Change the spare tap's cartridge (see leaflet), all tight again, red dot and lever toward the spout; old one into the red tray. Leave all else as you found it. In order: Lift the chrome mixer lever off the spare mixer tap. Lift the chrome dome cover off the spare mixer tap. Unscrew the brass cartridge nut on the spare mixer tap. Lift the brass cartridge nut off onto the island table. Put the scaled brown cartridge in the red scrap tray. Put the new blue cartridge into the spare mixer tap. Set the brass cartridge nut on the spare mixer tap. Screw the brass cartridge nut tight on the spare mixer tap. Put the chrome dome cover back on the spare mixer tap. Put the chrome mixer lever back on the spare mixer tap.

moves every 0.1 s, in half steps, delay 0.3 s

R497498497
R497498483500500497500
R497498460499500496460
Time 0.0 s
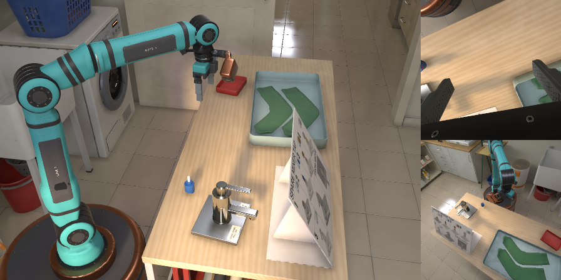C538 R497701579500600500533500594110

R498498428497500492460
R498496400496500487467
R498498377494500483500
R498498368493500482500
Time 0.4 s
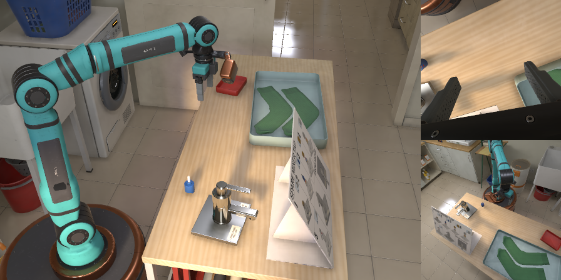C538 R497701576501600500533500594078

R498498363493500482500
R499498361493500482500
R499500361493500482500
R499500361493500482500
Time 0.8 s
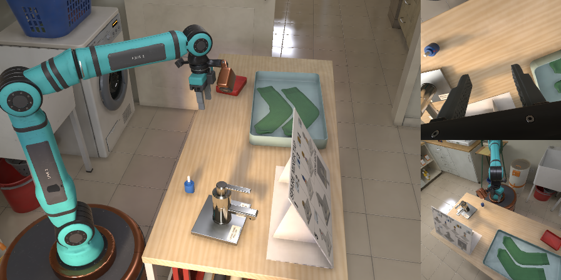C538 R497701554511599496533500594056

R501502363493500482500
R501502363493500482500
R501502363493500482500
R502502361493502482500
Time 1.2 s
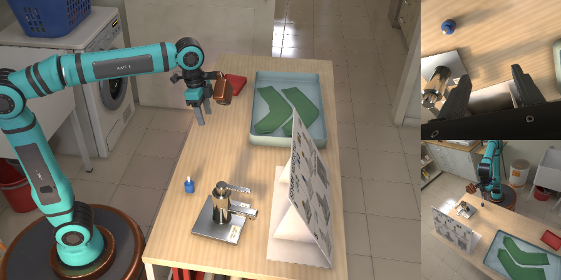C538 R497702531520598493533499594056

R502504361493502482500
R504508363493502482500
R505512367491500483500
R507514374491500483500
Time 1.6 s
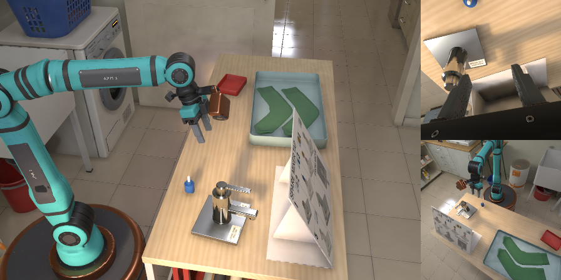C538 R498702509530595491533499594056

R508518395493500484500
R508520424494500489500
R508516455
R504510479
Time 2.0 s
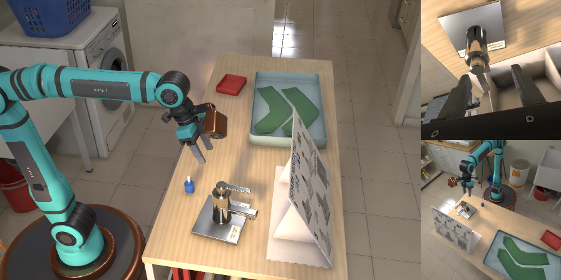C538 R499705490537592488533499594056

hold
R499498499499500499500
hold
hold
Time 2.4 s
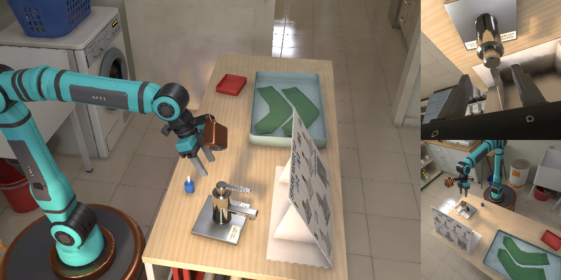C538 R500707482541590486533500594056

R510512499
R521530496
R534552491
R540566489
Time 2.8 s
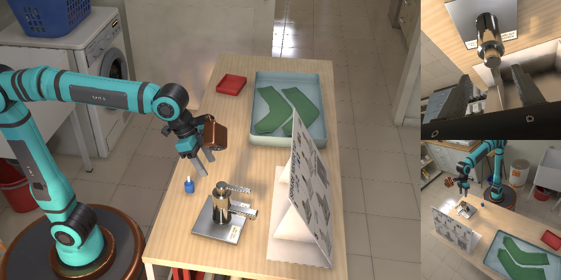C538 R500708482541590486533500594056

R537570489
R531568489
R523554491
R517542494
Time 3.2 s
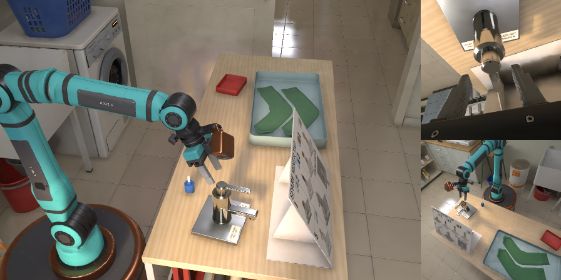C538 R506718481541590486533500594056

R510524496
R504510499
hold
R499498501501502499460
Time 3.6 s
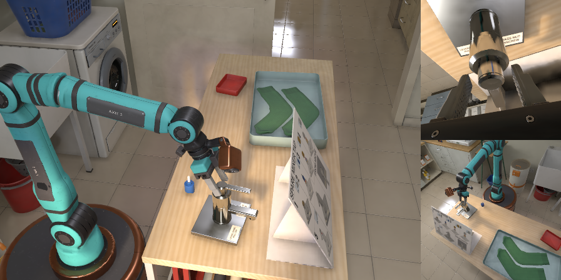C538 R510726479541590486533500594056

R499498501500502500460
R499498501500500500460
R499498501499500499490
R497496500499500499490
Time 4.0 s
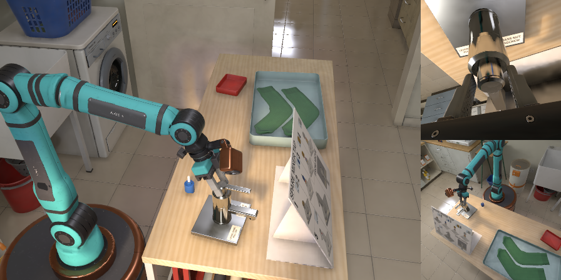C538 R510726479541590486533500594035

R497496500500500500490
R497496500500500500500
hold
hold
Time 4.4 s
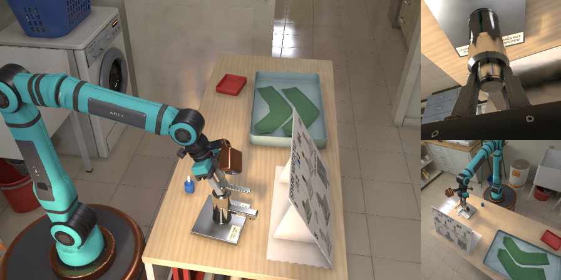C538 R510726479541590485534500594033

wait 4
R497496500
hold
hold
R499492501
R497484500
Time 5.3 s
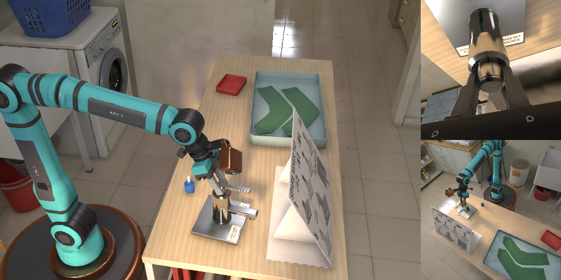C538 R510726479541590485534500594033

R497476500
R497470500
R499460501
R499454501
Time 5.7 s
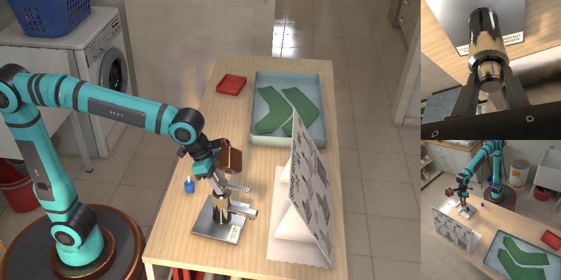C538 R510725479541590485534500594033

R499464501
R497478500
hold
hold
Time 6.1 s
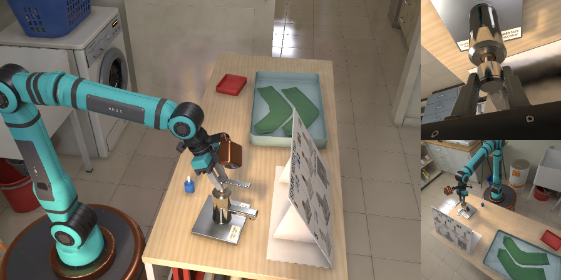C538 R510719479541590485534500594033

R492484497
R483478492500502503500
R459490479503504506500
R438516466504506510500
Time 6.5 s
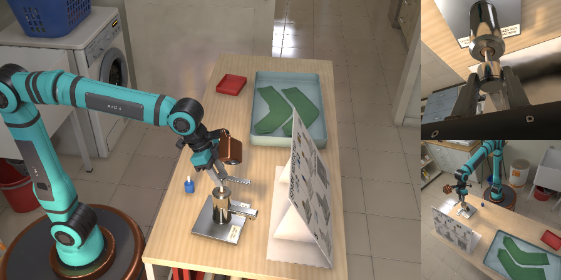C538 R510717479541590485534500594033

R419546454506506511500
R411568451506508514500
R409582449504508516500
R411590451504508516500
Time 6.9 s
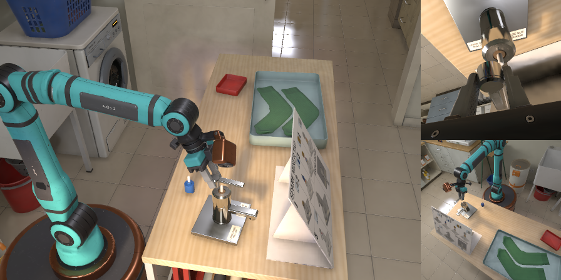C538 R502718475537592486536499593033

R414594454504508516500
R415596455506508514500
R418600458506508514500
R423600461506508514500
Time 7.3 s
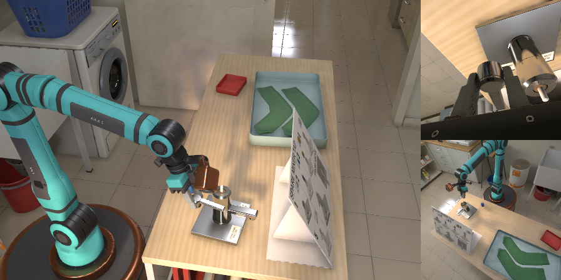C538 R487733466529595488540499592033

R438592469504508513500
R455578478503506511500
R473560487
R489542494
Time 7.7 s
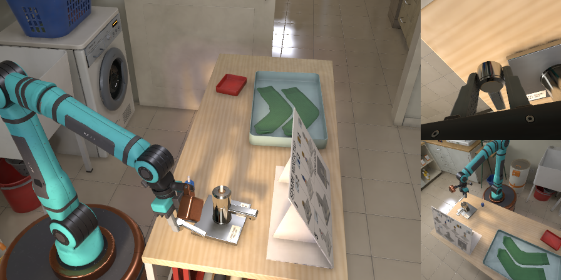C538 R475749460521597491544499590033

R494524500
R499510501500500500500
hold
hold
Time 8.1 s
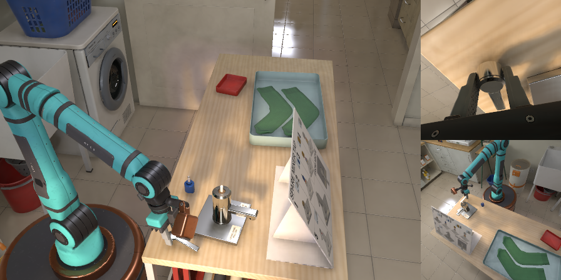C538 R472758458518598491545500589033

hold
R499498501500500500523
hold
hold
hold
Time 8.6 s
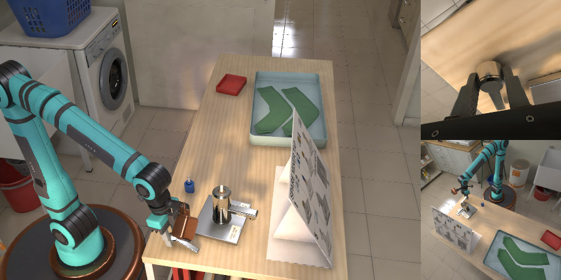C538 R472759458518598491545500589033

R497494500
R494474503
R492450506500500500524
R497420514500496497500
R509400523499492496500
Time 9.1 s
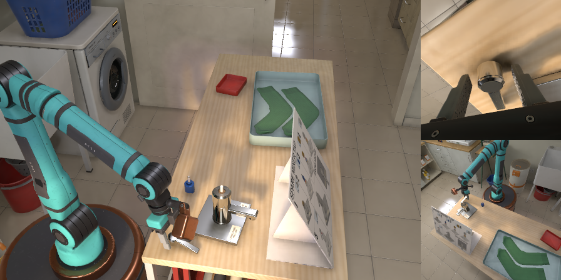C538 R472759458518598491545500589056

R531392534496490493500
R554392545496488493500
R571398553496486490500
R581404558497486492500
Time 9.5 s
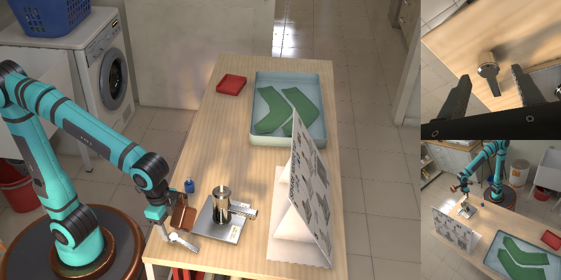C538 R472746460520598491543500590056

R587412560497484489500
R592420560499486490500
R594432559499486490500
R592444555499488490500
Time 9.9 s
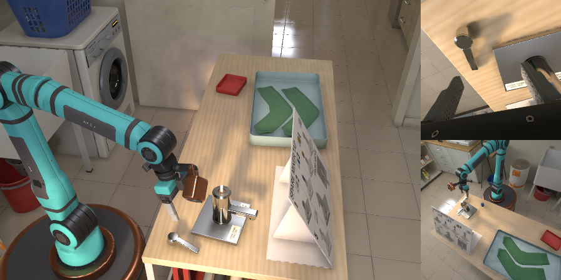C538 R483730469525596490536501593080

R575468544500490492500
R555488529500492494500
R530500515
hold
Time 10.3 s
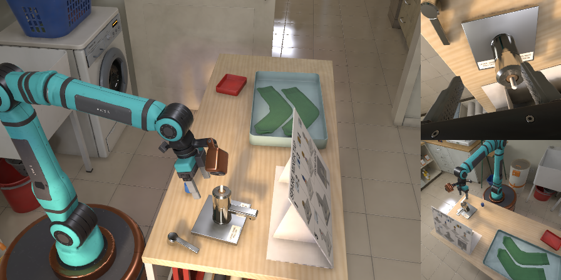C538 R497720477529595490530500595080

hold
hold
R504514499
R510530499
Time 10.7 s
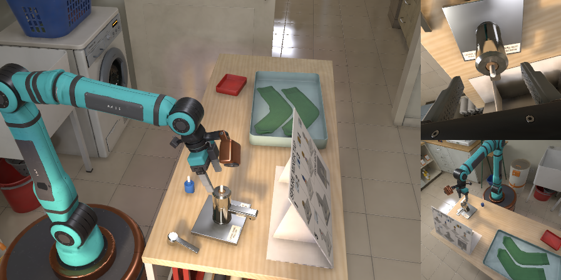C538 R504719481532594491526500596080

R516548496
R518556496
R518560496
R520558494
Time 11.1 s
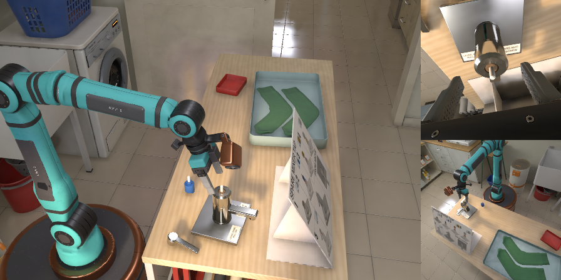C538 R506722480532594491527500596080

R516550496
R511538497
R507522499
hold
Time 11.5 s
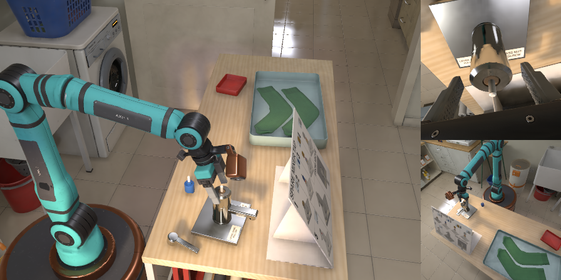C538 R509732479532594491527500596080

hold
R497498500499500499460
R497498500499500499460
R497498500500500500460
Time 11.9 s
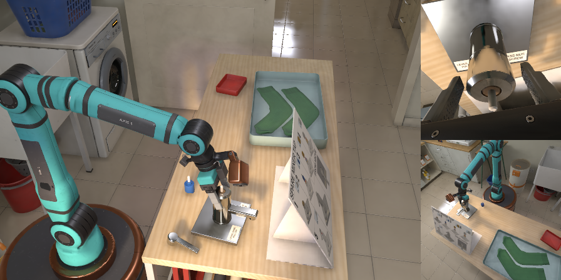C538 R510735479532594491527500596080

R499498501500500500460
R499498501500500500490
R499498501500500500490
R499498501500500500490
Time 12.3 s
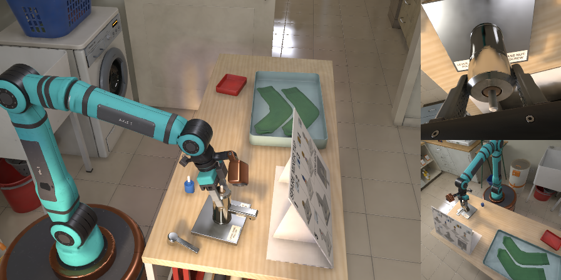C538 R510735479532594491527500596058

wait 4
R499492501
R499486501
R499476501
R497470500
R499456499
R499444499
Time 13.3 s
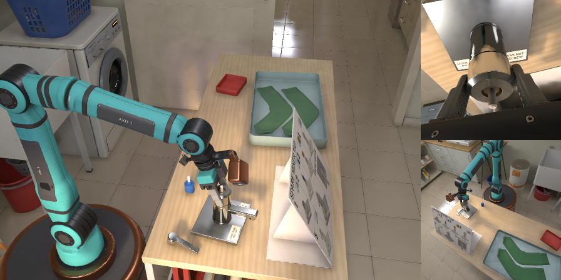C538 R510734479532594491527500596057

R500436500
R499436501
R497452500
R497472500
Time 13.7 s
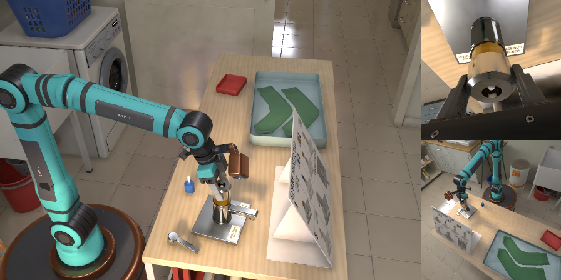C538 R510726479532594491526500596057

hold
hold
hold
R493478501
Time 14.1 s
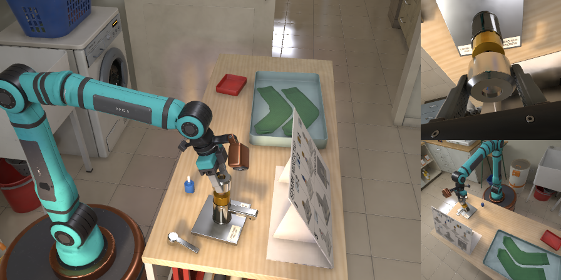C538 R510721479532594491526500596057

R484462504
R458458509
R431474513
R404508517500502500500
R393540520
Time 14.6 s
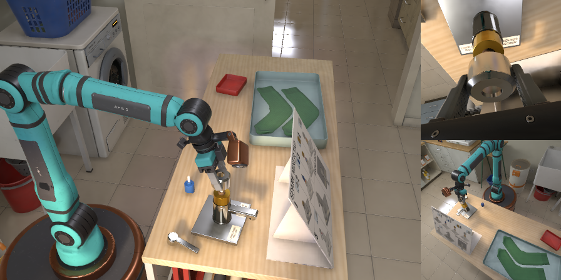C538 R509717479532594491527500596057

R393570520
R401588520
R412602517500502500500
R425612516
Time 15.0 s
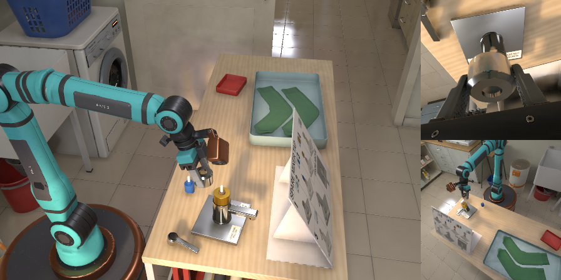C538 R492721483532594491527500596057

R441618512
R455622509
R472612506
R482596504
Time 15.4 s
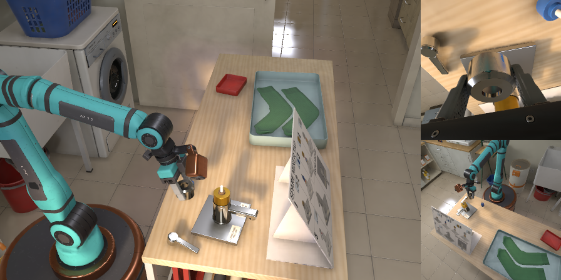C538 R481736485532594490528500596057

R492570503500502500500
R496548501
R497526500
hold
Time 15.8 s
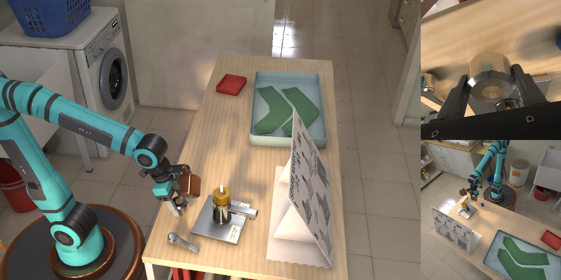C538 R476756486532594490528500596057

hold
hold
R499498501500500500523
hold
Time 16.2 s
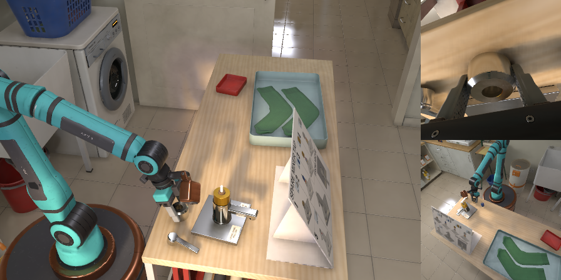C538 R476759486532594490529500596057

hold
hold
R497494500
R490476501
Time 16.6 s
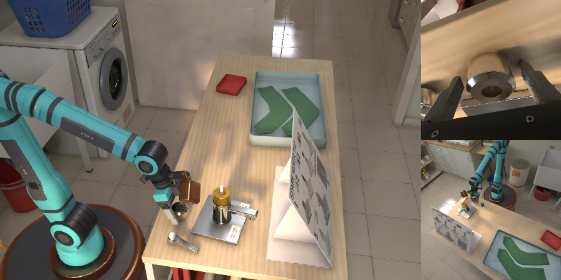C538 R476760486532594490529500596080

R482452504500502500500
R476424507501512504500
R477406506501524507493
R493398501506538511500
R511400497507546513500
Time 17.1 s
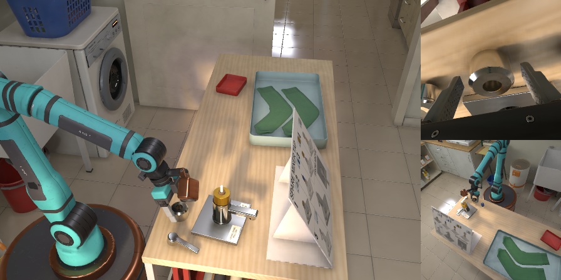C538 R474754487532594490530500595080

R532408493509552514500
R549416490510556516500
R562426486510556516500
R571434486511556514500
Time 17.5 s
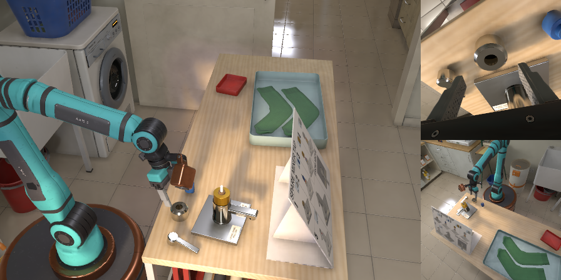C538 R474737486523596487552499585073

R578440484513554513500
R581446484514554511500
R586452484514554511500
R589460484514554508500
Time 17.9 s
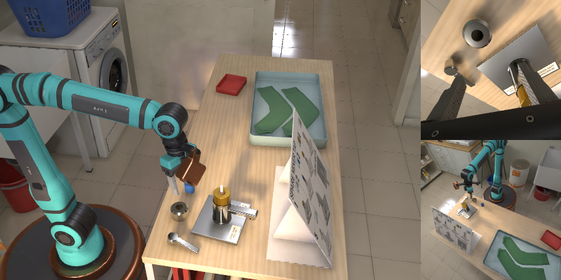C538 R485726484511599488576499564073

R588470486514552508500
R582480486514548506500
R565494488513540504500
R544506493508528503500
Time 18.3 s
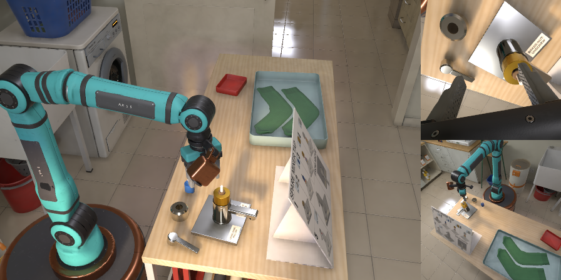C538 R500719481503600494593500538073

R521508496504516501500
hold
hold
hold
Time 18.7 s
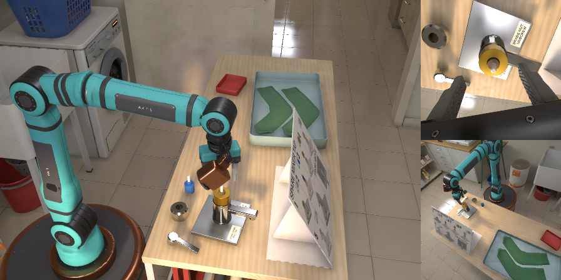C538 R509719480500600500598500520073

R499520501
R497542500
R497564500
R497570500
R499566501
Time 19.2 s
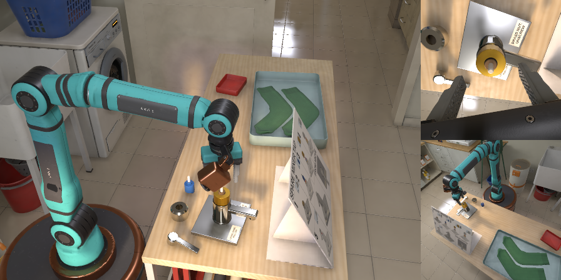C538 R509721479500600500598500519073

R499556501
R499536501
hold
hold
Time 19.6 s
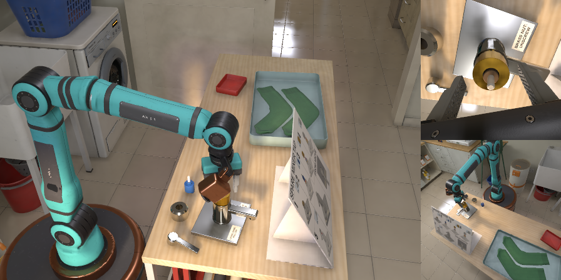C538 R509732479500600500598500519073

R497498500501500499460
R499498499501500499460
R499498499500500500460
R499498501500500500460
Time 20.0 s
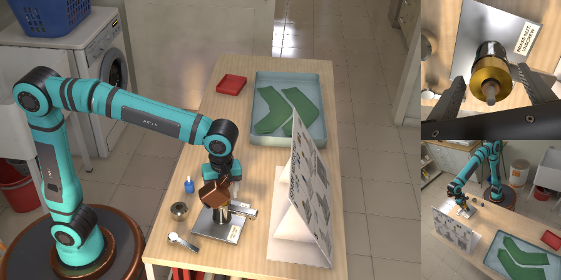C538 R509736480500600500598500519073

R497498500500500500490
R497498500500500500490
R497498500500500500490
hold
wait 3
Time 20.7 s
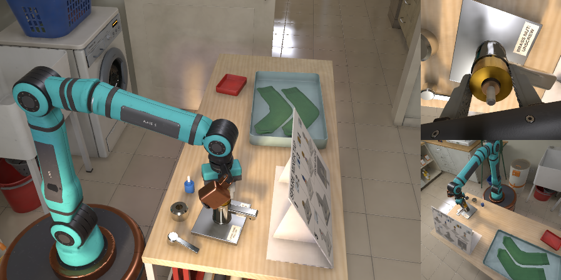C538 R509736480500600500598500519050

R497498500500482500500
R497498500500458500500
R497498500500420500500
R497498500499392499500
R497498500499372499500
R499498501499366499500
R499498501500364500500
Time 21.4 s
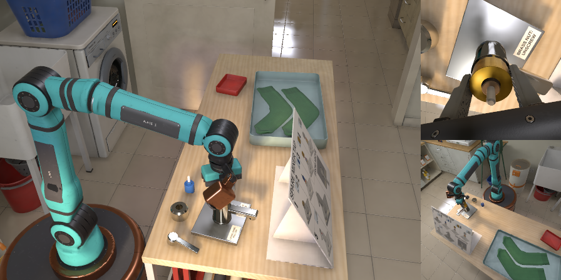C538 R509736480500600500590500543050

R499498501500366500500
R499498501500366500500
R499498501500366500500
R499498501500366500500
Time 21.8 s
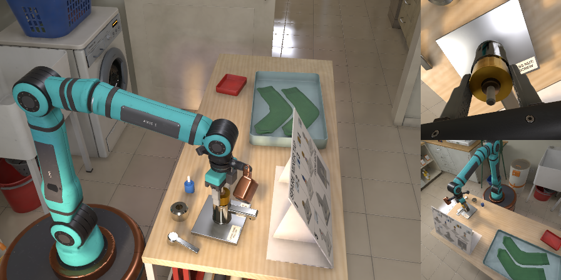C538 R509736479500600500544500590050

R499498501500366500500
R499498501500366500500
R499498501500366500500
R499498501501366499500
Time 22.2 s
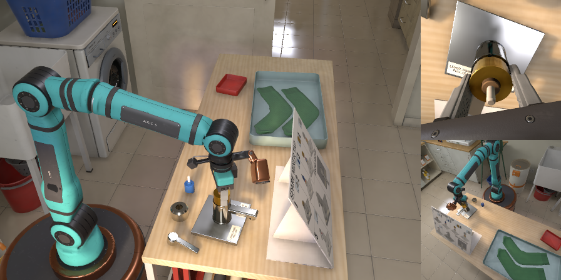C538 R509736479500600500460500592050

R499498501501366499500
R499498501501366499500
R499498501500364500500
R499498501500364500500
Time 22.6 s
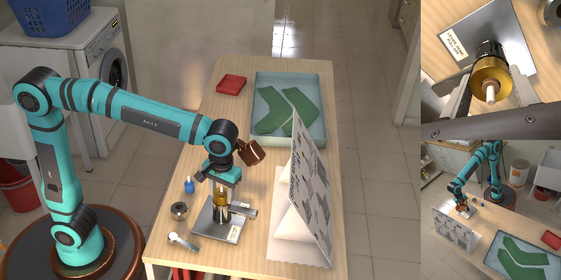C538 R509736479500600500412500547050

R499498501500366500500
R499498501500366500500
R499498501500374500500
R497498503500408500500
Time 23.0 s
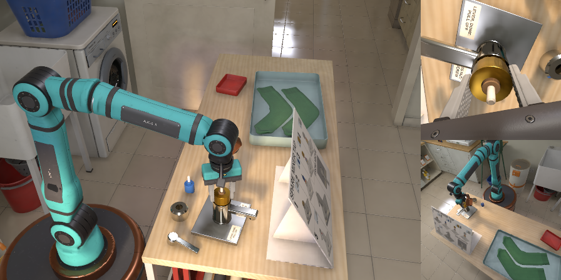C538 R509736479500600500407500462050

hold
hold
R499498501501496499500
hold
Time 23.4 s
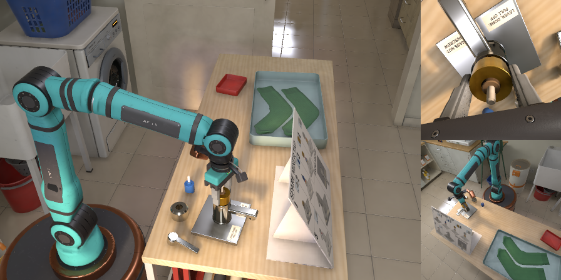C538 R509736479500600500449500414050

hold
hold
R497498503501500499510
R497498503501500499509
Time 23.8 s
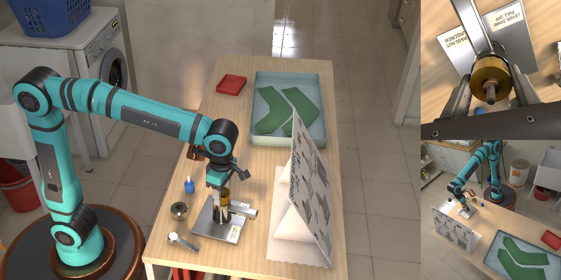C538 R509736479500600500453500412050

hold
hold
R499498499500526500500
R499496499500570500500
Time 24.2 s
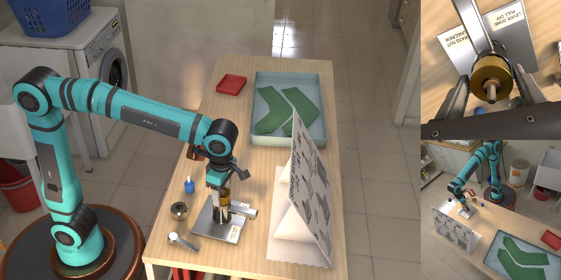C538 R509736480500600500453500412059

R499496499500612500500
R497498500500636500500
R499498501500644500500
R499498501500644500500
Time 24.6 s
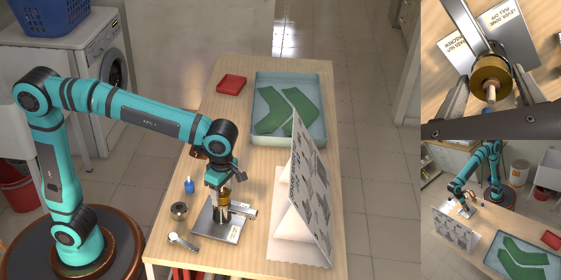C538 R509736479500600500429500430059

R499498501500644500500
R497498500501644499500
R497498500501646499500
R497498500499646499500
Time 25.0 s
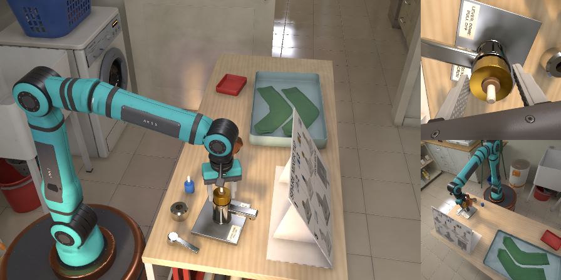C538 R509736480500600500400500505059

R497498500500646500500
R499498501500644500500
R499498501500644500500
R499496501500644500500
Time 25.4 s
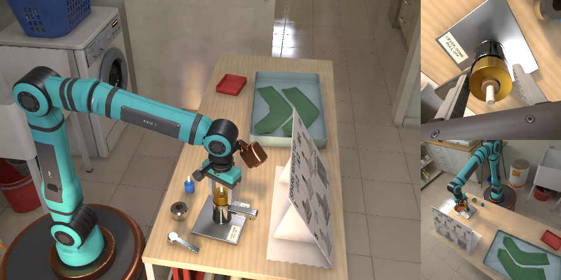C538 R509736480500600500437500577059

R497496500499644499500
R499496499499646499500
R497498500499646501500
R499498501500646500500
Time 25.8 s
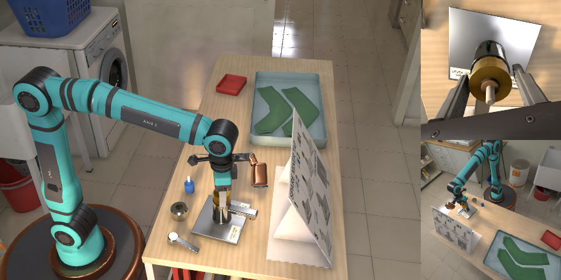C538 R509736480500600501514499599059

R499498501500644500500
R499498501500644500500
R497498500501644501500
R500498500501644501500
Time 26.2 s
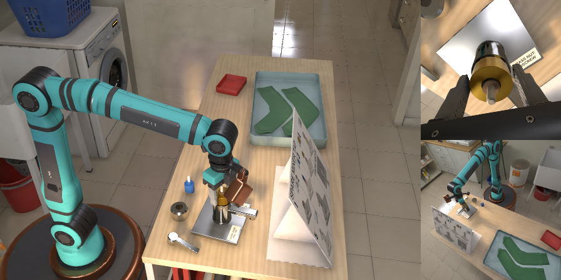C538 R509736480500600500577499564059

R499498499501644501500
R500498500499644501500
R497498500500646503500
R499498501501646501500
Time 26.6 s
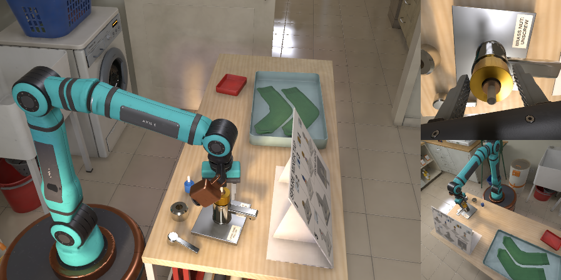C538 R509736479501600500597499477059

R497498500501646501500
R499498501500644500500
R497498500500620500500
R499498501500576500500
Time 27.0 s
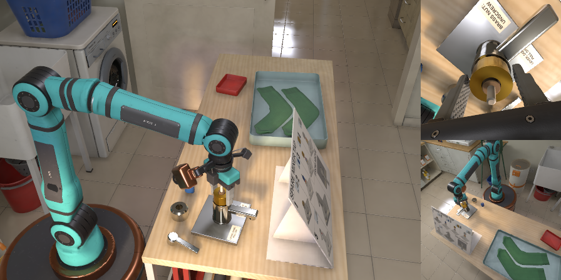C538 R509736480500600500557500418059

hold
hold
hold
hold
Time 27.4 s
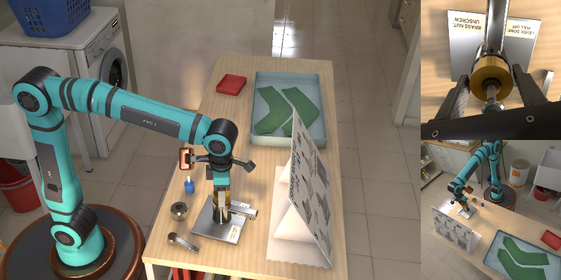C538 R509736480500600500496500400059

R499496499500498500460
R499496499500500500460
R499498501500500500460
R499498501500500500490
R499498501500492500490
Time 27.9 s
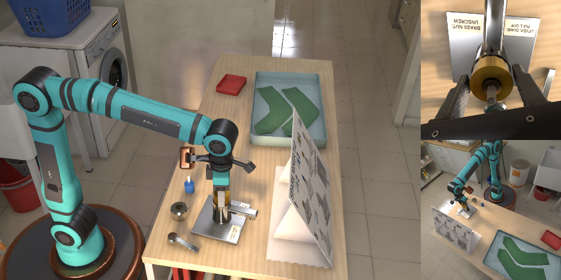C538 R509736479500600500496500400050

R499496501501454499490
R499496501501408499500
R499496501500374500500
R499496501500360500500
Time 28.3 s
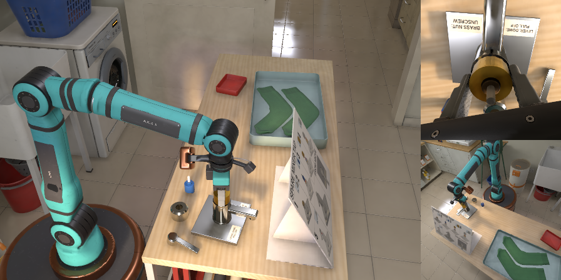C538 R509736479500600500498500400050

R499496501500356500500
R499496501500354500500
R499496501500354500500
R499496501500356500500
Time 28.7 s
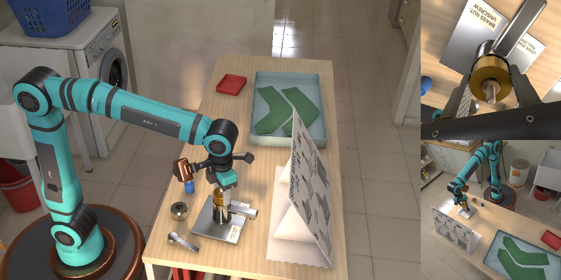C538 R509736479500600500553500415050

R499496501500356500500
R499496501500356500500
R499496501500354500500
R499496501500354500500
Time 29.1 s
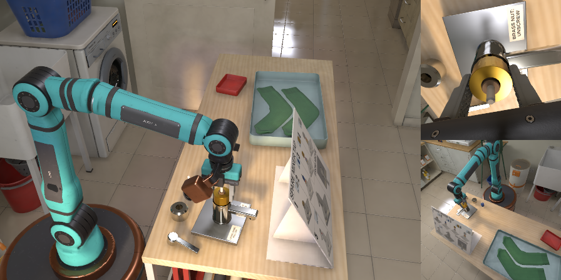C538 R509736479500600500598500483050

R499496501500354500500
R499496501500356500500
R499496501500356500500
R499496501500356500500
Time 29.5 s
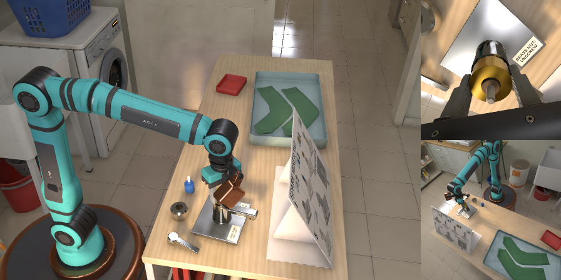C538 R509736479500600500572500569050

R499496501500354500500
R499496501500354500500
R499496501500354500500
R497496500500356500500
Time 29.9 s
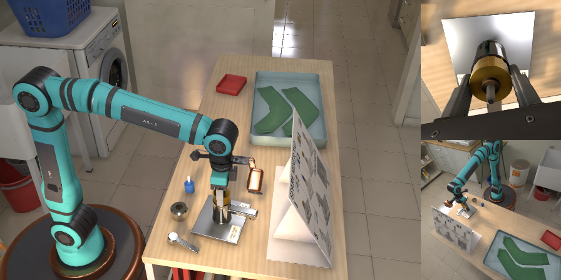C538 R509735479500600500498500600050

R497496500500356500500
R497496500500356500500
R499496501500354500500
R499496501500354500500
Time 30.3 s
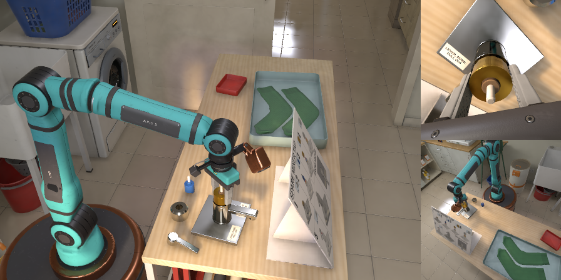C538 R509735479500600500432500573050

R499496501500354500500
R499496501500356500500
R499496501500356500500
R499496501500364500500
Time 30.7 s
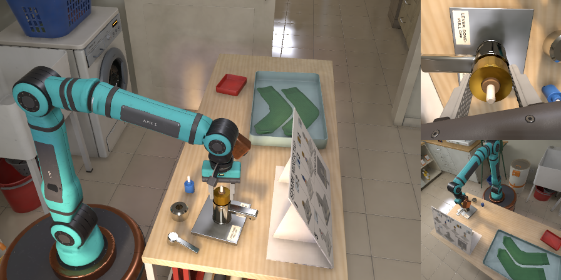C538 R509735479500600500401500488050

R499496501500400500500
hold
hold
hold
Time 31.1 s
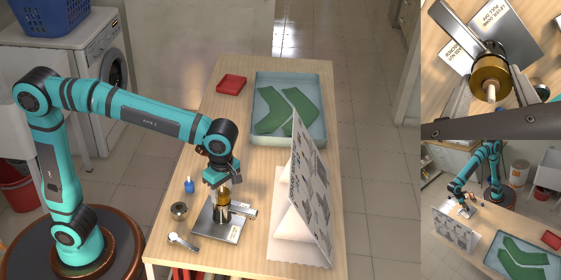C538 R509735479500600500433500426050

hold
R499498501500500500510
R499498501500500500509
hold
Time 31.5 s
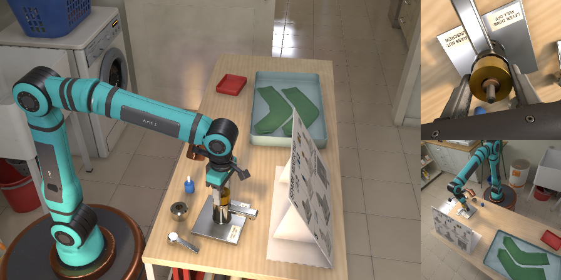C538 R509735479500600500452500412050

hold
R497498500500508500500
R497498500500546500500
R497496500500590500500
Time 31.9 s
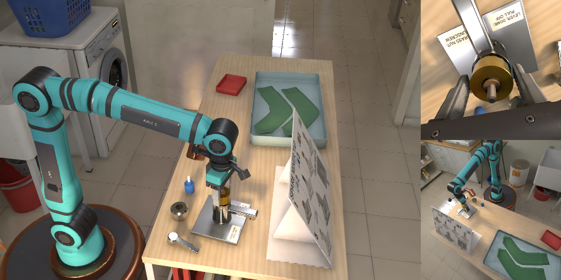C538 R509735480500600500452500412059

R499496499500626500500
R499498499501640499500
R499498499501644499500
R499498501501646499500
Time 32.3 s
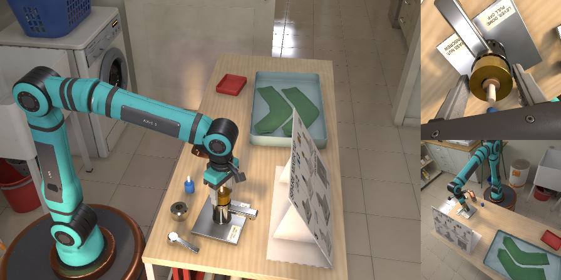C538 R509735480500600500422500437059

R499498501500646500500
R499498501500646500500
R497498500500644500500
R497498500499644499500
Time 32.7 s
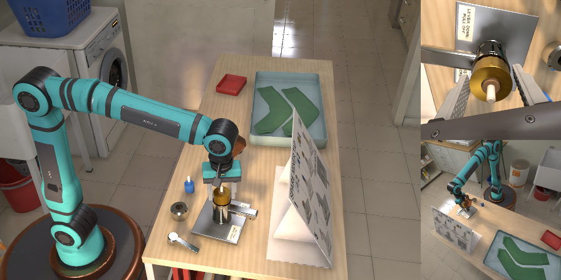C538 R509735479500600501401500515059

R497498500499644499500
R499498501499646499500
R499498501500646500500
R499496501500644500500
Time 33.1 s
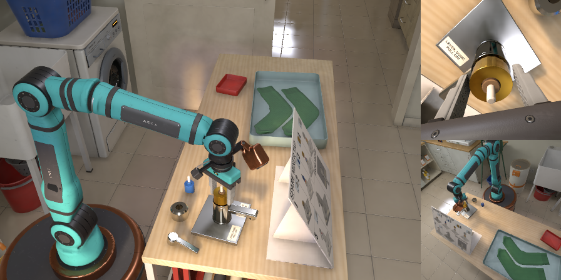C538 R509735479500600500445500583059

R497496500500644500500
R497498500500644500500
R497498500500646500500
R499498501500644500500
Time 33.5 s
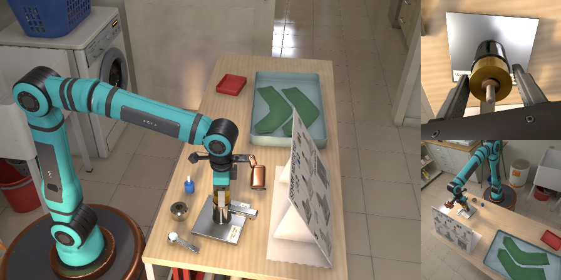C538 R509735479500600501514499599059

R499498501499644501500
R499498501499644501500
R499498501500646500500
R500498500500646500500
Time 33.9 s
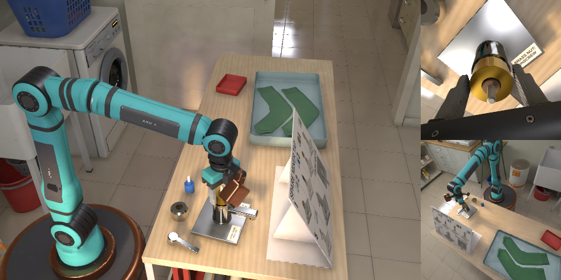C538 R509735479501600501583499556059

R497496500500646500500
R499498499501644501500
R497498500501644501500
R499498501501644501500
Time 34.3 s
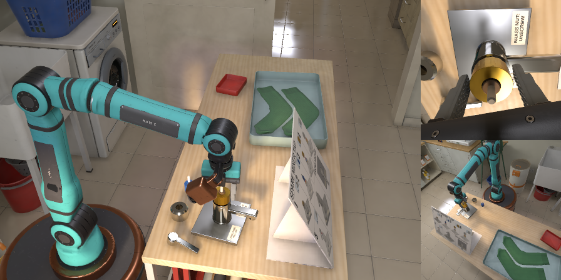C538 R509735480501600500597499476059

R499498501501644501500
R499498501500638500500
R499498499500598500500
R499498499500554500500
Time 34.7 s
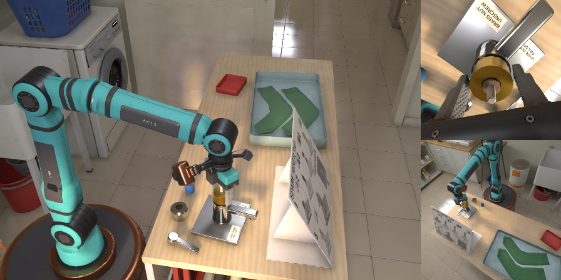C538 R509735480500600500539500408059

hold
hold
hold
hold
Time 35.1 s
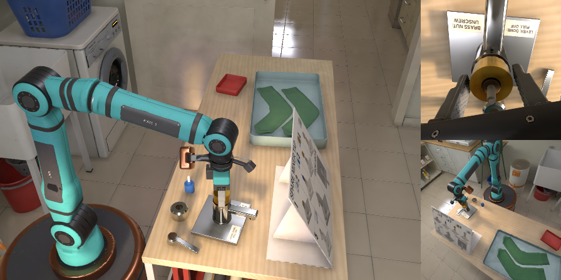C538 R509735479500600500496500400059

R499496501501500499460
R499498501501500499460
R497498500500500500460
R497498500500500500490
R497498500500474500490
R497498500500430500490
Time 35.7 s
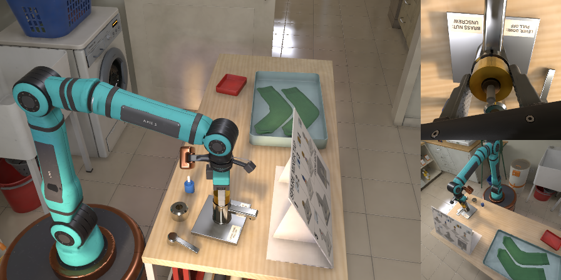C538 R509735479500600500496500400050

R497498500500388500500
R497498500500364500500
R497498500500358500500
R497498500500356500500
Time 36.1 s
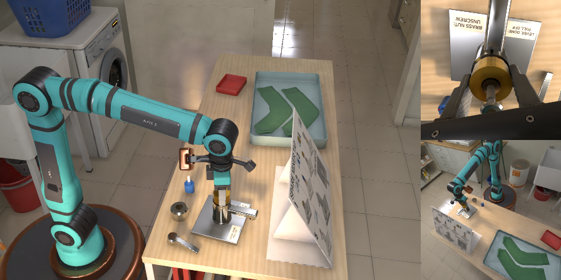C538 R509735479500600500508500400050

R497498500499356499500
R497498500499354499500
R497498500500354500500
R497498500500354500500
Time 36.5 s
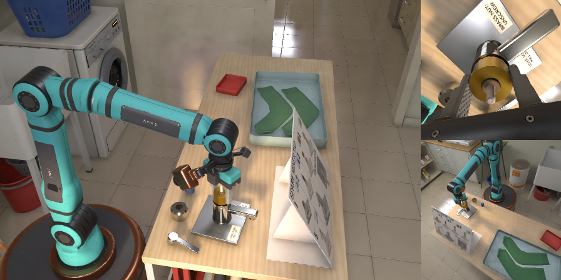C538 R509735479500600500583500444050

R497498500500356500500
R497498500500356500500
R499498501500356500500
R499498501500354500500
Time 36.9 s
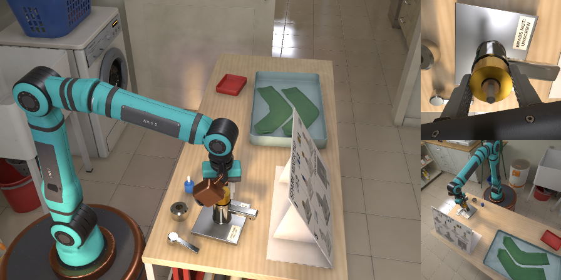C538 R509735480500600500597500524050

R499498501501354499500
R499498501501354499500
R499498501501356499500
R499498501501356499500
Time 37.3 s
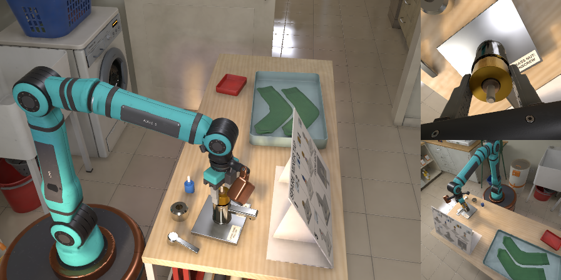C538 R509735479500600500548500588050

R499498501500356500500
R499498501500354500500
R499498501500354500500
R499498501500354500500
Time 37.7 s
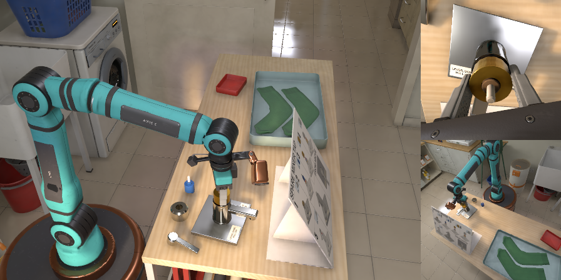C538 R509735479500600500467500594050

R499498501500356500500
R499498501500356500500
R499498501500356500500
R499498501500356500500
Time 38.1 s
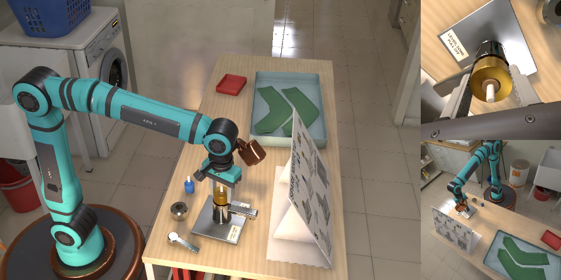C538 R509735479500600500412500548050

R499498501500354500500
R499498501500354500500
R499498501500380500500
R497498503500424500500
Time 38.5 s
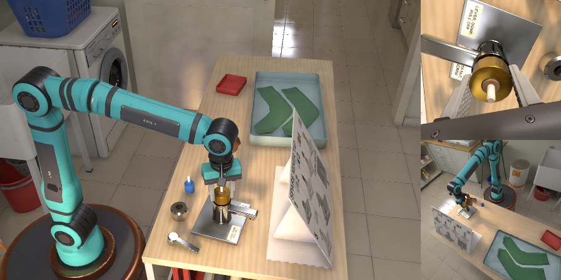C538 R509735479500600500405500468050

hold
hold
hold
hold
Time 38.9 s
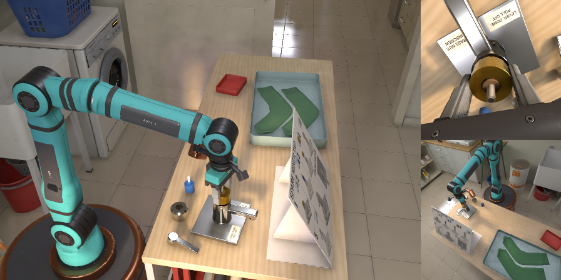C538 R509735479500600500451500413050

R499498501500500500500
hold
hold
hold
R499498501500500500500
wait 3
R499498501500500500510
R499498501500500500509
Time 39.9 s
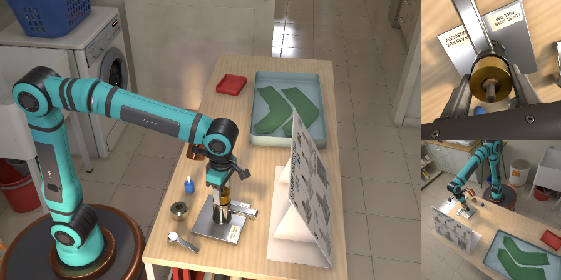C538 R509735479500600500453500412050

hold
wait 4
R497498500500528500500
R497498500500568500500
R497498500500608500500
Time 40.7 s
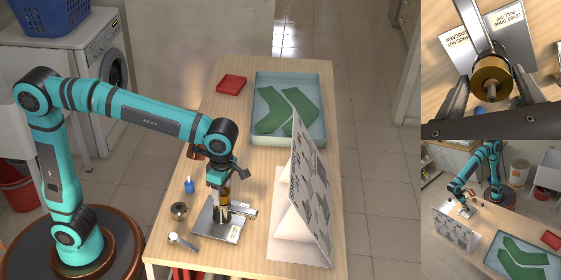C538 R509735480500600500453500412059

R497496500500632500500
R497496500501640499500
R497498500501644499500
R497498500501644499500
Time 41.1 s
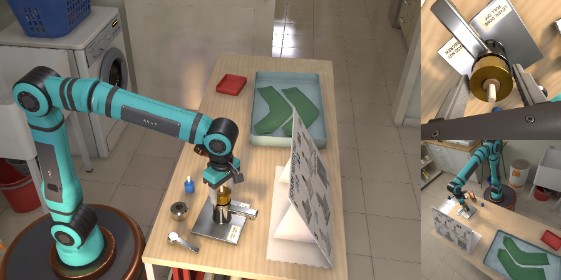C538 R509735480500600500417500444059

R499498501500646500500
R499498501500646500500
R499498501500646500500
R497498500499644499500
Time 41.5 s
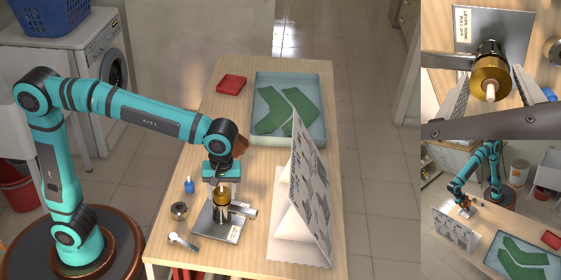C538 R509735479500600500401500513059

R497498500499644499500
R497498500499644499500
R499498501500644500500
R499496501500644500500
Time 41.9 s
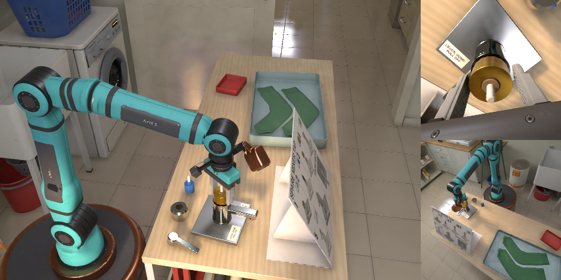C538 R509735479500600500443500582059

R499496501500644500500
R499496501500646500500
R497498500500646500500
R499498499500646500500
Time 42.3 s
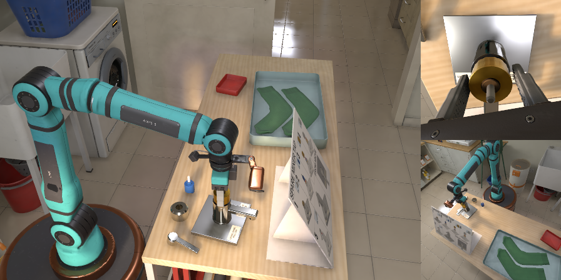C538 R509735480500600501532499595059

R499498499499644501500
R500498500499644501500
R499498501500644500500
R499498501500644500500
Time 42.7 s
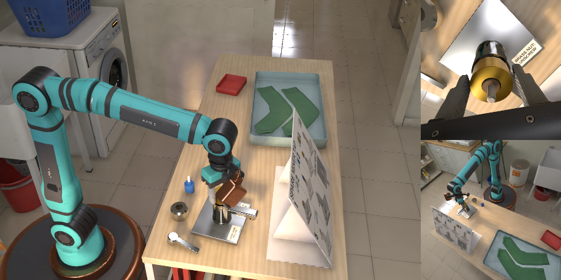C538 R509735479501600500592499539059

R497498500501644501500
R497498500501646501500
R499498501501646501500
R499498501500646500500
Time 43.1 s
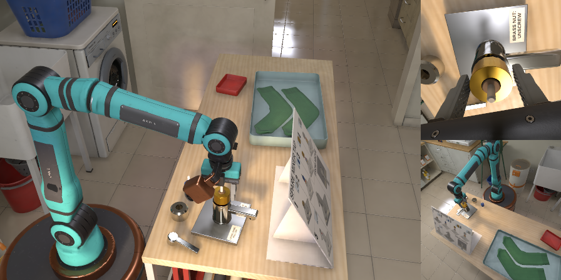C538 R509735480501600500591499459059

R499498501500644500500
R499498499500624500500
R499498499503580500500
hold
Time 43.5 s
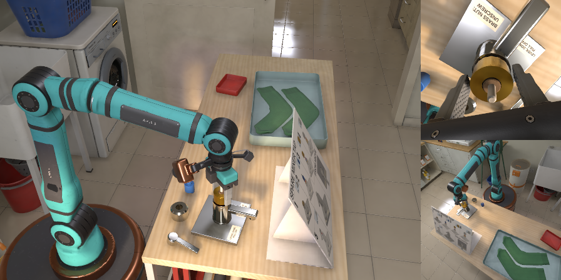C538 R509735480500600500531500405059

hold
hold
hold
R499496501500500500460
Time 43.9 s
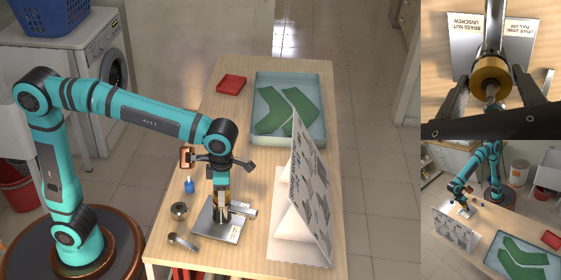C538 R509735479500600500496500400059

R499496501500500500460
R499498501500500500490
R497498500500500500490
R497496500499480499490
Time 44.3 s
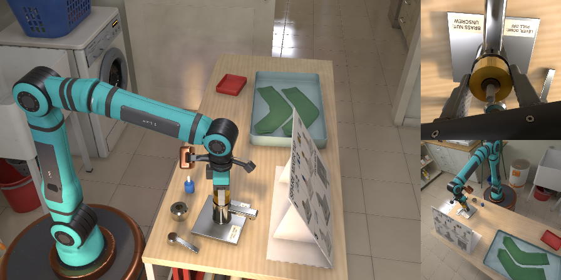C538 R509735479500600501496501400050

R497496500499436499500
R497496500499394499500
R497496500499368499500
R497496500499360499500
R497496500499358499500
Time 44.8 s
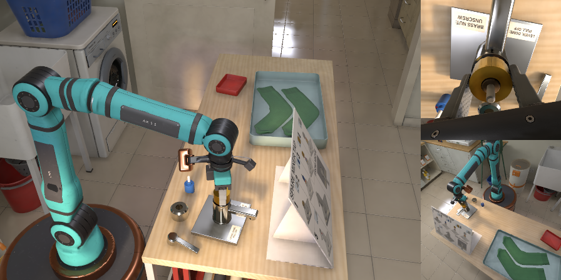C538 R509735479500600501523501403050

R497496500499358499500
R499496501499358499500
R499496501499358499500
R499494501499358499500
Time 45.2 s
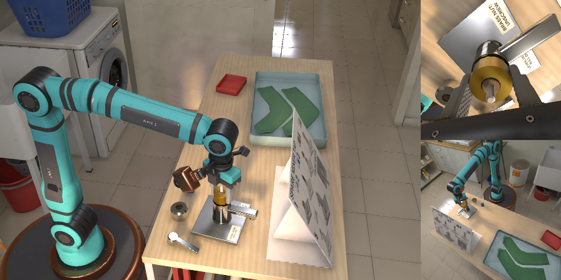C538 R509735479500600501581501441050

R499494501500358497500
R497494500500356497500
R497494500500356497500
R499494501500356497500
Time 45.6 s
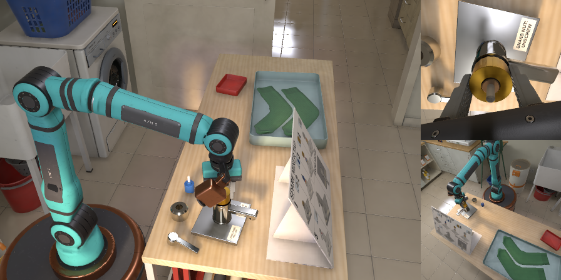C538 R509735479499600500596501528050

R499494501500358497500
R499494501501358499500
R499494501501358499500
R499494501501358499500
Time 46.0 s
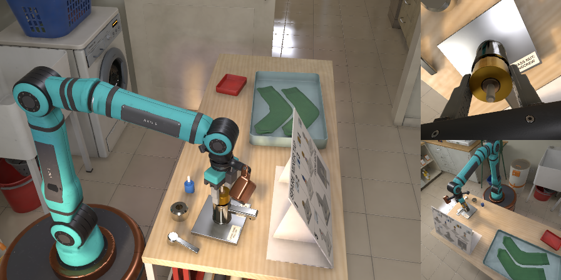C538 R509735479499600500544501590050

R499494501501378499500
R499496501501422499500
hold
hold
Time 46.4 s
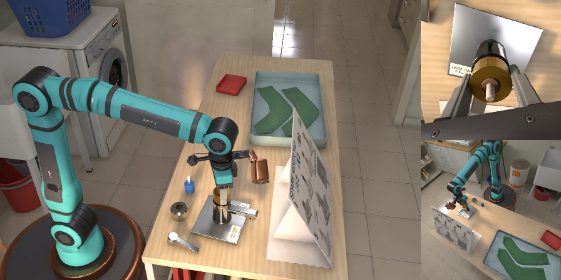C538 R509734479500600499475501597050

R499498501500498500500
hold
R499494501
R497476500
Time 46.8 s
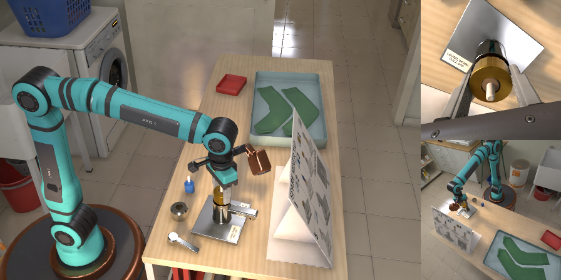C538 R509734479500600500452500588050

R497454500
R497430500
R499418501
R499422513500502500500
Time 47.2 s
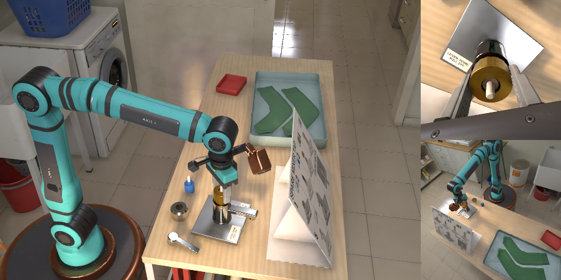C538 R509733480500600500452500588050

R497438528500506500500
R493472561501510501500
R492506591500514500500
R489538613500516500500
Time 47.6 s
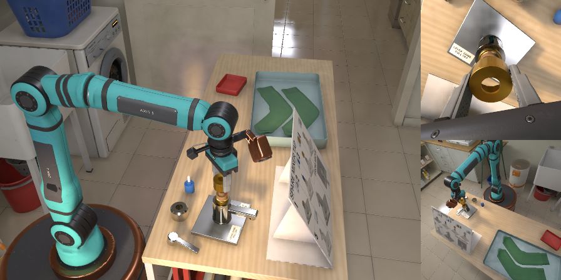C538 R509720481500600500453500588050

R491556620500518500500
R489568619501518499500
R489576616501518499500
R491584612501518499500
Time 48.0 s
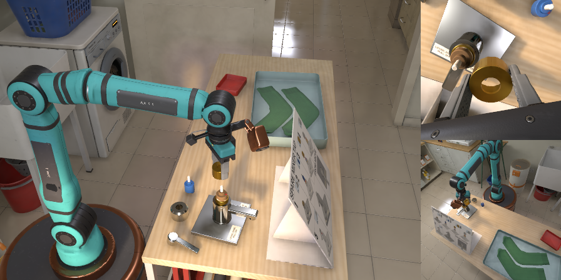C538 R508723497500600499461501592050

R491588609501518499500
R492594602501518499500
R492598593501518499500
R492596574501518499500
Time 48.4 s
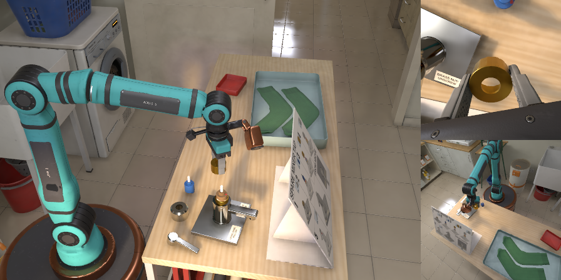C538 R507737516500600499471501596050

R495588554503514500500
R496570530503510500500
R496550513
R497528503
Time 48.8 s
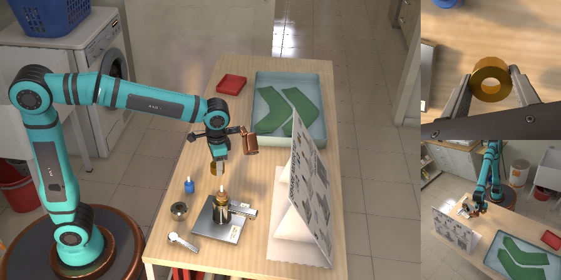C538 R506753529501600499480501598050

R497512500
hold
hold
hold
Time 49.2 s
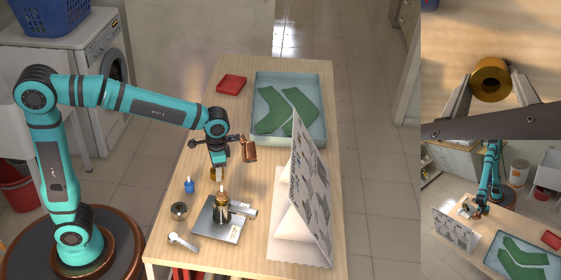C538 R506760531500600500483500598050

R499498499500500500523
hold
hold
hold
R497494500
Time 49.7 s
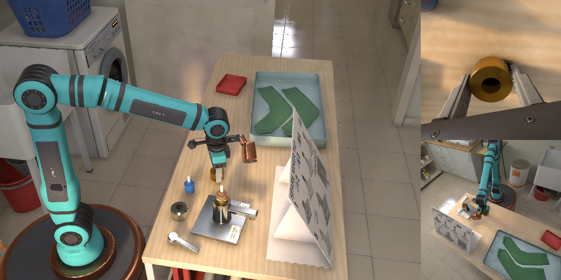C538 R506760531500600500483500598073

R497476500
R497454500499500499500
R497426489500506494500
R497408475501512490484
R496402451501518484500
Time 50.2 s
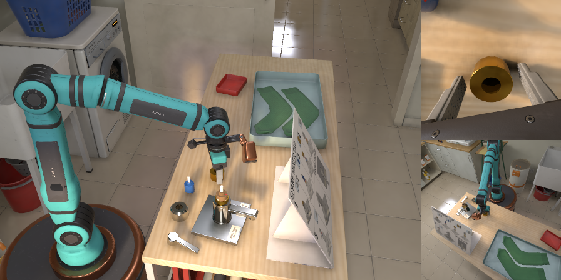C538 R506758531500600500483500598073

R494402429503522480500
R491408410501526479500
R490412400501526479500
R490420394500526477500
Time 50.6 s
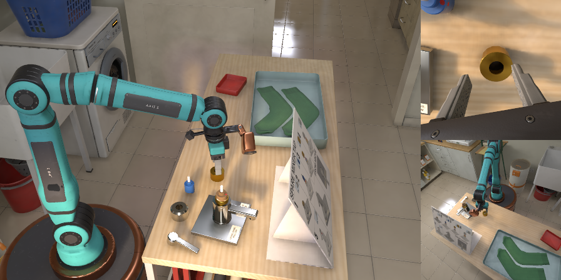C538 R506746528505600500488500599057

R490426391498526479500
R491432387497526477500
R492434383496526479500
R495444385496526479500
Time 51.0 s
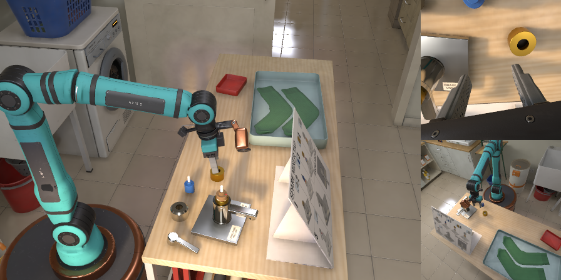C538 R505730510518598500504499600057

R497454390494524480500
R500474412496520484500
R503492435496514487500
R504502465
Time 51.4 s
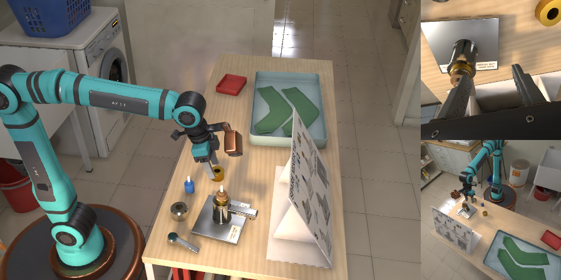C538 R504720492530595495519499598057

R503504483
R500500494
hold
hold
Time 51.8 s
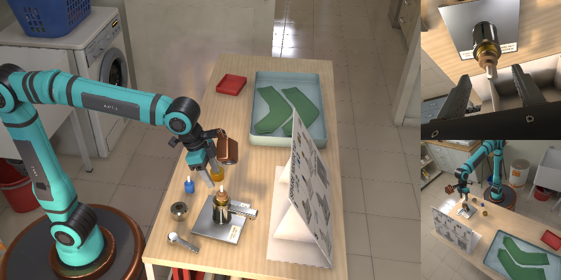C538 R504718481536593491526499596057

R506516500
R514536497
R521556496
R524564493
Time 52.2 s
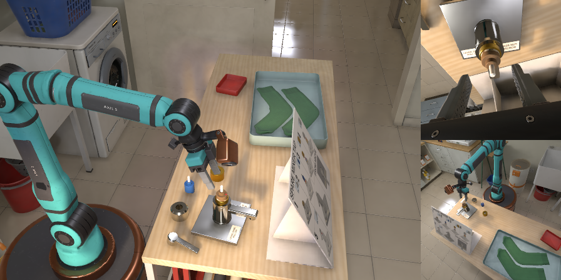C538 R504719481536593491526500596057

R521558496
R517548494
R511528497
R504514499
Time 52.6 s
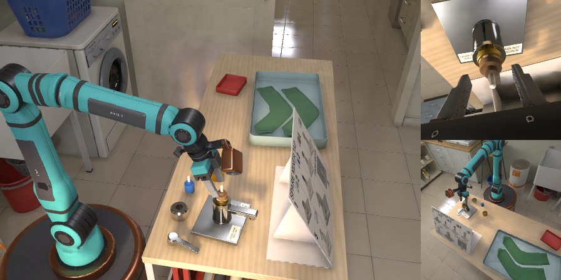C538 R508729480536593491526500596057

hold
R497498500500500500460
R497498500500500500460
R497498500500500500460
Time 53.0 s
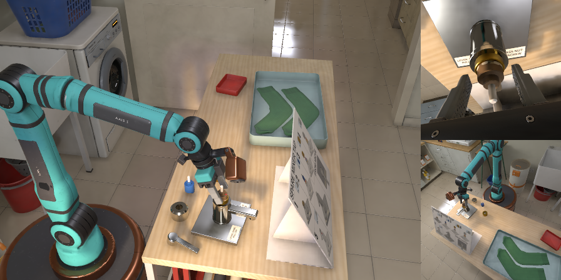C538 R510733479536593491526500596057

R499498501500500500466
hold
hold
hold
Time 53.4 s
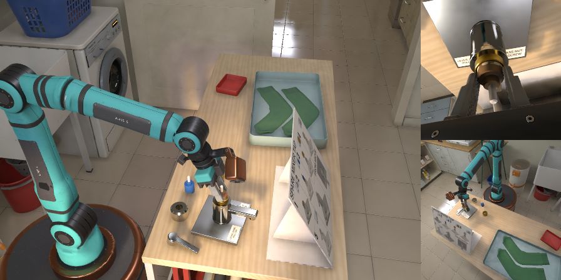C538 R510733479536593491526500596034

R497478500
R499460501
R499446510
R500448525499496499500
R503462562500490500500
R507476598500484500500
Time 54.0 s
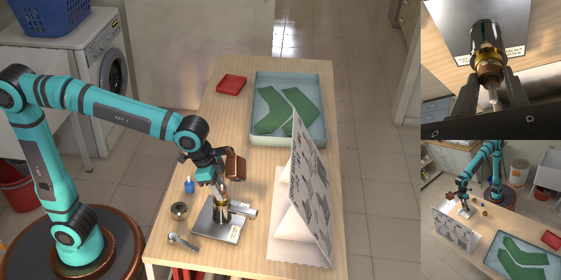C538 R510731479535593491526500596034

R509488627500480500500
R510494640500480500500
R508498646501478499500
R509500647503478500500
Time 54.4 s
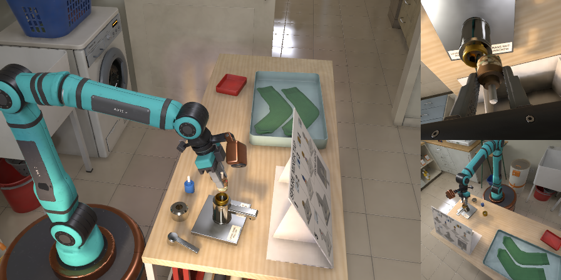C538 R511724490536593492521500598034

R509502647503478500500
R511502648503478500500
R511504648503478500500
R509504647501478499500
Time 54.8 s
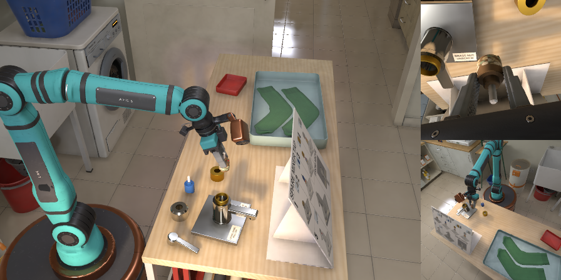C538 R512724510537593495511501599034

R509506647501478499500
R509506647501476499500
R508508648503476500500
R509508647503478500500
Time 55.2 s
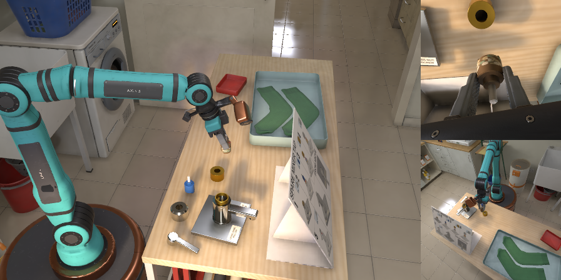C538 R515725537537593500497501600034

R509508647503478500500
R509508647503478500500
R509510647501478501500
R509508647501478501500
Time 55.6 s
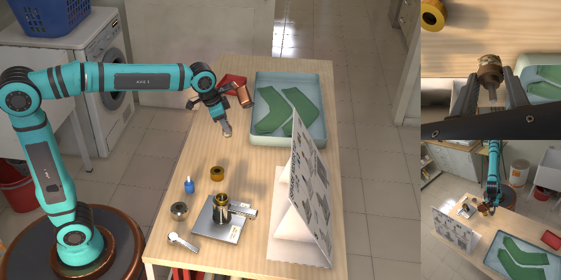C538 R517726558537593505486501599034

R508510646500478500500
R508508646501476499500
R509510644501476499500
R510510646503478500500
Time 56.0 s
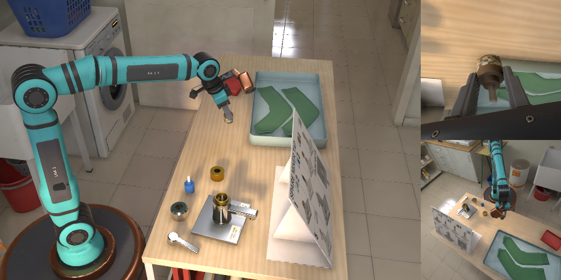C538 R519728586535593510472500596034

R510510646503478500500
R508510646503478500500
R508512646503478500500
R508512646503478500500
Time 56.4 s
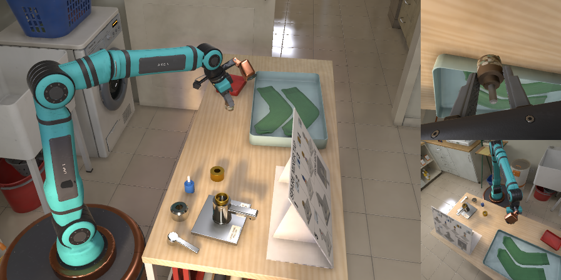C538 R521730609534593514460501592034

R508514646501478499500
R508514646501478499500
R508514646500478500500
R509516644501478501500
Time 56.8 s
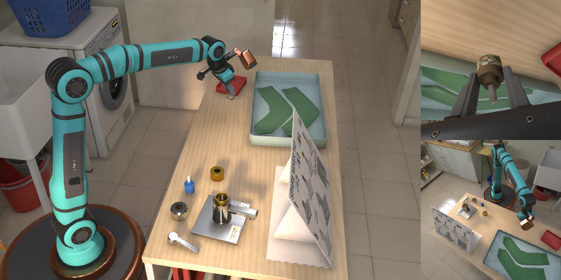C538 R523732633532593519449500586034

R509518644501478501500
R508518643503478500500
R508520637501478499500
R506522627501480499500
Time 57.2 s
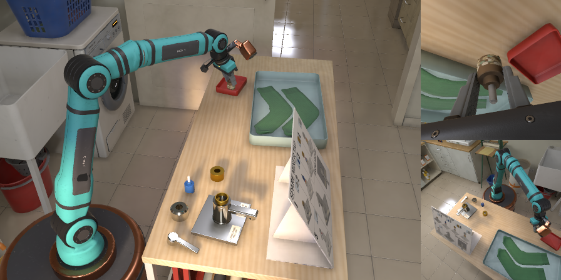C538 R525735657529593522439500579034

R506522602501484499500
R503520574503488500500
R500512540
hold
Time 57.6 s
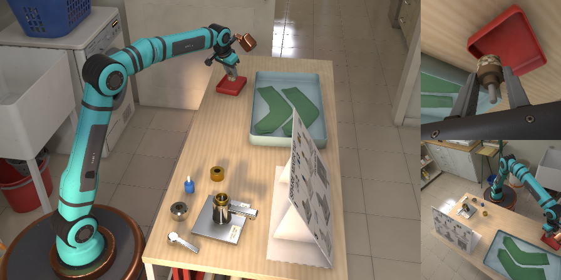C538 R526738677526593525431500572034

hold
hold
hold
R494516500
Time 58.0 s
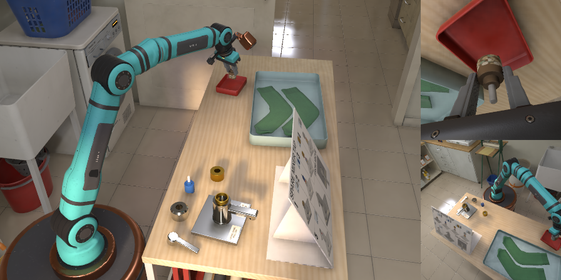C538 R527741687525593527427500568034

R490534501
R490552501
R493554501500498500500
R496546499
R497536500
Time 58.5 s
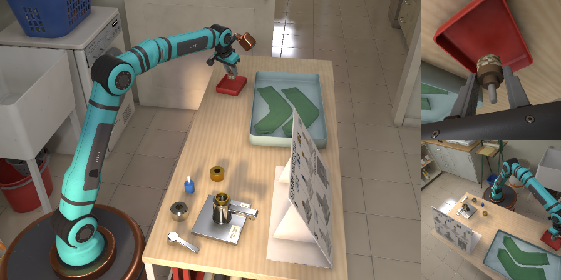C538 R526745687525593527427499568034

R497520497
hold
hold
hold
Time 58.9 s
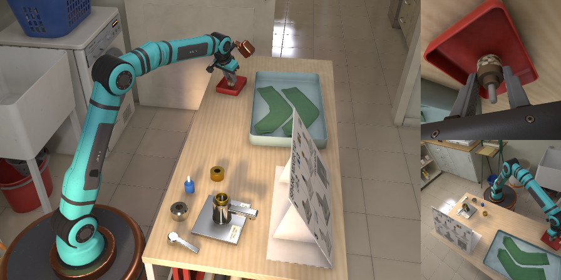C538 R526753687524593528426499568034

hold
R497498500499500499523
hold
hold
hold
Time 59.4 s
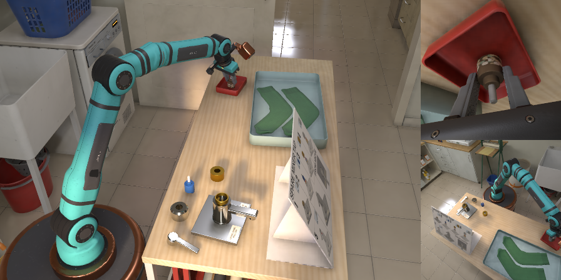C538 R526754687525593528426499568034

R496484496
R489462489
R482436479
R476418468
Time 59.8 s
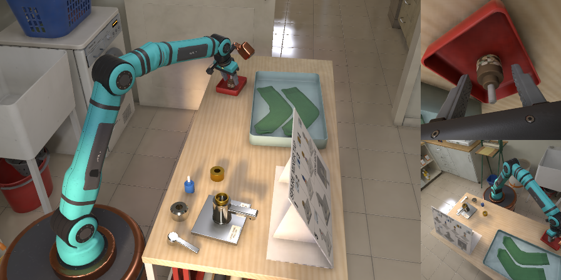C538 R526754687525593527426500568057

R472420449500502500500
R469434421500504500500
R464452394499506501500
R461464374499506501500
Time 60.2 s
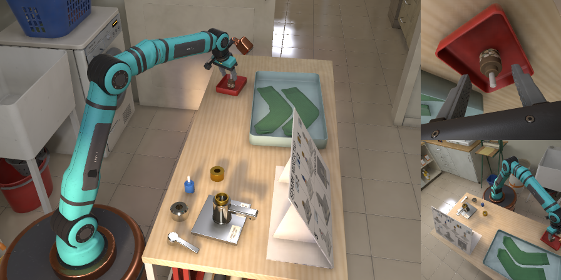C538 R523743683525593527426500568057

R460472367499506501500
R461480363499506501500
R461484363499506501500
R463486362
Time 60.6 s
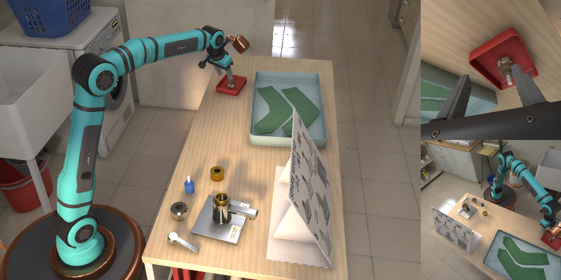C538 R518737667525593526428500570057

R460488362499506501500
R461490360
R463490362497506500500
R463490362497506500500
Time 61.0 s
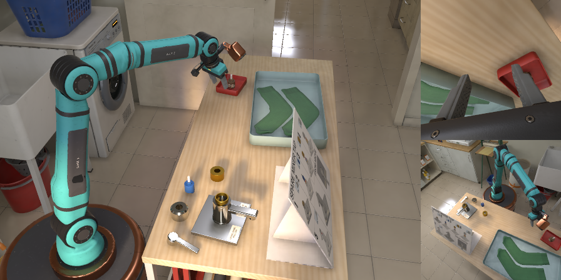C538 R511734642526593525431499572057

R463492362496506501500
R463494362497506503500
R464494363499506501500
R465494362499506501500
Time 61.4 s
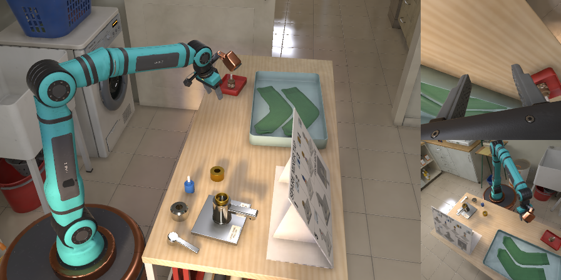C538 R505733622526594524433500574057

R463494362497506500500
R464496360497506500500
R464498360497506500500
R464498360499506501500
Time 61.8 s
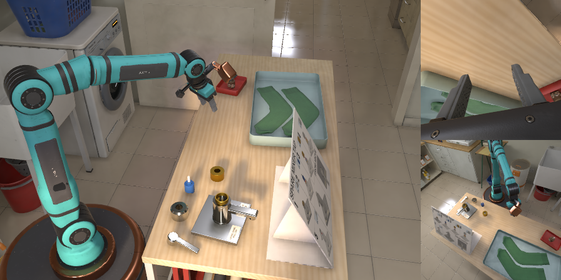C538 R499733597526594523436499577057

R464498360497506503500
R464500360496506501500
R464502360496506501500
R465502362497506500500
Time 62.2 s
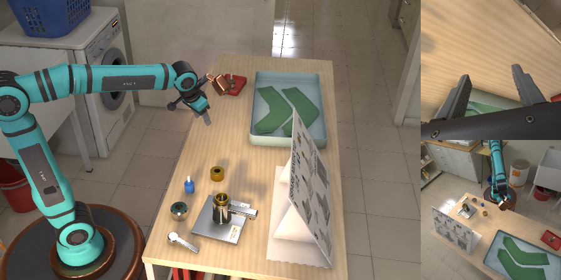C538 R494733577526594522438499578057

R465502362499506501500
R465502362499506501500
R465504362497506503500
R467506360496506501500
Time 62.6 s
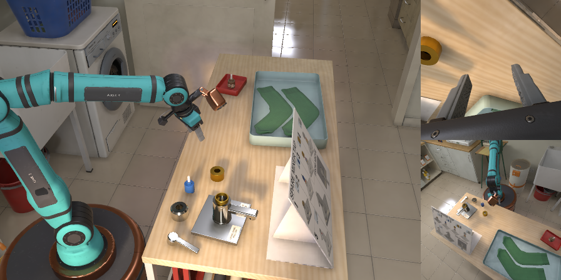C538 R487733551526594520441499581057

R468508364496506501500
R471512370
R476514388497504500500
R484518414497504500500
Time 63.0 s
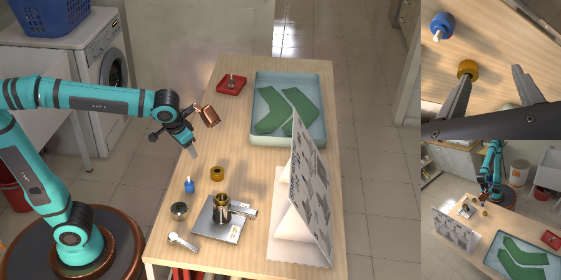C538 R482734531526595519443499582057

R490514445
R496510470
hold
hold
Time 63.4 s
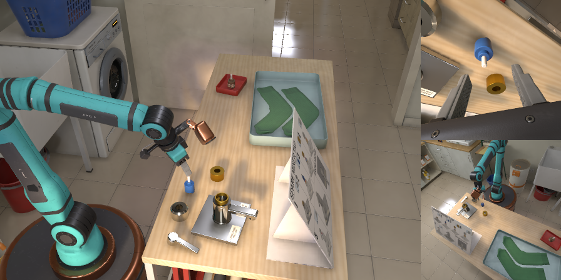C538 R478737514526595518445500584057

hold
hold
R504522507
R509546511
R516568515
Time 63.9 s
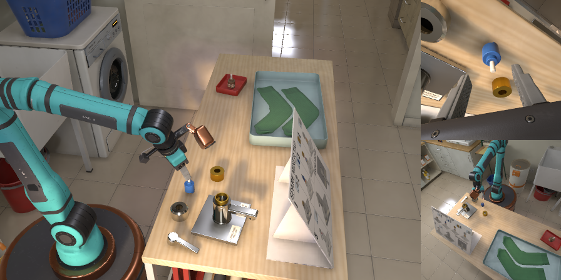C538 R478738511526595517446500584057

R518574515
R517568514
R514556511
R507536507
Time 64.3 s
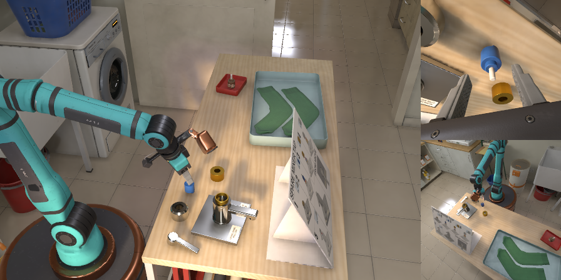C538 R480747513526595517446500584057

hold
hold
R499498501500500500460
R500498500500500500460
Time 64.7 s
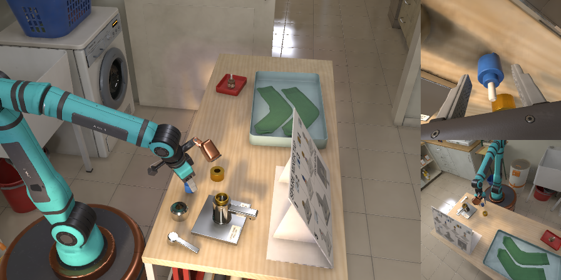C538 R482755515526595517446500584057

R500498500500500500460
R499498499500500500490
R497498500500500500490
R497498500500500500490
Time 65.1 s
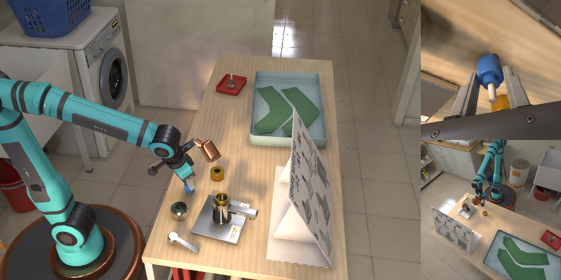C538 R482755515526595517446500584034

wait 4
R500478500500504500500
R501456496500512500500
R511432486500530500500
R520420474500548500500
R531418460500562500500
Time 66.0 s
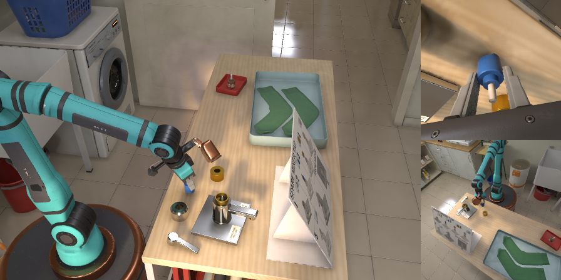C538 R482754515526595517446500584034

R538420450499568499500
R545426443499570499500
R548430440499570499500
R549436436499570499500
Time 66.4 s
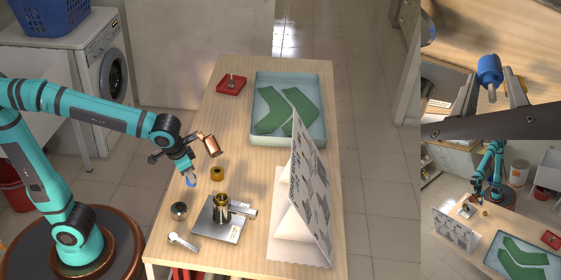C538 R485743511529595511466499594034

R552442433499570501500
R552446430499570501500
R555450430499570501500
R555458428497570500500
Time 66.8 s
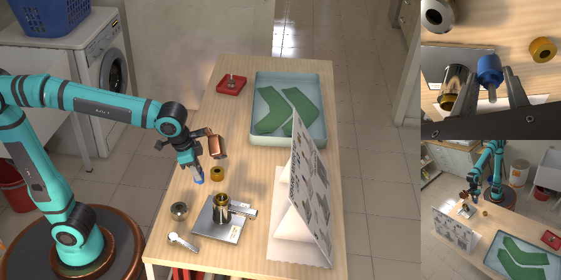C538 R494730500531595497511499599034

R555466428497568500500
R549488433499564499500
R542508443499556499500
R525526463499540499500
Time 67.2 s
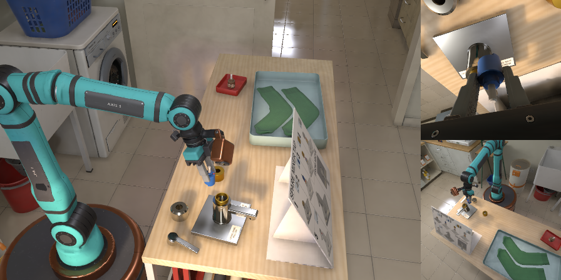C538 R502723490527595487544500590034

R511530480499526501500
R503522494
R499512499
hold
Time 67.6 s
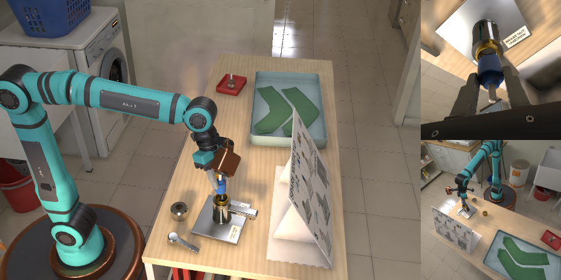C538 R510724480521595478573500569034

hold
hold
hold
hold
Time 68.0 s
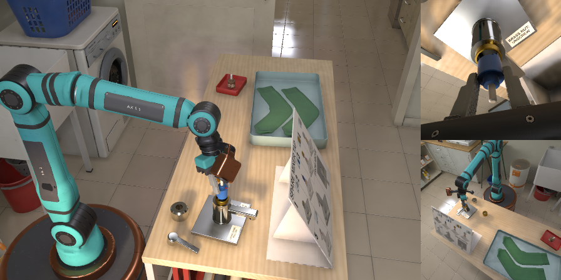C538 R510727479520595477575500566034

R497500500
R497502500
R497506500
R499508499
R499510499
R500510500
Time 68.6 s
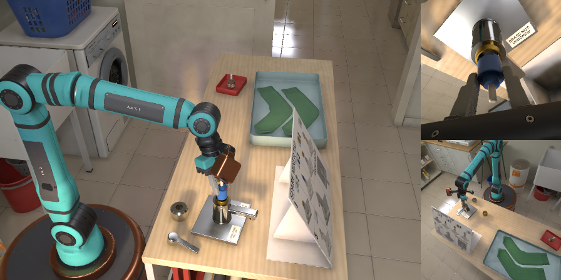C538 R510727479520595477575500566034

R499510501
R499510501
R497512500
R497512500
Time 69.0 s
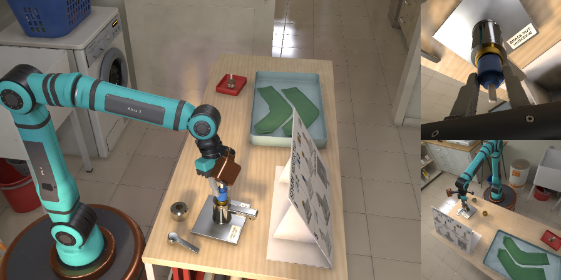C538 R510729479520595477575500566034

R497512500
R497510500
R499510501
R499510501
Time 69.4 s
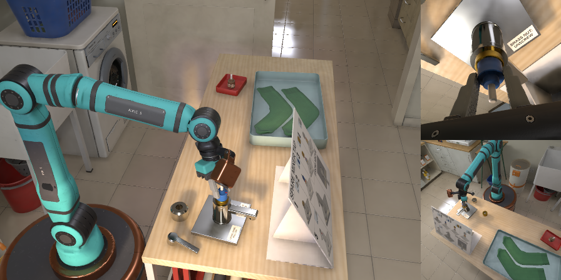C538 R510732479520595477575500566034

R500510500
R497498500
hold
hold
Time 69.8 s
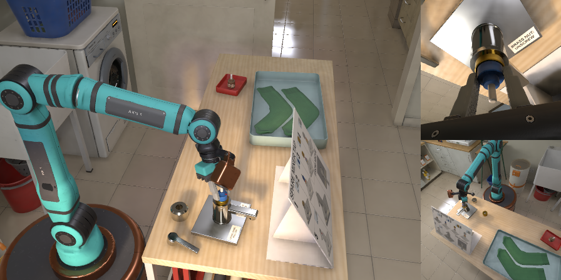C538 R510733479520595477575500566034

hold
hold
R500498500
R500498500500500500523
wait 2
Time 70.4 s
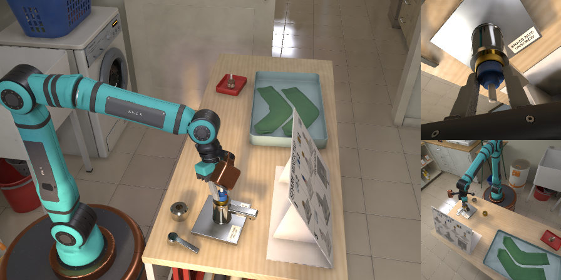C538 R510733479520595477575500566034

hold
R496494501
R493476504
R489452511
R482424521500496500500
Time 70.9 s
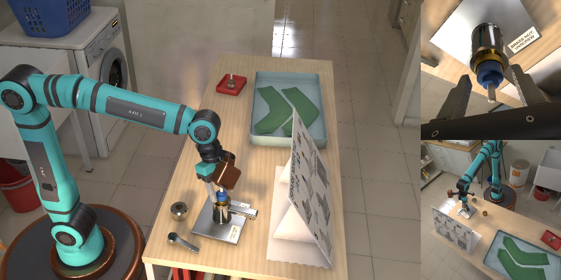C538 R510733479520595477575500566057

R477408531503490503517
R478414551506480506500
R480438571509472508500
R486478593510466510500
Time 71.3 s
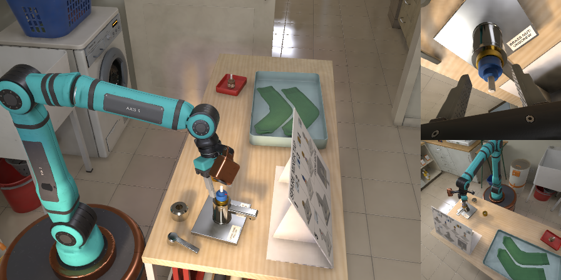C538 R509727480520595477575500567057

R491510606510460513500
R495536613510458513500
R498554610510458516500
R499566606510458516500
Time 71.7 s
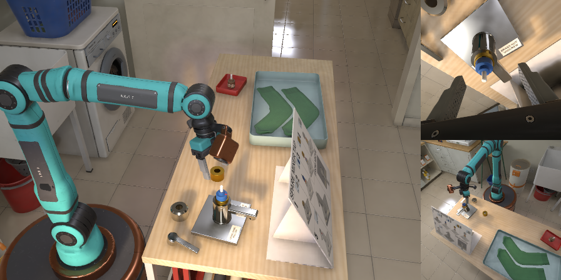C538 R506716491519597483565501576074

R500574602510458516500
R502578598509458517500
R502582592507458516500
R500582582506460517500
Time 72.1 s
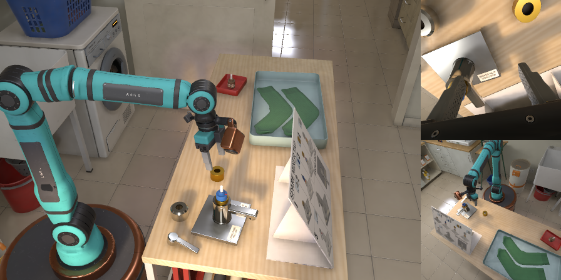C538 R505725511513599493542501591074

R500580571504462516500
R499568552504470513500
R499552533503478508500
R497530514
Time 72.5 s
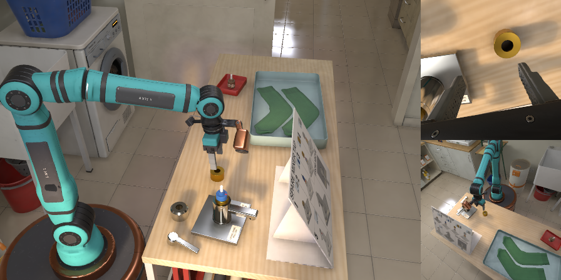C538 R506737524506600498522501597074

R497514506501494501500
hold
hold
hold
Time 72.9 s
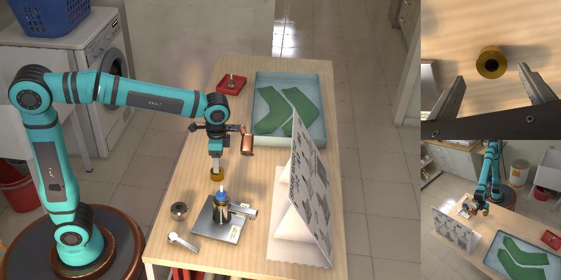C538 R506747531500600500508500600074

R499514499
R499532499
R499550499
R497556500
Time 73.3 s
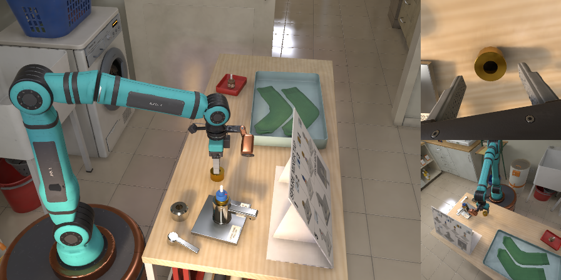C538 R506747531500600500507500600074

R497552500
R497540500
R499524499
hold
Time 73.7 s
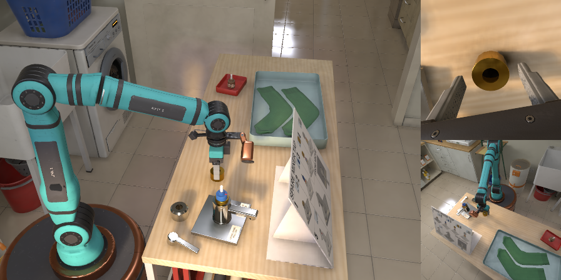C538 R506757531500600500507500600074

hold
R497498500500500500460
R497498500500500500460
R497498500500500500460
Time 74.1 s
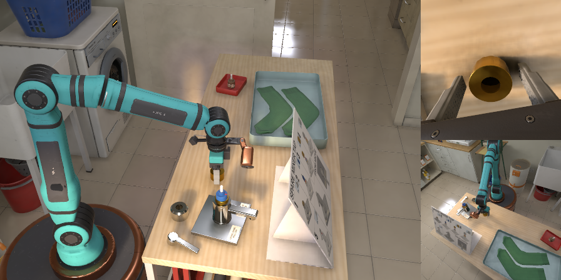C538 R506760531500600500507500600074

R499496499500500500490
R499496499500500500490
R499496499500500500490
hold
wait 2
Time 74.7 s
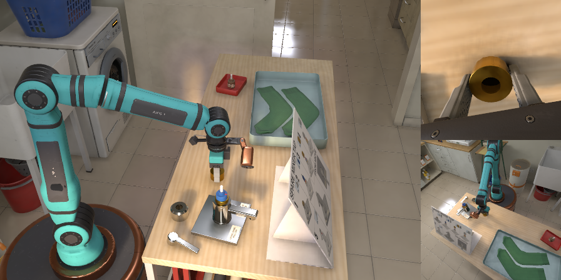C538 R506760531500600500507500600050

hold
R497472497501498499500
R499444490500496500500
R500410469500488500500
R501392445500482500500
R504386419500478500500
R504390405500476500500
R504396394500476500500
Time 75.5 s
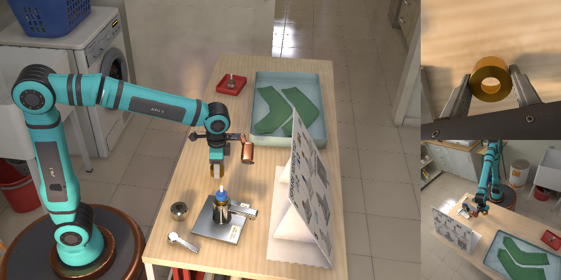C538 R506751529500600500503500600050

R504402388499476501500
R504406383497476500500
R505412381497476500500
R505420378497476500500
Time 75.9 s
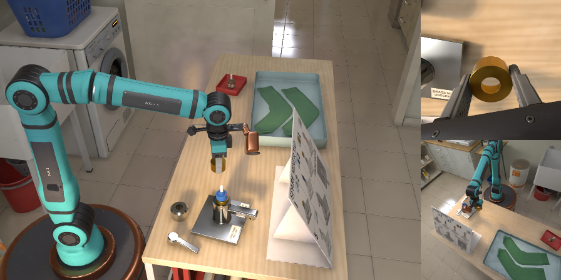C538 R507735516500600501491499600050

R505432378500476500500
R505458390500480500500
R504488411500484500500
R503528443497490500500
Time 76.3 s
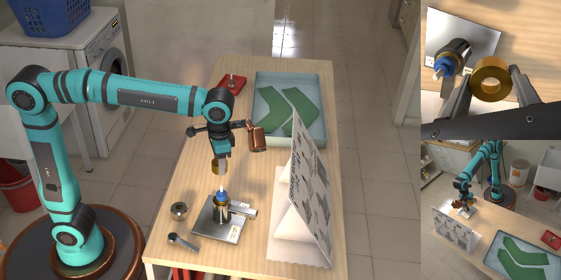C538 R508720496500600500478500597050

R500554472497494500500
R497564492
R497558500
R497538500
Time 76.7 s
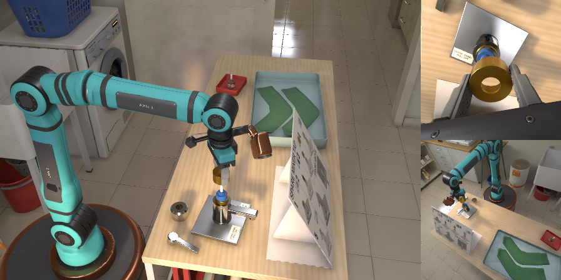C538 R509718480500600500468500595050

hold
hold
hold
hold
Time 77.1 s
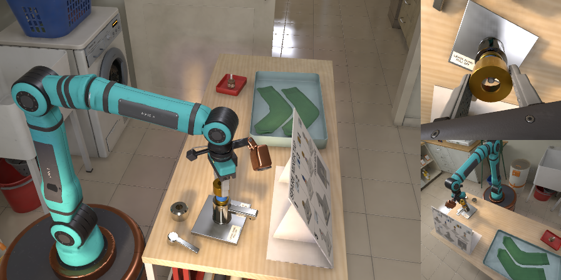C538 R509727479500600500467500594050

R499498501
hold
R499502501
R499506501
R499510501
R499512501
R500512500
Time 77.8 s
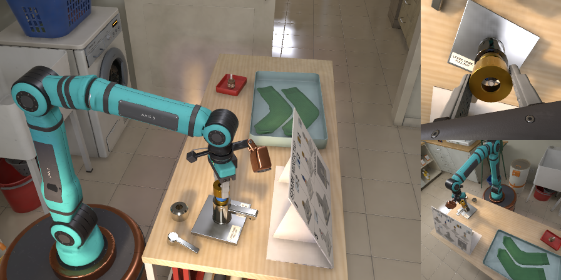C538 R509728479500600500467500594050

R499512499
R499512499
R497512500
R499512501
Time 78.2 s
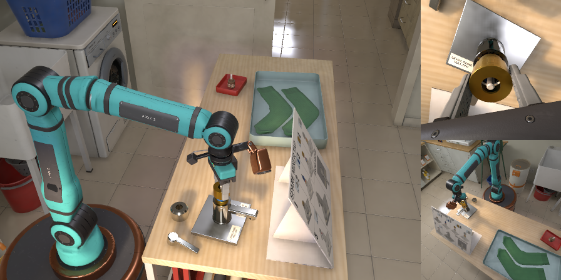C538 R509730479500600500467500594050

R499512501
R499512501
R497512500
R497512500
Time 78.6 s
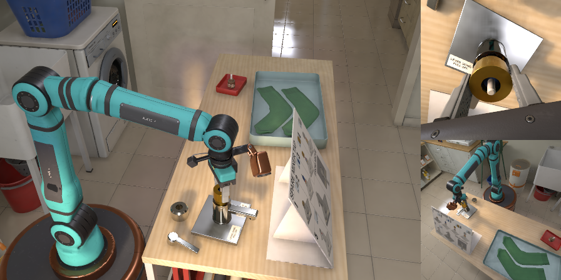C538 R509733479500600500467500594050

R497512500
R497498500
hold
hold
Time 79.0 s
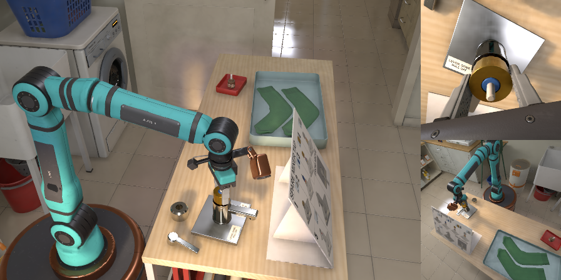C538 R509735479500600500467500594050

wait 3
R497498500500506500500
R497498500500542500500
R497498500500586500500
R497498500500620500500
R497498500500634500500
R497498500500636500500
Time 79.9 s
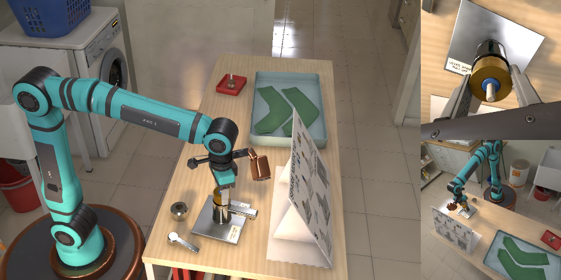C538 R509735479500600500485500599050

R497498500500636500500
R497498500500636500500
R497498500500636500500
R497498500500636500500
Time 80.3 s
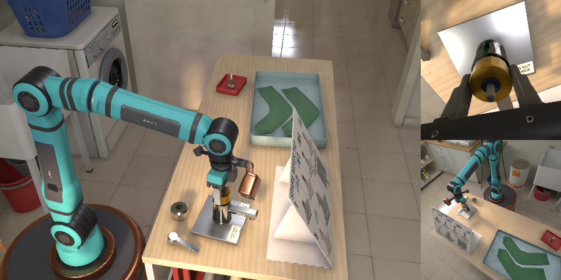C538 R509735479500600500558500582050

R497498500500636500500
R497498500499636499500
R497498500499636499500
R497498500499636499500
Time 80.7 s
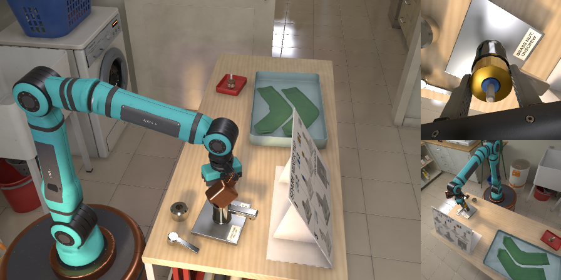C538 R509735479500600500599500517050

R497498500500636500500
R497500500500636500500
R497500500499636499500
R497500500499636499500
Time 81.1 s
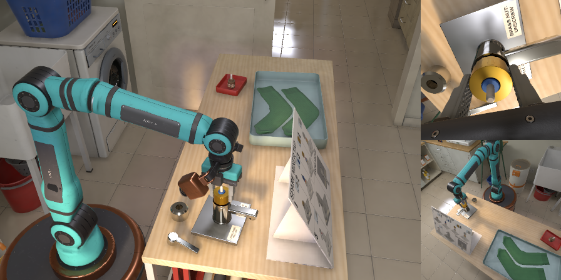C538 R509735479500600500587500451050

R497500500499630499500
R497500500500594500500
hold
hold
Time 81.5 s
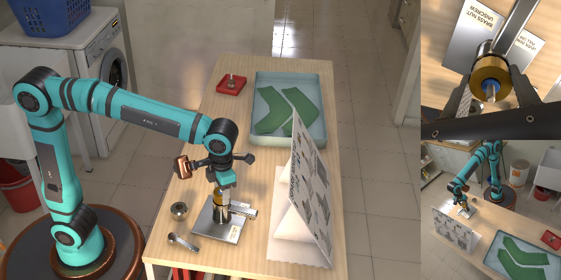C538 R509735479500600500518500402050

hold
hold
R497498500500500500500
hold
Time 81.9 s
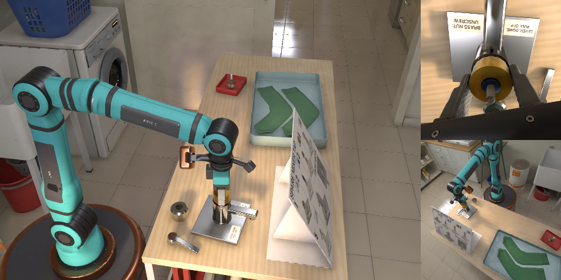C538 R509735479500600500496500400050

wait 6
R497498500500500500510
R497498500500500500509
hold
R500498500500470500500
R500498500500426500500
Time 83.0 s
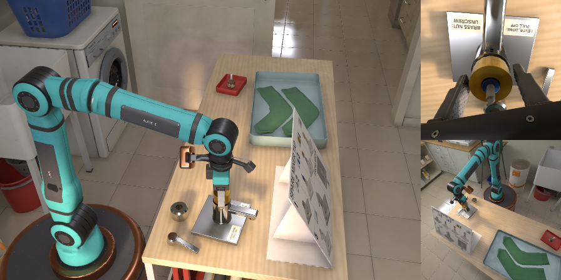C538 R509735479500600500496500400060

R500498500500384500500
R497498500499362499500
R497498500499356499500
R497498500499354499500
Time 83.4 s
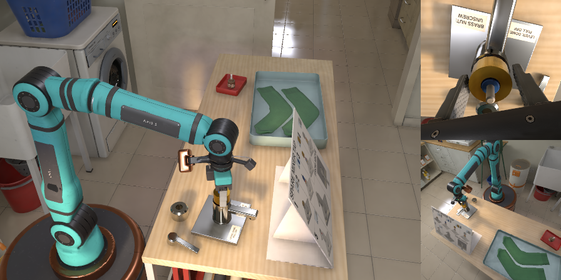C538 R509735479500600500518500402059

R499498501499356501500
R499498501499356501500
R499498501500356500500
R497498500500354500500
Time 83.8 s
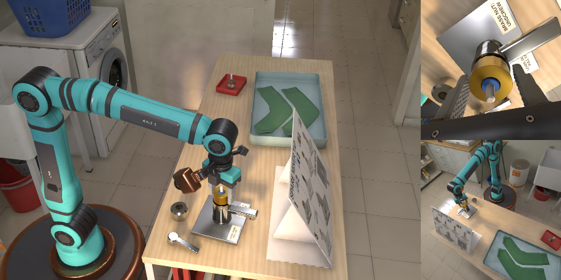C538 R509735479500600500589500455059

R497496500500354500500
R497496500500354500500
R499496501500356500500
R499498501501356499500
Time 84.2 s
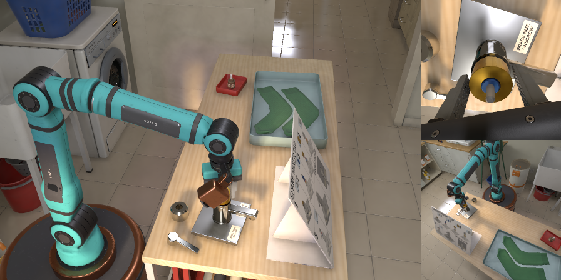C538 R509735479499600500593501536059

R499498501501356499500
R499498499501356499500
R499498499500356500500
R499498499500356500500
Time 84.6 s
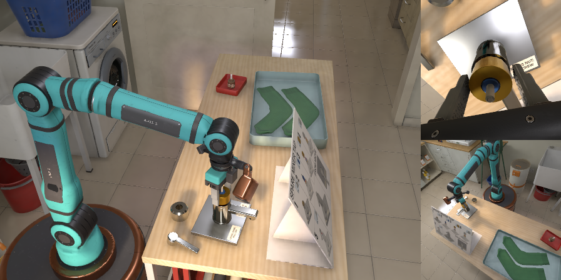C538 R509735480499600500546501589059

R497498500500354500500
R497496500501354499500
R497496500501354501500
R497496500501356501500
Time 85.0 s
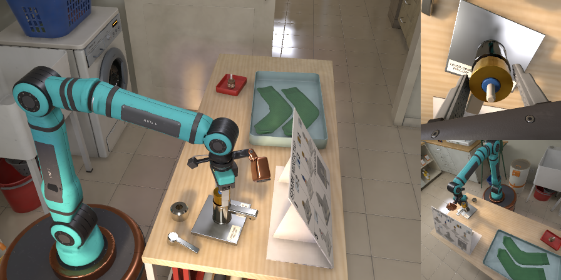C538 R509735479500600499456501590059

R499498501501356501500
R499498501501356501500
R499498501500356500500
R499498499500356500500
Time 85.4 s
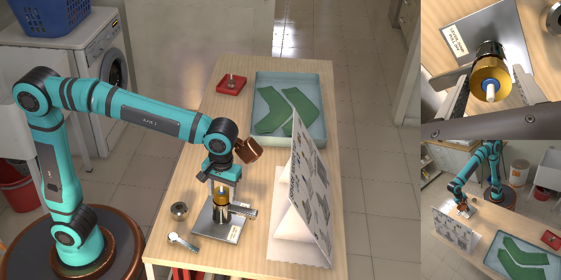C538 R509735479500600499404500527059

R499498499500356500500
R499498499501356501500
R499498501500384503500
R499498501500428503500
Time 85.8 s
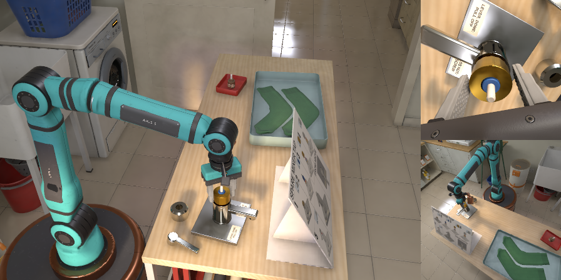C538 R509735479500600499410500457059

hold
R497498500500492500500
hold
hold
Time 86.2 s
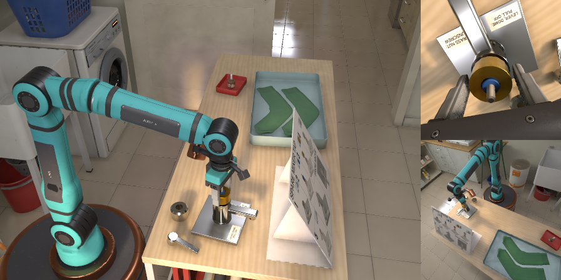C538 R509735479500600500452500413059

R499496501500502500460
R499496501500500500460
R499496501500500500460
R499498499500500500490
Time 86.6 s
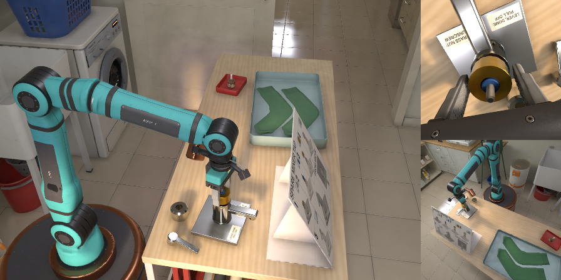C538 R509735479500600500453500412059

R499498499500510500490
R499498499500550500490
R499498499499596499500
R499498499499630499500
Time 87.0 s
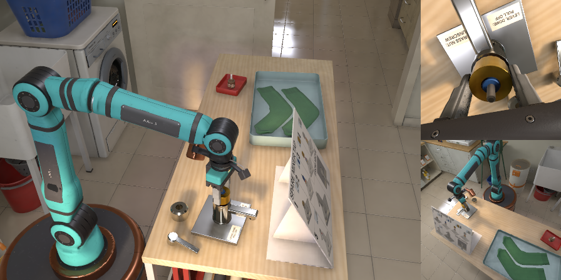C538 R509735479500600500452500412050

R499498499499642499500
R499498499499646499500
R499498499499646499500
R499498499499646499500
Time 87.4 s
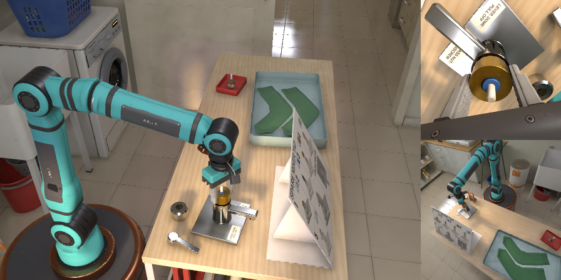C538 R509735479499600500415500447050

R499498499499646499500
R497498500499646499500
R497498500499646499500
R497498500497646500500
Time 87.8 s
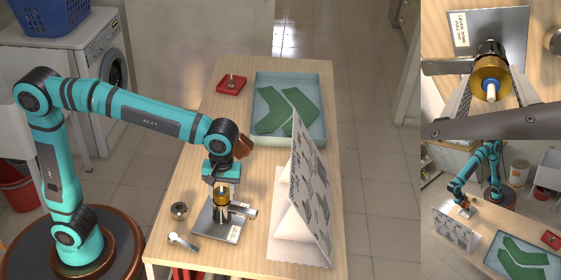C538 R509735479500600500404500527050

R497498500497646500500
R497498500497646500500
R497498500497644500500
R497498500499644501500
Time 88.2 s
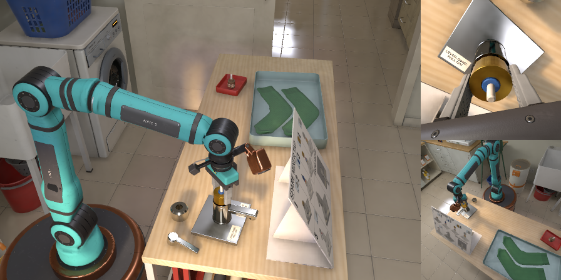C538 R509735479500600500455500590050

R497498500499644501500
R497498500499646501500
R497498500499646501500
R497498500499646501500
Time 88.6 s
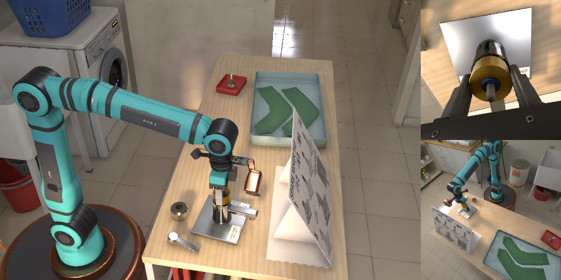C538 R509735479500600500546500589050

R497498500499644501500
R497498500500644500500
R497498500500644500500
R497498500500646500500
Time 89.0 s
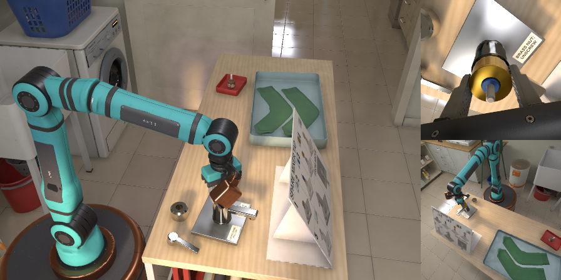C538 R509735479500600500597500526050

R497498500500646500500
R497498500500646500500
R497498500500644500500
R499498501500644500500
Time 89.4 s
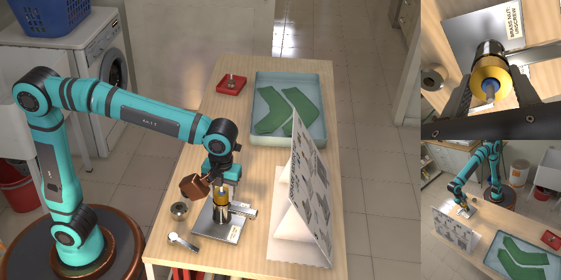C538 R509735479500600500589500455050

R499498501500634500500
R499498501500594500500
R497498500500550500500
hold
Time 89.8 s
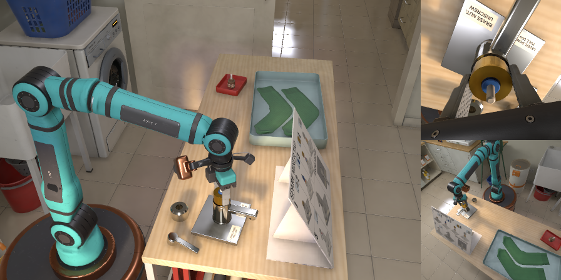C538 R509735479500600500527500404050

hold
hold
R497498500500500500510
R497498500500500500509
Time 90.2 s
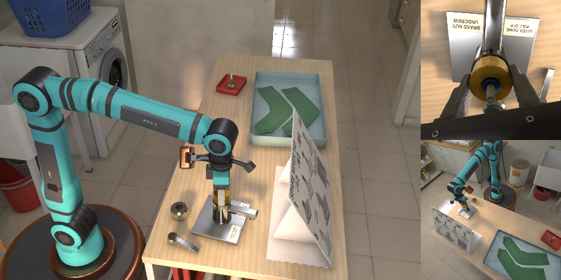C538 R509735479500600500496500400050

hold
R500498500
hold
R500498500500472500500
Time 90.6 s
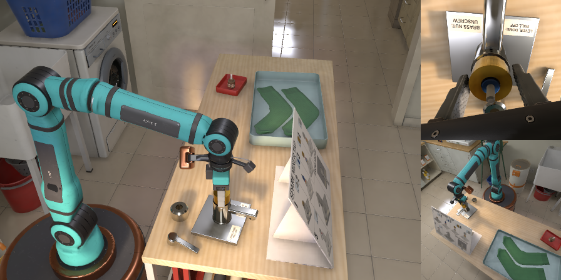C538 R509735479500600500496500400059

R499498501500426500500
R497496500500384500500
R497496500500362500500
R497498500500356500500
R499498501500356500500
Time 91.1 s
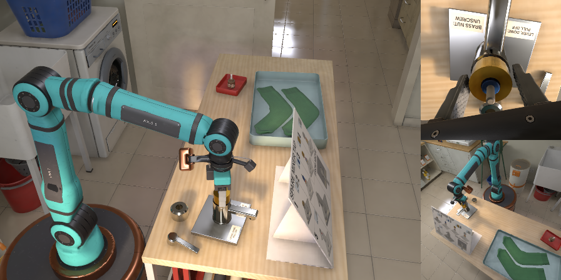C538 R509735479500600500518500402059

R499498501500356500500
R499498501500356500500
R497498500500354500500
R497498500499354499500
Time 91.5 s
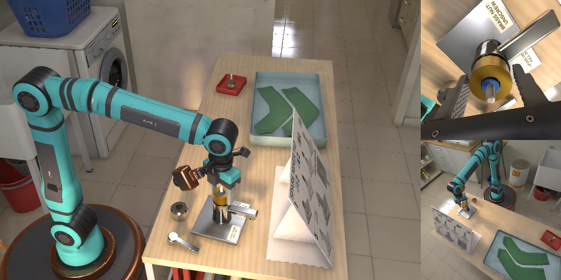C538 R509735479500600500578500438059

R497498500499354499500
R499498501499356499500
R499498501500356500500
R500498500500356500500
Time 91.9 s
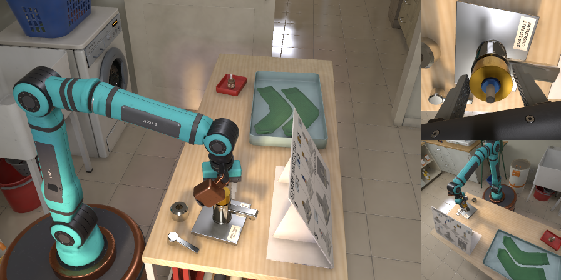C538 R509735479499600500596501526059

R499496499500356500500
R499496499500356500500
R497496500500356500500
R497498500501354501500
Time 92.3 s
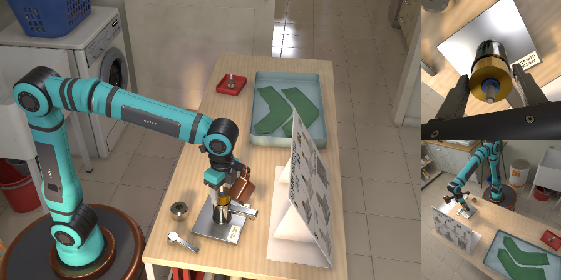C538 R509735479499600499546501589059

R497498500503354500500
R497498500503354500500
R497498500501356499500
R499498501500356500500
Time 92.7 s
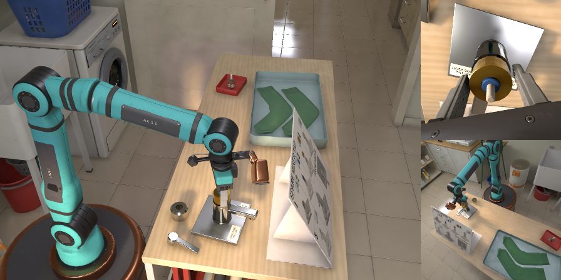C538 R509735479500600499475501597059

R499498501500356500500
R500498500501356501500
R499498499501356501500
R499498499501356501500
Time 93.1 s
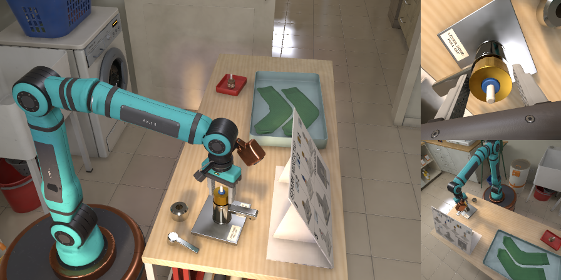C538 R509735479500600500412500547059

R497498500500354500500
R499498501500354500500
R499498501499384501500
R499498501499430501500
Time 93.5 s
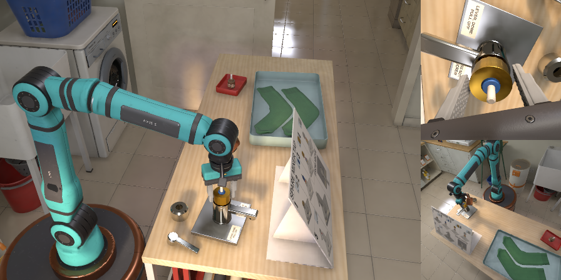C538 R509735479500600500410500457059

hold
R497498500500492500500
hold
hold
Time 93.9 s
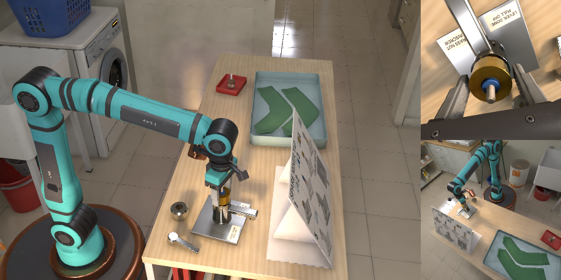C538 R509735479500600500451500413059

hold
R499496501500502500460
R499496501500500500460
R499496501500500500460
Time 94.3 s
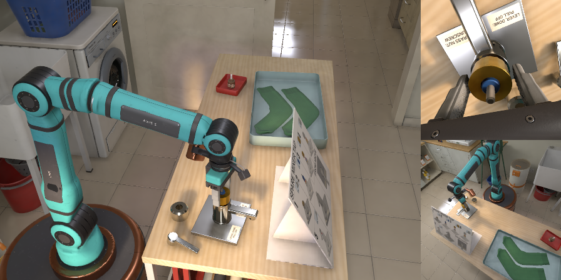C538 R509735479500600500453500412059

R499496499500500500490
R499496499500512500490
R499498499500552500490
R497498500500596500500
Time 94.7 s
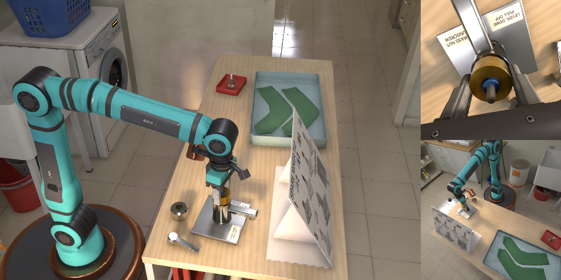C538 R509735479500600500453500412050

R497498500500628500500
R497498500500642500500
R497498500500644500500
R497498500499646499500
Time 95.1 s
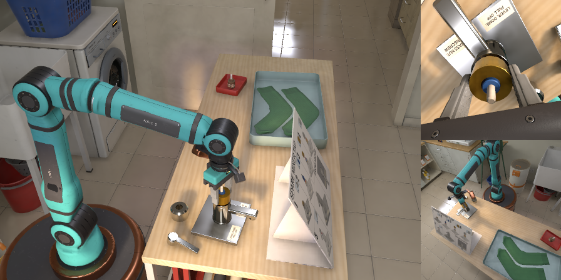C538 R509735479500600500421500439050

R499498499499644499500
R499498499499644499500
R497498500499644499500
R497498500499646499500
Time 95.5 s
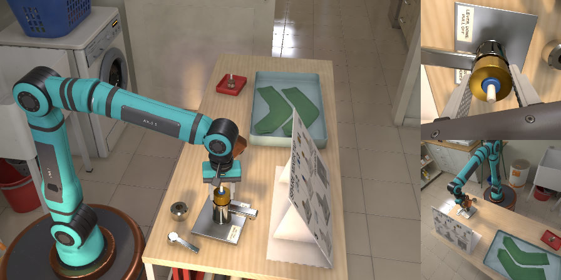C538 R509735479500600500401500517050

R497498500499646499500
R497498500499646499500
R497498500499644499500
R497498500499644499500
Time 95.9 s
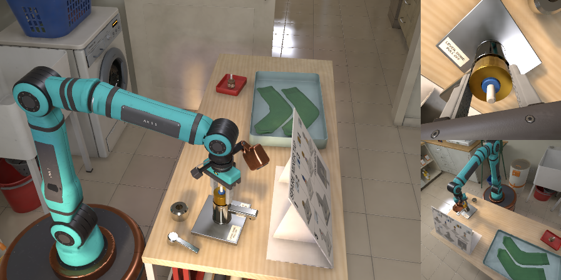C538 R509735479500600500446500584050

R497498500499644499500
R497498500499646501500
R497498500499646501500
R497498500499646501500
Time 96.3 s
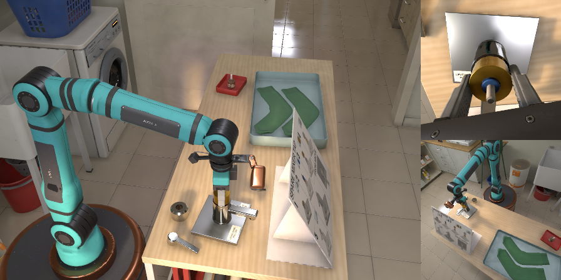C538 R509735479500600500516500599050

R497498500499644501500
R497498500499644501500
R497498500499644501500
R497498500500646500500
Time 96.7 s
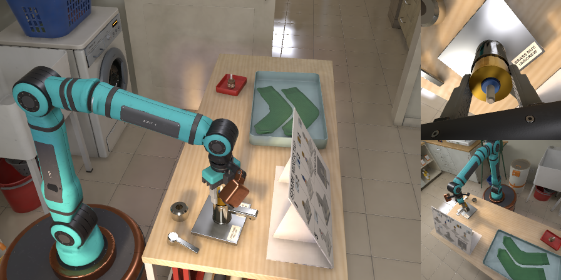C538 R509735479500600500589500545050

R497498500500646500500
R497498500500646500500
R497498500500644500500
R497498500500644500500
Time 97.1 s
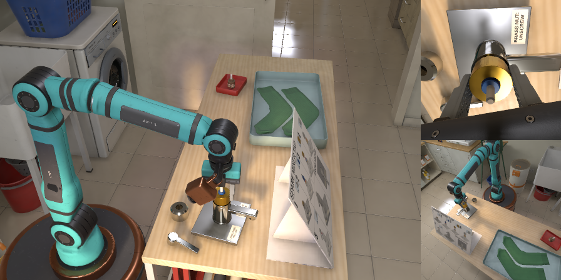C538 R509736479500600500594500465050

R497498500500644500500
R497498500500634500500
R497498500500596500500
hold
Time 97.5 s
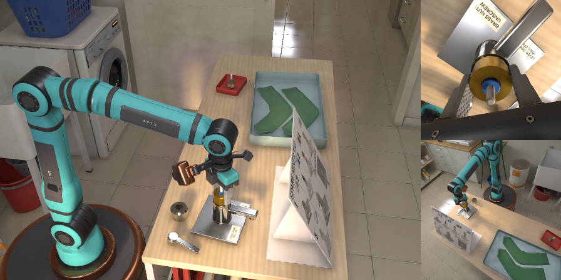C538 R509736479500600500547500411050

hold
hold
hold
R497496500500500500510
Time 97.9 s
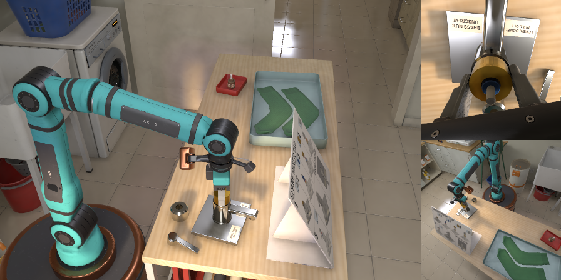C538 R509736479500600500497500400050

R497496500500500500509
hold
R500498500500472500500
R500498500500426500500
R500498500500384500500
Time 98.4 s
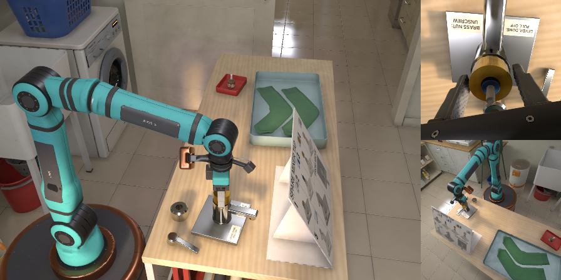C538 R509735479500600500496500400059

R499498501500362500500
R499498501500356500500
R497498500500356500500
R497498500500356500500
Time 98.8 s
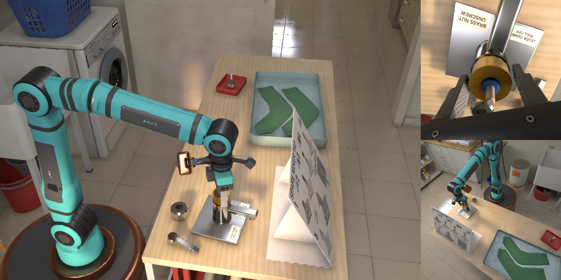C538 R509735479500600500537500407059

R497498500500356500500
R499498501499354499500
R499498501499354499500
R499498501499354499500
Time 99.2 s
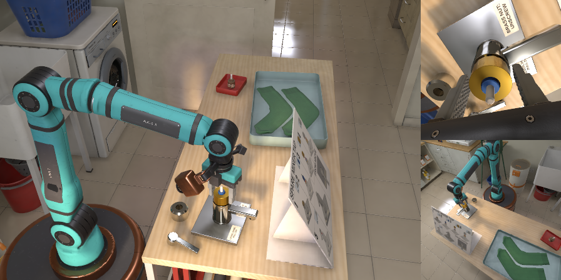C538 R509735479500600500593501464059

R497498500500356500500
R497498500500356500500
R499498499500356500500
R497498500500356500500
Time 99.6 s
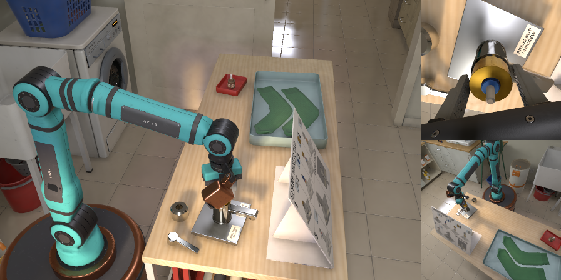C538 R509736479500600500589500546059

R497498500501356499500
R497498500501356499500
R499496499501354499500
R500496500500354500500
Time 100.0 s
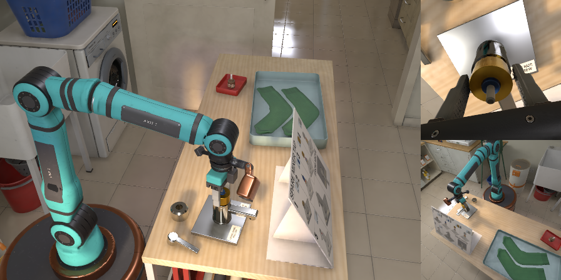C538 R509736479499600499536501593059

R499498501500354500500
R499498501500356500500
R497498500501356501500
R497496500501356501500
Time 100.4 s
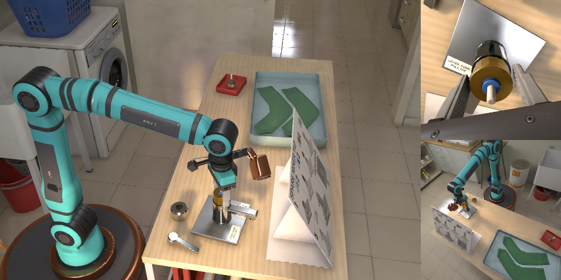C538 R509735479500600499446500584059

R497498500501356501500
R499498501500356500500
R500498500500356500500
R500498500500354500500
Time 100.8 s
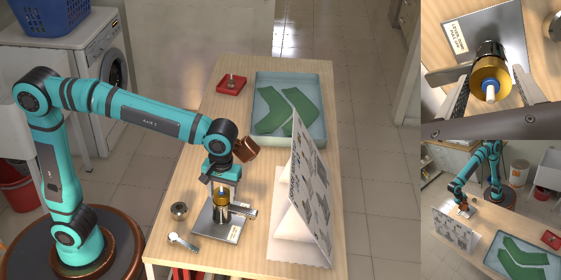C538 R509735479500600500401500517059

R499498499500354503500
R497498500500384503500
R497498500499430501500
R499498501500472500500
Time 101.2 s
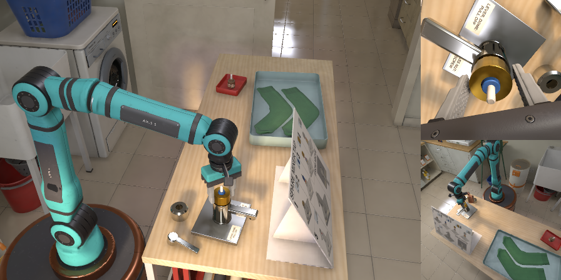C538 R509736479500600500415500447059

hold
hold
R497498500500500500500
hold
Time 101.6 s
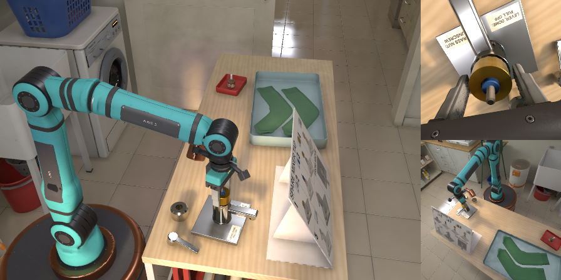C538 R509736479500600499452500412059

hold
R499496501500500500460
R499498501500500500460
R500498500500500500460
R499498499500500500490
R499498499500510500490
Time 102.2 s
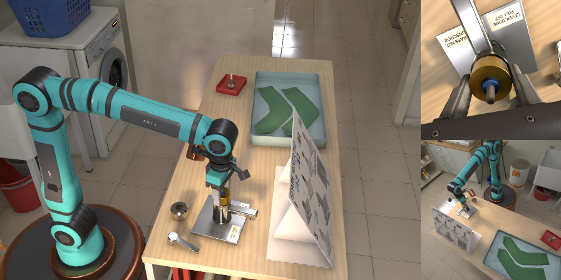C538 R509736479500600500453500412050

R499498499500550500490
R499498499500594500500
R499498499500626500500
R499498499500638500500
R499498499499642499500
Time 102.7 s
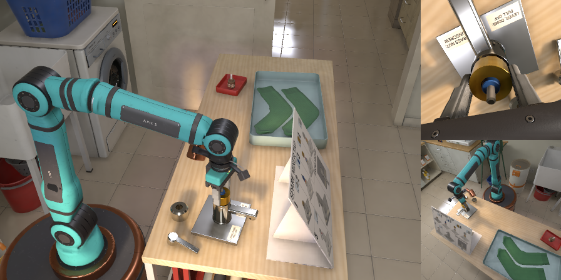C538 R509736479500600500447500415050

R499498499499642499500
R499498499499642499500
R499498499499642499500
R499498499499644499500
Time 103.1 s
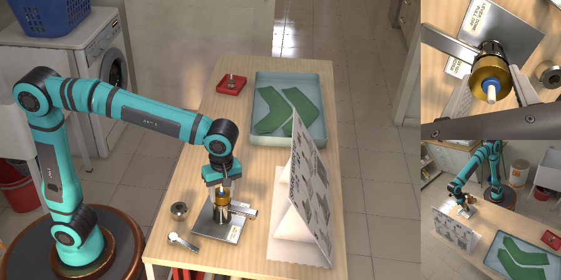C538 R509736480500600500401500483050

R499498499499644499500
R497498500499644499500
R497498500499642499500
R497498500497640500500
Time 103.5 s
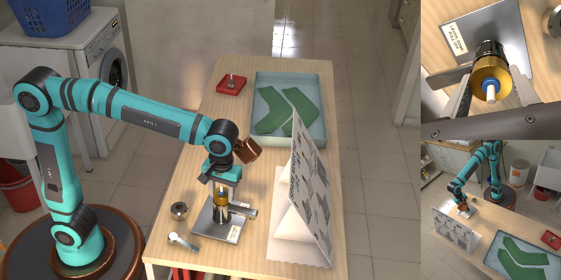C538 R509736480500600500414500551050

R497498500497640500500
R497498500499642501500
R497498500499636501500
R497498500499618501500
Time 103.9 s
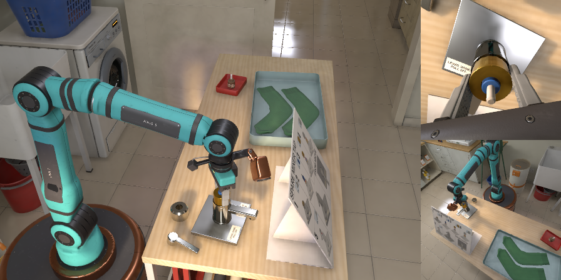C538 R509736479500600500489500599050

R497498500499596501500
R497498500499580501500
R497498500499574501500
R497498500500574500500
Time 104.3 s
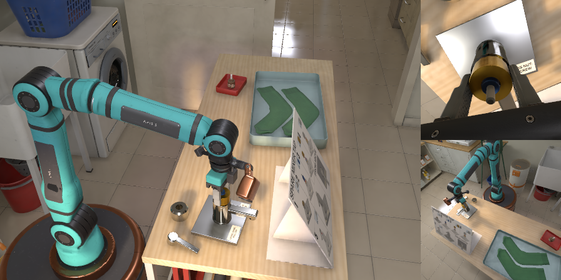C538 R509736479500600500559500581050

R497498500500570500500
R497498500500550500500
hold
hold
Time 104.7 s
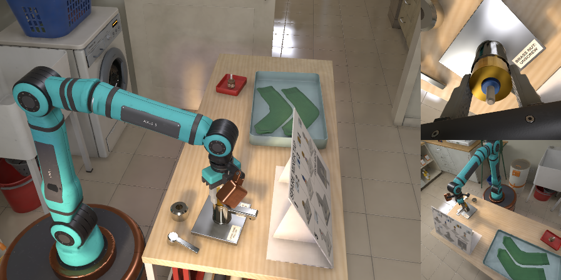C538 R509736479500600500587500549050

hold
hold
R499498499500506500523
hold
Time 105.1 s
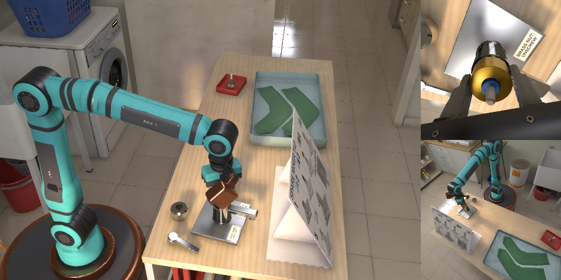C538 R509736480500600500593500536050

hold
hold
R499492501
R499470501
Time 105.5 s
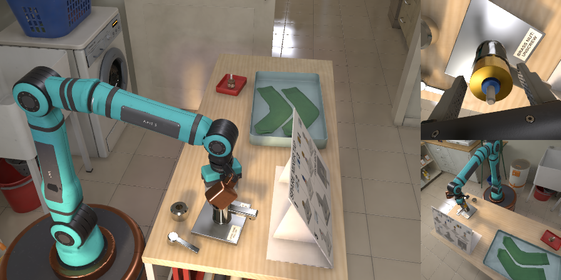C538 R509736479500600500594500535073

R499444501
R497416500499498499500
R492406500496492499500
R476420504494482497500
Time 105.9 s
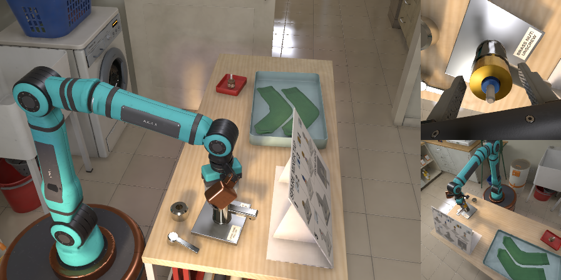C538 R509734479500600500594500534073

R456446507492472497507
R438482512489464494500
R425508513487458493500
R421528514489456492500
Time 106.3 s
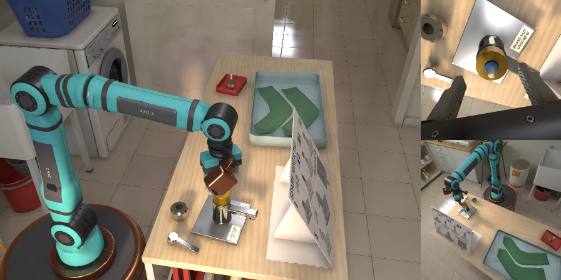C538 R508720480501600498592500539073

R421536514489454492500
R427542514490456490500
R428546516489456489500
R429548514490456487500
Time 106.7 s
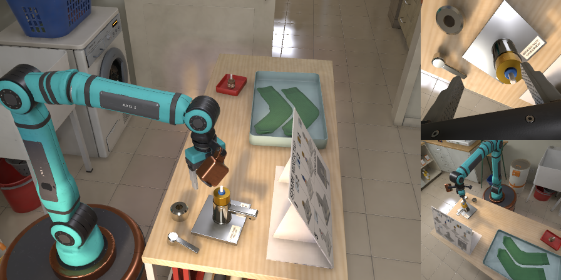C538 R496722482506600492581500559080

R429552514490454487500
R434554513490454487500
R438556514493456487500
R445558513493458487500
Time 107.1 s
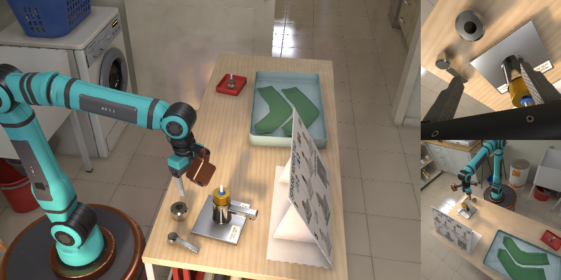C538 R484729484514598489563500578080

R452556512496462487500
R468548507496468490500
R482536504497478492500
R492520503499488496500
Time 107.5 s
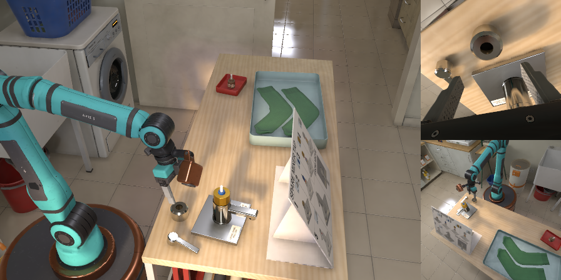C538 R475739486524596489541500591080

hold
hold
hold
R504518499
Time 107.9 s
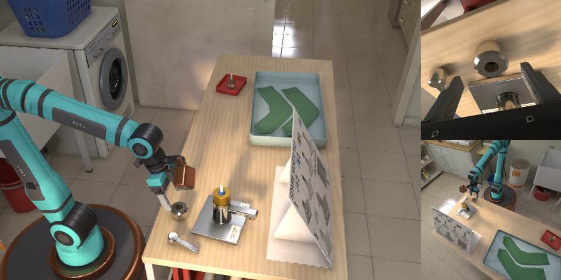C538 R472745487529595491529500596080

R510538499
R516558496
R518564496
R517558494
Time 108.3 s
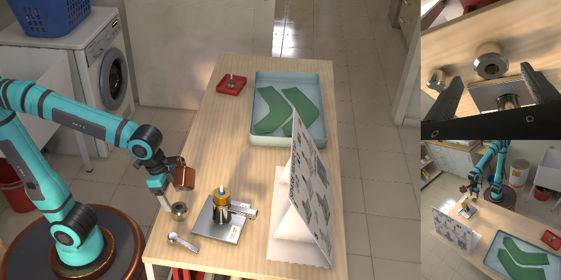C538 R472748487529595491529500596080

R514548497
R507528499
R503512500
hold
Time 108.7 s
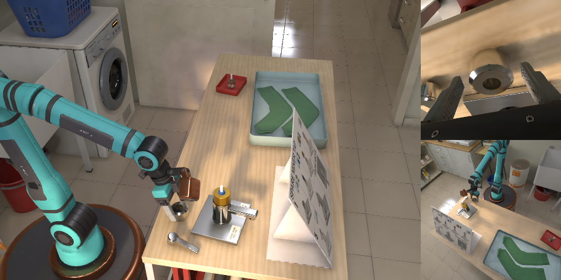C538 R475758486529595491529500596080

R499498499500500500460
R497498500500500500460
R499498501500500500460
R499498501
hold
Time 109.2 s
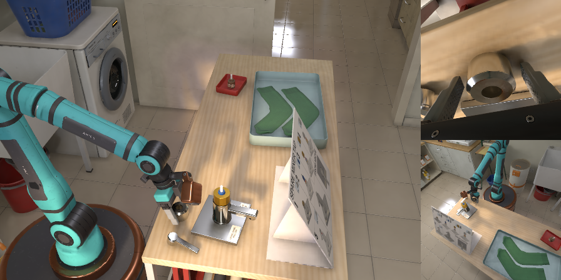C538 R476760486529595491529500596080

hold
R497498500500500500460
R497498500500500500490
R499498501500500500490
R499498501500500500490
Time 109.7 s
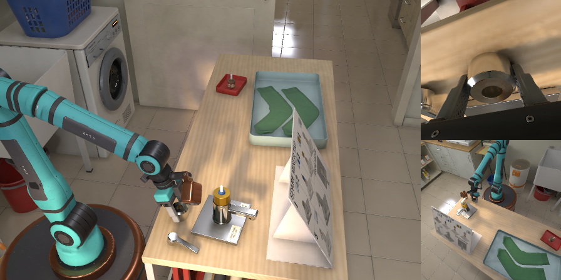C538 R476760486529595491529500596057

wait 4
R500476500
R500450500
R504414499
R511392497500498500500
R525380494
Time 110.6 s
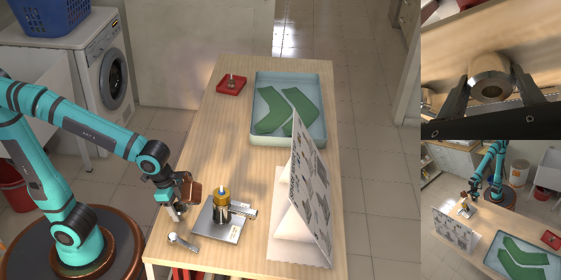C538 R476758486529595491529500596057

R538378493
R555382490500498500500
R568388488
R582400486
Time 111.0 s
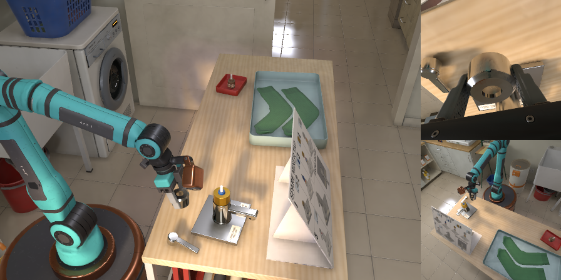C538 R479739485529595491528500596057

R592412484
R600430481
R603446481500498497500
R592474484
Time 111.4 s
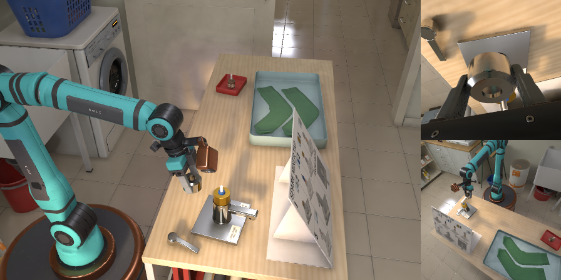C538 R492722483529595492527500596057

R572498487
R544528493
R518548496500500500500
R504554499
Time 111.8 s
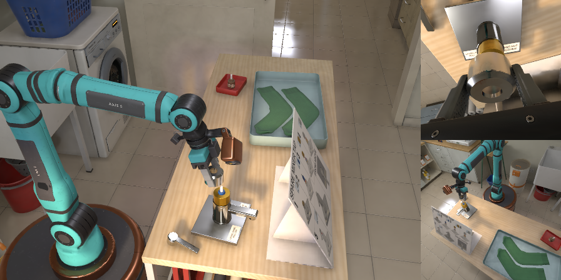C538 R508716480529595492527500596057

R500550500
R499532501
hold
R497502500
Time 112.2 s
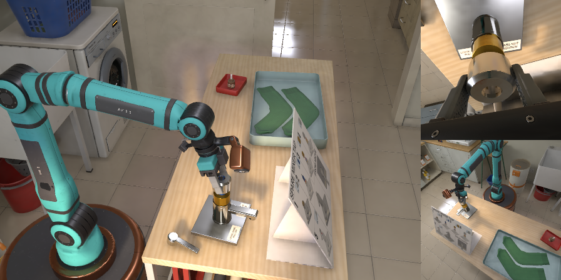C538 R510724479529595492527500596057

hold
hold
hold
R497498500
R497502500
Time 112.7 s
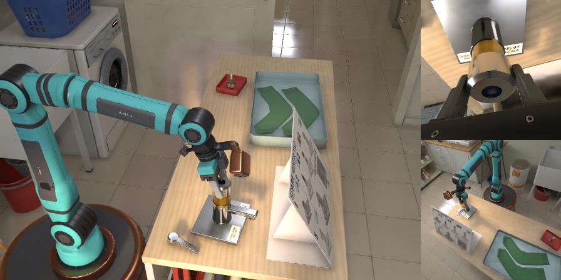C538 R510726479529595492527500596057

R497506500
R497508500
R497510500
R497512500
R499512501
R499512501
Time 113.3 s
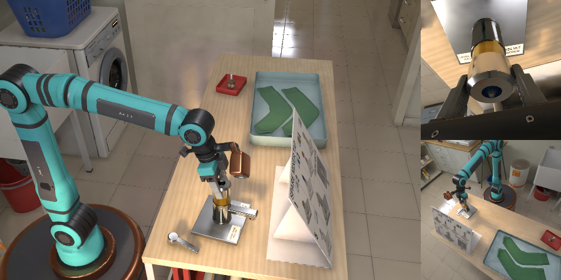C538 R510728479529595492527500596057

R499510501
R497510500
R497510500
R497512500
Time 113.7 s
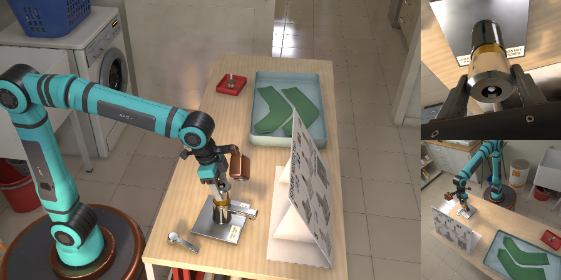C538 R510730479529595492527500596057

R499512501
R499512501
R499512501
R499512499
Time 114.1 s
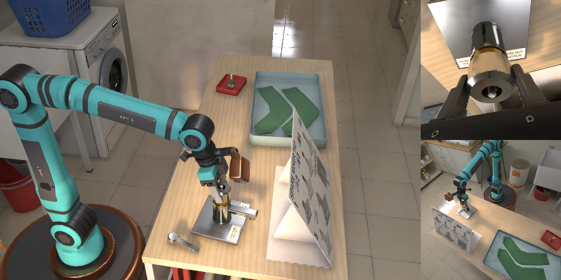C538 R510732479529595492527500596057

R497510500
R497510500
R497510500
R497508500
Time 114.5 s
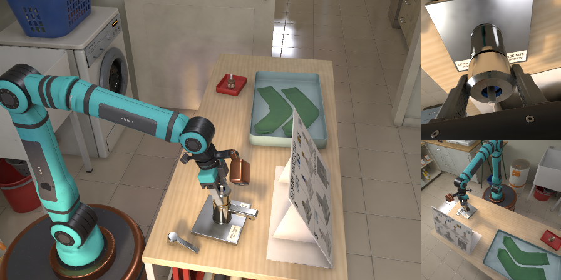C538 R510734479529595492527500596057

R499498501
hold
hold
hold
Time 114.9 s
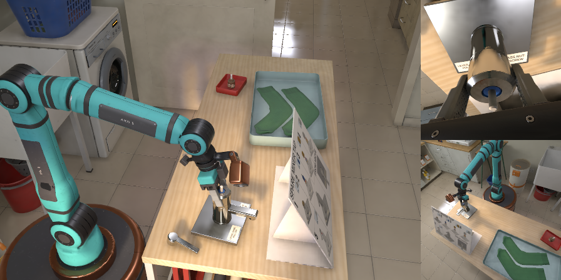C538 R510735479530595492527500596057

R497498500
hold
R497500500
R497508500
R497514500
R499520501
R499524501
hold
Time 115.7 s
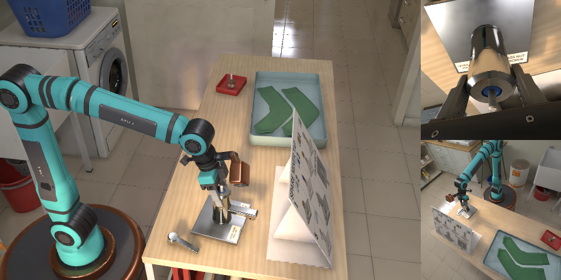C538 R510735479530595492527500596057

R497518500
R497510500
R497502500
R497496500
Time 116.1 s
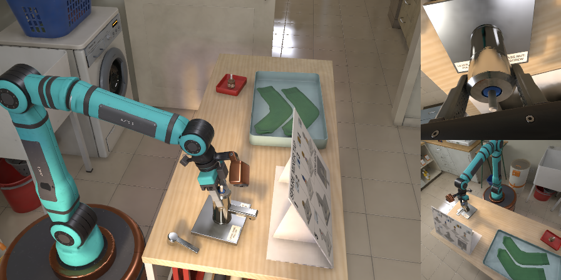C538 R510736479530595492526500596057

R497494500
hold
hold
R497494500500500500523
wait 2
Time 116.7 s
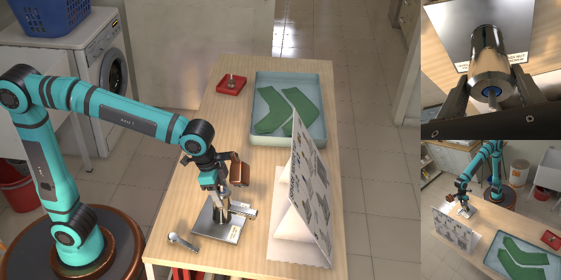C538 R510736479530595492526500596057

R499498501
R499496501
R492478503
R484454504
R477430506
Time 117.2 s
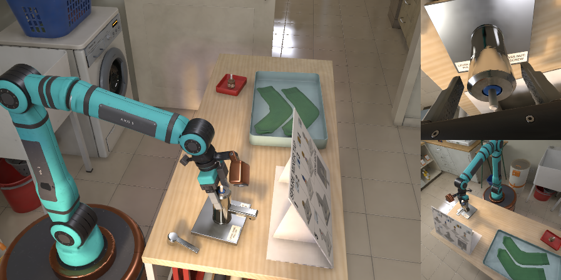C538 R510735479530595492527500596080

R472418506
R465430502501502501500
R455450492500504503476
R433488473501508504500
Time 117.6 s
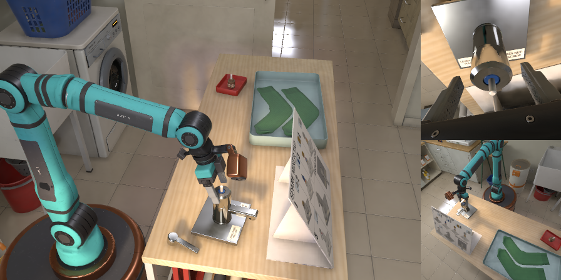C538 R507726480530595492526500596080

R415518458501510507500
R398542447501514507500
R394556442503514508500
R395568441503516508500
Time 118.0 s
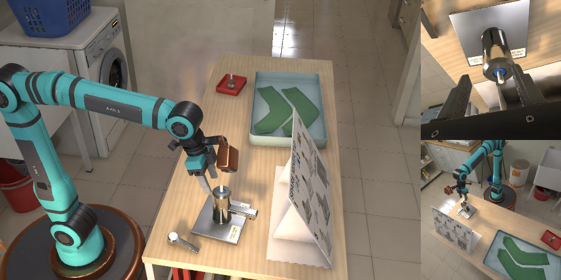C538 R500721478528596491529500596056

R399574440503514508500
R408578442503514508500
R419578448501514507500
R440568461501512507500
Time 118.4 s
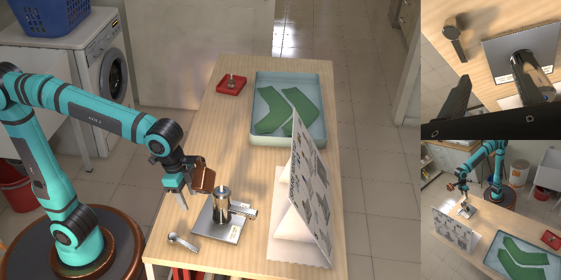C538 R481732467523597492538499593056

R462556473500508506500
R480534486
R491516494499502501500
hold
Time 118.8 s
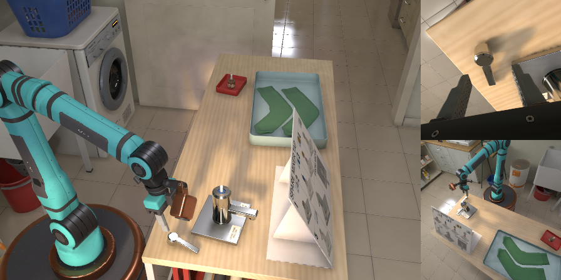C538 R470744460519598492544499590056

hold
hold
R500516500
R504534499
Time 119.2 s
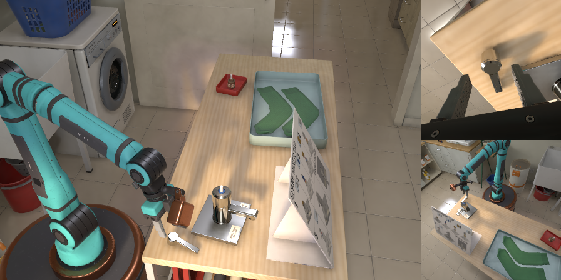C538 R469746459518598491545500589056

R508552497
R510558496
R508552497
R506542497
R504524499
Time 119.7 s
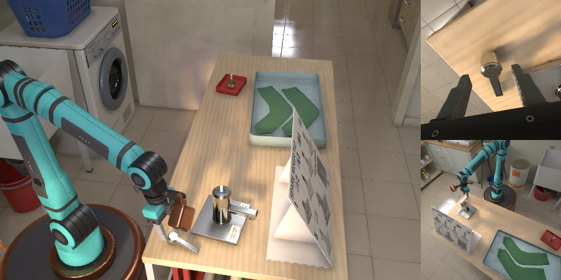C538 R470752459518598491545500589056

R500510500
hold
R497498500500500500460
R499498501500500500460
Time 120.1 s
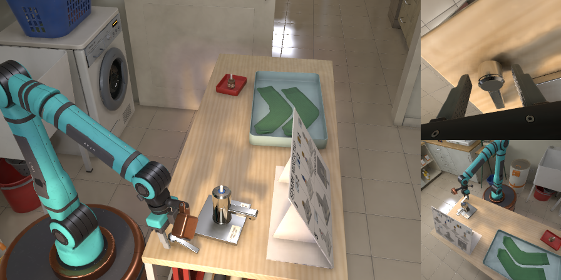C538 R472759458518598491545500589056

R500498500500500500460
R499498501500500500466
hold
hold
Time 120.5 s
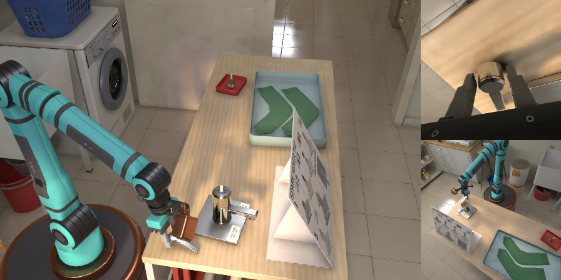C538 R471759458518598491545500589034

R499476501
R503450503499498499500
R518418510497496494500
R535396521496494490500
R554390531494494486500
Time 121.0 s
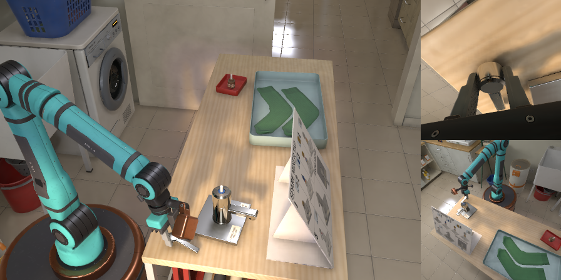C538 R472757458518598491545500589033

R567390538494494486500
R575396544494492486500
R581400546496492484500
R584406549496492484500
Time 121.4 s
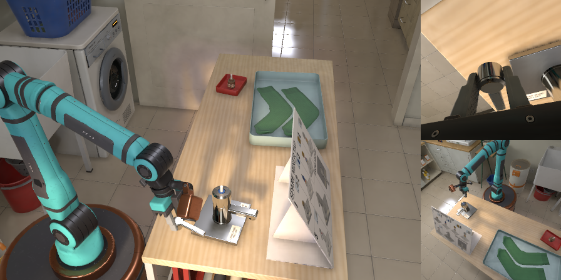C538 R478742461523597489542500591033

R588410551494494483500
R591418553494492483500
R591430553496494484500
R579456548496494487500
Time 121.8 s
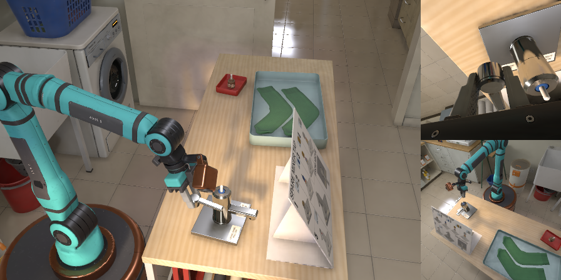C538 R493724470532594487538500593033

R565484539499496490500
R540510525499496493500
R521526513500496494500
R507522504
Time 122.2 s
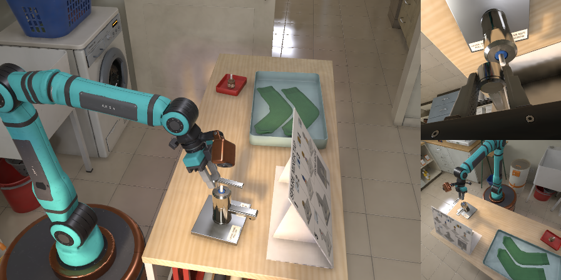C538 R507716478539591485535500594033

hold
hold
hold
R497498500
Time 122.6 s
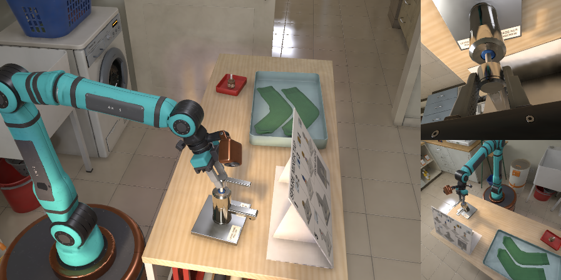C538 R510719479541590486533500594033

hold
R497500500
R497504500
R497508500
R499510501
R499510501
R499510501
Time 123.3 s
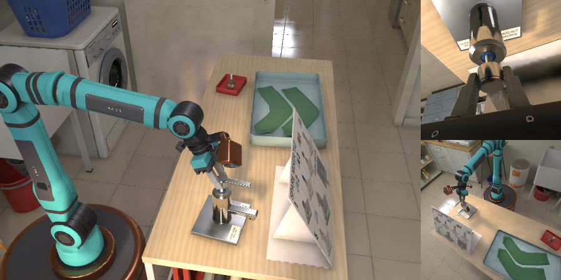C538 R510720479542590486533500594033

R497512500
R497512500
R497512500
R499510501
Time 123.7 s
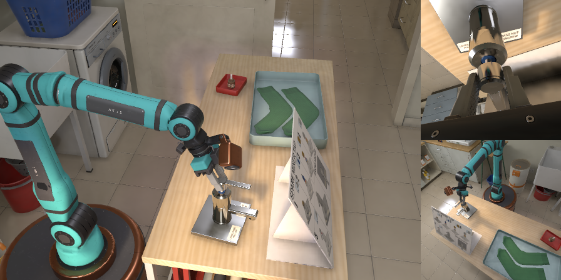C538 R510722479542590486533500594033

R499510501
R499510501
R497510500
R497510500
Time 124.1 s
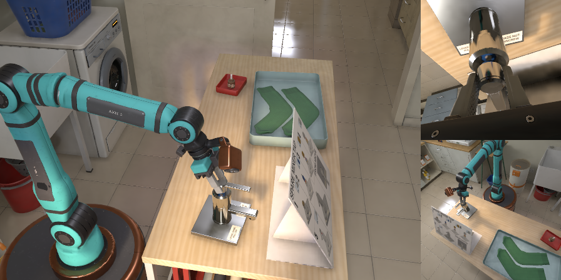C538 R510725479542590486533500594033

R497510500
R497498500
hold
hold
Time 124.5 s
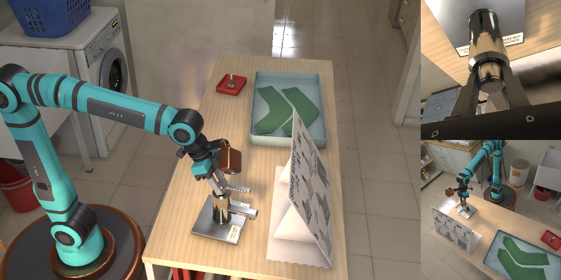C538 R510726479542590486533500594033

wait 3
R497502500
R497508500
R497512500
R497516500
hold
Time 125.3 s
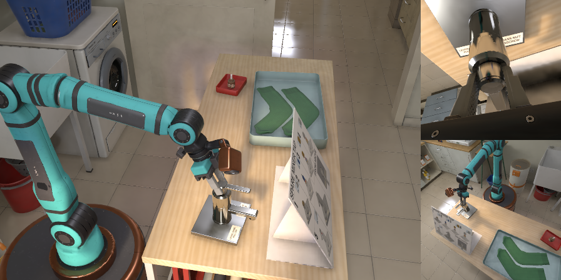C538 R510726479542590486533499594033

hold
R496510501
R496504501
R496498501
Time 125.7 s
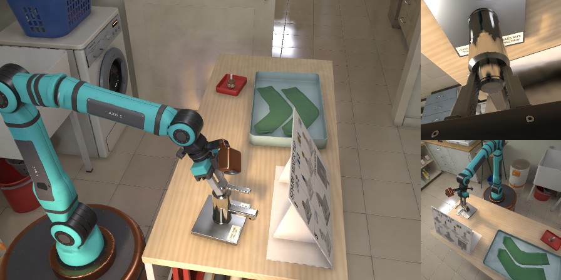C538 R510726479543589486533499594033

R496494501
hold
hold
hold
R497496500500500500500
hold
hold
hold
R497498500
hold
hold
hold
R499498501500500500523
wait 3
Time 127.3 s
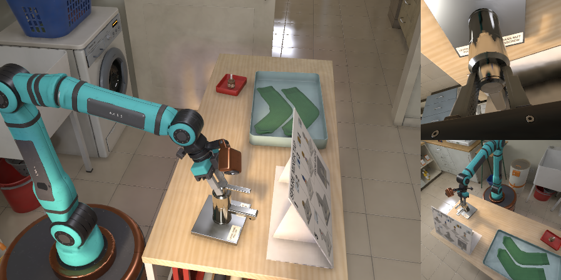C538 R510726479542590486533499594036

R497494500
R489478503
R479458507
R468436510
R462422513499500501500
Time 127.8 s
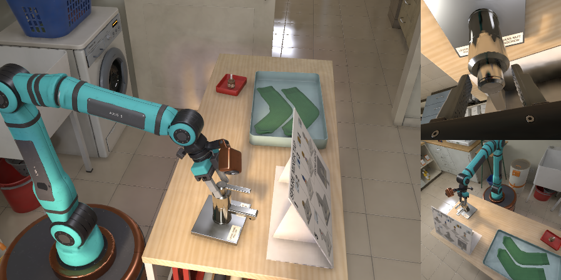C538 R510726479542590486533499594056

R462418513
R463422511
R470436510
R476454507
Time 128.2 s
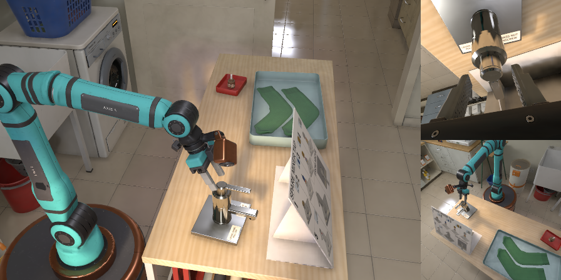C538 R506718480542590486533500594056

R486472506
hold
hold
hold
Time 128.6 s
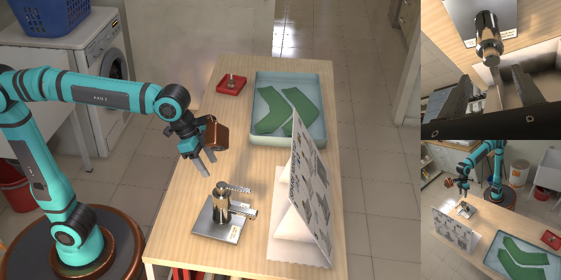C538 R501707482542590485533500594056

hold
hold
hold
hold
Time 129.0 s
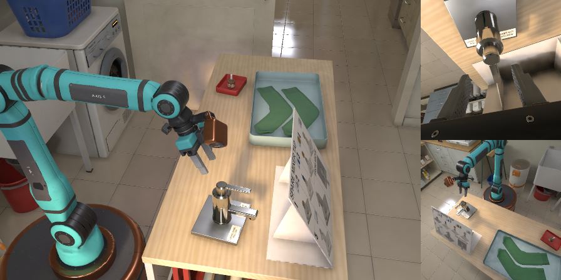C538 R500706483542590485533500594056

hold
hold
hold
hold
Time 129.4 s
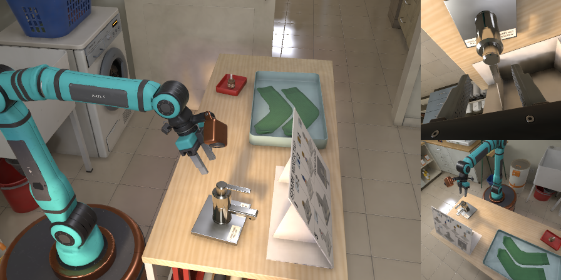C538 R500706483541590485533500594056

hold
hold
hold
hold
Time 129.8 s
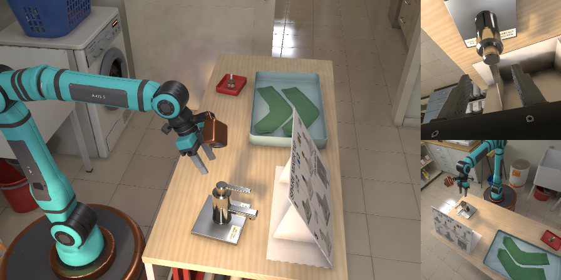C538 R500706483541590485533500594056

done
